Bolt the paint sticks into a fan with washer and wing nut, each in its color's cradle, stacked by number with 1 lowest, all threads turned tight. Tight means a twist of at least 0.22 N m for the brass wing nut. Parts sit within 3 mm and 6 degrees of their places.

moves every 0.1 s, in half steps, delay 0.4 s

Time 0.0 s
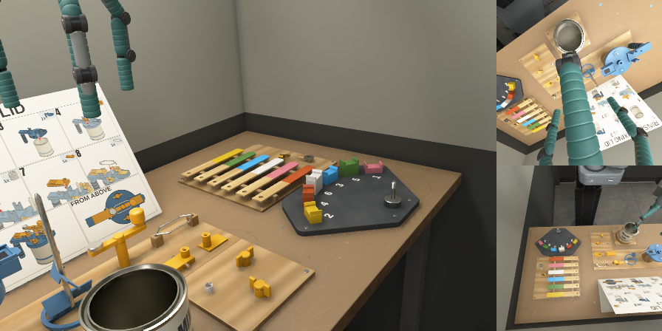C523 R453520351498600499453499412128e504442320

hold
B500495500
B500482500
B500466500
B500455500
B500452500
B500458500
B500473500
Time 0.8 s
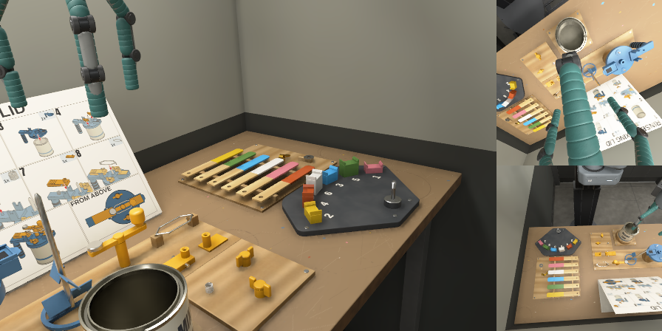C523 R455521354499600500453499412128e506442322

B500490500
hold
hold
hold
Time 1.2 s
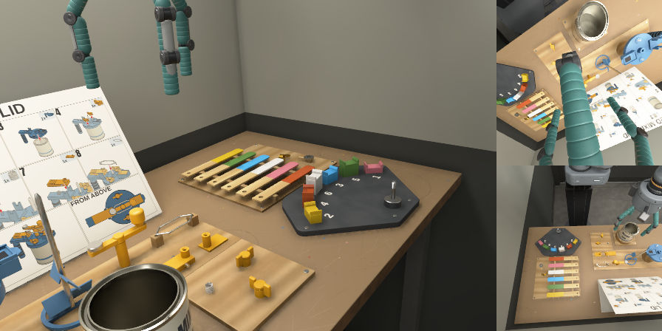C523 R469520370498600499452498412128e519442337

hold
hold
hold
hold
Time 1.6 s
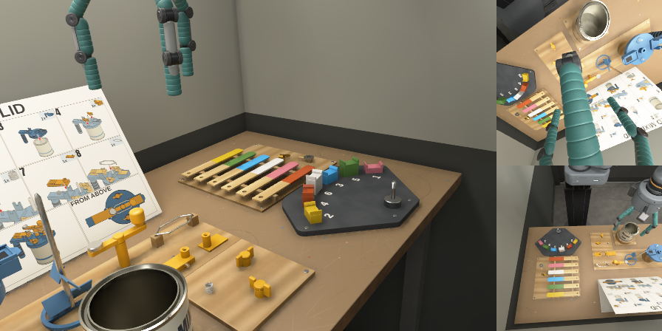C523 R469521369498600499453499412128e520442338

R500504500
R502514501e500514500
R500528500e500530500
R498540499e500540500
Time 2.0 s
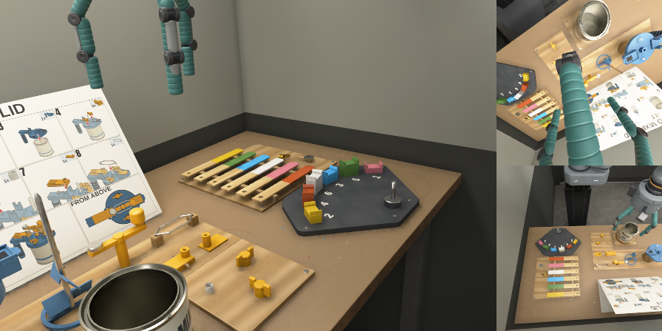C523 R469520370498600499453499412128e520442338

R498550499e500544500
R500554500e500546500
R502546501e500544500
R500542500e500542500
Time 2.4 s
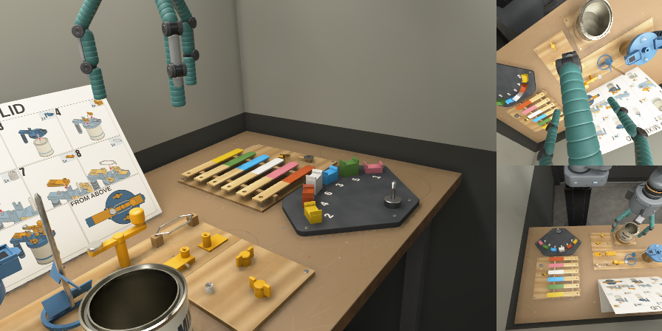C523 R469525370498600499453499412128e520445338

R500540500e500542500
R500542500e500542500
R500542500e500542500
R500542500e500542500
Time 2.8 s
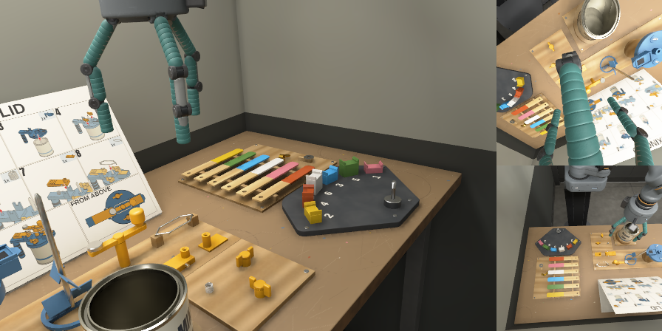C523 R469536370498600499453499412128e520455338

R500538500e500540500
R500540500e500540500
R500538500e500540500
R500530500e502538501
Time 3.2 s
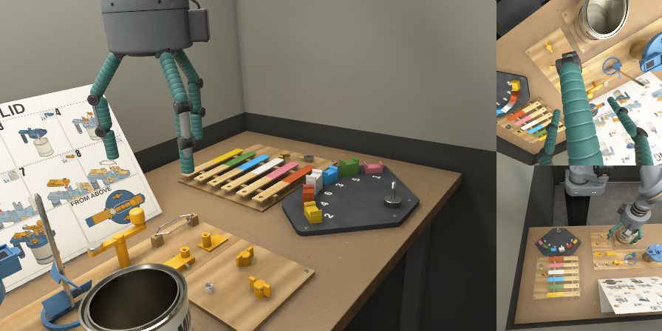C523 R469545370498600499453499412128e520465338

R500518500e502524501
Re500510500
hold
hold
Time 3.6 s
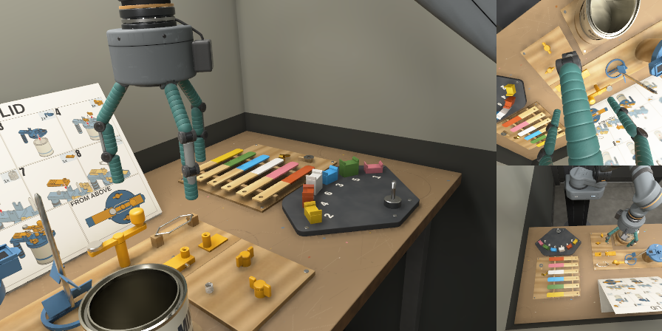C523 R469554370498600499453498412128e520474338

hold
R508506518505492503460
R518510537511480509460
R531514560517468514460
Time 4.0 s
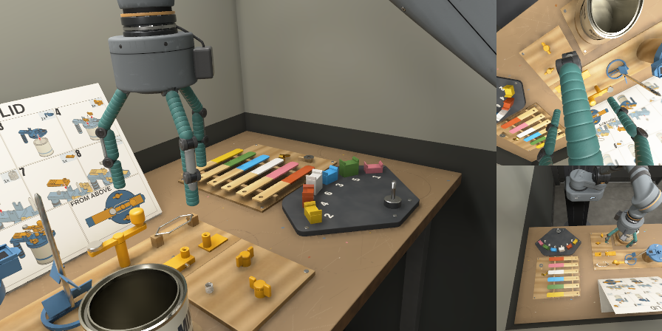C523 R469555370498600499453499412128e520477338

R541518582524460518460
R549522598528452520460
R554524605531446519460
R555524608528444511460
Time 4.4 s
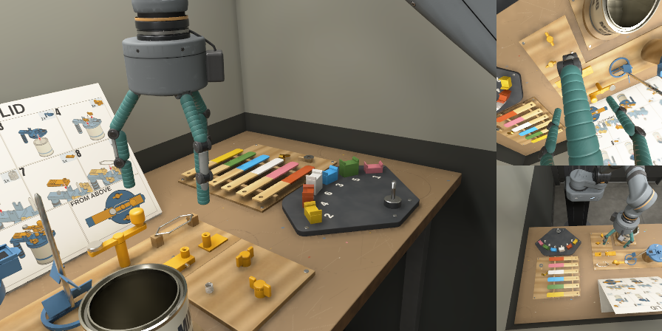C523 R472557375493600504462502407120e523476338

R557526609527446501460
R557528609524448493464e519524561
R557528607521448487500
R558526605517450482500
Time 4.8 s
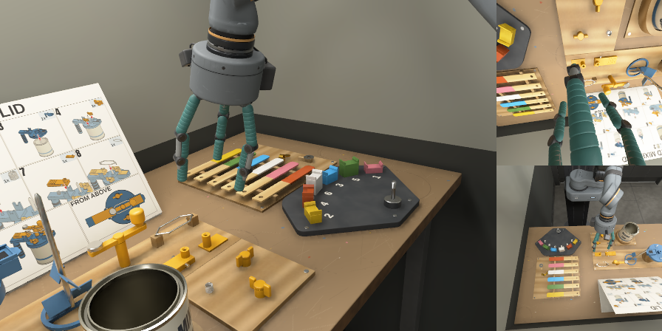C523 R484562400474595519503520402081e537472342

R557528604513452480500
R553526598506458481500
R549520589501464482500
R541514575497472485500
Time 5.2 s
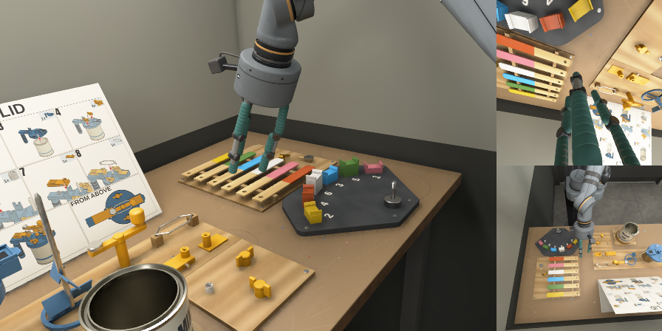C523 R495567420473594522537532413049e540476352

R533512560495478488500
R523508540498486492500
R516504525500492496500
R506502510499496497500
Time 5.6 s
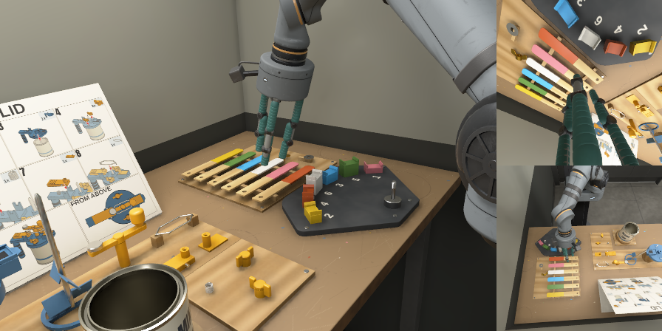C523 R506572441480596518566526430045e540483372

hold
hold
R500500500502500501500
hold
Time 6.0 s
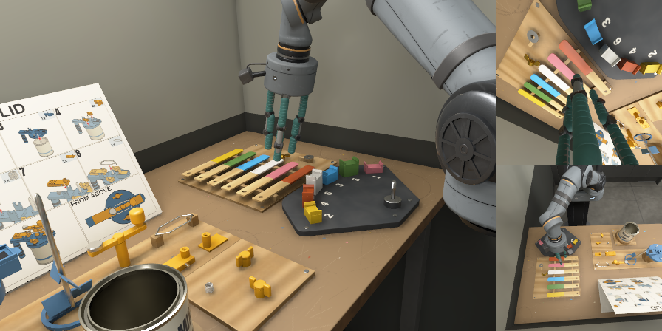C523 R511574449484598513574521436045e540487384

hold
R495520502
R487542502
R483556502
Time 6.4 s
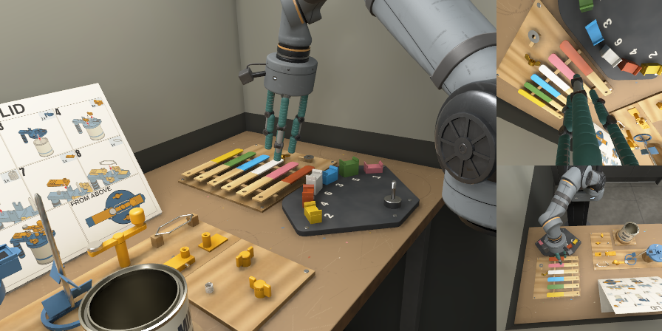C523 R511574449484598514574521436045e540487385

R482558504500502500500e486540508
R488548505
R493536505
R495526504
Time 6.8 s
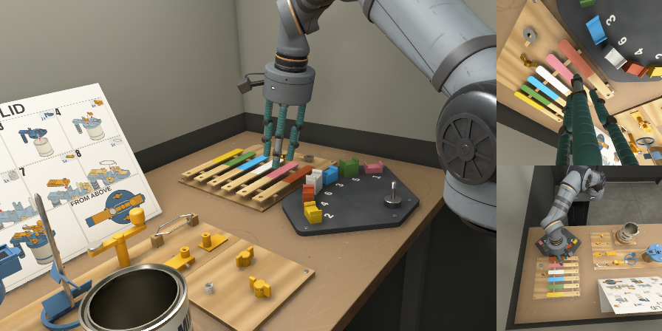C523 R509580450484598514574521436045e539489386

R496520503
R497512501
hold
hold
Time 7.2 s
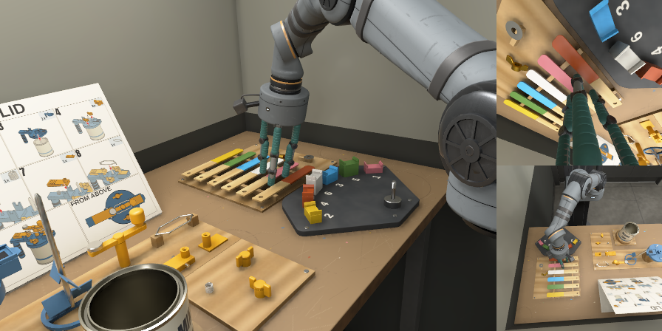C523 R506590450484598513574521435045e537496388

R500502500500500500483
hold
hold
hold
hold
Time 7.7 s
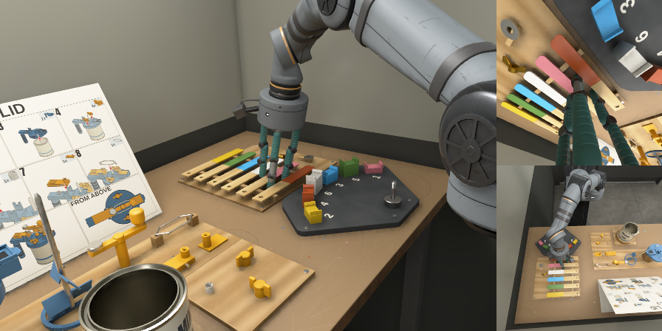C523 R506592451484598514574521436045e536498389

hold
hold
hold
hold
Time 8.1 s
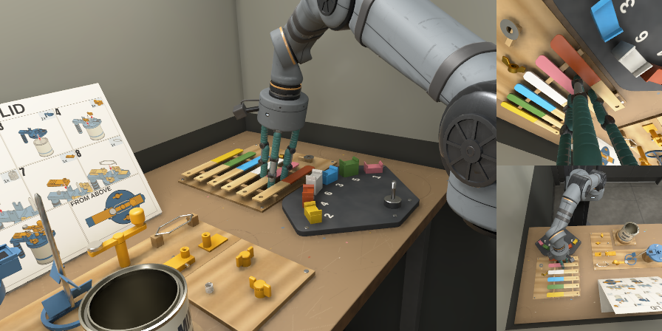C523 R506592451484598514574521436038e536498389

hold
R500482500
R504462497
R517440494500496500500
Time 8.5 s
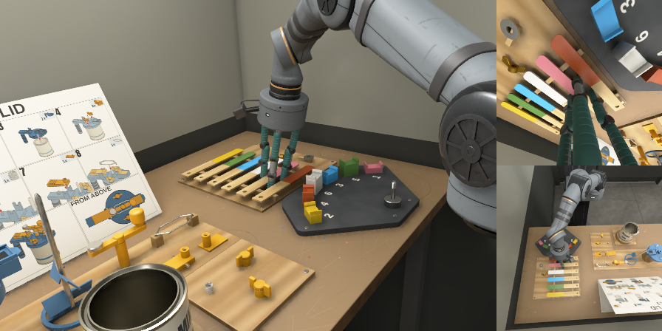C523 R506592451484598514574521436037e536498389

R534430489501490498500
R567446482499478497500
R600470475498468495500
R617486473498464495500
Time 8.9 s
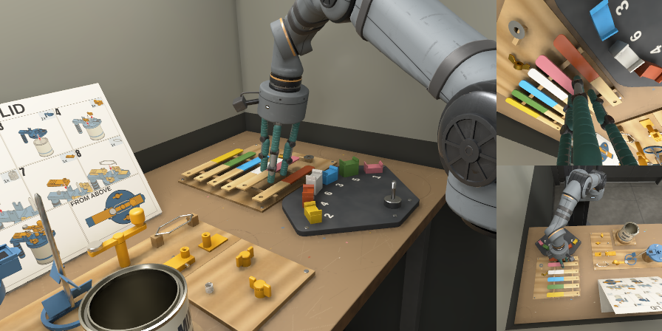C523 R507586450484598514574521436037e537495388

R616490472498462495500
R617490473499462493500
R616492472499462493500e554484489
R610492474499464493500
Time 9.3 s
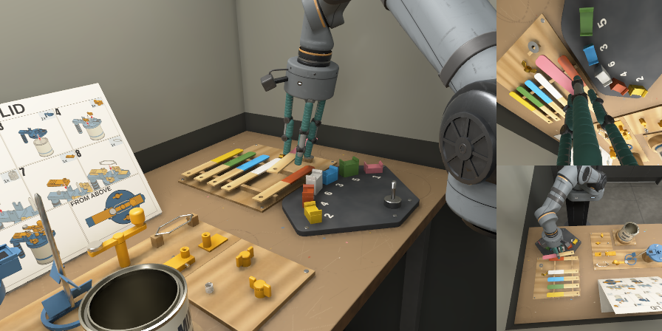C523 R524576446484598512585520451037e545485383

R599492477500468496500
R583496482500474496500
R562502486497480496500
R534512492497488496500
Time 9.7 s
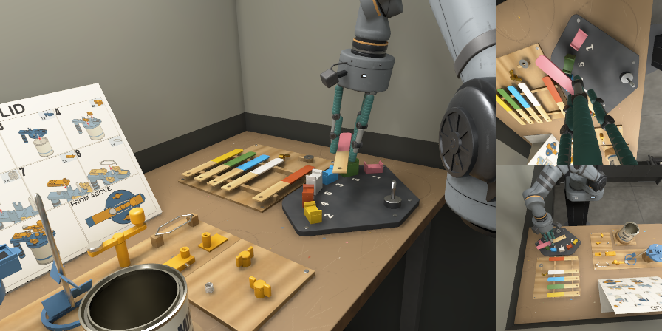C523 R549574441485599508596517477037e558480380

R513520498
R503514499
R500504500
hold
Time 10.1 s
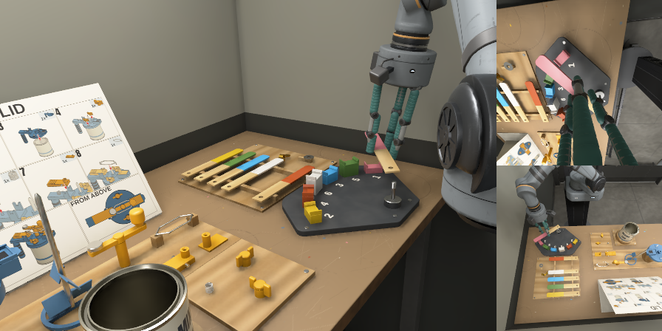C523 R565573437486599505599515494037e566477379

hold
R499506502503500499500
R499510502
R498512499
R500512500501500498500
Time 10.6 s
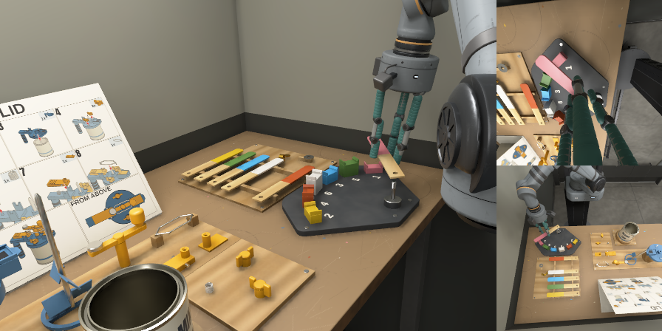C523 R565576437486599505599514495037e567478380

R500512500
R500512500
R500512500
R498512499
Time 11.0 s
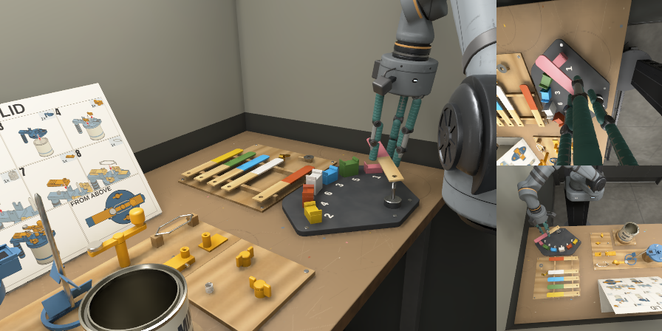C523 R565578437487599506599513495037e566479380

R498510499
R498512499
R498516499499500502500
R498518499500500504500
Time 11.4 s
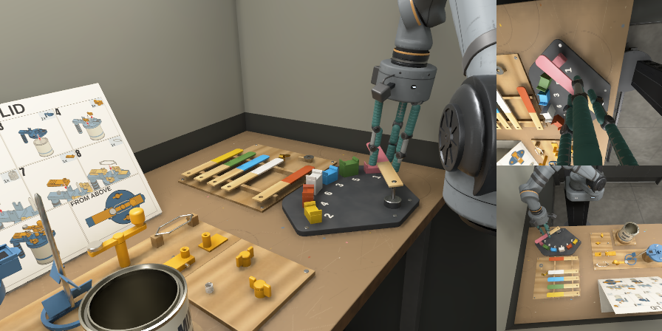C523 R565580437488599506599513495037e566480381

R500524500499500506500
R502530501495500509500
R502526501495500509500
R502518501499500506500
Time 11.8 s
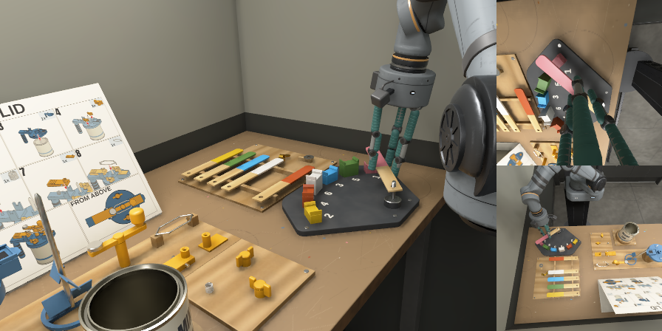C523 R565583437487599506599513496037e566481382

R500506500501500503500
R500500500
hold
hold
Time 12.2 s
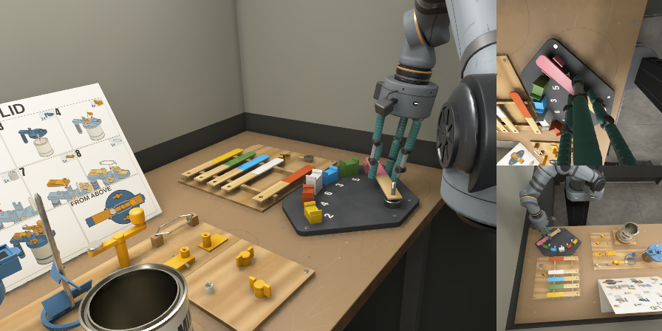C523 R565589437481598503598519495037e569485386

R500500500500500500510
hold
R500500500
hold
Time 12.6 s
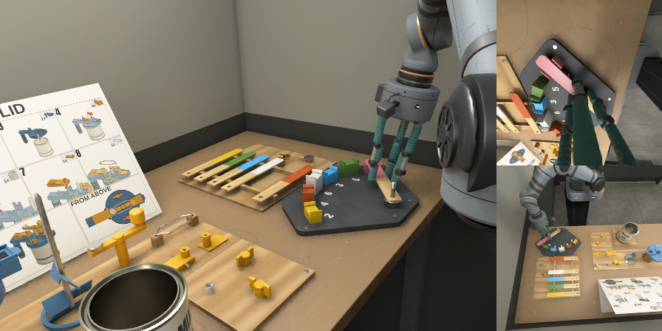C523 R565590437480598503598520495037e570485386

R501496498
R503480499
R502460501500500500497
R494436503502502501500
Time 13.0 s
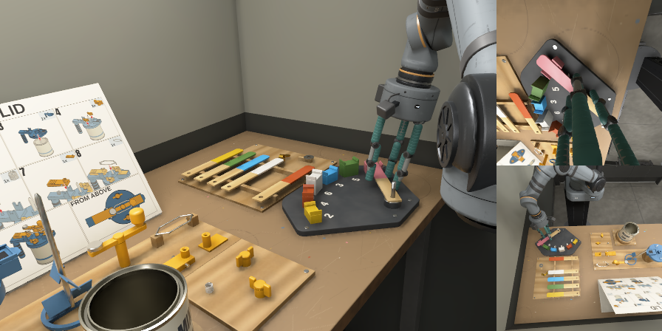C523 R565590437480598503598520495047e570485386

R476424510505508503500
R438444525514518503500
R401474539520528504500e452498458
R382492545522532505500e445508463
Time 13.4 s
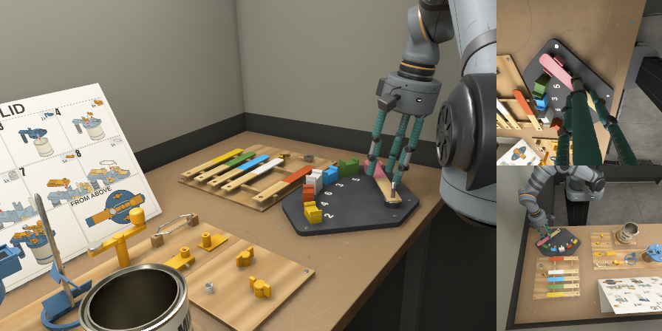C523 R565585437480598503598520495047e570483385

R378496547521532507500
R380498548516532509500
R376498546510530510500
R375500545502526513500
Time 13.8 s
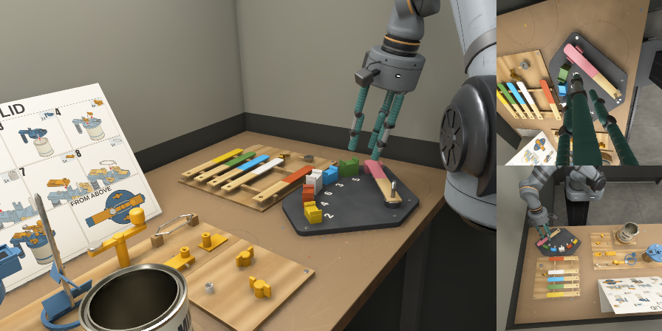C523 R553573442479597515596523485044e563478377

R377502544493524512500
R380508544490524510500
R381518542486522508500
R386528538484518505500
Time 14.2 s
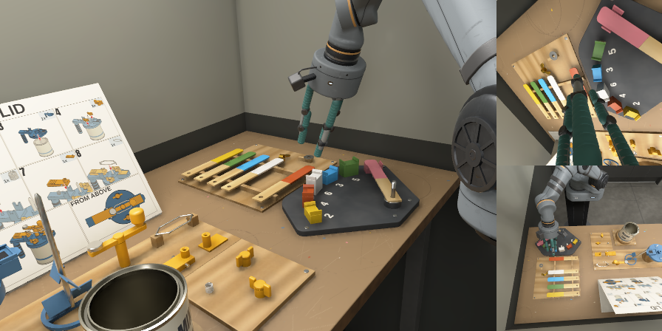C523 R527572452480593531589531466044e550481376

R400534536482514499500e441584582
R416534532483510498500e452588579
R434532525488508498500e465580572
R454522518491506500500e483564557
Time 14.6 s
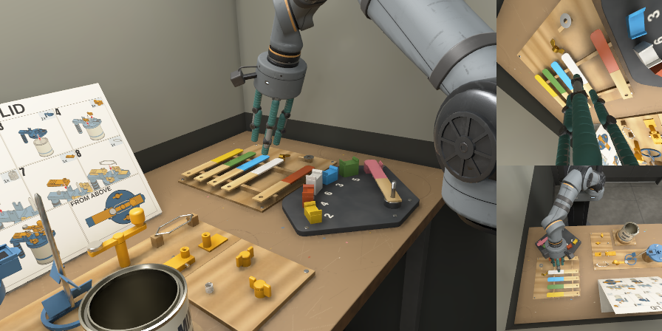C523 R497575462479594526578532446044e533493392

R470516509495504502500e491550541
R487508507e497526521
R495502502499500502500
hold
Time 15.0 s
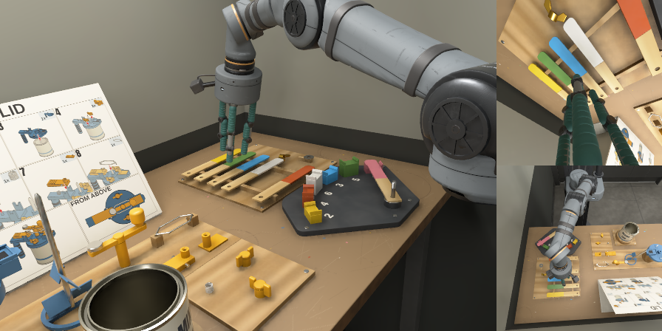C523 R481581467484598516574522437044e525510408

hold
hold
hold
R498516504
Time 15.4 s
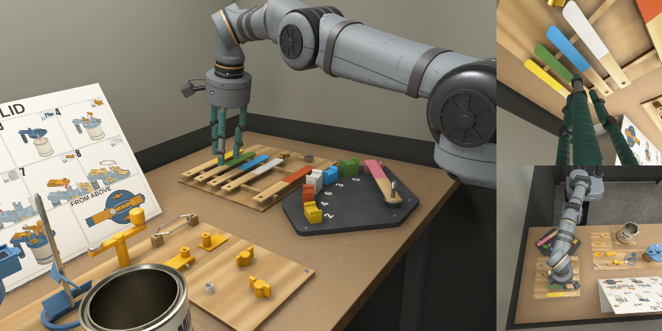C523 R478582468484598514573521435044e525513410

R497532505
R496536507
R495530504
R496524503
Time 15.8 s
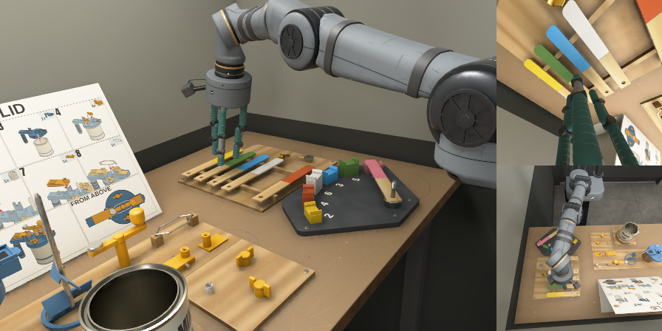C523 R478583468484598514573521435044e525514411

R496518503
hold
hold
hold
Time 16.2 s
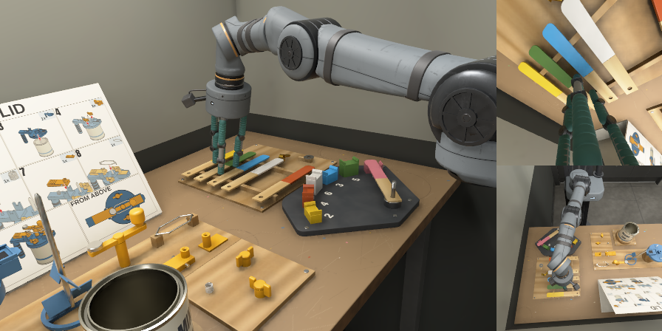C523 R477589469484598514573521435044e524518412

R499500502500498500483
hold
hold
hold
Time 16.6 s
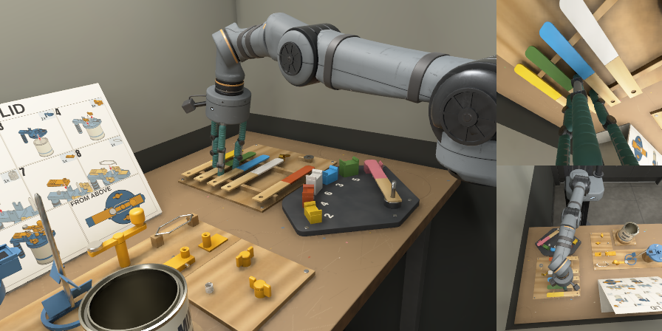C523 R477592470484598514573521435044e524520412

R499500497
hold
hold
hold
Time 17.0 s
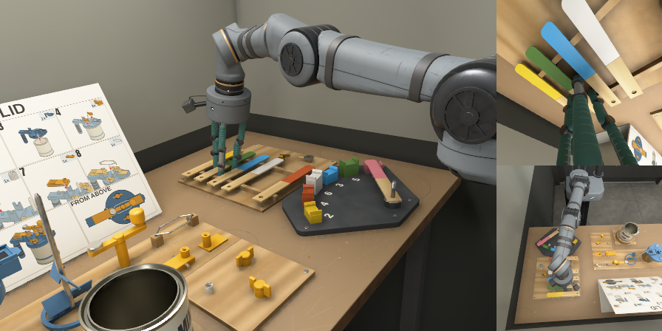C523 R477592470484598514574521436039e525520413

hold
hold
hold
R503484499
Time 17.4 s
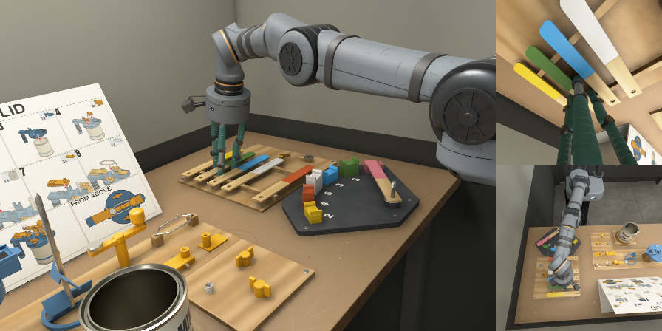C523 R477592469484598514574521436037e524520412

R507468495
R522464480e503438470
R534472466e509416455
R546478454
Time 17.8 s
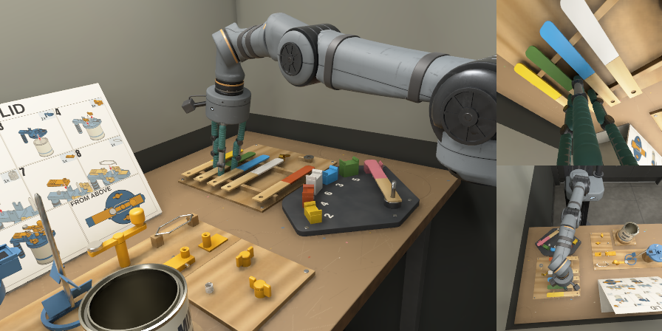C523 R477592470484598514574521436037e524520412

R564488442
R579496432
R580500430
R570502438
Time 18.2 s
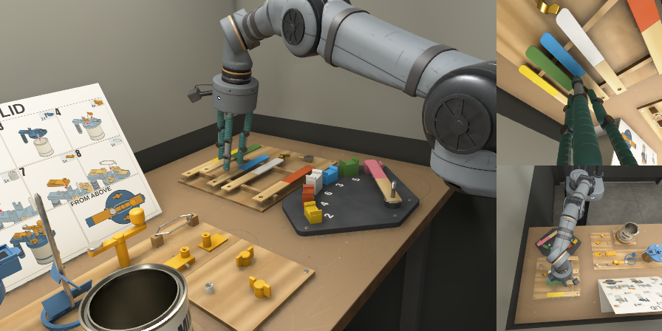C523 R482585465483598514574522436037e526508407

R551514457
R532524474
R515530490
R502530501
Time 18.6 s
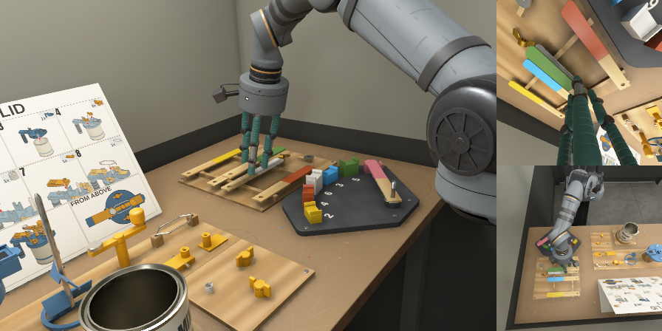C523 R498583451482597515574523436037e533492391

R495526504
R495520504
R499510502
hold
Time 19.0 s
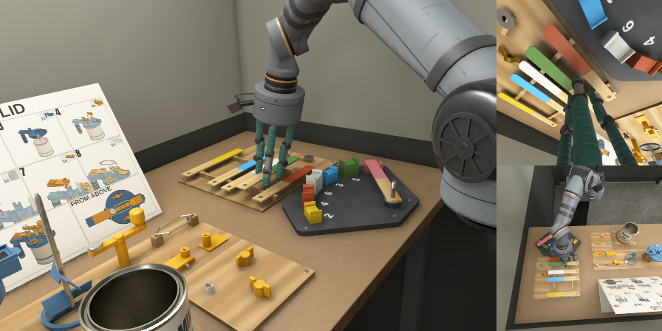C523 R504588446484598514574521436037e536489387

hold
R500500500501500498510
R500502500501500498506
R498500499500500500500
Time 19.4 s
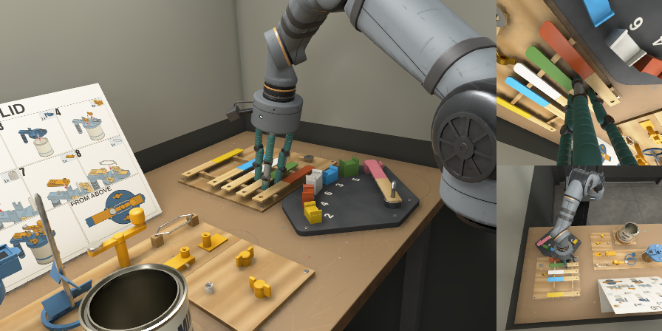C523 R503592447484598514574521436037e535492388

R500500500
hold
R503488499
R505470496500500500460
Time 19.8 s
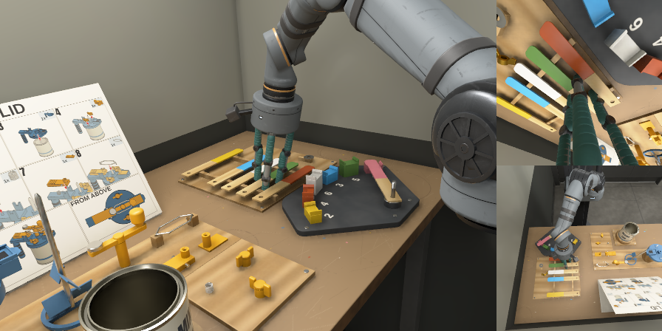C523 R503592447484598514574521436043e535492388

R496452507505502503460
R476438528513502509460
R453436552520502513500
R434444573525502516500
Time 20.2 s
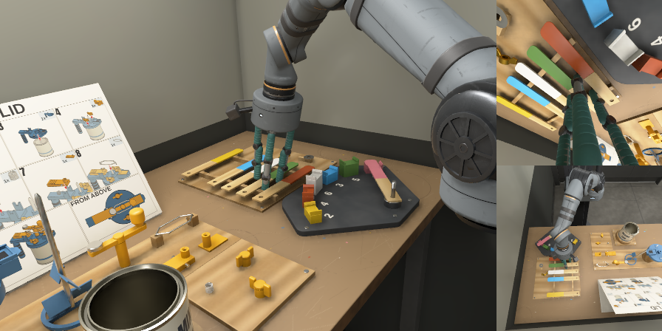C523 R503590447484598514574521436042e535491388

R422460587524502515500
R419478590514500512500
R419500588508500511500
R428522581503498511500
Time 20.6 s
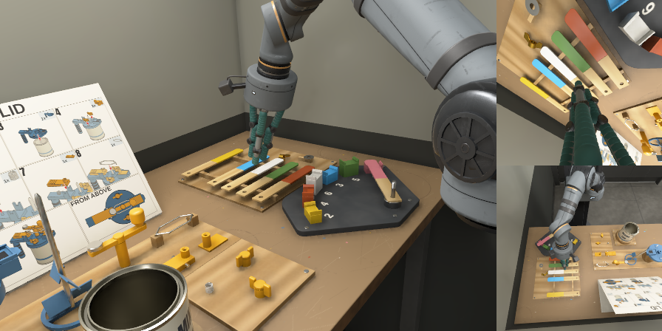C523 R496577454477594525571534438011e535487385

R439534565503496511500
R454538550502498513500
R467534534501498510500
R479524522501498507500
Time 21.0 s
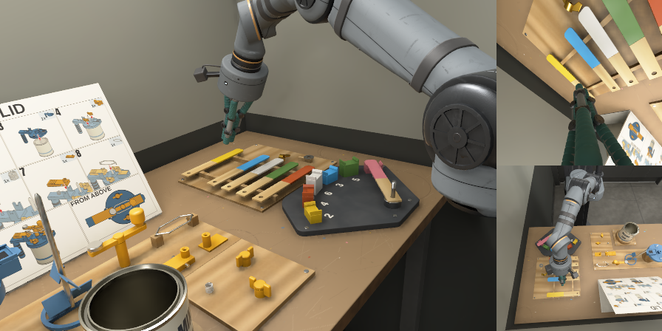C523 R479574473470589533567545441002e530495395

R487514511
R495506504
hold
hold
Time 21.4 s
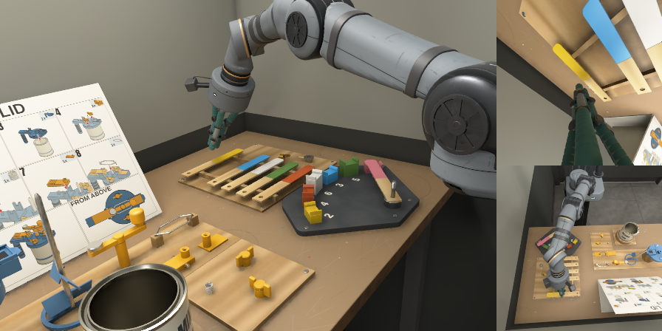C523 R470581483464587533566549442002e527509407

R494514503
R487526507
R485534510500498500500
R485532510
R488524509
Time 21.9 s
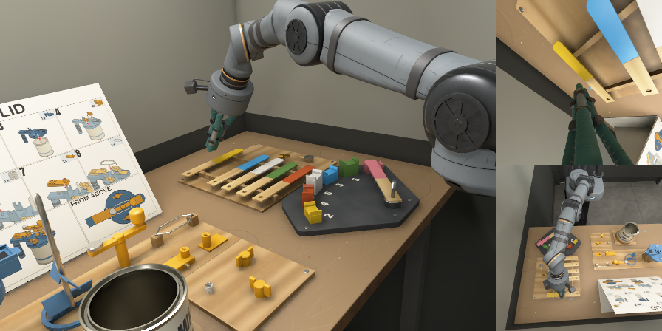C523 R469582484462587533565550443002e527512409

R493516505
R505508496
R518502485e498482474
R528500474e500476466
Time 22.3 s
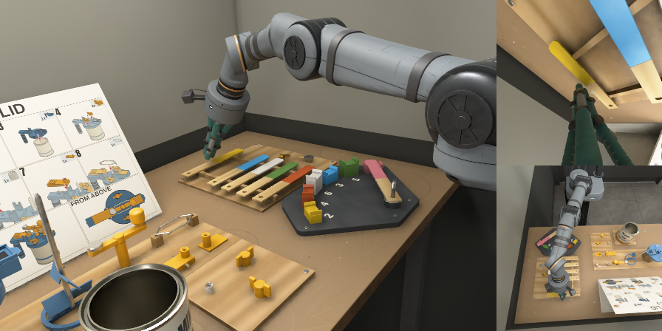C523 R466589485463587532566549443002e526519413

R529500473e504468468
R526500478
R523500483
R517486486
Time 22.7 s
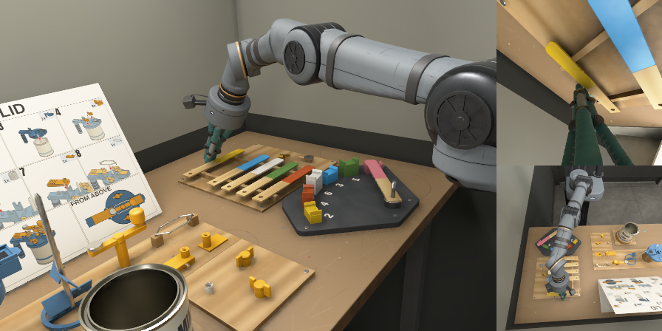C523 R467591485462586533565550443002e526519411

R514470483497500496540
R513468473489500487540
R512478466480500478540
R509486466478500474535
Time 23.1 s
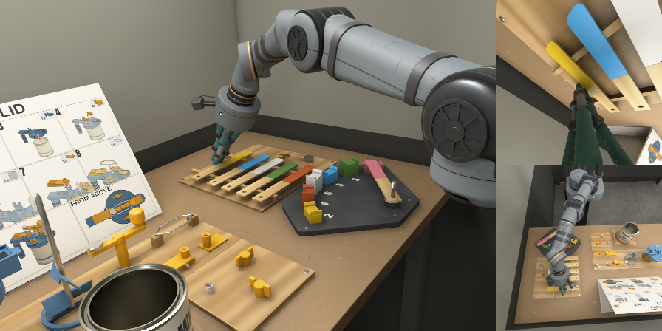C523 R472591480462586533565550443002e528513405

R509492471479500477500
R508494477484500484500
R506496485490500490500
R502498492
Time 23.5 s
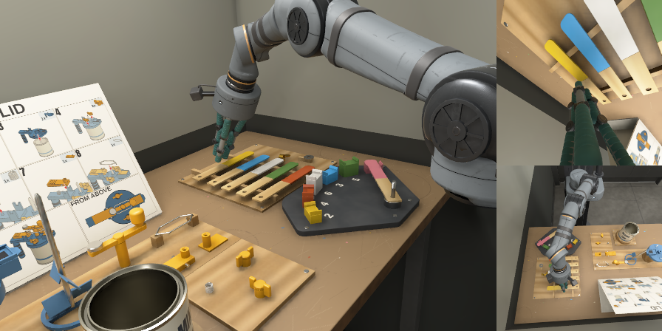C523 R475585474469591527569541440017e527508404

R500500496498500499500
hold
hold
R498516504
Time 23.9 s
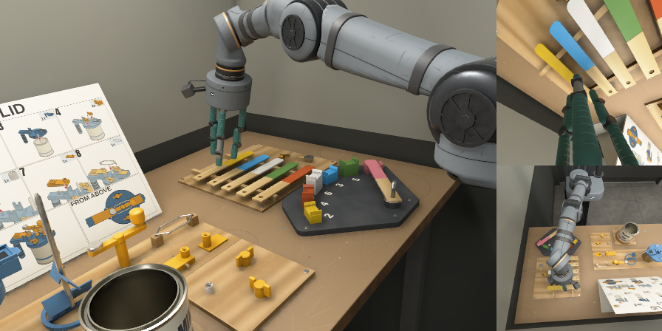C523 R477583469482597516573524436044e525511410

R496530507498498499500
R496534507
R496530507
R495522502
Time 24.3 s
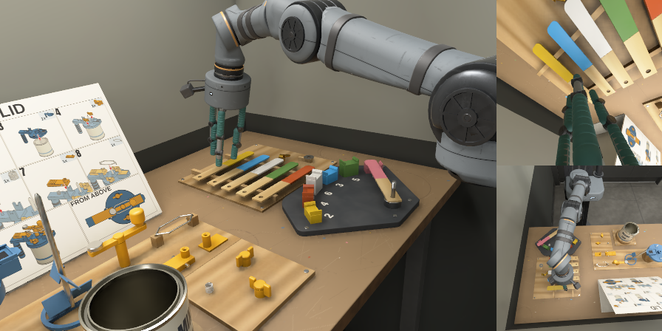C523 R477583469482597515574523436044e525511410

R496516503
R496510503
R499506502
hold
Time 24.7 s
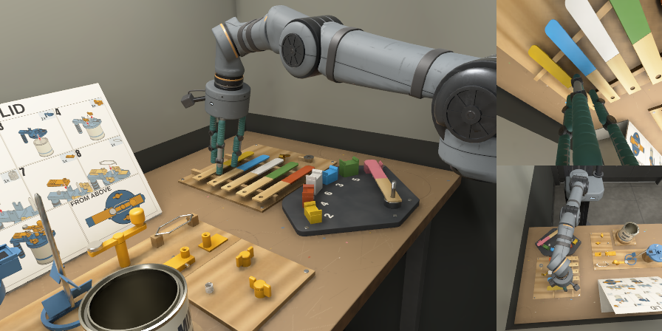C523 R476590470483598514574522437044e525518413

hold
hold
R500500500500500500483
hold
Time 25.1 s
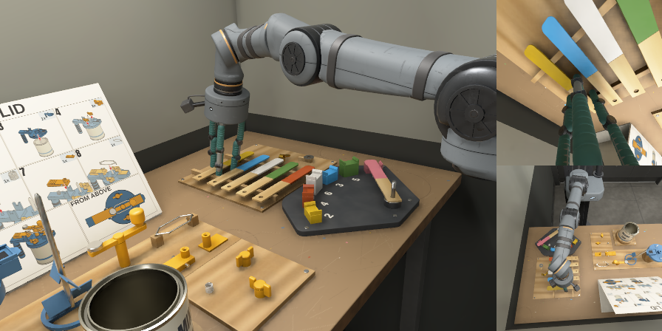C523 R476592470483598514574522437044e525520414

hold
hold
hold
hold
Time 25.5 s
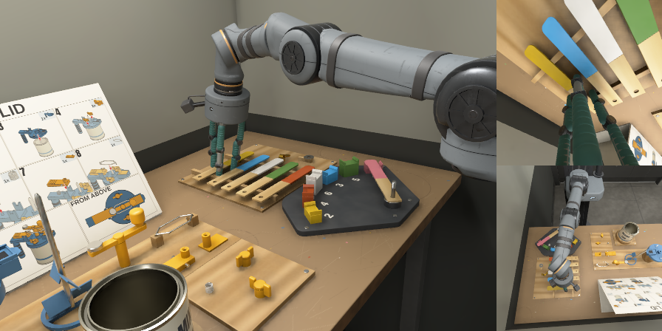C523 R476592470483597514574522437041e525520414

hold
hold
hold
hold
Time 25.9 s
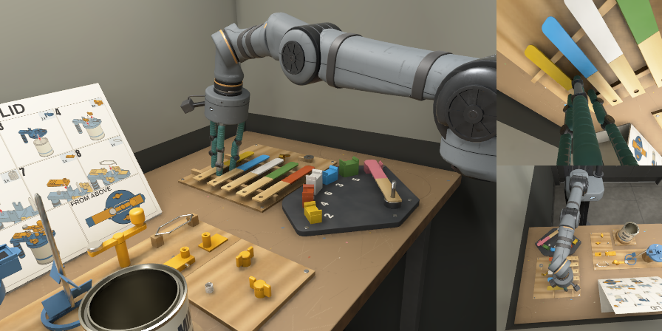C523 R476592470483597514574522437038e525520414

R501482498
R505460496
R515438485501490498500
R529430477501476498500
R545452461501456498500
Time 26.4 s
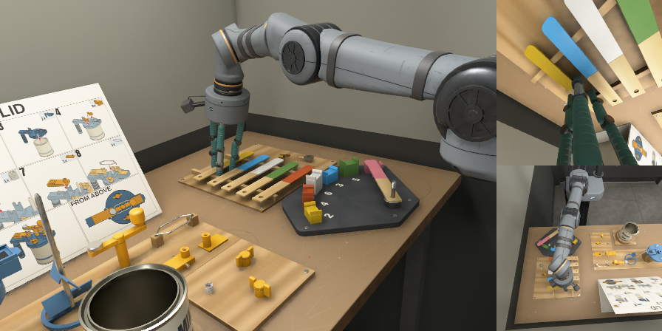C523 R476592470483597514574522437037e525520414

R559480450501440498500
R569494442502432496500e539426462
R576496437502422496500
R580498430502416496500
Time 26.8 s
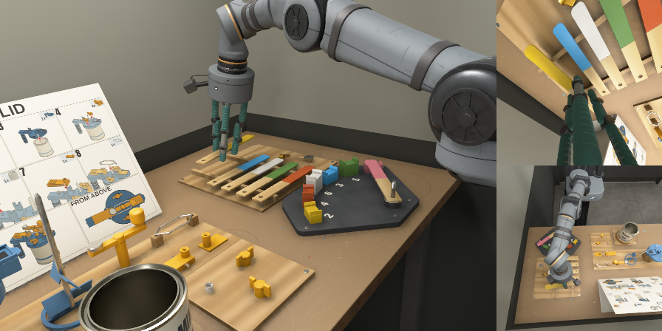C523 R480579467481597513582523447037e527507410

R582498431500416496500
R583500432501416494500
R583500432500416496500
R582498431500414496500
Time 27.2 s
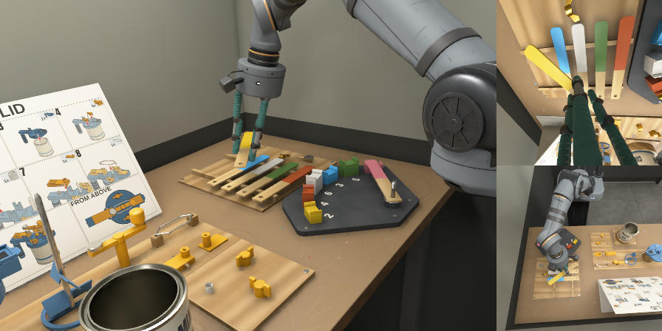C523 R495576454477597505597523498037e536488401

R582498433500414496500
R582498433501416494500
R585498433501416494500
R581498435500418496500
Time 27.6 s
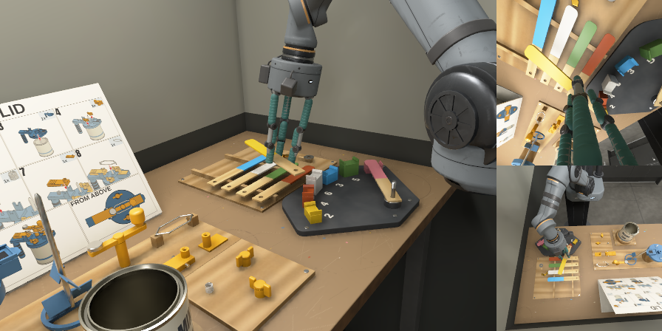C523 R513576440480598494579520557037e546477396

R576498441500422496500
R566500450500434496500
R553502458500446496500
R536508472500462496500
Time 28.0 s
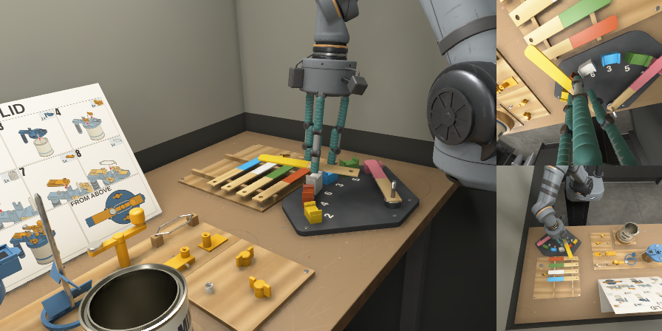C523 R533575424490598486523516596037e555468388

R518518487499482497500
R505518498
R502510501498500499500
hold
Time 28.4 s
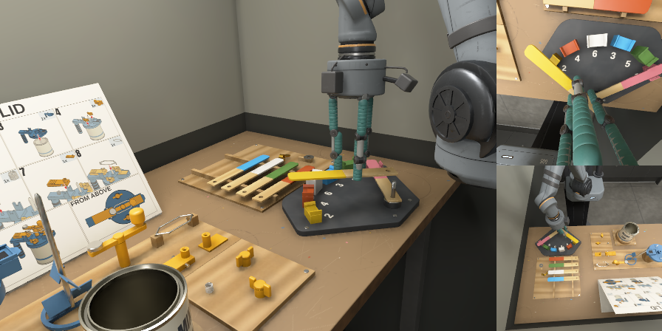C523 R545575415498599485483515597037e558464382

hold
hold
R501504498
R504508497502500501500
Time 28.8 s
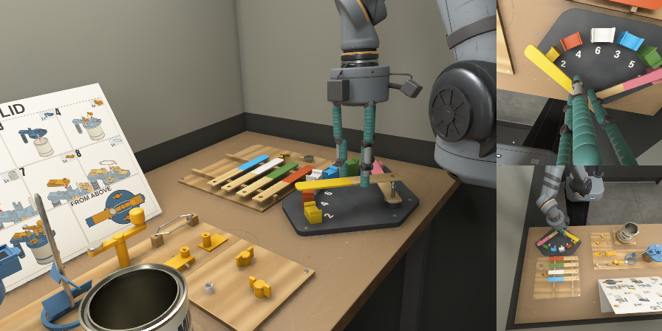C523 R546578414499599484481516597037e558465384

R504510497
R503510499
R500512500
R500512500
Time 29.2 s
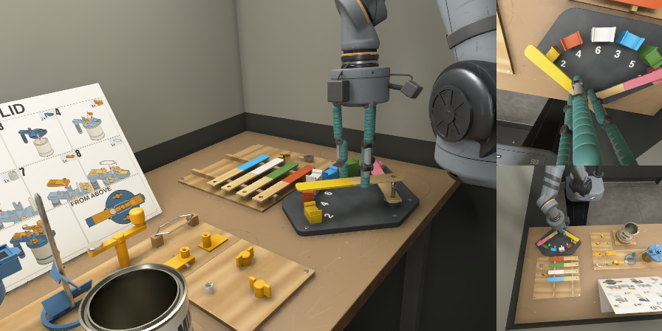C523 R546578414499599484481516597037e558465384

R501512498
R501510498
R501512498
R501516498498500499500
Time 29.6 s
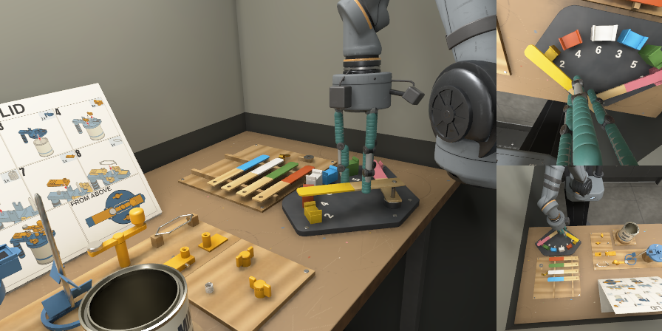C523 R546581414498599484481515597037e558465385

R500522500494500494500
R500528500490500492500
R499524502492502493500
R499514502496502495500
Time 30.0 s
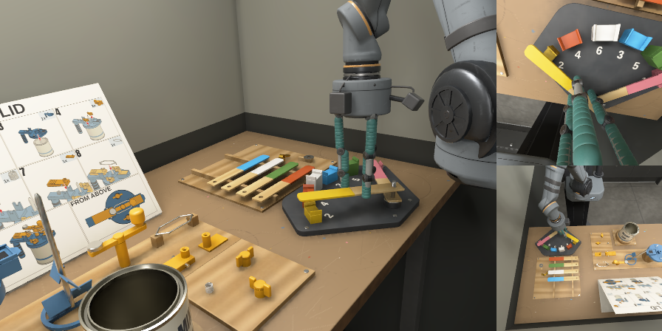C523 R546584414499599485480515597037e557467387

R500506500
hold
hold
R500500500500500500510
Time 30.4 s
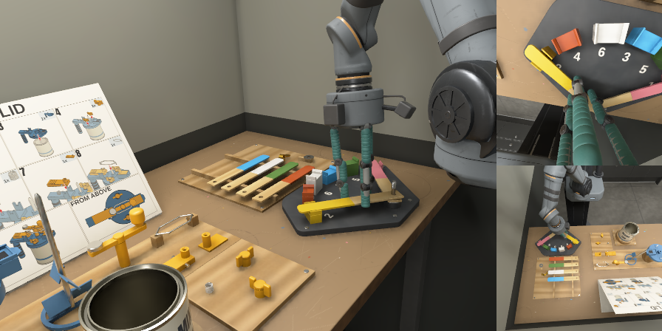C523 R546588414504598479482521596037e555470392

hold
hold
hold
R499488502
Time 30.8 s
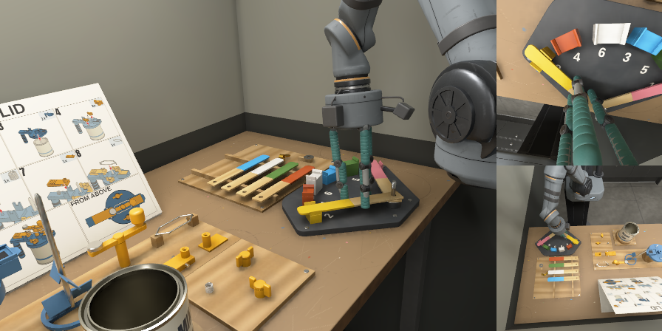C523 R546588414504598479482521596037e554471393

R499468502
R496446507501506503497
R487428516506516506500
R474438527511534509500
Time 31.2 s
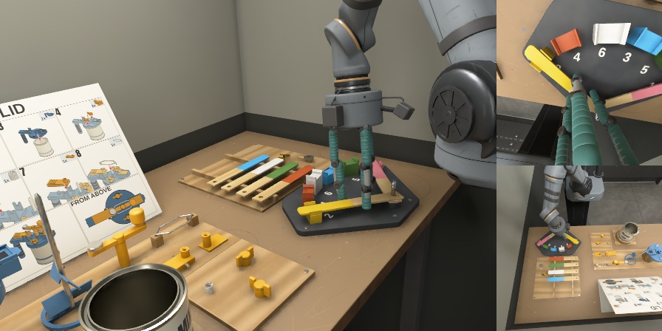C523 R546588414504598479482522596047e554471393

R459468537517554514500
R452492546522566519500e499494465
R451498548525572521500
R449496547526574519500
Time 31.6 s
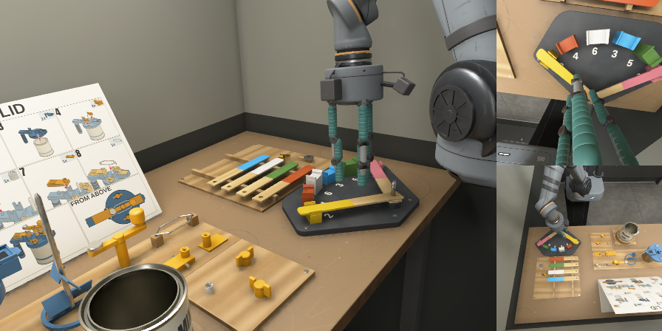C523 R543574417498599484494516599044e557465385

R449496547524574518500
R447496551517578519500
R442496555509582521500
R439498558499586522500
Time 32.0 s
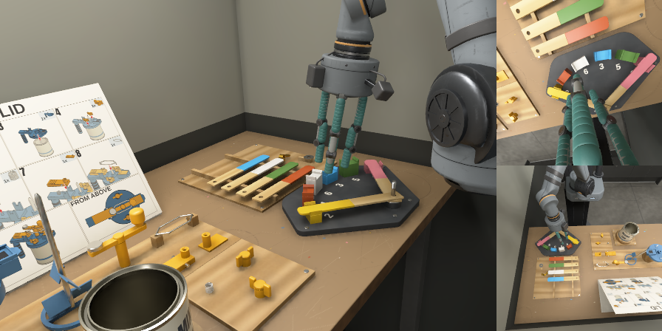C523 R534573426482598504538503593044e557464379

R436500558489588524500
R432500561484588525500
R431502558481586526500
R430512560478584524500
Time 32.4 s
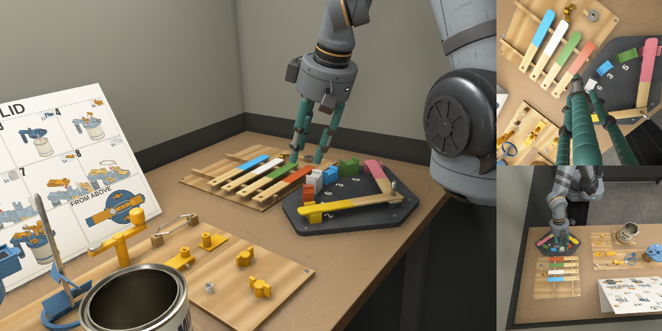C523 R521572437478594525583504555044e552465374

R428526561474578518500
R433536559474566511500
R442538551476554507500
R459530537481538506500
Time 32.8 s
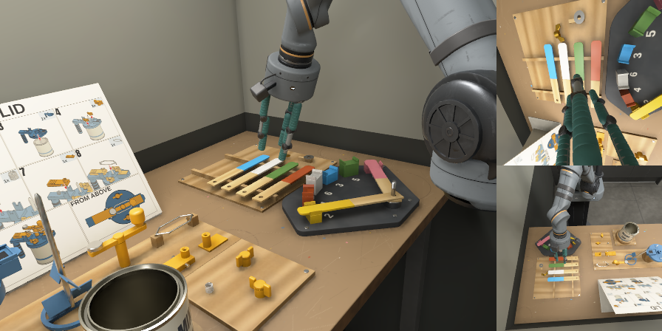C523 R507573450479594527597524491044e543472382

R471520523489526503500
R483512514495514502500
hold
hold
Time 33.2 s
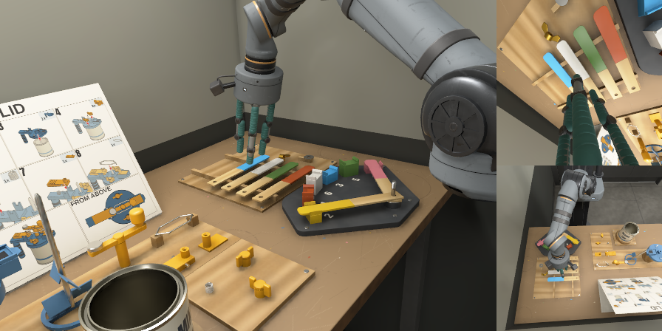C523 R493580462484597516580522444044e534488398

R500500500501500503500
hold
hold
R497516505
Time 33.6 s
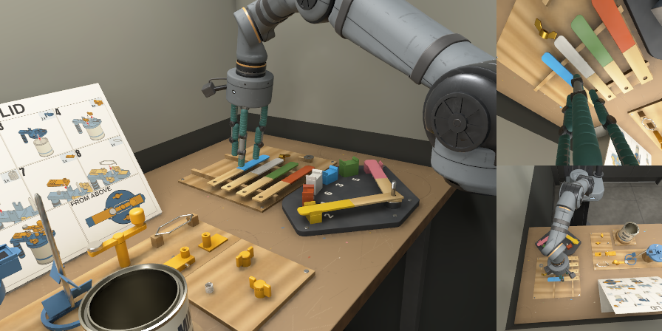C523 R490582464485598513574520436044e531496405

R493532508
R492536510
R494530506
R496522503
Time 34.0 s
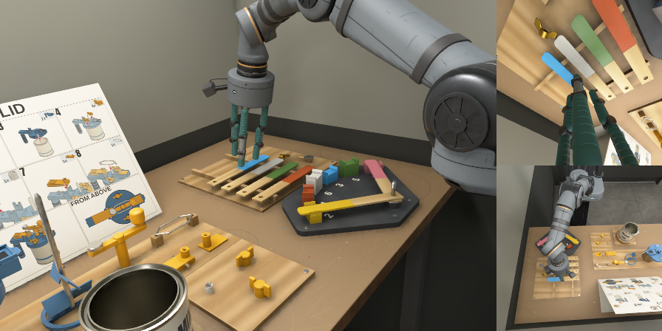C523 R490583464484598514574521436044e531496405

R496518503
R498512504
hold
hold
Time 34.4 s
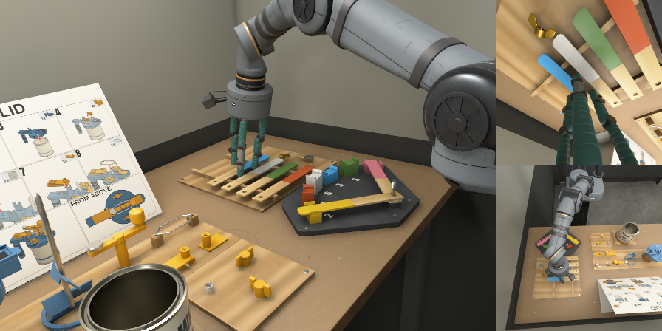C523 R489590466484598513574521436044e530500407

R501500498500500500483
hold
hold
hold
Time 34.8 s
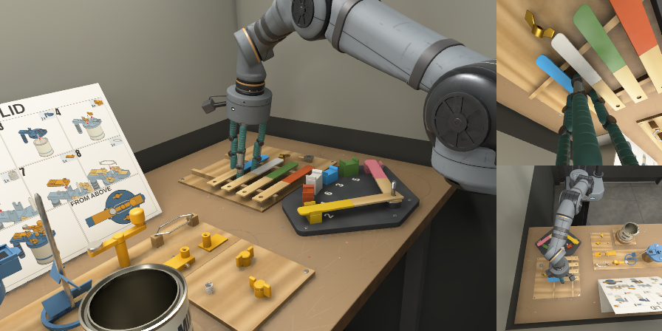C523 R489592466484598514574521436044e530502408

hold
hold
hold
hold
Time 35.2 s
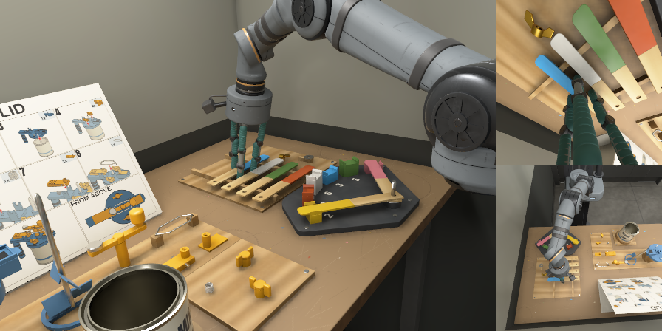C523 R489592466484598514574521436039e530502407

hold
hold
R501478498
R505456496500498500500
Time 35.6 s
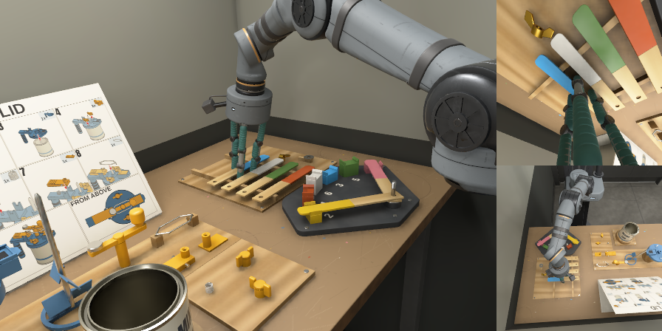C523 R489592466484598514574521436037e530502407

R521436487501488498500
R543430476501476498500
R575450459499454497500
R602476447500434496500
R615492440501426494500
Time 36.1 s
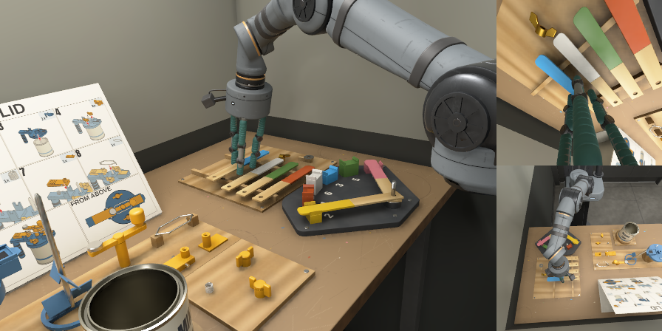C523 R489587466484598514574521436037e530499406

R617494437501422494500
R617494437499422493500
R616494438499424493500
R612496443499428493500
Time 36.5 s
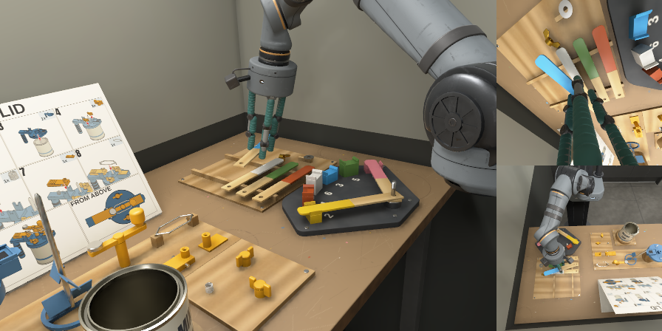C523 R507576456481598509593521470037e544480398

R603496445501432494500
R587498454501442494500
R568502464498456495500
R538512480497474496500e509502500
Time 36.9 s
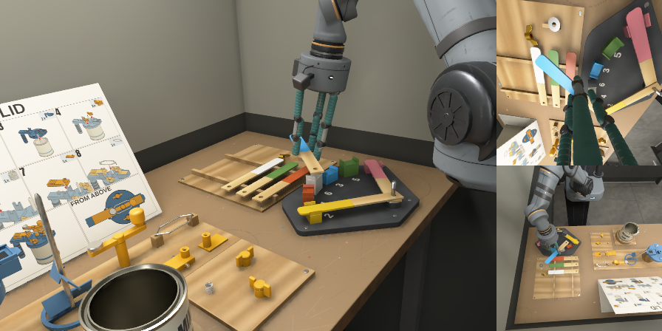C523 R529575444482598502597517520037e555472394

R516520493498488499500
R502516496
R502506501501500498500
hold
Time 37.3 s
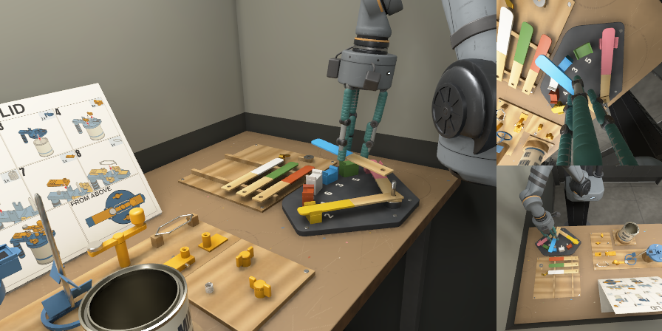C523 R548574434485599496580514558037e564466389

R500500500
hold
R501504498
R501510498503500499500
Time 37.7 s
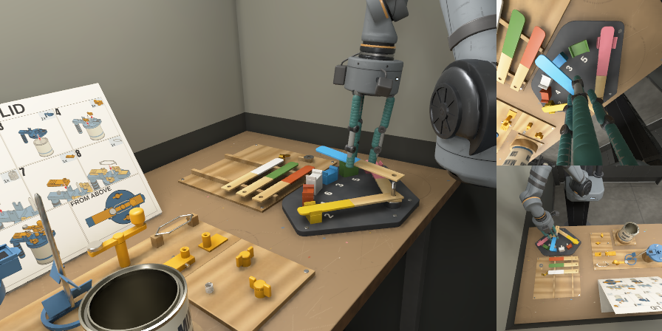C523 R550577433486599495577514562037e564468390

R501512498
R500510500503500499500
R500510500
R500510500
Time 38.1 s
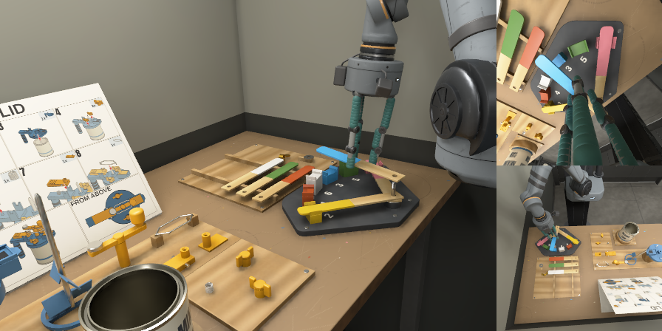C523 R551577433487599495577513562037e564468390

R500510500
R499510497
R499508497
R501510498
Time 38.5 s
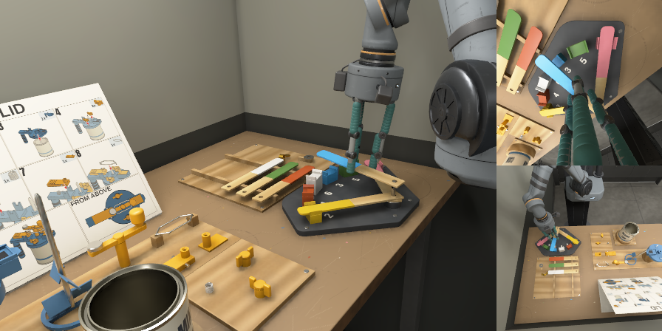C523 R551580433487599497577512563037e563468391

R501512498498500499500
R501514498496500500500
R502518501494500503500
R502522501491500504500
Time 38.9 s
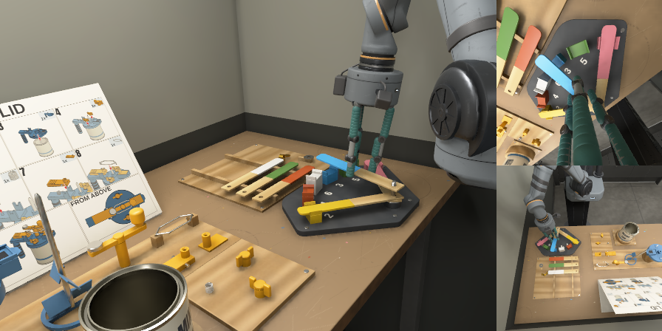C523 R550582433487599497577512563037e563469391

R502518501491500504500
R502512501494500503500
R500506500
R500502500
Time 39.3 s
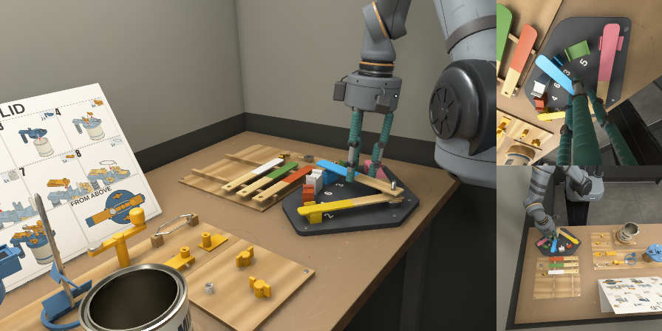C523 R550586433486599492577516562037e564472397

hold
hold
R500500500500500500510
hold
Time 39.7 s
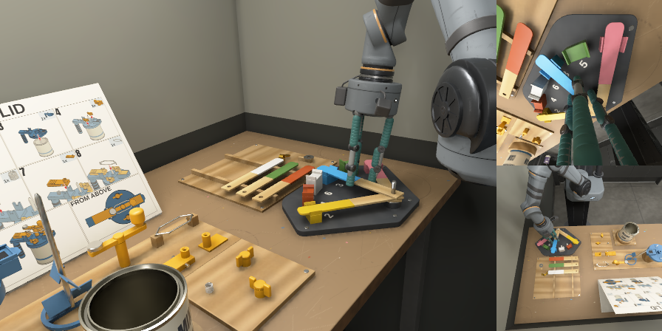C523 R551587433485598489577519561037e565473400

hold
hold
hold
hold
R500490500
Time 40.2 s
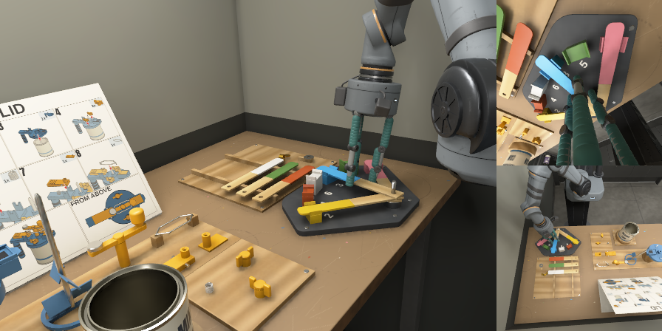C523 R551588433485598489577519561042e564474400

R502474501
R501452503502504501497
R497432505505510503500
R484438509513524505500
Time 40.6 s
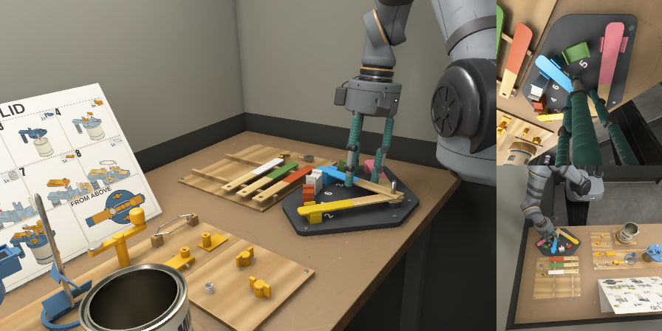C523 R551587433485598489577519561047e564473400

R468466512521542507500
R456488514526556507500
R453496515527560508500
R453496515522562510500
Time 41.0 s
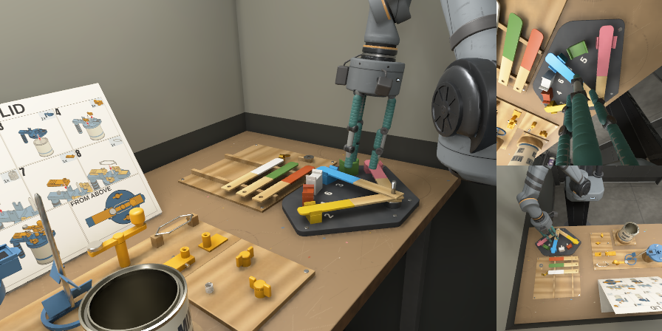C523 R550576435483598493580518557044e565469393

R446496516513570514500
R438500516498574515500
R432504515484574516500
R435512514477566513500
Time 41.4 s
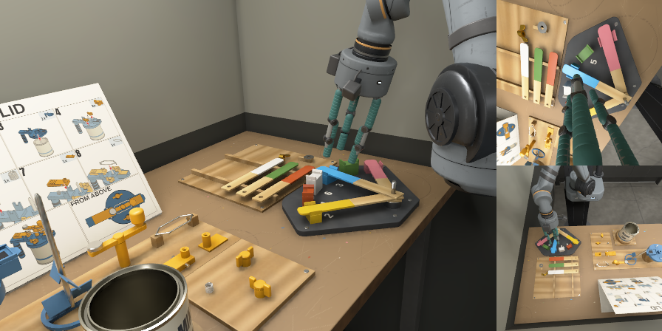C523 R541573437479596520596516523044e561464379

R441524511472558505500
R450532507471546498500
R462532507473532494500
R475526504480522496500
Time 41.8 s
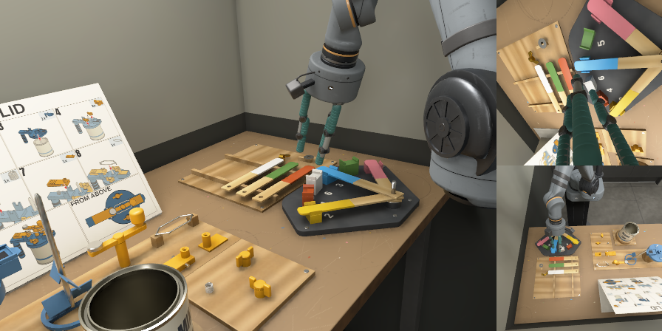C523 R527573441483595526592525470044e552466376

R483518502488514498500
R490510501494508499500
hold
R499500502500500500500
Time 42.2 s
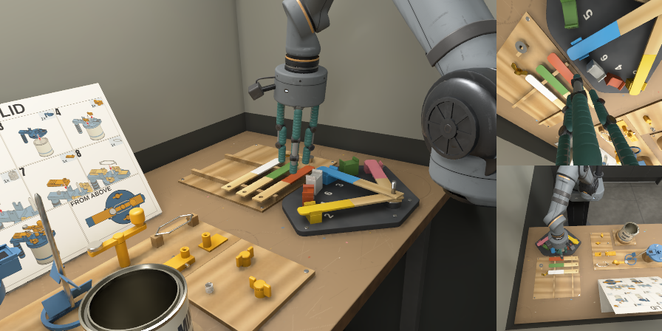C523 R517580443492599510578513439044e543474387

R500500500
hold
R500508500
R500522500
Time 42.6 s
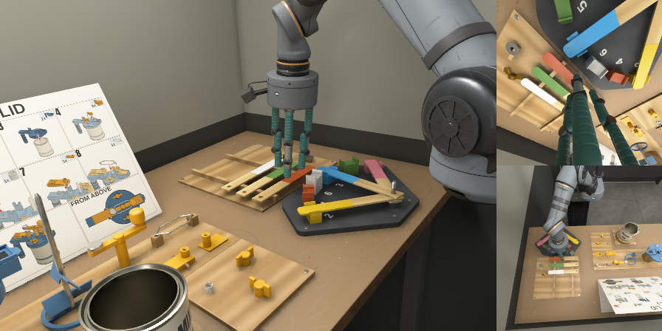C523 R515582443494600506575509434044e541478392

R499532502
R499534502
R499528502
R499522502
R499516502
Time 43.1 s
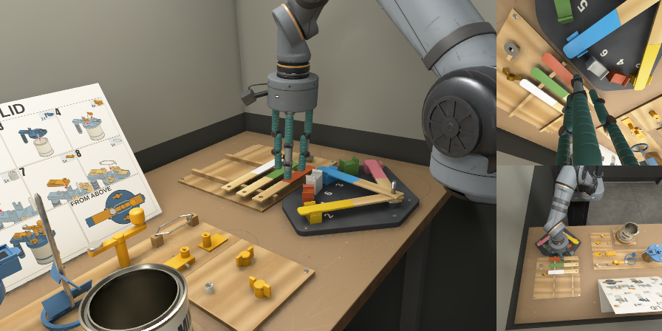C523 R515584443494600506575509435044e540479392

hold
hold
R500498500500500500483
hold
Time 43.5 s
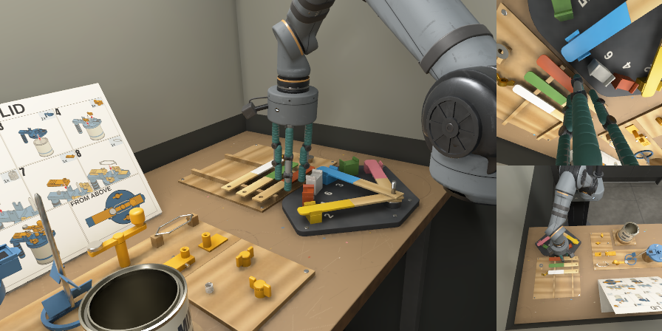C523 R515590443494600506575508434044e539482395

hold
hold
hold
hold
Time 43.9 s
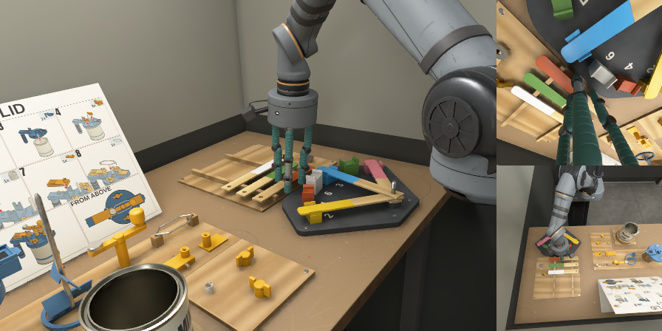C523 R515591443494600506575509434043e539483395

hold
hold
R501480498
R502456496500498500500
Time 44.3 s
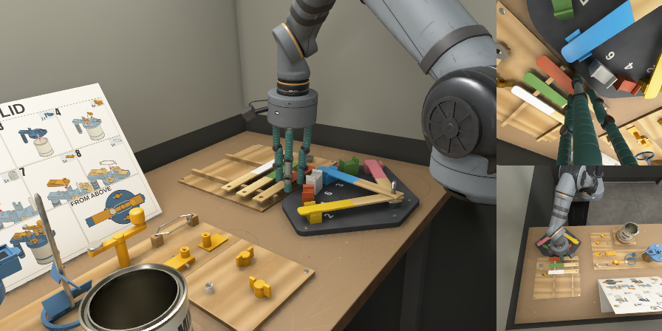C523 R515591443494600506575509435038e539483395

R509436491500482500500
R518428485501460498500
R530452475501436498500
R536482467502418496500
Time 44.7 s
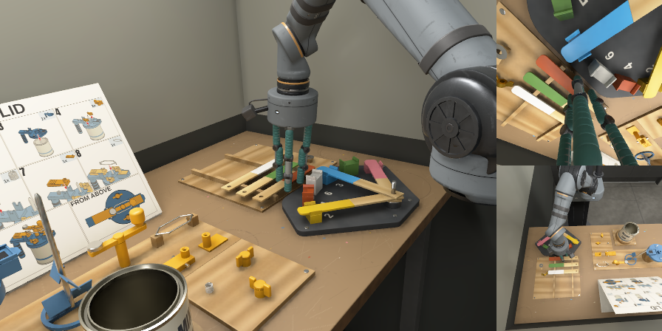C523 R515589443494600506575509434038e539482394

R539494467502410496500
R539494467502406496500
R539496467502408496500
R539496467503408495500
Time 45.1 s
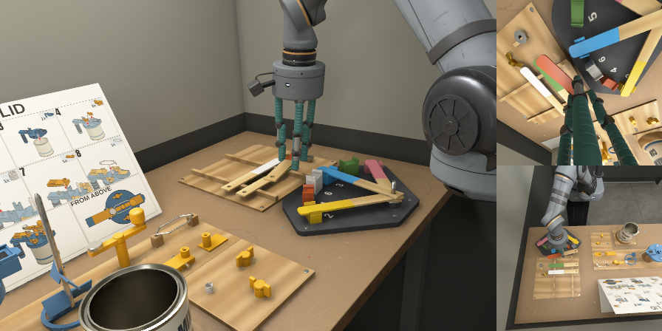C523 R519576440493600505591509459038e544474388

R540494465503406495500
R540494465502406496500
R538496468502410496500
R534496471502418496500
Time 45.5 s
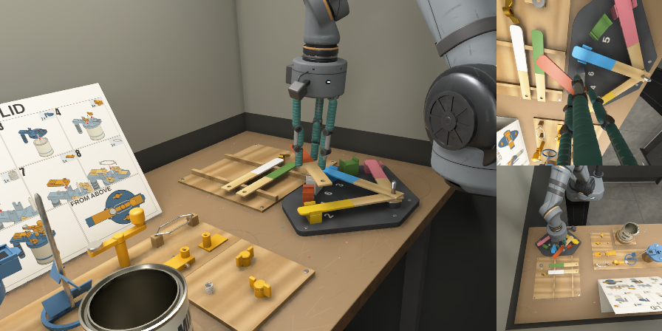C523 R528575433492600503596507526038e550468385

R528496474502430496500e511490481
R523500479502444496500
R514512487501466498500
R506520497500486500500
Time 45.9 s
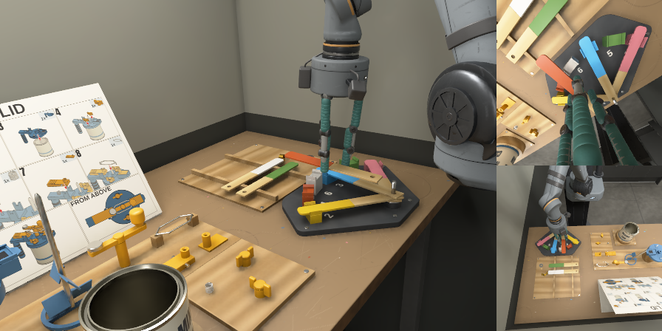C523 R536574425494600500557503582038e556464381

R502516501
hold
hold
hold
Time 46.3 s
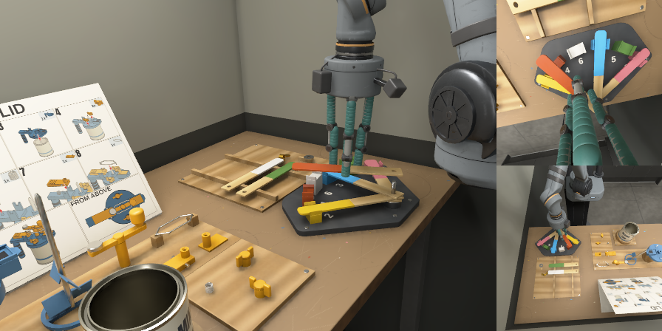C523 R541574421495600500519501598038e558462378

R500504500
R498510499499500502500
R498512499
R500510500
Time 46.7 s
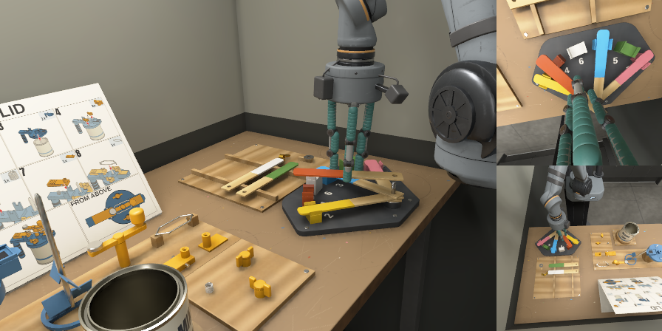C523 R541576421495600499517502599038e558463379

R502510501
R501510498
R501510498
R501510498
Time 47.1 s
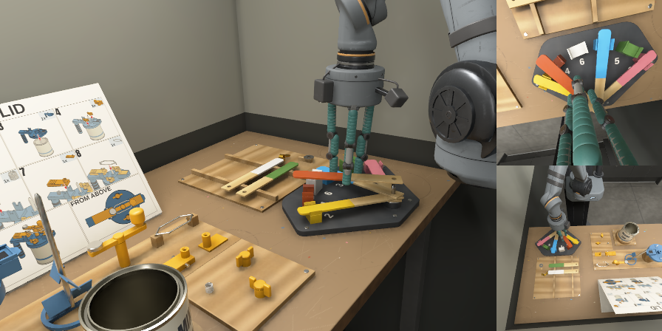C523 R541578421494600499517502599038e557463380

R501512498
R501512498496500498500
R500514500492500498500
R501516503490502497500
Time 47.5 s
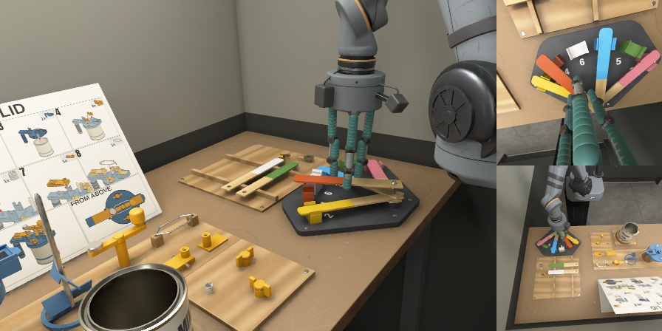C523 R541580420494600499517502599038e557464382

R501516503492502498500
R499512502494500499500
hold
hold
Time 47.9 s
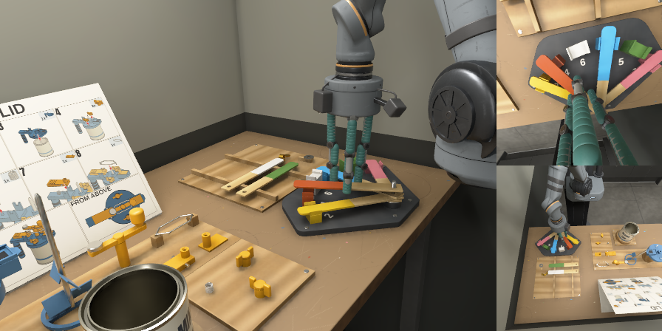C523 R541583420496600496516505599037e556466385

R500500500
hold
R500500500500500500510
hold
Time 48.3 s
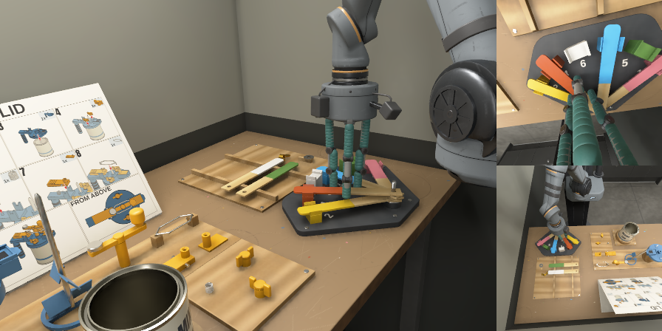C523 R541585421497600491517509598037e555468389

hold
hold
R500496500
R500480500
R499462502500502500497
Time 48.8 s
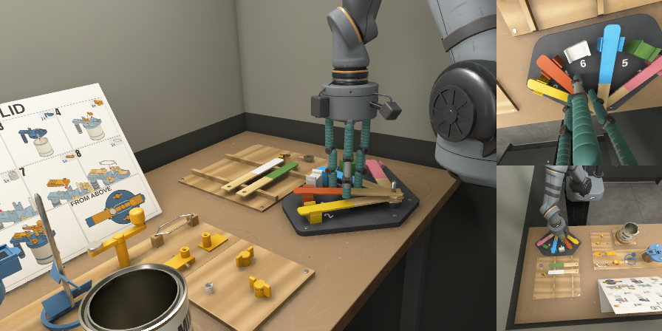C523 R541585421497600491517509598043e555468389

R492448510504516505500
R484444516509532509500
R473462524515550515500
R466486529519564520500
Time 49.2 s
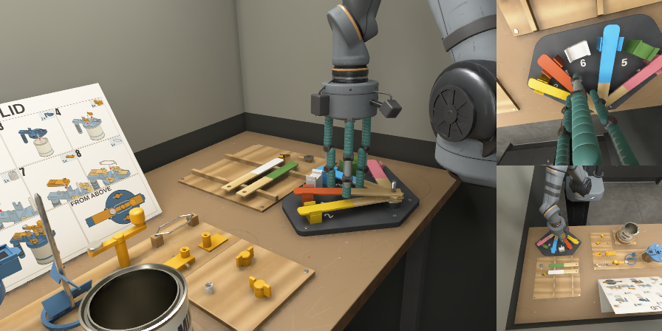C523 R541584421497600491517509598048e556467388

R465498531520568522500
R466498534520570522500
R465496535513574521500
R463496534506578522500
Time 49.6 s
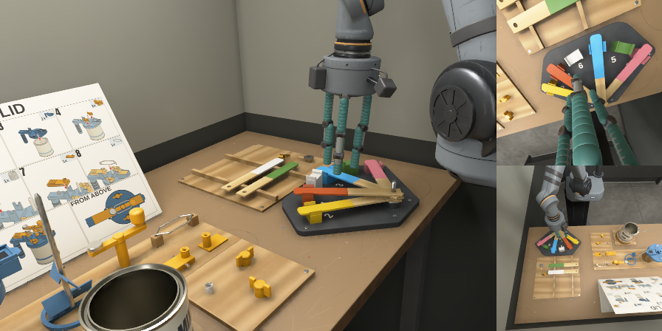C523 R537573425487599503545503589045e558462378

R459498537499580522500
R456498538490582522500
R455500537482582524500
R455506537479582525500
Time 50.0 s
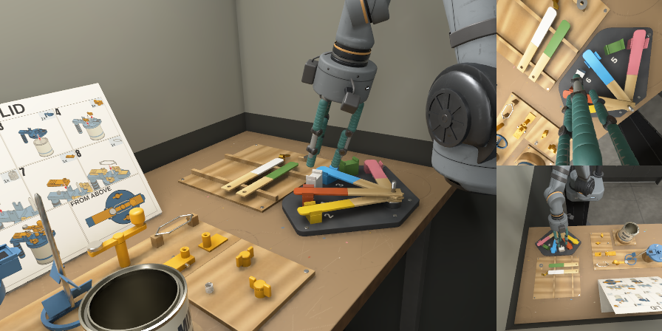C523 R530573431479595522581504559045e556462373

R455518537476576519500
R457530533473566512500
R461536529476554507500
R470534525479540505500
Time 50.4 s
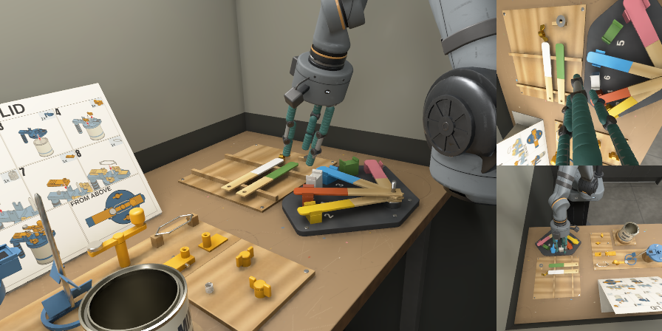C523 R520572439480594528598521501045e550465375

R480526516486528504500
R487516511492516502500
R492506502496508503500
R497502501
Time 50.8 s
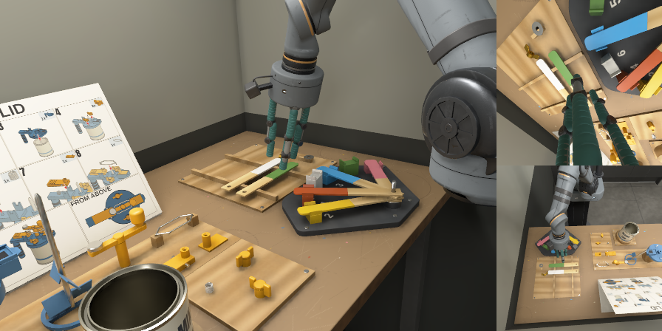C523 R511578447484597519583524450045e543474387

hold
hold
R498516504
R494532506
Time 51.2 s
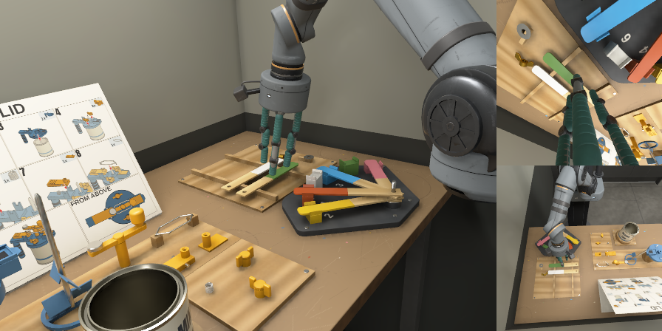C523 R508582449485598513574520436045e540479393

R494534506
R495528504
R498524504
R496520503
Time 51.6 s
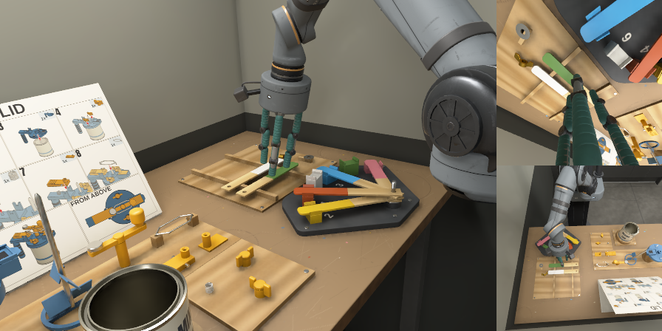C523 R508584449484598514574521436045e540480393

hold
hold
R500500500
R500500500500498500483
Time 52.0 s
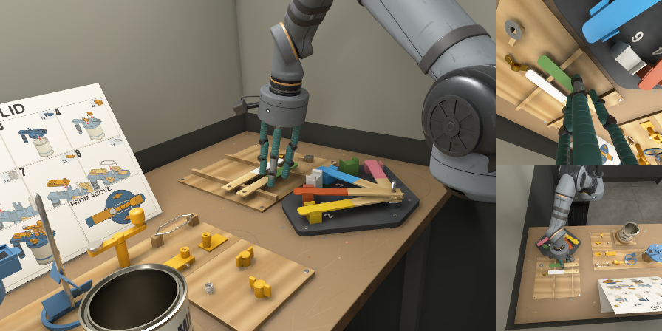C523 R507590450484598514574521436045e538484396

hold
hold
hold
hold
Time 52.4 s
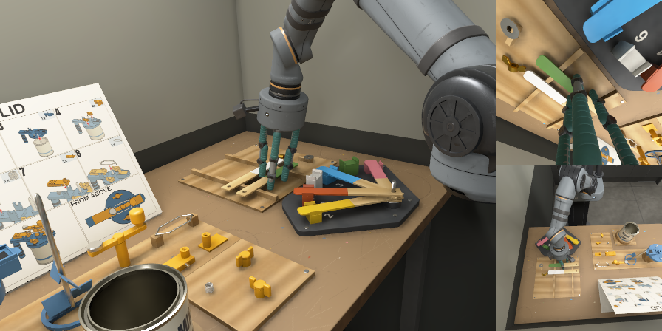C523 R506592450484598514574521436045e538485397

hold
hold
hold
hold
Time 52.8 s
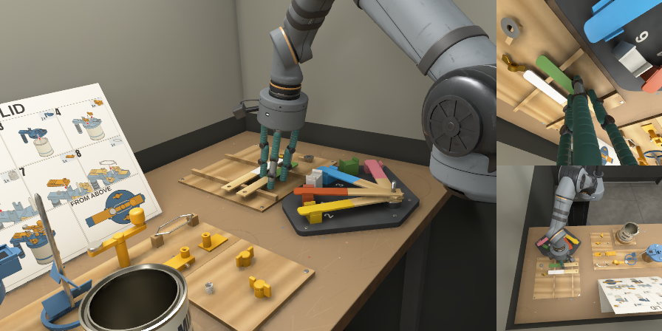C523 R506592450484598514574521437038e538485397

hold
R503480499
R506458497
R521438491499492497500
R543430485499478497500
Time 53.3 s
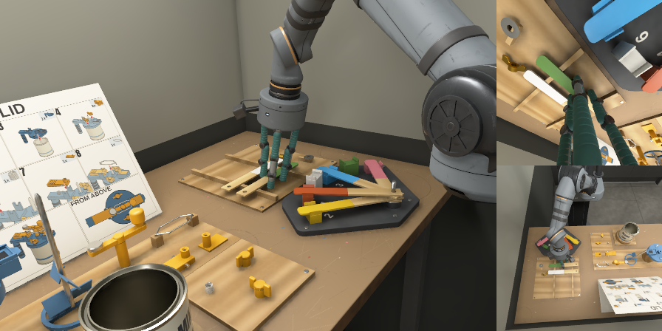C523 R506592450484598514574521437037e538485397

R577450476500456496500
R608474470500438496500
R620488468500432496500
R623492467499430493500
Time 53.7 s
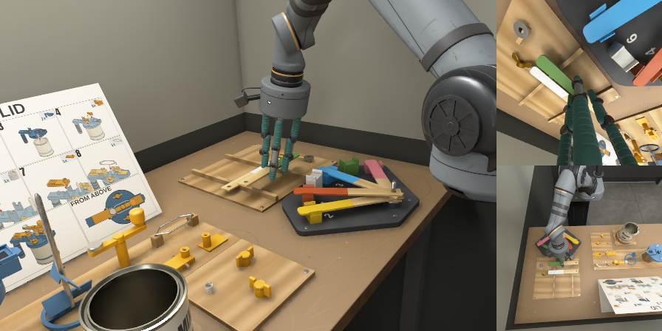C523 R508583450484598514576521438037e540480394

R618492469500432491500
R609494471499436493500
R592496473498446495500
R572500481500458496500
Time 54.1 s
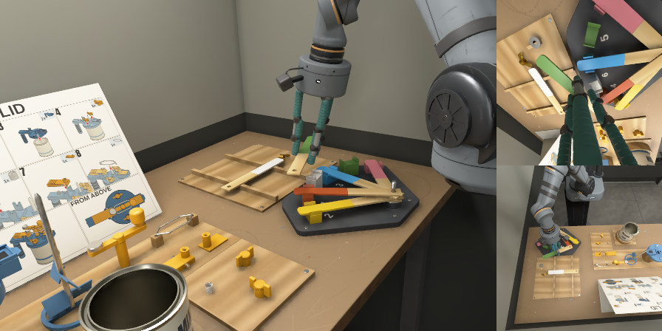C523 R529575444482598509595519474037e554470390

R541512488500476496500
R516520495499490497500
R504516497
hold
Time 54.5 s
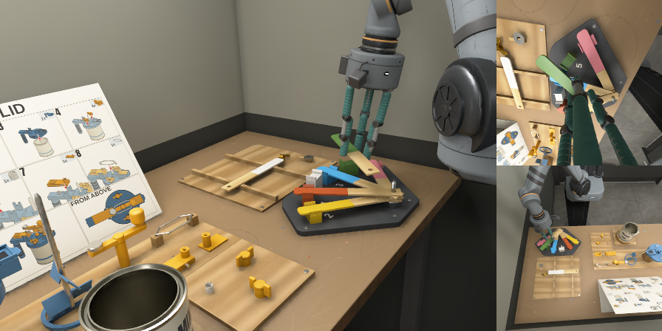C523 R552574438484599502597515520037e566466389

R500500500
hold
hold
hold
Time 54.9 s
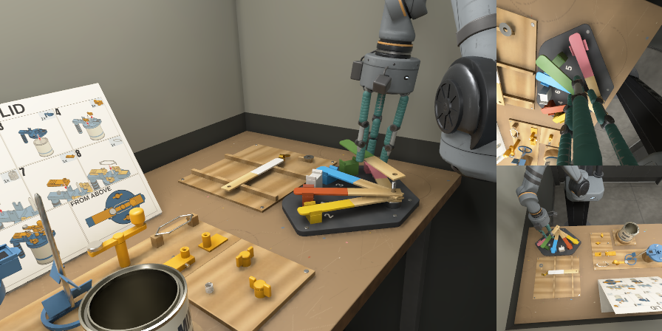C523 R558577437485599500594514530037e569466391

R500504500503500499500
R500510500504498497500
R497512501
R497512501
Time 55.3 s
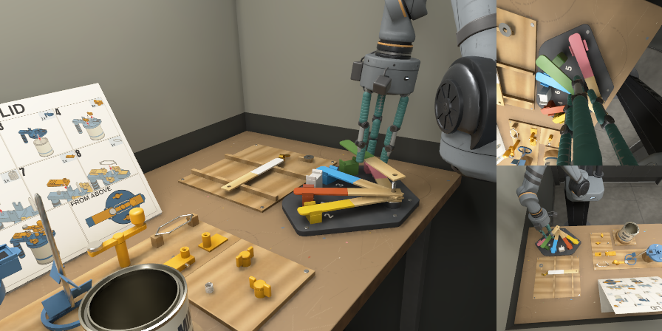C523 R558577437485599500594514530037e569466391

R500512500
R501512498
R499510497
R498510499
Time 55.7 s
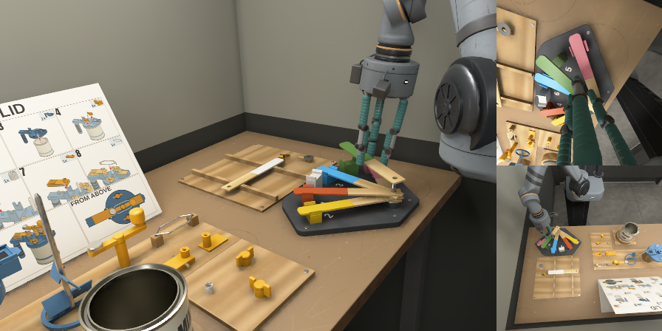C523 R558578437487599501594512532037e568466391

R499512497
R499512497
R500510500498500504500
R500510500495500504500
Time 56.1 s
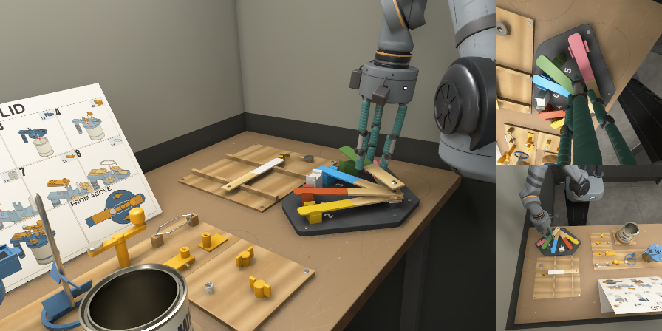C523 R558581436486599501594512531037e568467392

R502508501494500506500
R502508501494500506500
R502506501495500504500
R502506501496500503500
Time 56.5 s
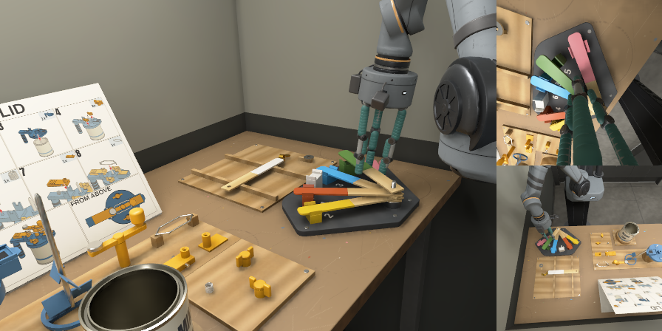C523 R557583436486599501594513531037e568468394

hold
hold
R499500502502500501500
hold
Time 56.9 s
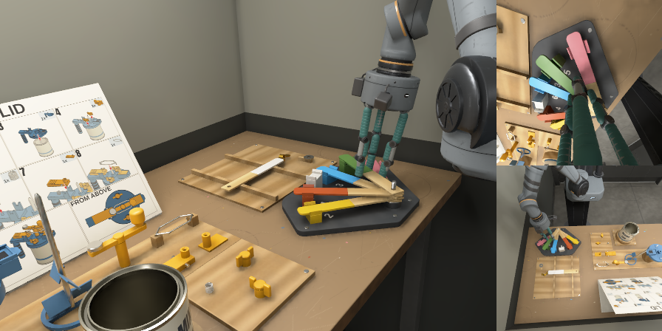C523 R558585437482598496593518531037e570470398

hold
R500502500500500500510
hold
R500500500
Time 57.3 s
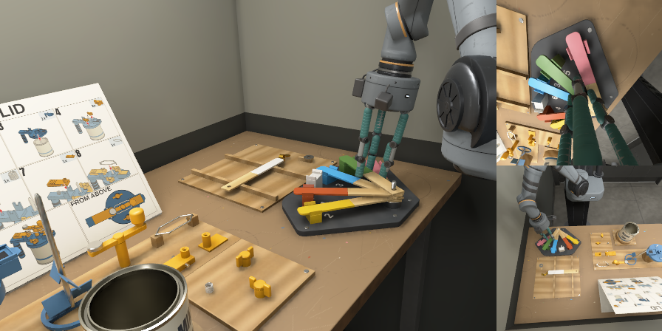C523 R558585437481598495593519530037e571471399

hold
R500496500
R502482501
R501462503502502501497
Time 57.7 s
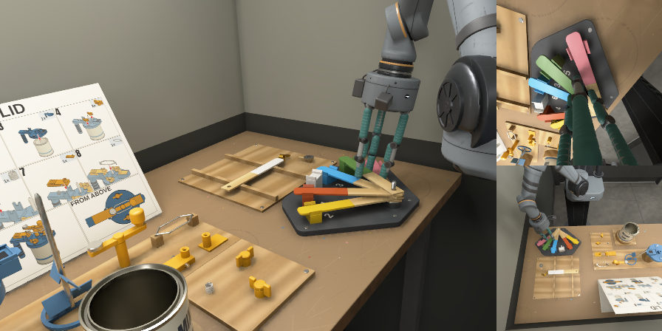C523 R558586437481598495593519530043e571471399

R484448509508514502500
R461444517516526504500
R434464525524540506500
R415484533528552507500
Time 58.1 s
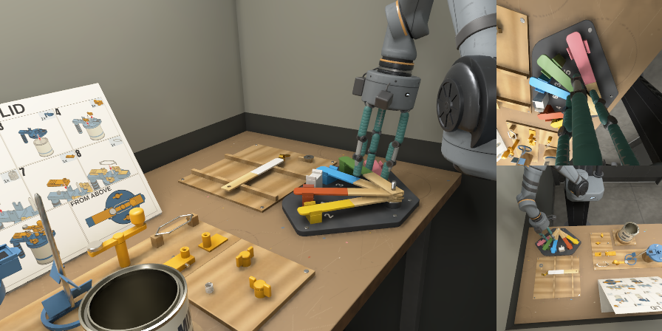C523 R558584437481598495593519530047e571470398

R399494538525560509500
R388496541516562513500
R384500541500560516500
R382506540488556518500
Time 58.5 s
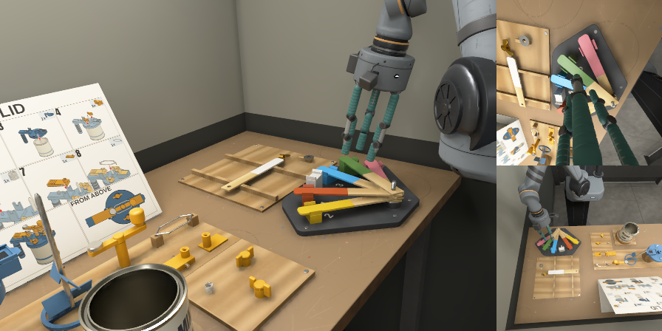C523 R550574440478597511597520515044e567465387

R391518536480546512500
R403530531477538505500
R420536525477528501500
R439534519480520498500
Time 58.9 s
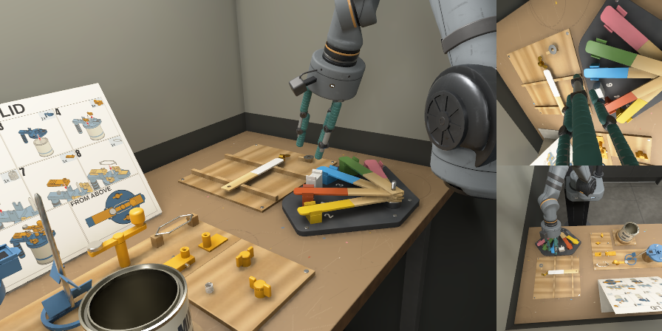C523 R526573449480593530592528473044e553467382

R461526513485514498500
R475518509491508500500
R488508505
R495502502499500502500
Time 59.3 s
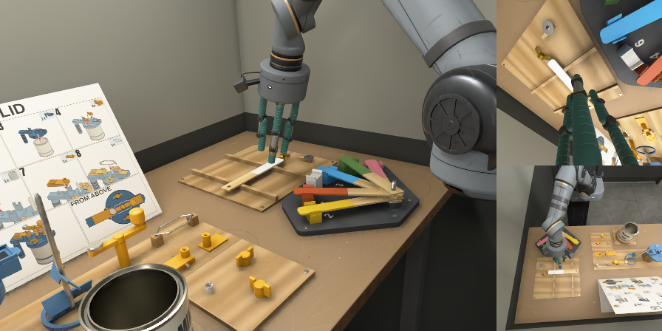C523 R505578455484597519578524443044e540479394

hold
hold
R499516502
R496532503
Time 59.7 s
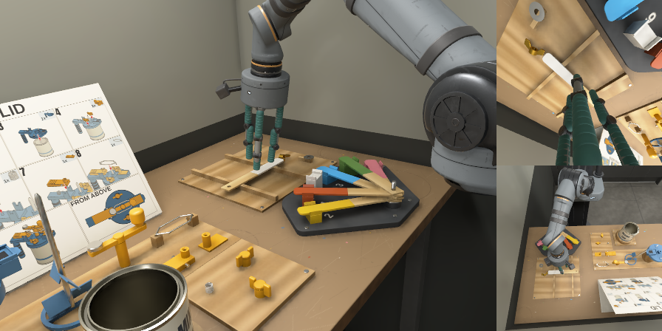C523 R499582457487598512574518435044e535487400

R495536504
R494530506
R496524503
R498518504
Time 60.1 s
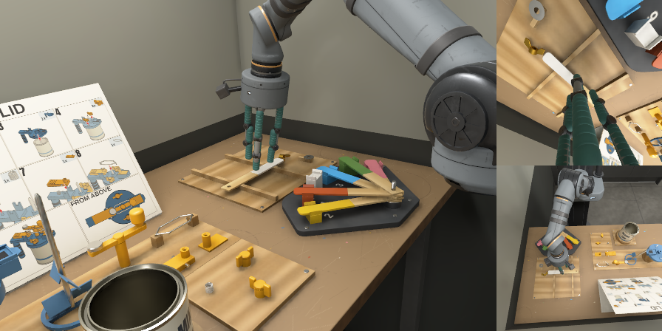C523 R499584457486598512574518435044e535489402

R499512502
hold
hold
R501498498502500501483
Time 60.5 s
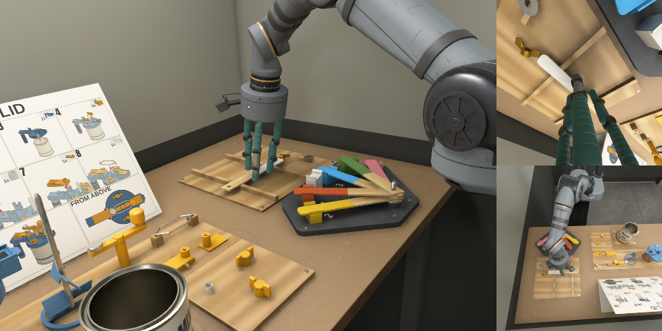C523 R498591458486598512574518435044e534492403

hold
R500500500500500500500
hold
hold
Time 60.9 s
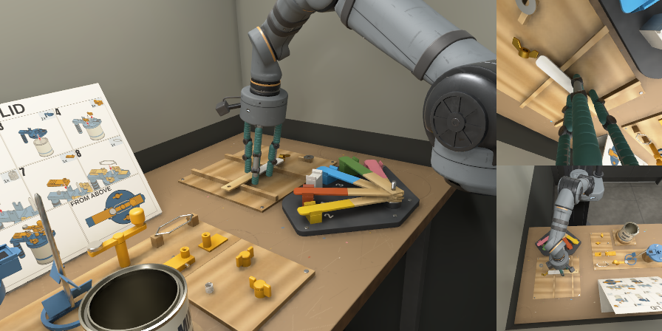C523 R498592458486598512574518435044e534492403

hold
hold
hold
hold
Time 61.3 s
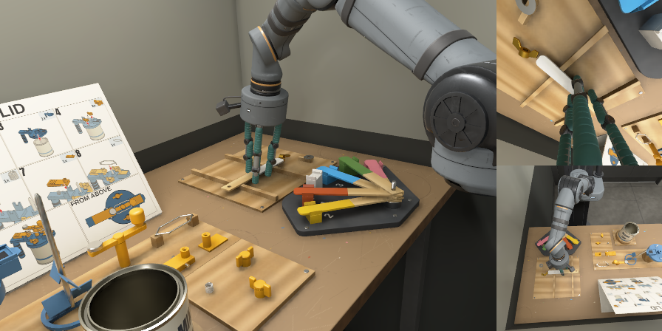C523 R498591458486598512574519435038e534492403

hold
R501482498
R504462497
R512440491501490498500
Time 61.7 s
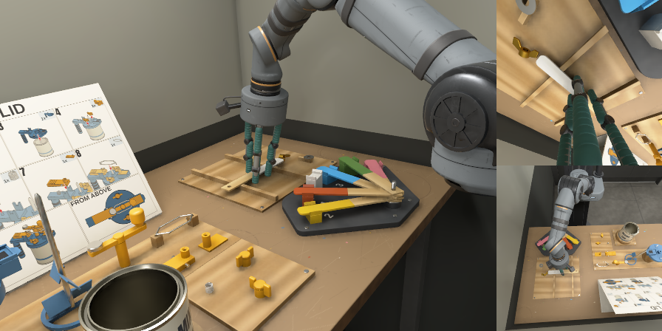C523 R498591458486598512574519436037e534492403

R523430483501476498500
R544448470501454498500
R564474458500432496500
R574490452500420496500
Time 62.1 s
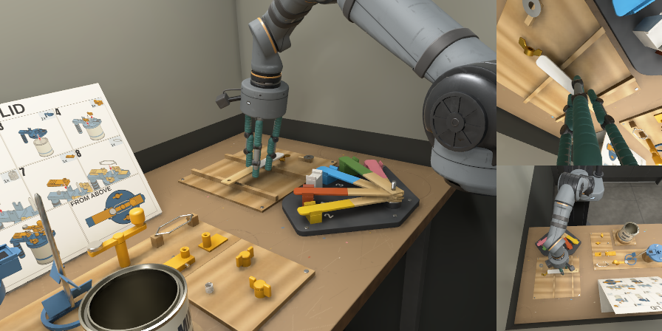C523 R498586458486598512575519436037e534490402

R575496450500418496500
R575496450500418496500e541472484
R574496452503416495500
R575496450503416495500
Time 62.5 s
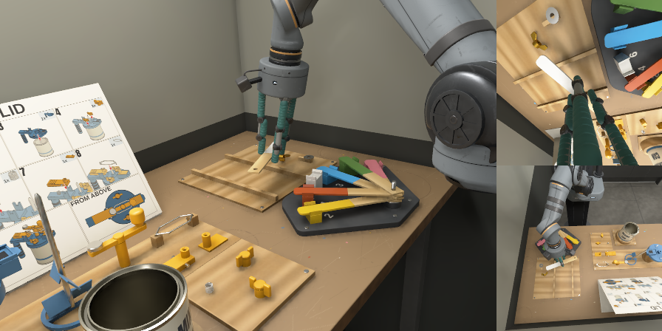C523 R509576451484598508594518471037e542479397

R574496452501418494500
R570496456501424494500
R563498460500430496500
R553500465500442496500
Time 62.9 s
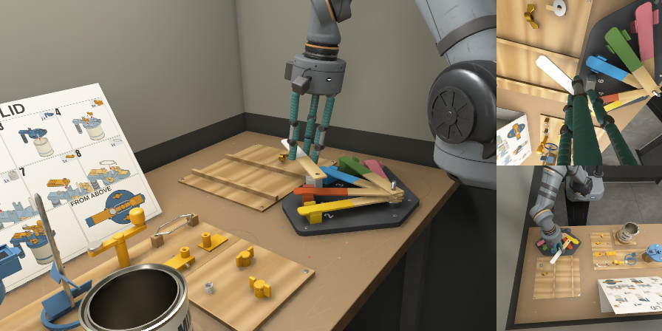C523 R526575440484599501593515532037e552471393

R541504475500456496500
R524514486499474497500
R507520495
R500514500
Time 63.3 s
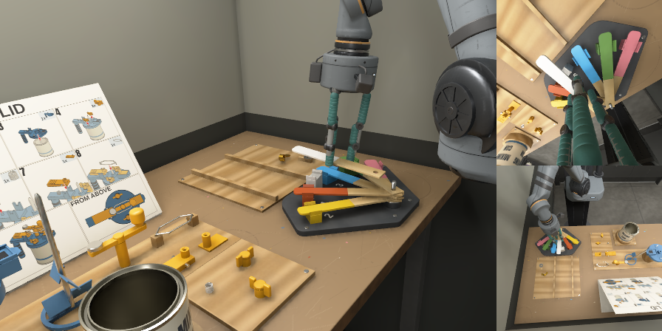C523 R540574431488599494563512577037e560466389

hold
hold
R500502500503500499500
R502506501504500500500
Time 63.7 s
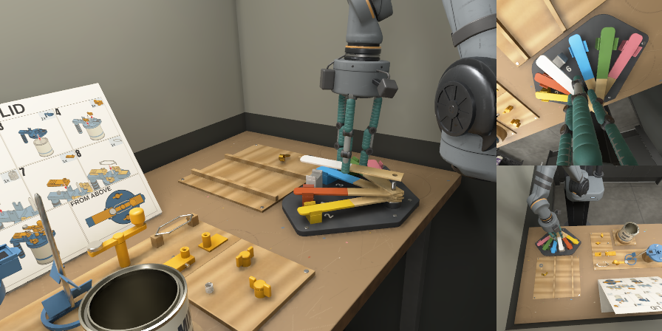C523 R545577428490599492550511586037e562465389

R500510500
R500510500
R500510500
R500510500
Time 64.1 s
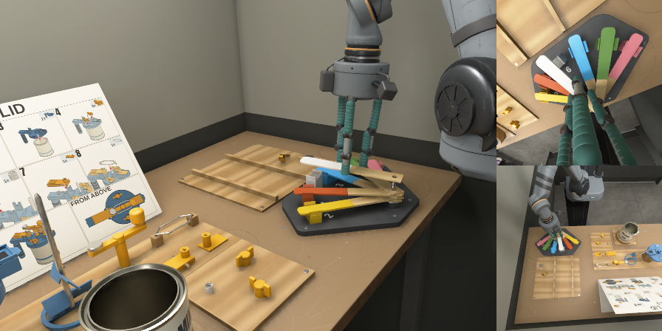C523 R545577428491599494550510586037e561466389

R501510498
R501510498
R501512498
R501512498
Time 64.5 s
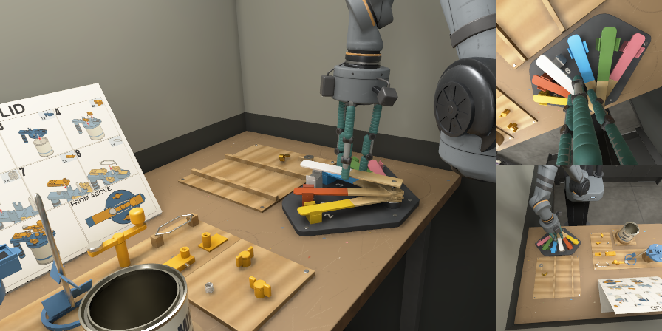C523 R545580428490599494550510586037e561466390

R501508498498500499500
R502506501496500500500
R502506501493500501500
R502506501493500501500
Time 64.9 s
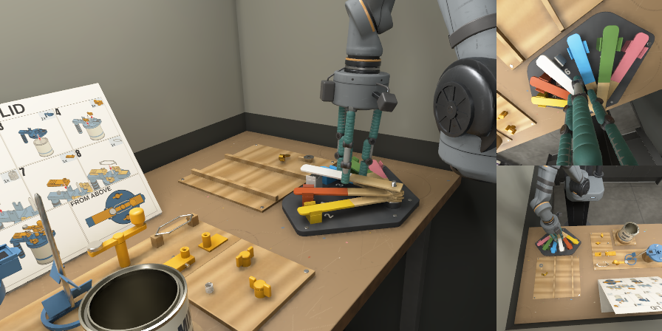C523 R545582428491599494550510586037e561467391

R501504503493500501500
R501504503495500502500
hold
hold
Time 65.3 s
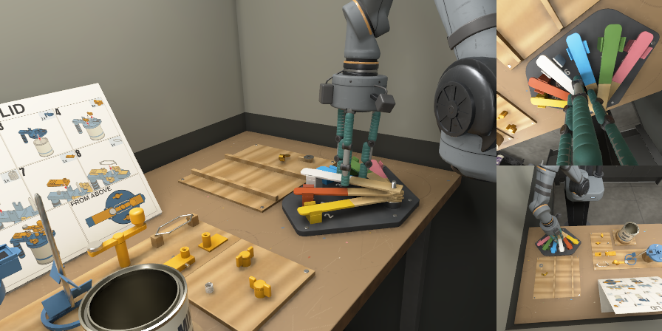C523 R545583428491599490550513585037e560468394

hold
hold
R500500500500500500510
hold
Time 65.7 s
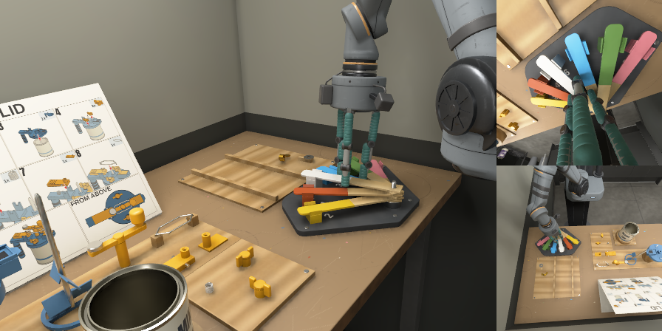C523 R545584428491599486551516585037e561470397

hold
hold
R500492500
R502476501
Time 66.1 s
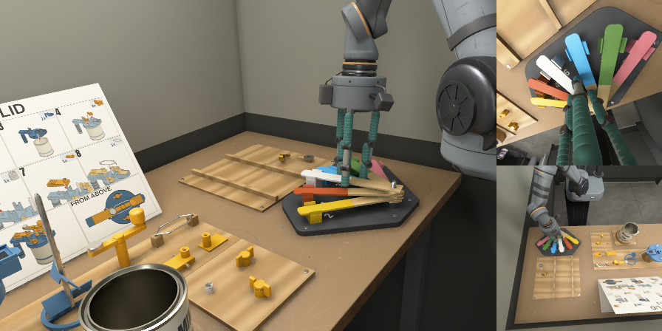C523 R545584428491599486551516585040e561470397

R500460512506498501491
R498450529517496502500
R491458545529494505500
R485478560543492505500
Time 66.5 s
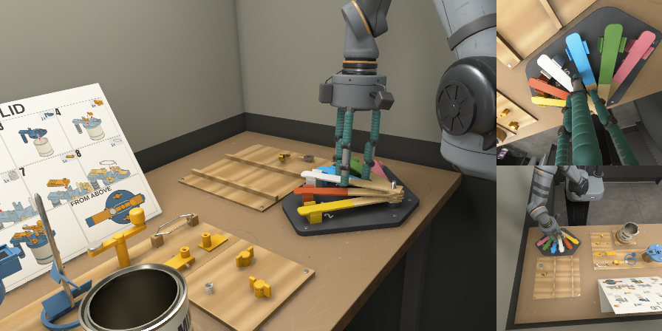C523 R545582428491599487551516585047e561469396

R484492575549490506500
R480496587549488506500
R478496598538484502500
R476498606520480497500
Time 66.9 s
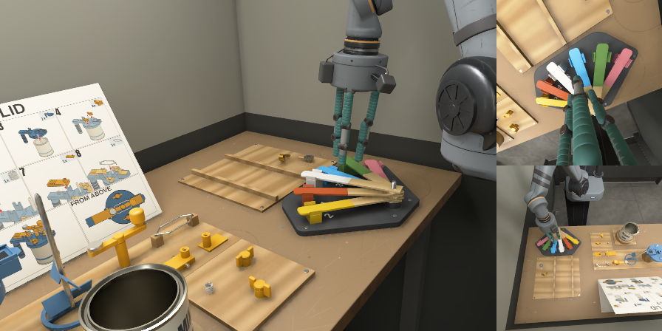C523 R544573436488599503547503588038e562465389

R474510605503478495500
R478526593490480492500
R481534576485484494500
R484536558483488498500
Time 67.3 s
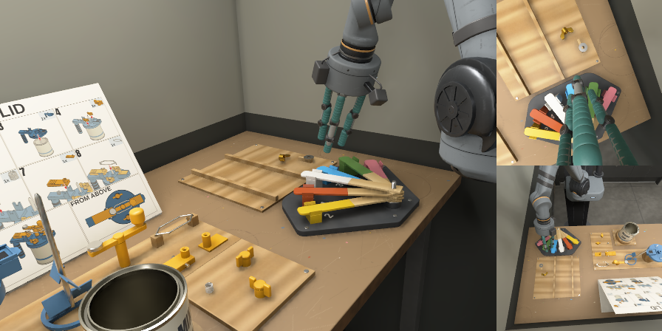C523 R539572455483594531538477590038e561465387

R489532540487492499500
R493524526491494500500
R495512513496496500500
R497504505
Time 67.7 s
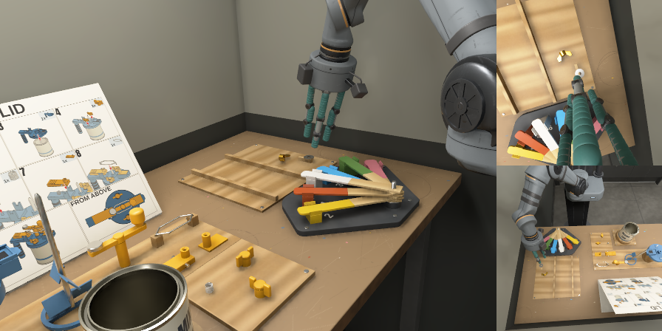C523 R534579475485597519523485596038e560479411

hold
hold
R498516504
R495530504
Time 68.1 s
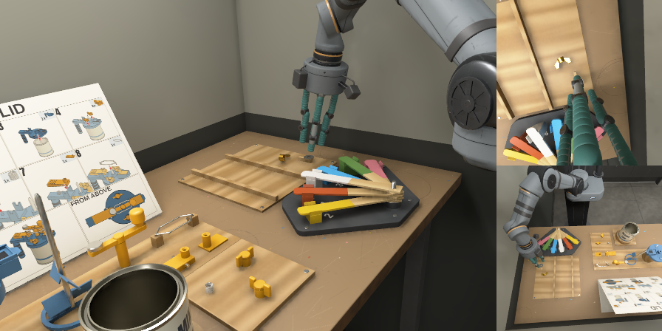C523 R533582479485598513520490597038e559486417

R493536505
R493532505
R494524503
R496518503
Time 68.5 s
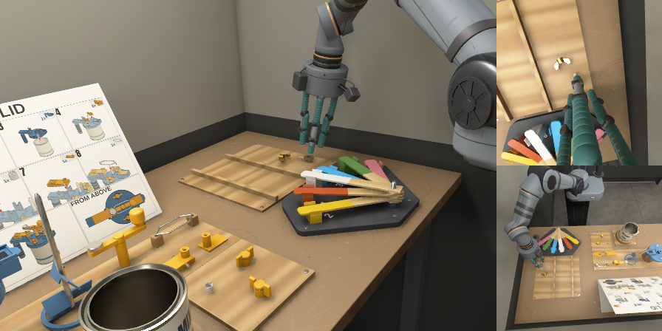C523 R533584479485598514520490597038e559486417

hold
R500502500
hold
hold
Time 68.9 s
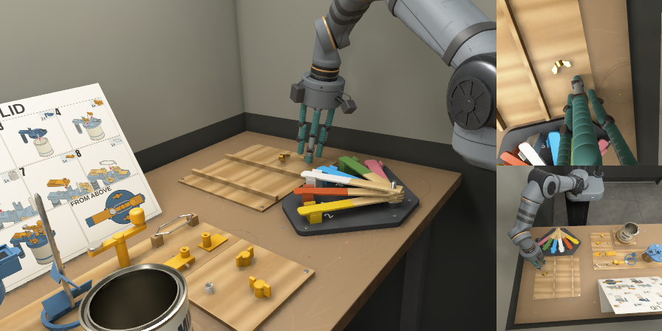C523 R531591480485598514520490597038e558490420

hold
R500500500500500500477
hold
hold
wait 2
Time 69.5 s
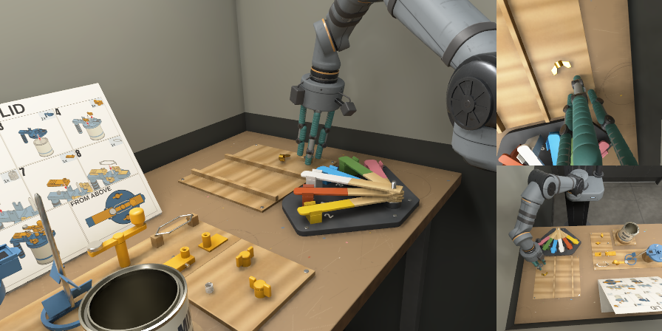C523 R531591480485598514520489597038e558491420

hold
hold
hold
hold
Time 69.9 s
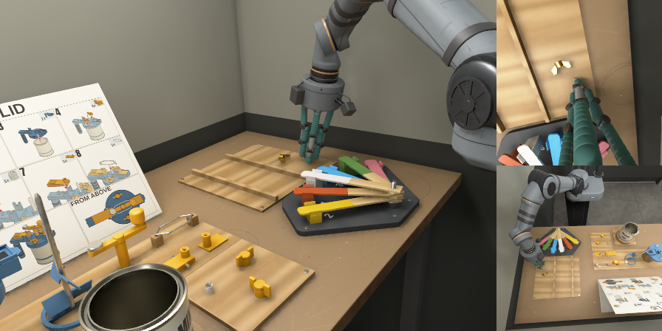C523 R531591480484598514520489597024e558491420

hold
R501482498
R502460496
R506436489
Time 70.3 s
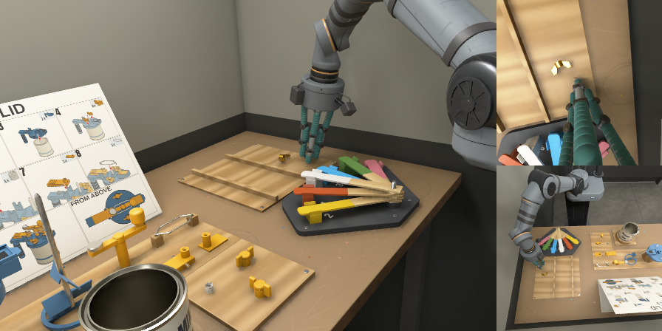C523 R531591480485598514520489597023e558491420

R513426477
R528440445
R543462414
R551478396
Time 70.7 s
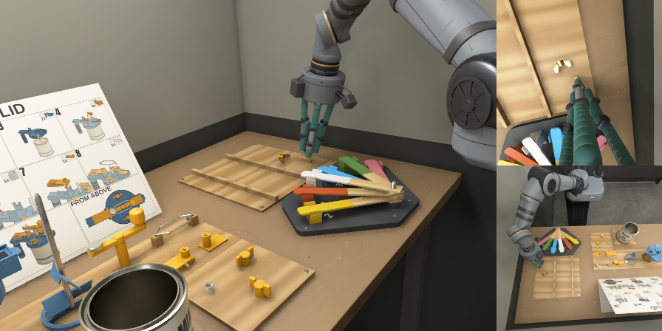C523 R532583479484598514520489597023e559486417

R552488389
R552496389
R552498389
R551498391
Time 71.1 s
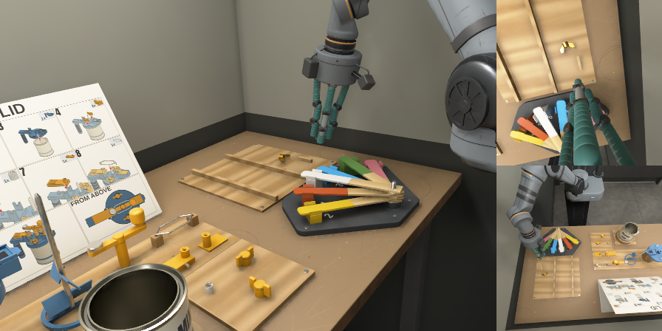C523 R538574466484598515520488597023e562475407

R553500392
R550502397e514480421
R544504408e506488428
R535508424e499492444
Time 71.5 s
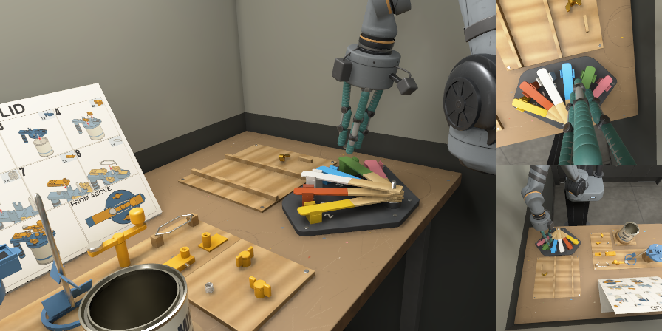C523 R550572442484597515520488597023e568463388

R527512442e488496464
R516518470e486502492
R506522489e489504512
R503516499
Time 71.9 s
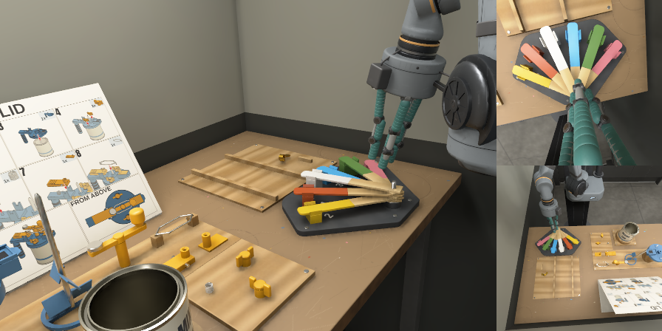C523 R560572421484598515520488597023e572458370

R502506501
hold
hold
R498506499
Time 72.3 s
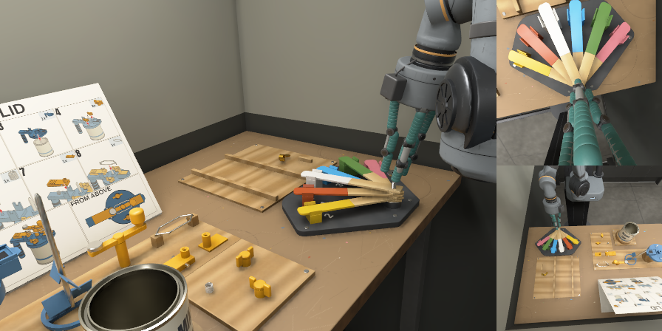C523 R563576415484598513520490597023e570458367

R498514499
R500514500
R499512502
R500510500
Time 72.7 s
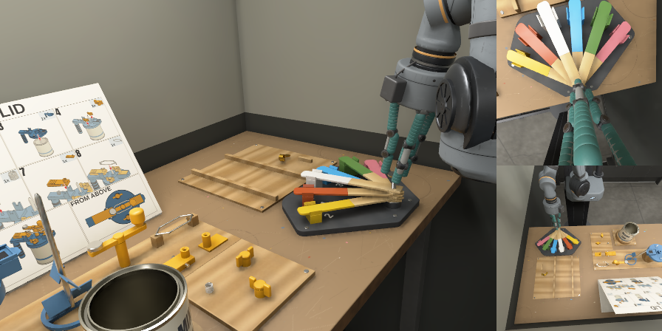C523 R563577415484598514520490597023e570458368

R500510500e492506507
R500508500499500497500
R498506499495500493500
R497506501489500487500
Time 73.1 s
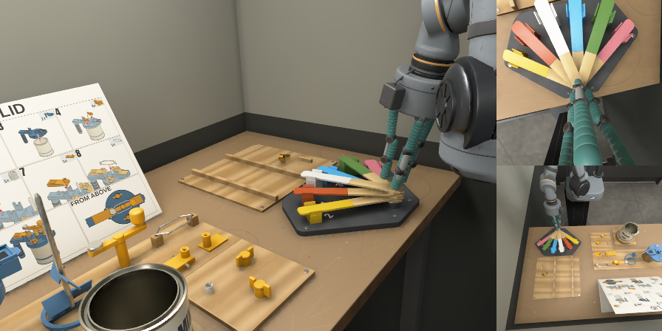C523 R563580415484598513520490597023e570459371

R499506502485500485500e475512516
R499504502487500486500
R500502500491500488500
R500500500497500494500
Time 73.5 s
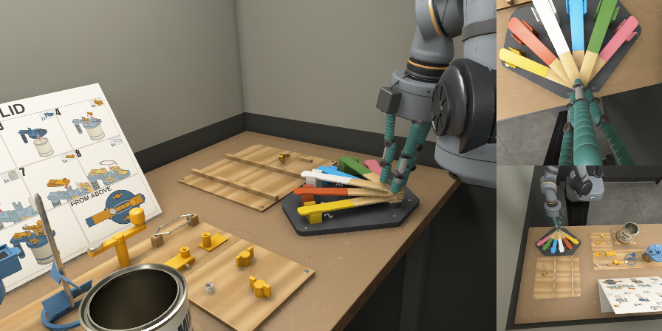C523 R563581415488599511520492598023e568460372

R500500500
hold
hold
R500500500500500500512
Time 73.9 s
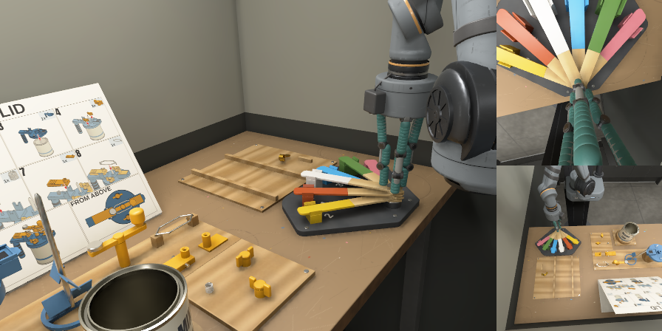C523 R562582415497600502519498598023e564462376

hold
hold
hold
R502498501
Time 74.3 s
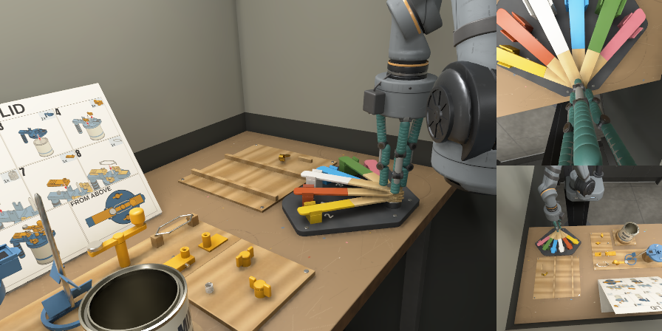C523 R562582415497600503519498598023e564462376

R501482503
R496466507502504501465
R481462531510512508500
R464466562520520513500
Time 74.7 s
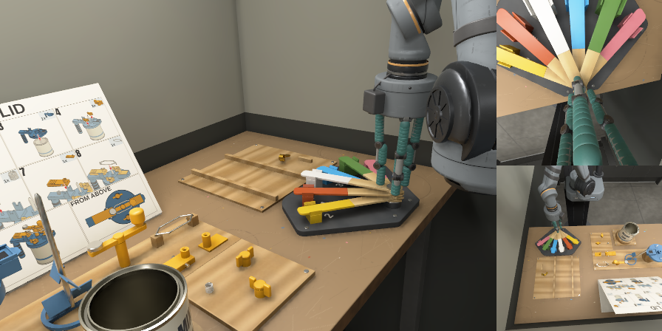C523 R562582415497600503519498598035e564462375

R449480588524528518500
R440490604528534520500
R437496609525536521500
R437496607518536521500
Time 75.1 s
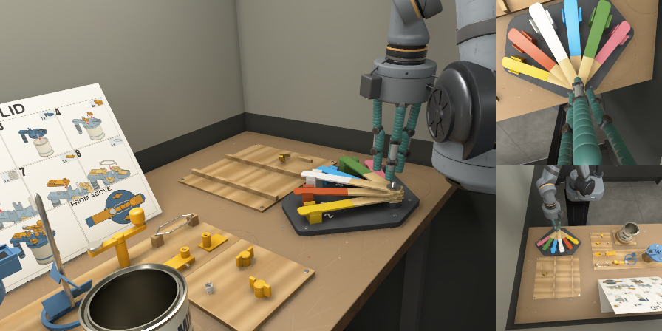C523 R560575420494599508526494596027e564461372

R437498607510534519500
R437498607501532519500
R437502607492530518500
R439508603488526518500
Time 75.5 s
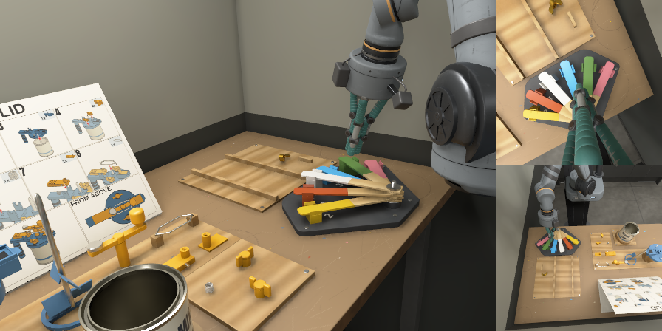C523 R547573442485595528550483585002e561463376

R441518595484520516500
R446524585481514514500
R456524567481510514500
R466522554483508514500
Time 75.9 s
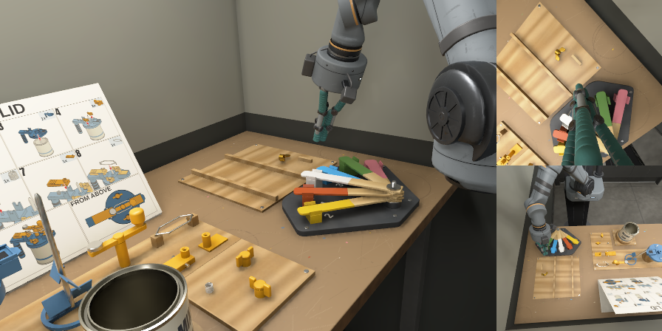C523 R533573465481594529571493570002e557471391

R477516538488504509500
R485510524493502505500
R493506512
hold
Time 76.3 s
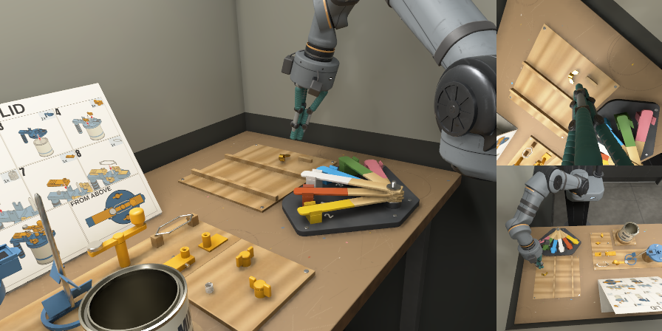C523 R522578481475595517578510562002e555486413

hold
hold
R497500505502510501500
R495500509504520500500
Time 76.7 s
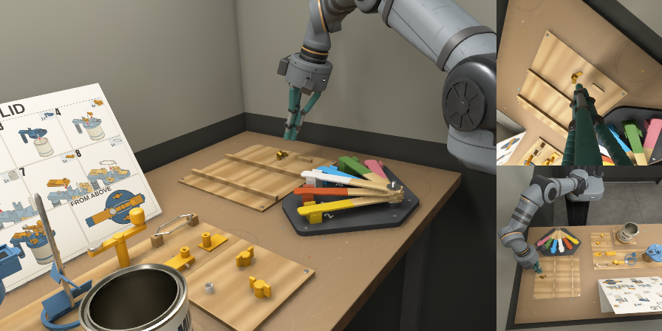C523 R520580486472595513578515560002e556495421

R492500514507530499500
R490500518509538500500
R492502518509538500500
R494500515508532502500
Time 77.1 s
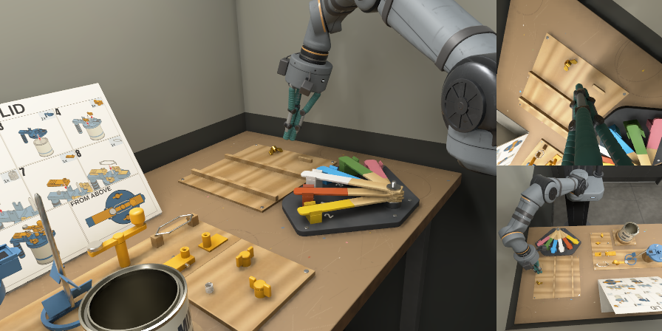C523 R519580487472595515581515556002e556495421

R494500511506524501500
R496500507504516500500
hold
R502500501500502500500
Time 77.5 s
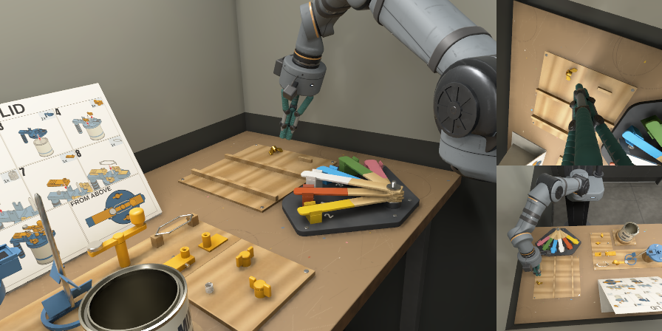C523 R517580490477593528593513534002e551493416

R502500501
hold
R497502501
R491508513499504502500
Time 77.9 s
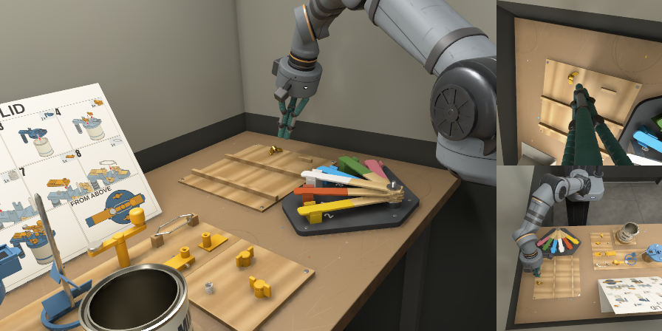C523 R516580491480592532596513525002e549493414

R481514526499510506500
R475518537501512507500
R472520539501512507500
R474518536500512509500
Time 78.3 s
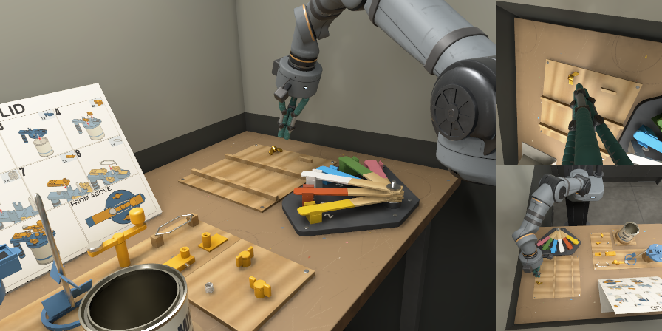C523 R516580492480592532596513524002e549493414

R478516531501512507500
R487516520500508504500
R493516508
R497514501
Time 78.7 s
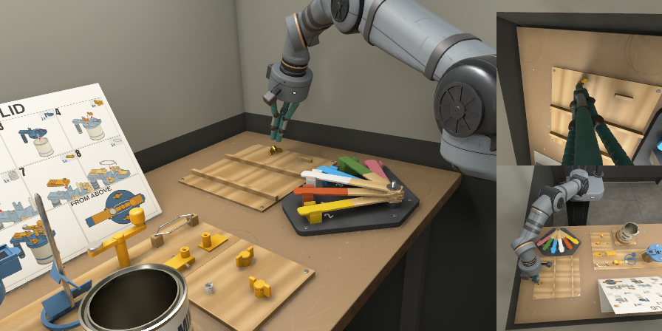C523 R510585500478592533597518514002e547505422

R500512500
hold
hold
hold
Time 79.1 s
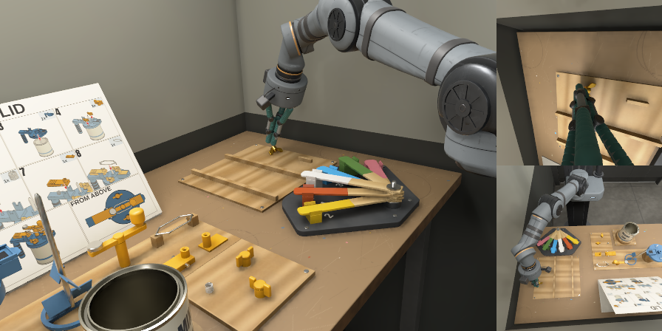C523 R508588503477591534597520510002e546510424

hold
hold
R498506504
R495506509
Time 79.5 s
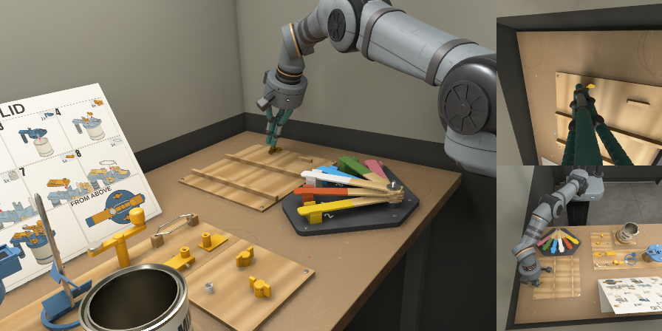C523 R508588503477591534597520510002e546510424

R494506511
R495508509
hold
R498504504
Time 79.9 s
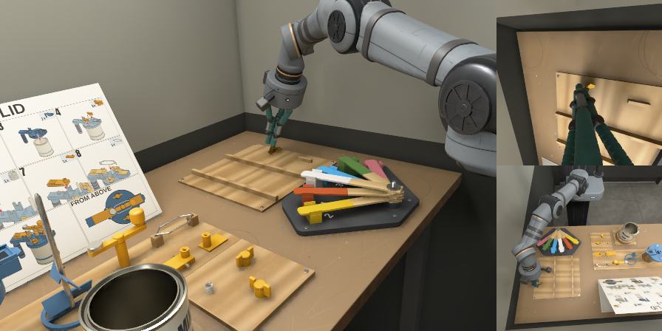C523 R508588503477591534597520510002e546511424

R498498504
R498486504
R505472496503500499500
R514464483508500498500
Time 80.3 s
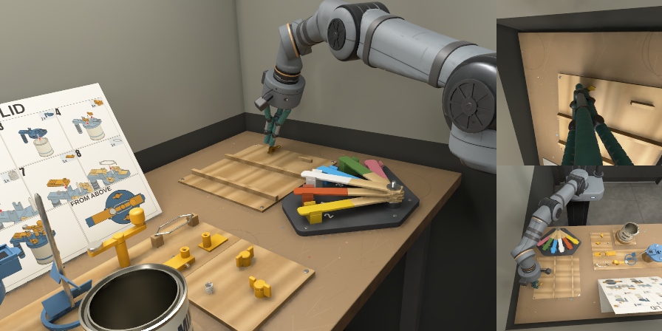C523 R507588504477591534597520510002e547514426

R525470471512500495500e490428444
R532482463513500493500
R527490467511500492500
R519494478507500495500
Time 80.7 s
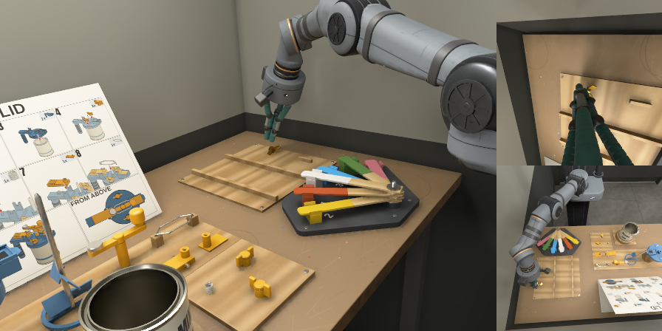C523 R508585504477591535597520511002e547511425

R510498490502500496500
hold
hold
R490508510498502504500
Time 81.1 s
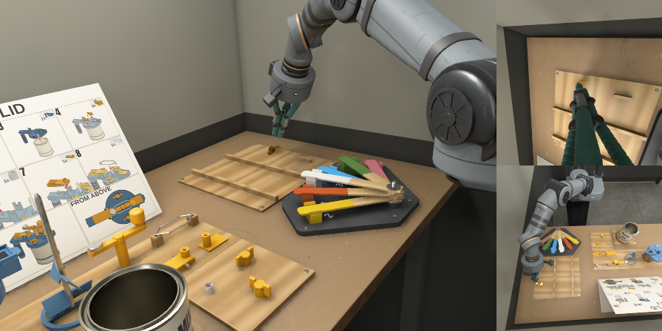C523 R513580497480588544598516513002e545497413

R480516519496504507500
R474522527495506509500
R470522529495506509500
R475518525497506510500
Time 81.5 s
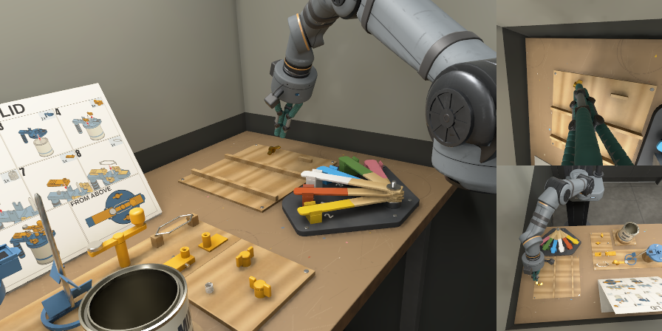C523 R514581497481588544598515513002e545496411

R480516519498504508500
R490514510
R495514504
R500514500
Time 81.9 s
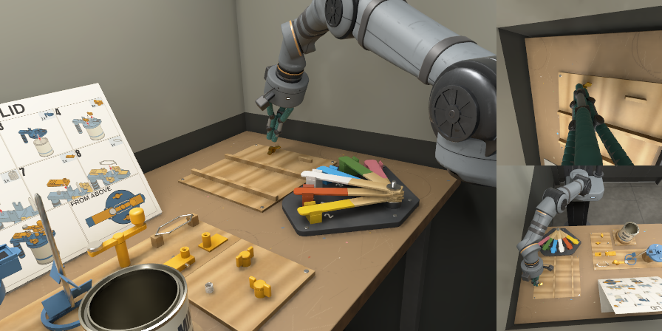C523 R508585502478589541598520507002e544504418

R500510500
hold
hold
R501510498
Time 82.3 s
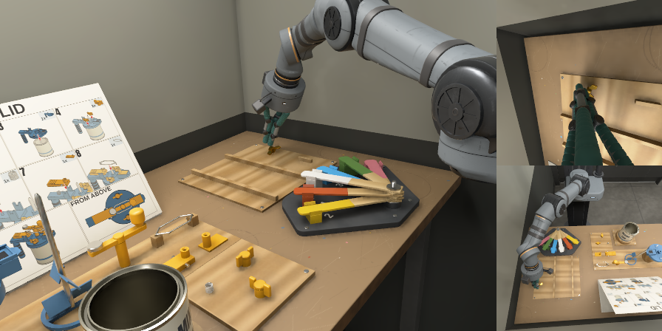C523 R506588504476588541597523506002e544509421

hold
R500508500
R497506505
R495506509
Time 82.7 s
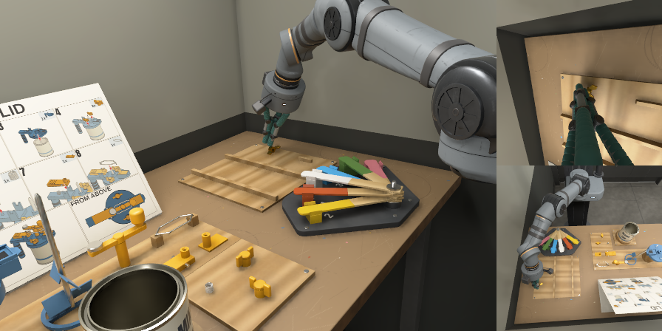C523 R506588504476588541597523506002e544509421

R497508510
R497510510
R498512508
R497510505
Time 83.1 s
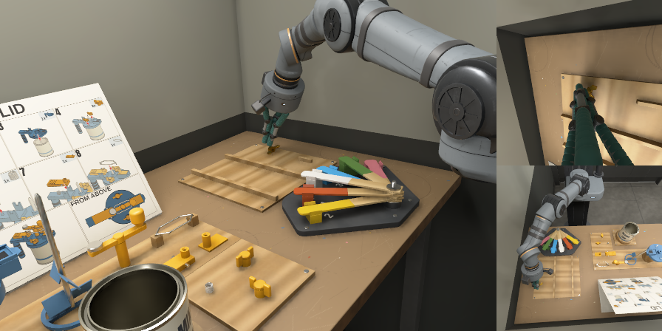C523 R506588505476588541597523506002e544510421

hold
R497496505
R493494512
R492486514
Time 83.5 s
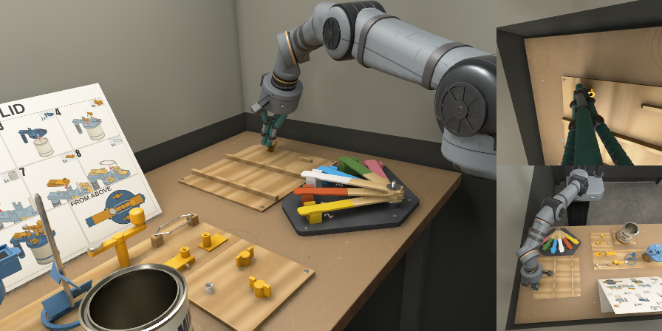C523 R505590507476588540597523506002e544513423

R494470511499502502500
R500464500493514508540
R505470487486534517540
R509482480480548523540
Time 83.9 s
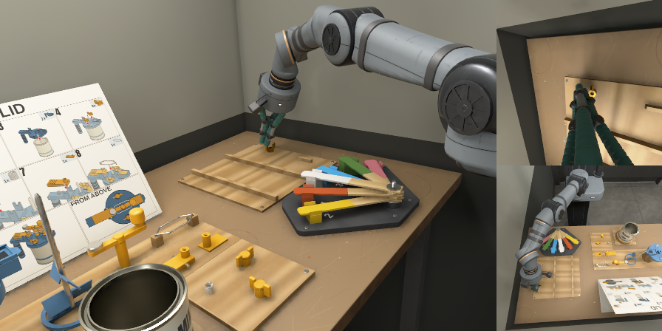C523 R504589508477588541597523506002e544516424

R508488477478554524540
R510490478479552522540
R510492482480544519540
R507496488486532513533
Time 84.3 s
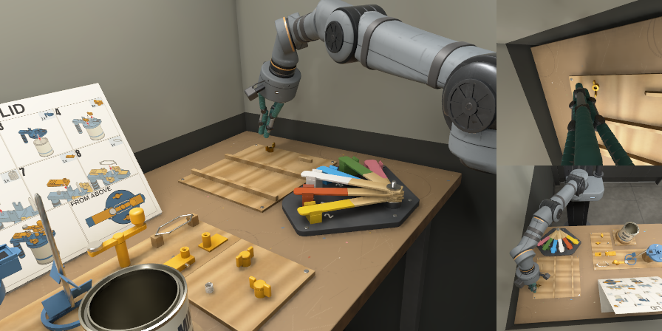C523 R504582507476589538593533482013e546513425

R503498490491520509500
R501500494494510506500
hold
R502500501500502500500
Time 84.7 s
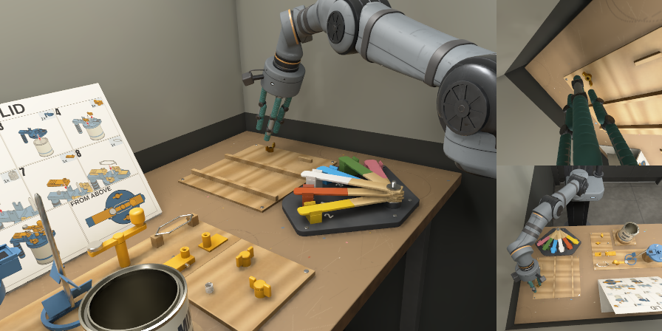C523 R506581504475591534577540450043e546511424

R500500500
hold
hold
R498516504497492501500
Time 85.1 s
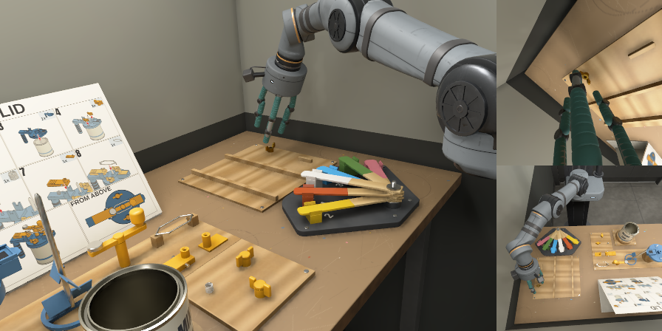C523 R507580503474591532572541443063e547510423

R495530504497486501500
R495534509497490501500
R492526507
R492520507
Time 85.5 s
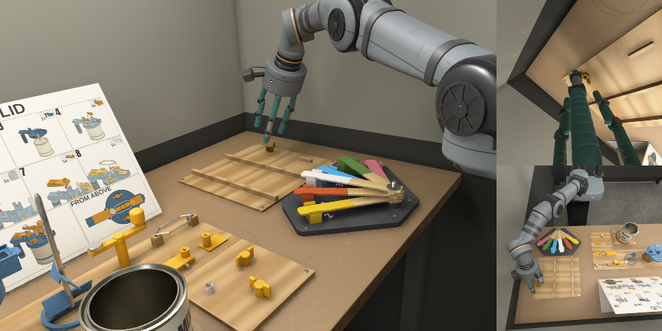C523 R506581502474591533572541444063e546510423

R494516506
R498510504
R499504502
hold
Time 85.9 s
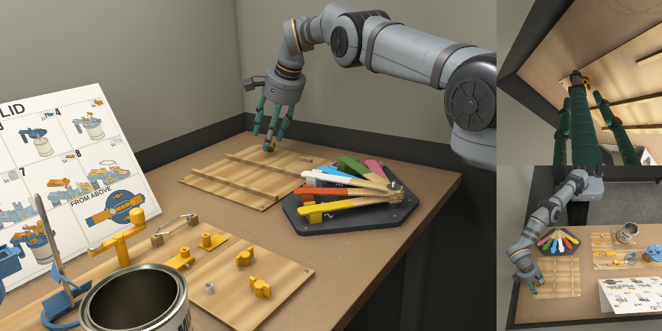C523 R505587504472591529575540447063e548517427

hold
hold
R500500500500498500484
hold
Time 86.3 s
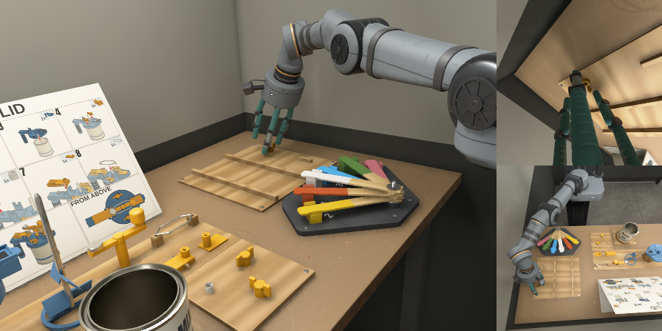C523 R505589504472591529575540447063e549520429

hold
hold
hold
hold
hold
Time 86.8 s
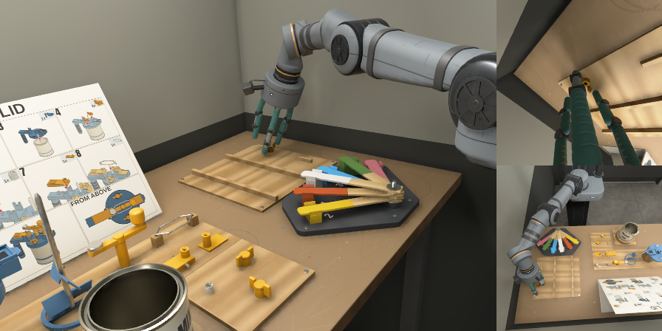C523 R504589504472591529575540448054e549521429

R500500500500500500507
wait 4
R503480499500500500490
R505456496
R509432489
R513422480500498500500e501436478
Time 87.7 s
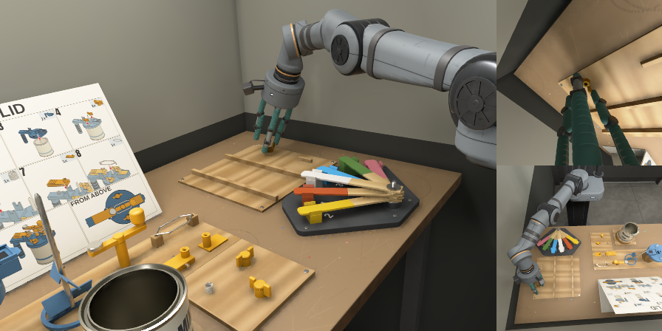C523 R504589504472591529575540448050e549521429

R522440464500494500500
R531468448498488499500
R535482441498486499500
R544488428498482499500
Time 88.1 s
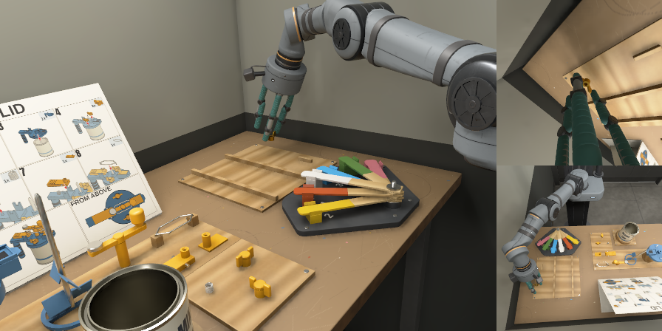C523 R506578503471591529575541448049e549514427

R556492407498476499500
R564496392499474497500
R566498388499472497500
R565498390496472498500
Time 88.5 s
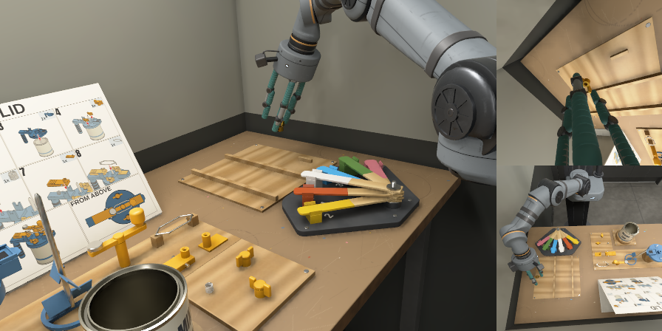C523 R513571492468591527579541455049e551498417

R565498390495470497500
R566498388496470498500
R566500388496470498500
R565500390496470498500
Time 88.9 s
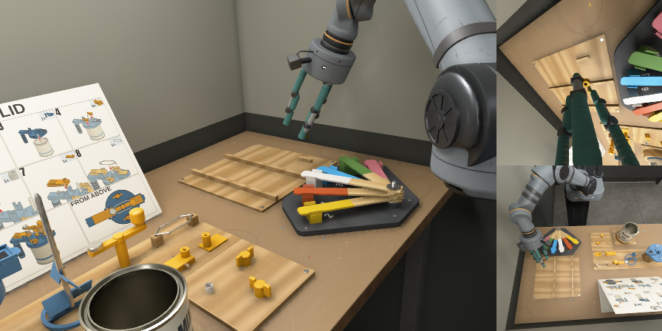C523 R528569467463591521587541474049e559479397

R564498392496472498500
R565498394496472498500
R560498399495472497500
R552500414494476499500
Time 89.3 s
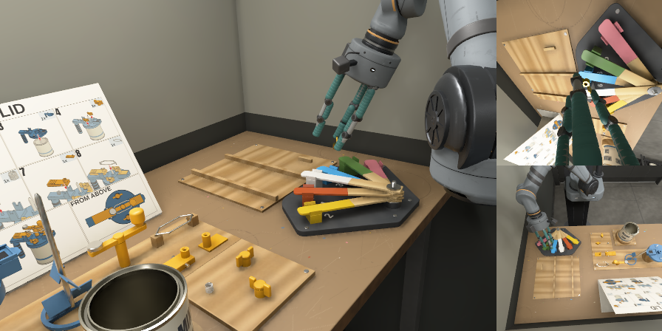C523 R541569445460591513591541491049e564472387

R542504432496482500500
R530510455498488499500
R516518479
R507518495496496498500
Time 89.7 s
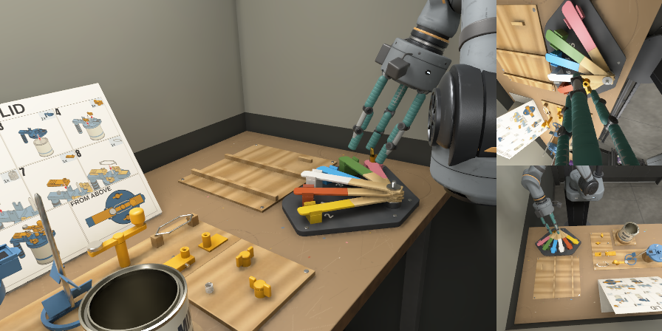C523 R554568423459591505591540509049e570465375

R502510501
hold
R500500500
hold
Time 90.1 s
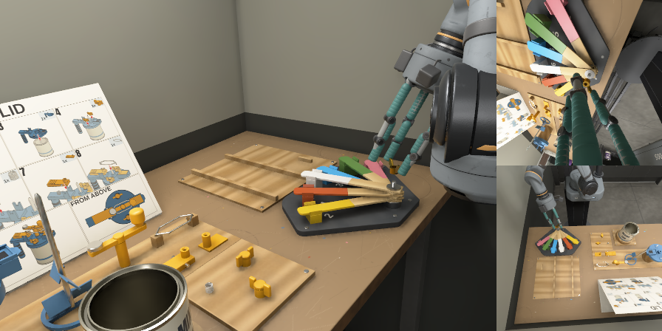C523 R559570414459591501590541516049e572464372

hold
hold
hold
hold
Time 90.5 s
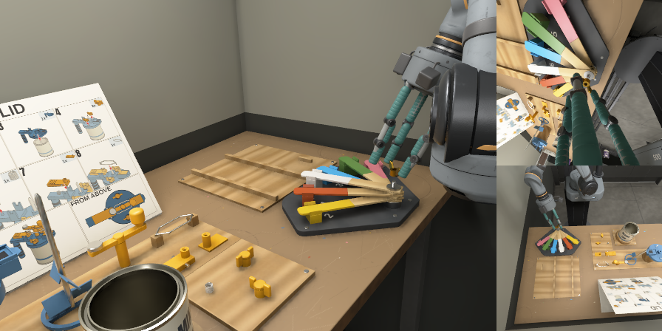C523 R560571414459591500590540516049e573464373

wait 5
R500506500
R502512501
R503514499
R503512499
R500510500
R500510500
R500510500
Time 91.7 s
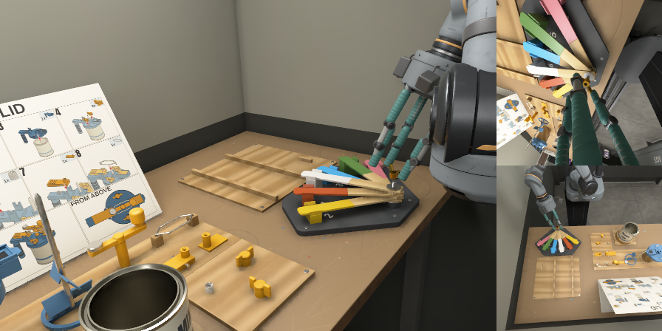C523 R560573415459591500590540516049e573465374

R500508500500500500500
R500504500
hold
hold
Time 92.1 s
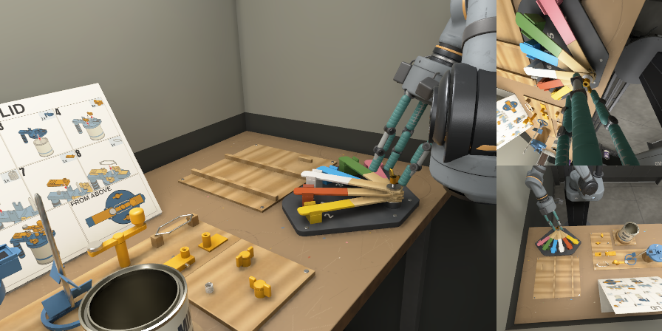C523 R560575414459591500590541516049e574466376

hold
hold
R502502501500500500513
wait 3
R501496498500500500460
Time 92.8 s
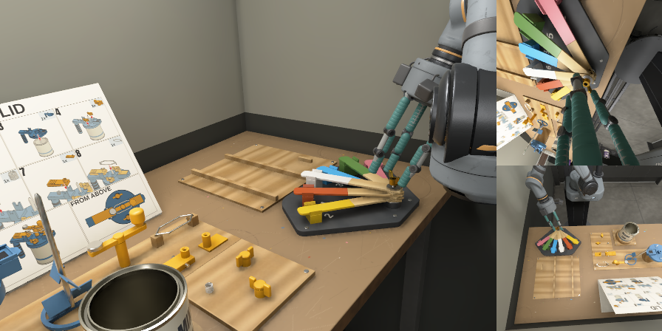C523 R560576414459591500590541516049e574466376

R508480498500500500460
R516470500500500496460
R521480503500500484460
R521498503499500472460
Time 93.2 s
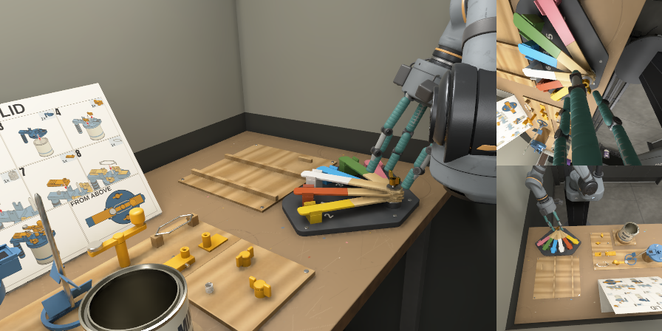C523 R560576415459591500590541516062e574466377

R519506503499500465461
R519508503499500465500
R519508503499500468500
R517508502500500470500
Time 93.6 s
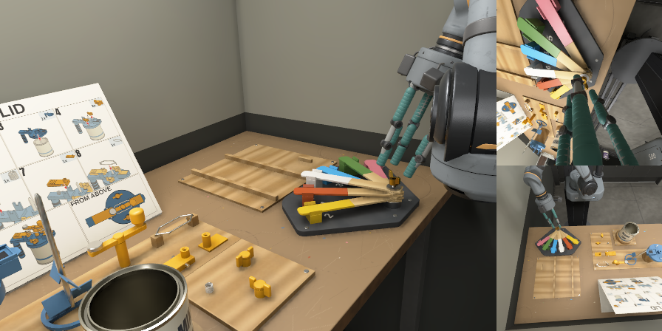C523 R563572415464593500592536516039e573464373

R512504502501500478500
R508502502501500487500
hold
R500502500501500498500
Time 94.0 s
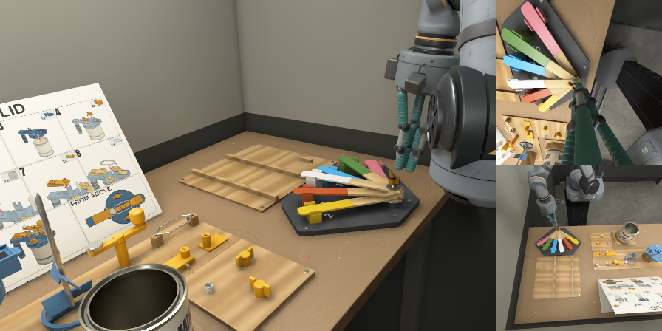C523 R567573415488599499598512516003e566463370

hold
R500500500
hold
R500508500
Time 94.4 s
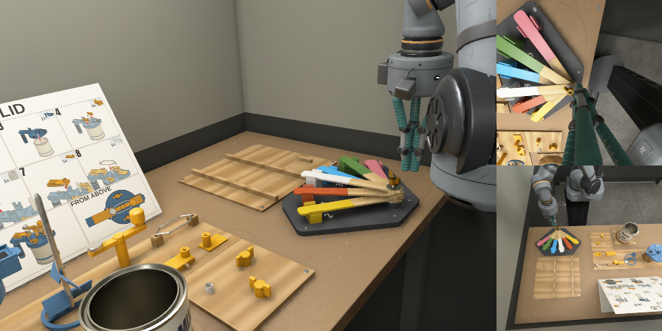C523 R569574416500600500599500516002e563464370

R500516500
R499516502
R497512496
R486508472500498500500
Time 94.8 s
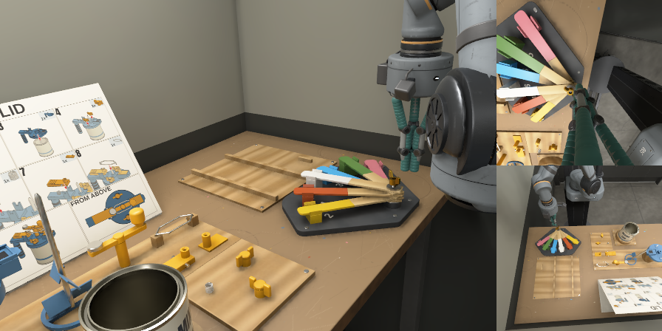C523 R569574416500600500599500516002e563464369

R472504455500496500500
R453500465500494500500
R440500492498494499500
R448500528498494499500
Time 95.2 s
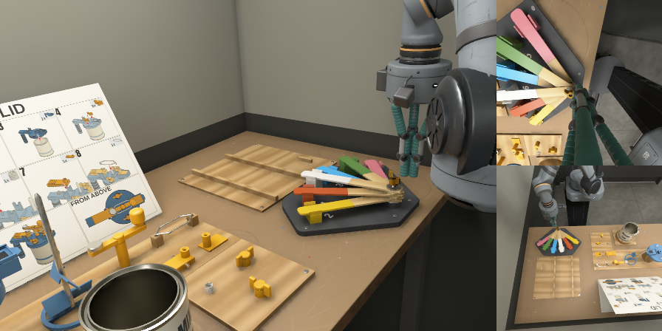C523 R569577416500600500599500516002e563465371

R466500554499494502500
R502500563501494503500
R535500553501494503500
R556500526502494501500
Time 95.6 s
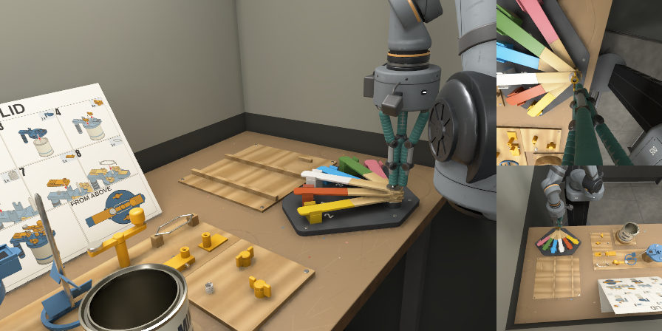C523 R560578409501600500598499519002e559464366

R564500496503494499500
R552500464503494499500
R525500443501494498500
R487500440499494497500
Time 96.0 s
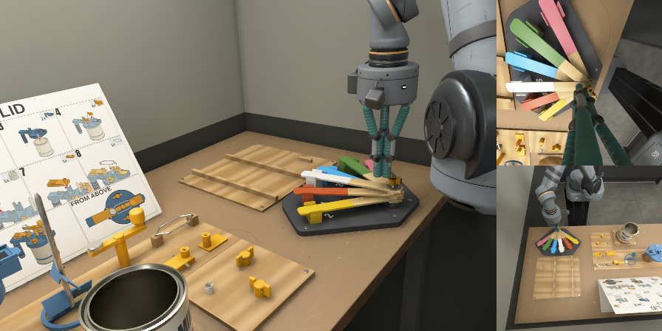C523 R559578420500600499597500524002e559467375

R458502452496494498500
R441502483498494499500
R440500517500494500500e473512503
R461500547499494502500
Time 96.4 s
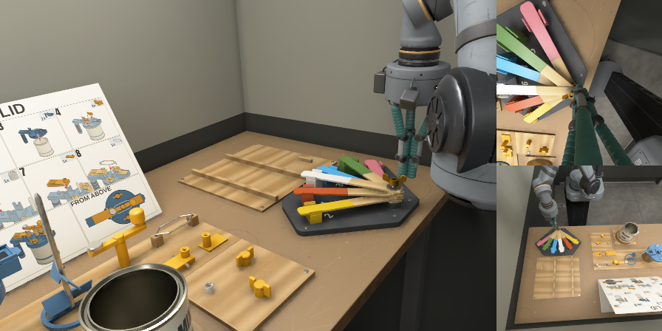C523 R569578415499600501596500528002e563464371

R489500562
R525502557502494501500
R550500537502494501500
R562498504504494502500
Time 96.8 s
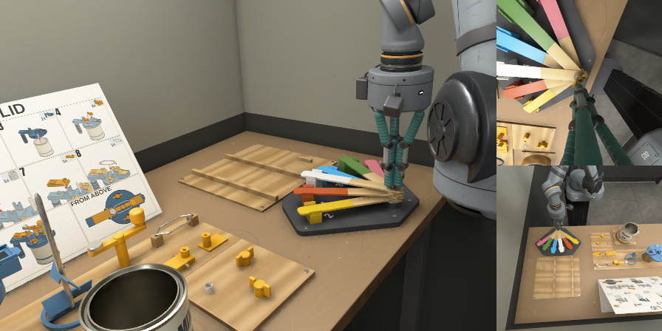C523 R558578411501600500595499532002e558464367

R558500473502494501500
R532500447501494498500
R500500438499494497500
R465500447496494498500
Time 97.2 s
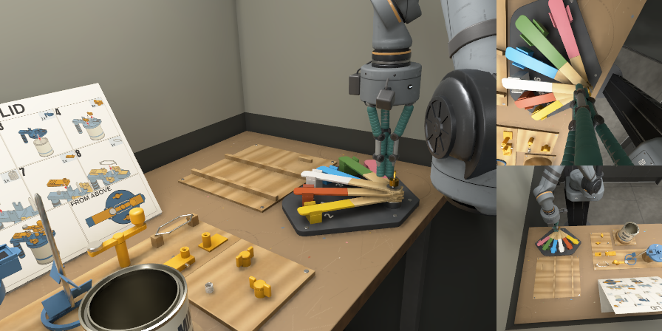C523 R561578421500600499593500536002e560467376

R443502471
R439502507498494499500
R450500537499494502500
R477500558501494503500
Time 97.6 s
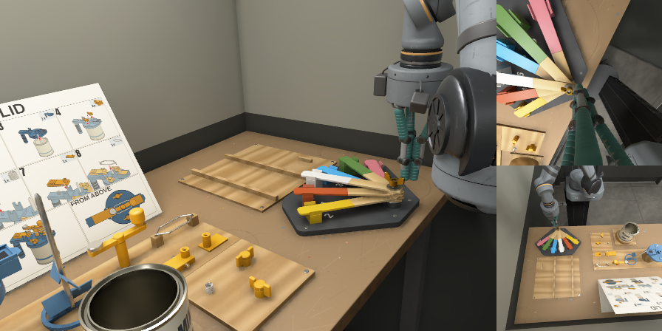C523 R568578413500600501592500540002e563464369

R512500561501494503500
R545502543502494501500
R563500519503494499500
R560500483503494499500
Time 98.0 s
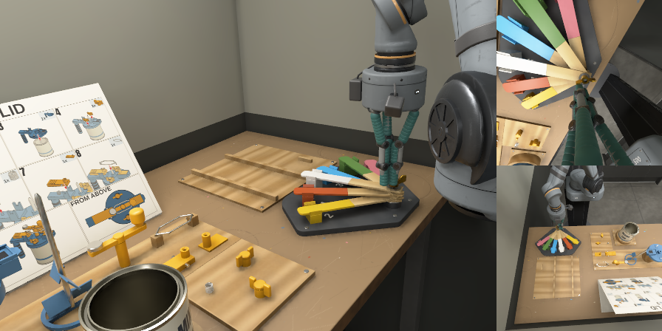C523 R557578413501600500590499544002e557465369

R541500454502494501500
R506500439500494500500
R476500439496494498500
R450500463496494498500
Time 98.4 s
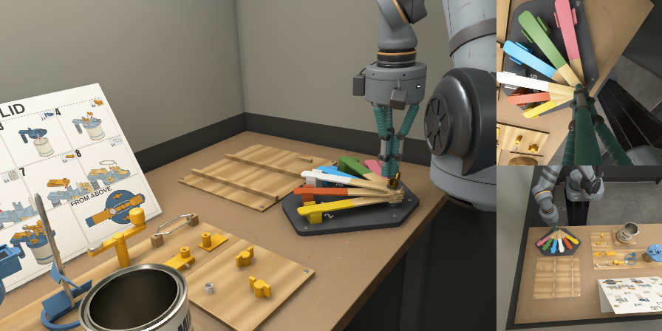C523 R564578422500600500588500548002e561467376

R437502495498494499500
R447502530
R470500554499494502500
R504500564501494503500
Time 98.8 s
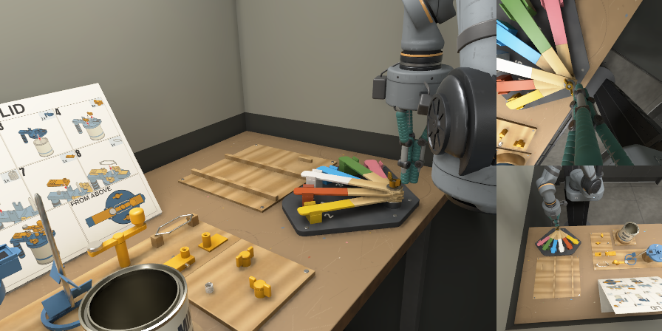C523 R567578411500600501586500551002e562463368

R533500552504494502500
R554500523504494502500
R557496495503494499540
R530482482501498498540
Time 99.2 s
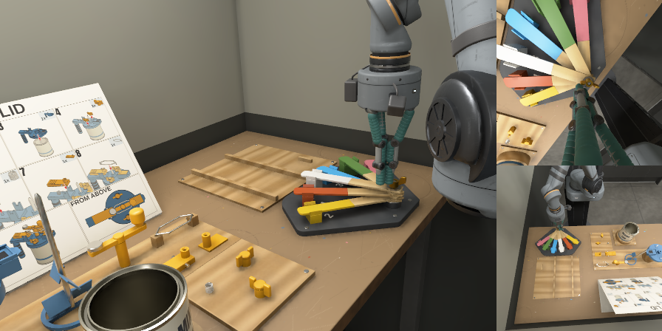C523 R556578417501600499583500556002e558466374

R499472481501500498540
R480478478498500499538
R479488477
R487496486
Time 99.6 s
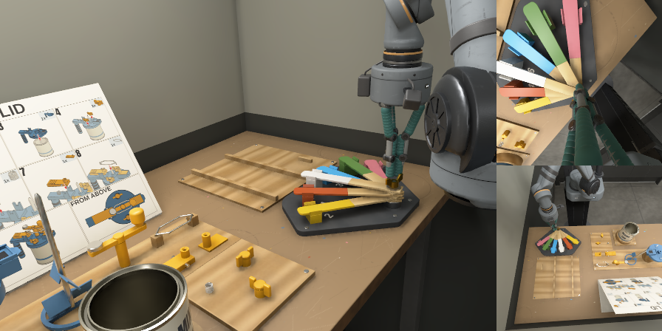C523 R565578420500600500581500559002e562466376

R496500495500500500500
hold
hold
hold
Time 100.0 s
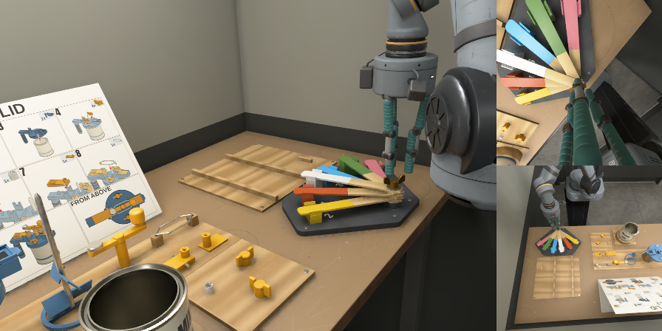C523 R563574416500600500581500559031e561463370

hold
R502504501500494500500
R501510498500488500500
R501520498
R500528500
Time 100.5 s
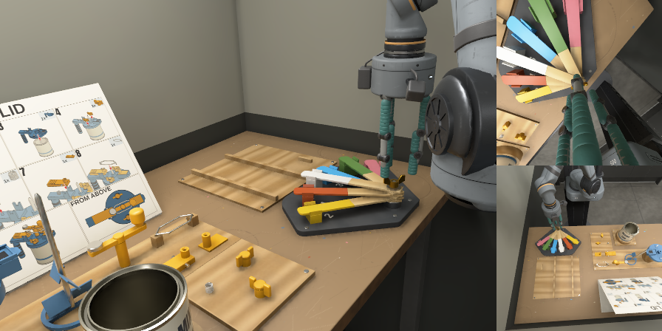C523 R562574415500600500581500559044e560463369

R500526500
R500518500500500500464
R500508500e498508499
hold
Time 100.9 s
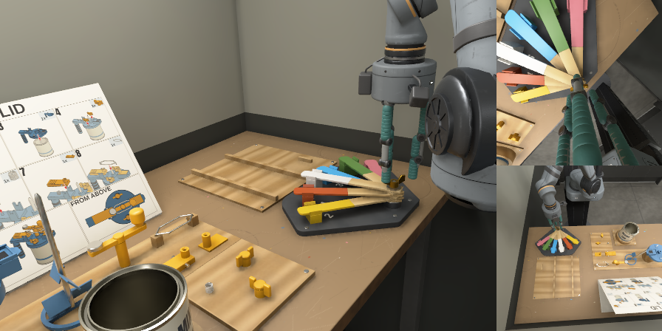C523 R563578415500600500578500563044e561464371

hold
hold
hold
hold
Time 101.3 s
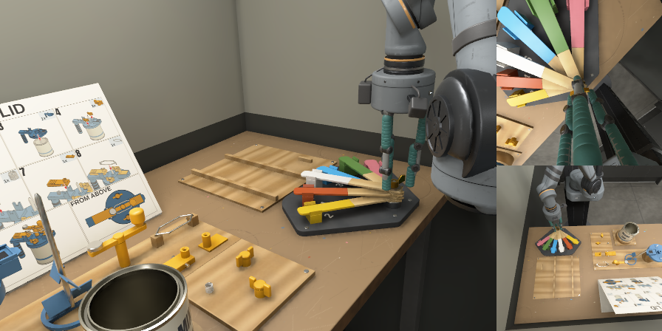C523 R563580415500600500578500563033e561466373

hold
hold
hold
R500500500500506500500
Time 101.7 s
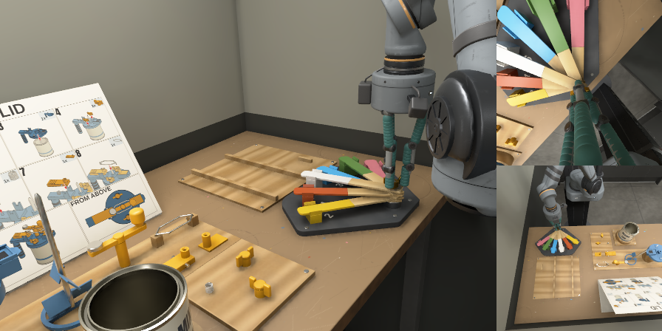C523 R563580415500600500578500563018e560466372

R499500502500534500500
R499500502500566500500
R499500502500582500500
R499500502500586500500
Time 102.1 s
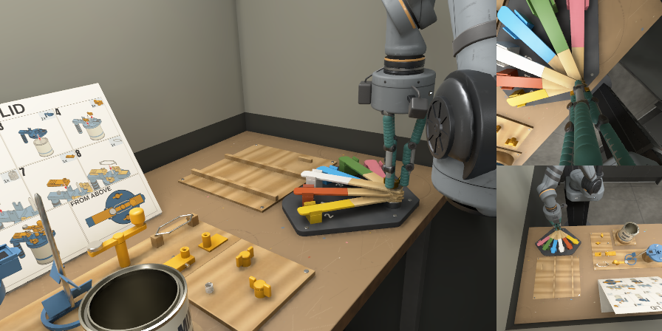C523 R563580415500600500578500562017e560466372

R499500502500586500500
R499500502500586500500
R499500502500586500500
R501500503499586502500
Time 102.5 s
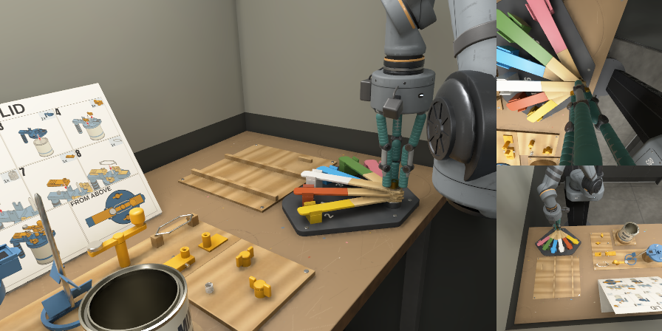C523 R562580415500600500598500519017e560466372

R501500503499584502500
R501500503500586500500
R501500503500584500500
R501500503502582501500
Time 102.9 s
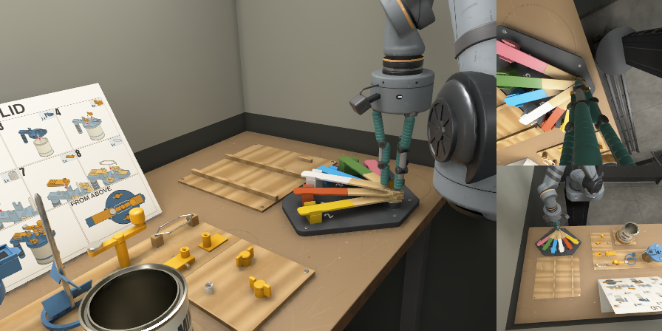C523 R562580415500600500589500455017e560466371

R501498503502574501500
R501498503500564500500
R501498503500546500500
R503498504502532501500
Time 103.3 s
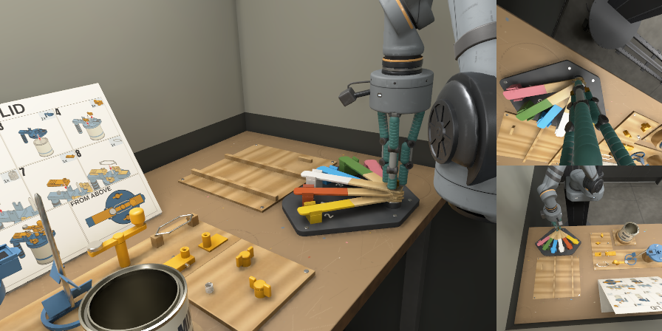C523 R562580415500600500538500408017e560467371

R501498503502520501500
hold
hold
R503498504502520501500
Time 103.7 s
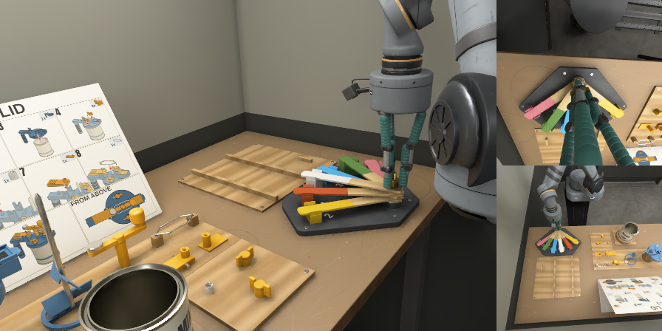C523 R562580415501600500507500400017e560467371

R503498504502534501500
R503498504502526501500
R501498503502512501500
hold
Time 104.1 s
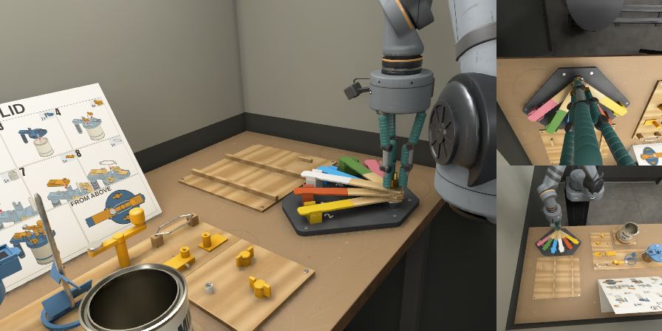C523 R562580415501600500500500400017e560467371

hold
R504498502502504501517
hold
hold
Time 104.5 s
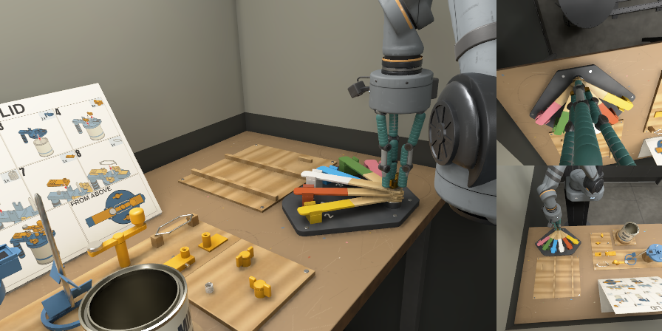C523 R562580415501600500487500401017e560467371

R502500501
R498500499500502500500
hold
R498490499
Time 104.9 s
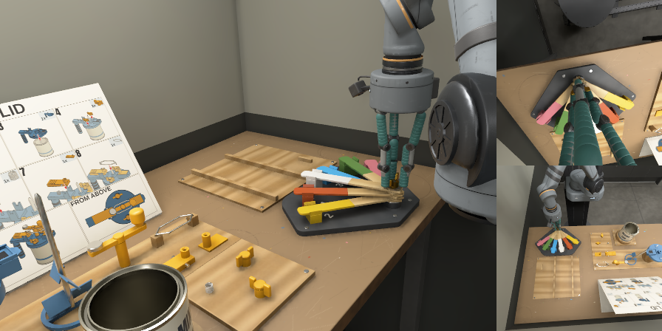C523 R562580416500600500486500401025e560467371

R500470500
R498446508504500502526
R491424520511500504500
R485412540523500508500
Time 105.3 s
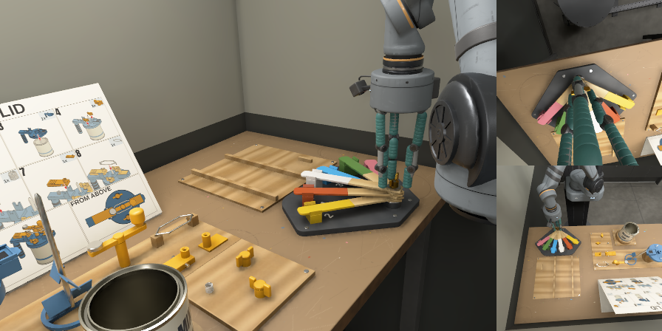C523 R562580416500600500484500401034e560467371

R479406555532500513500
R477412558533500514500
R481428551528498511500
R485446540522498510500
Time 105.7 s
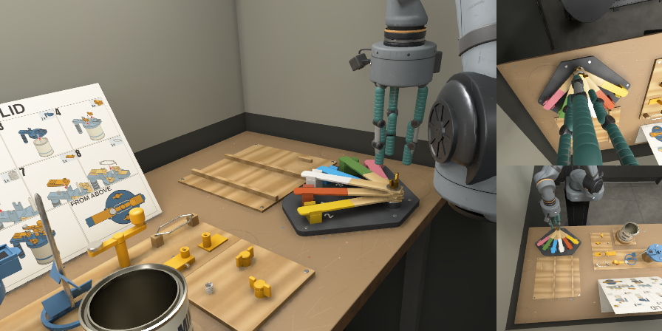C523 R561566419498600507484507401044e560463364

R490462526515500506500
R496478516510500503500
R496492507
hold
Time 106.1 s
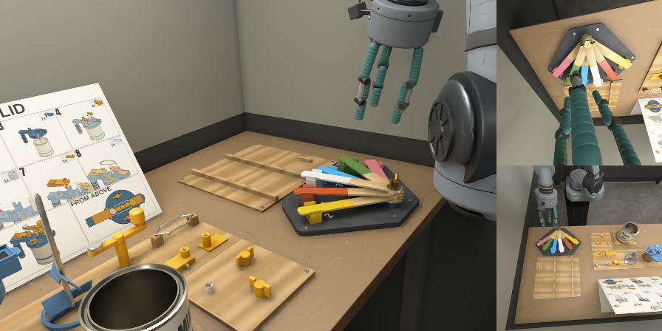C523 R556549430489595529483527405060e559460354

hold
hold
hold
hold
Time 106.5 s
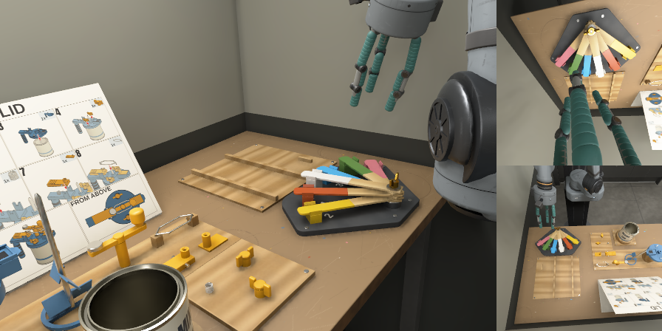C523 R555545433487593534483532407060e559459352

hold
hold
hold
hold
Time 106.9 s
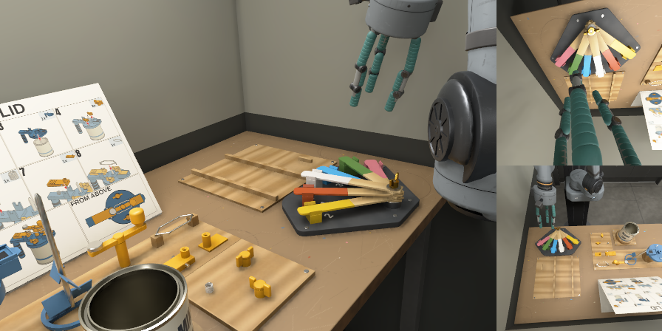C523 R555545433487593534483532407060e559459352

hold
hold
hold
hold
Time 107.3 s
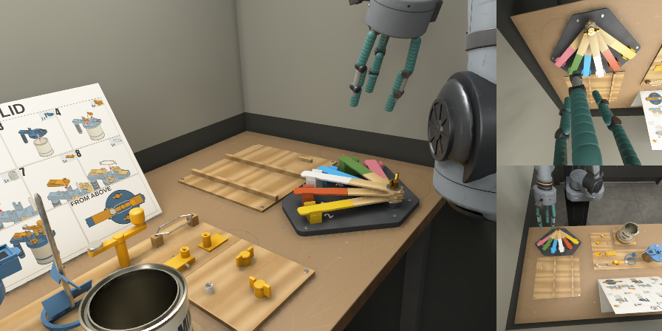C523 R555545433487593534483532407060e559459352

done
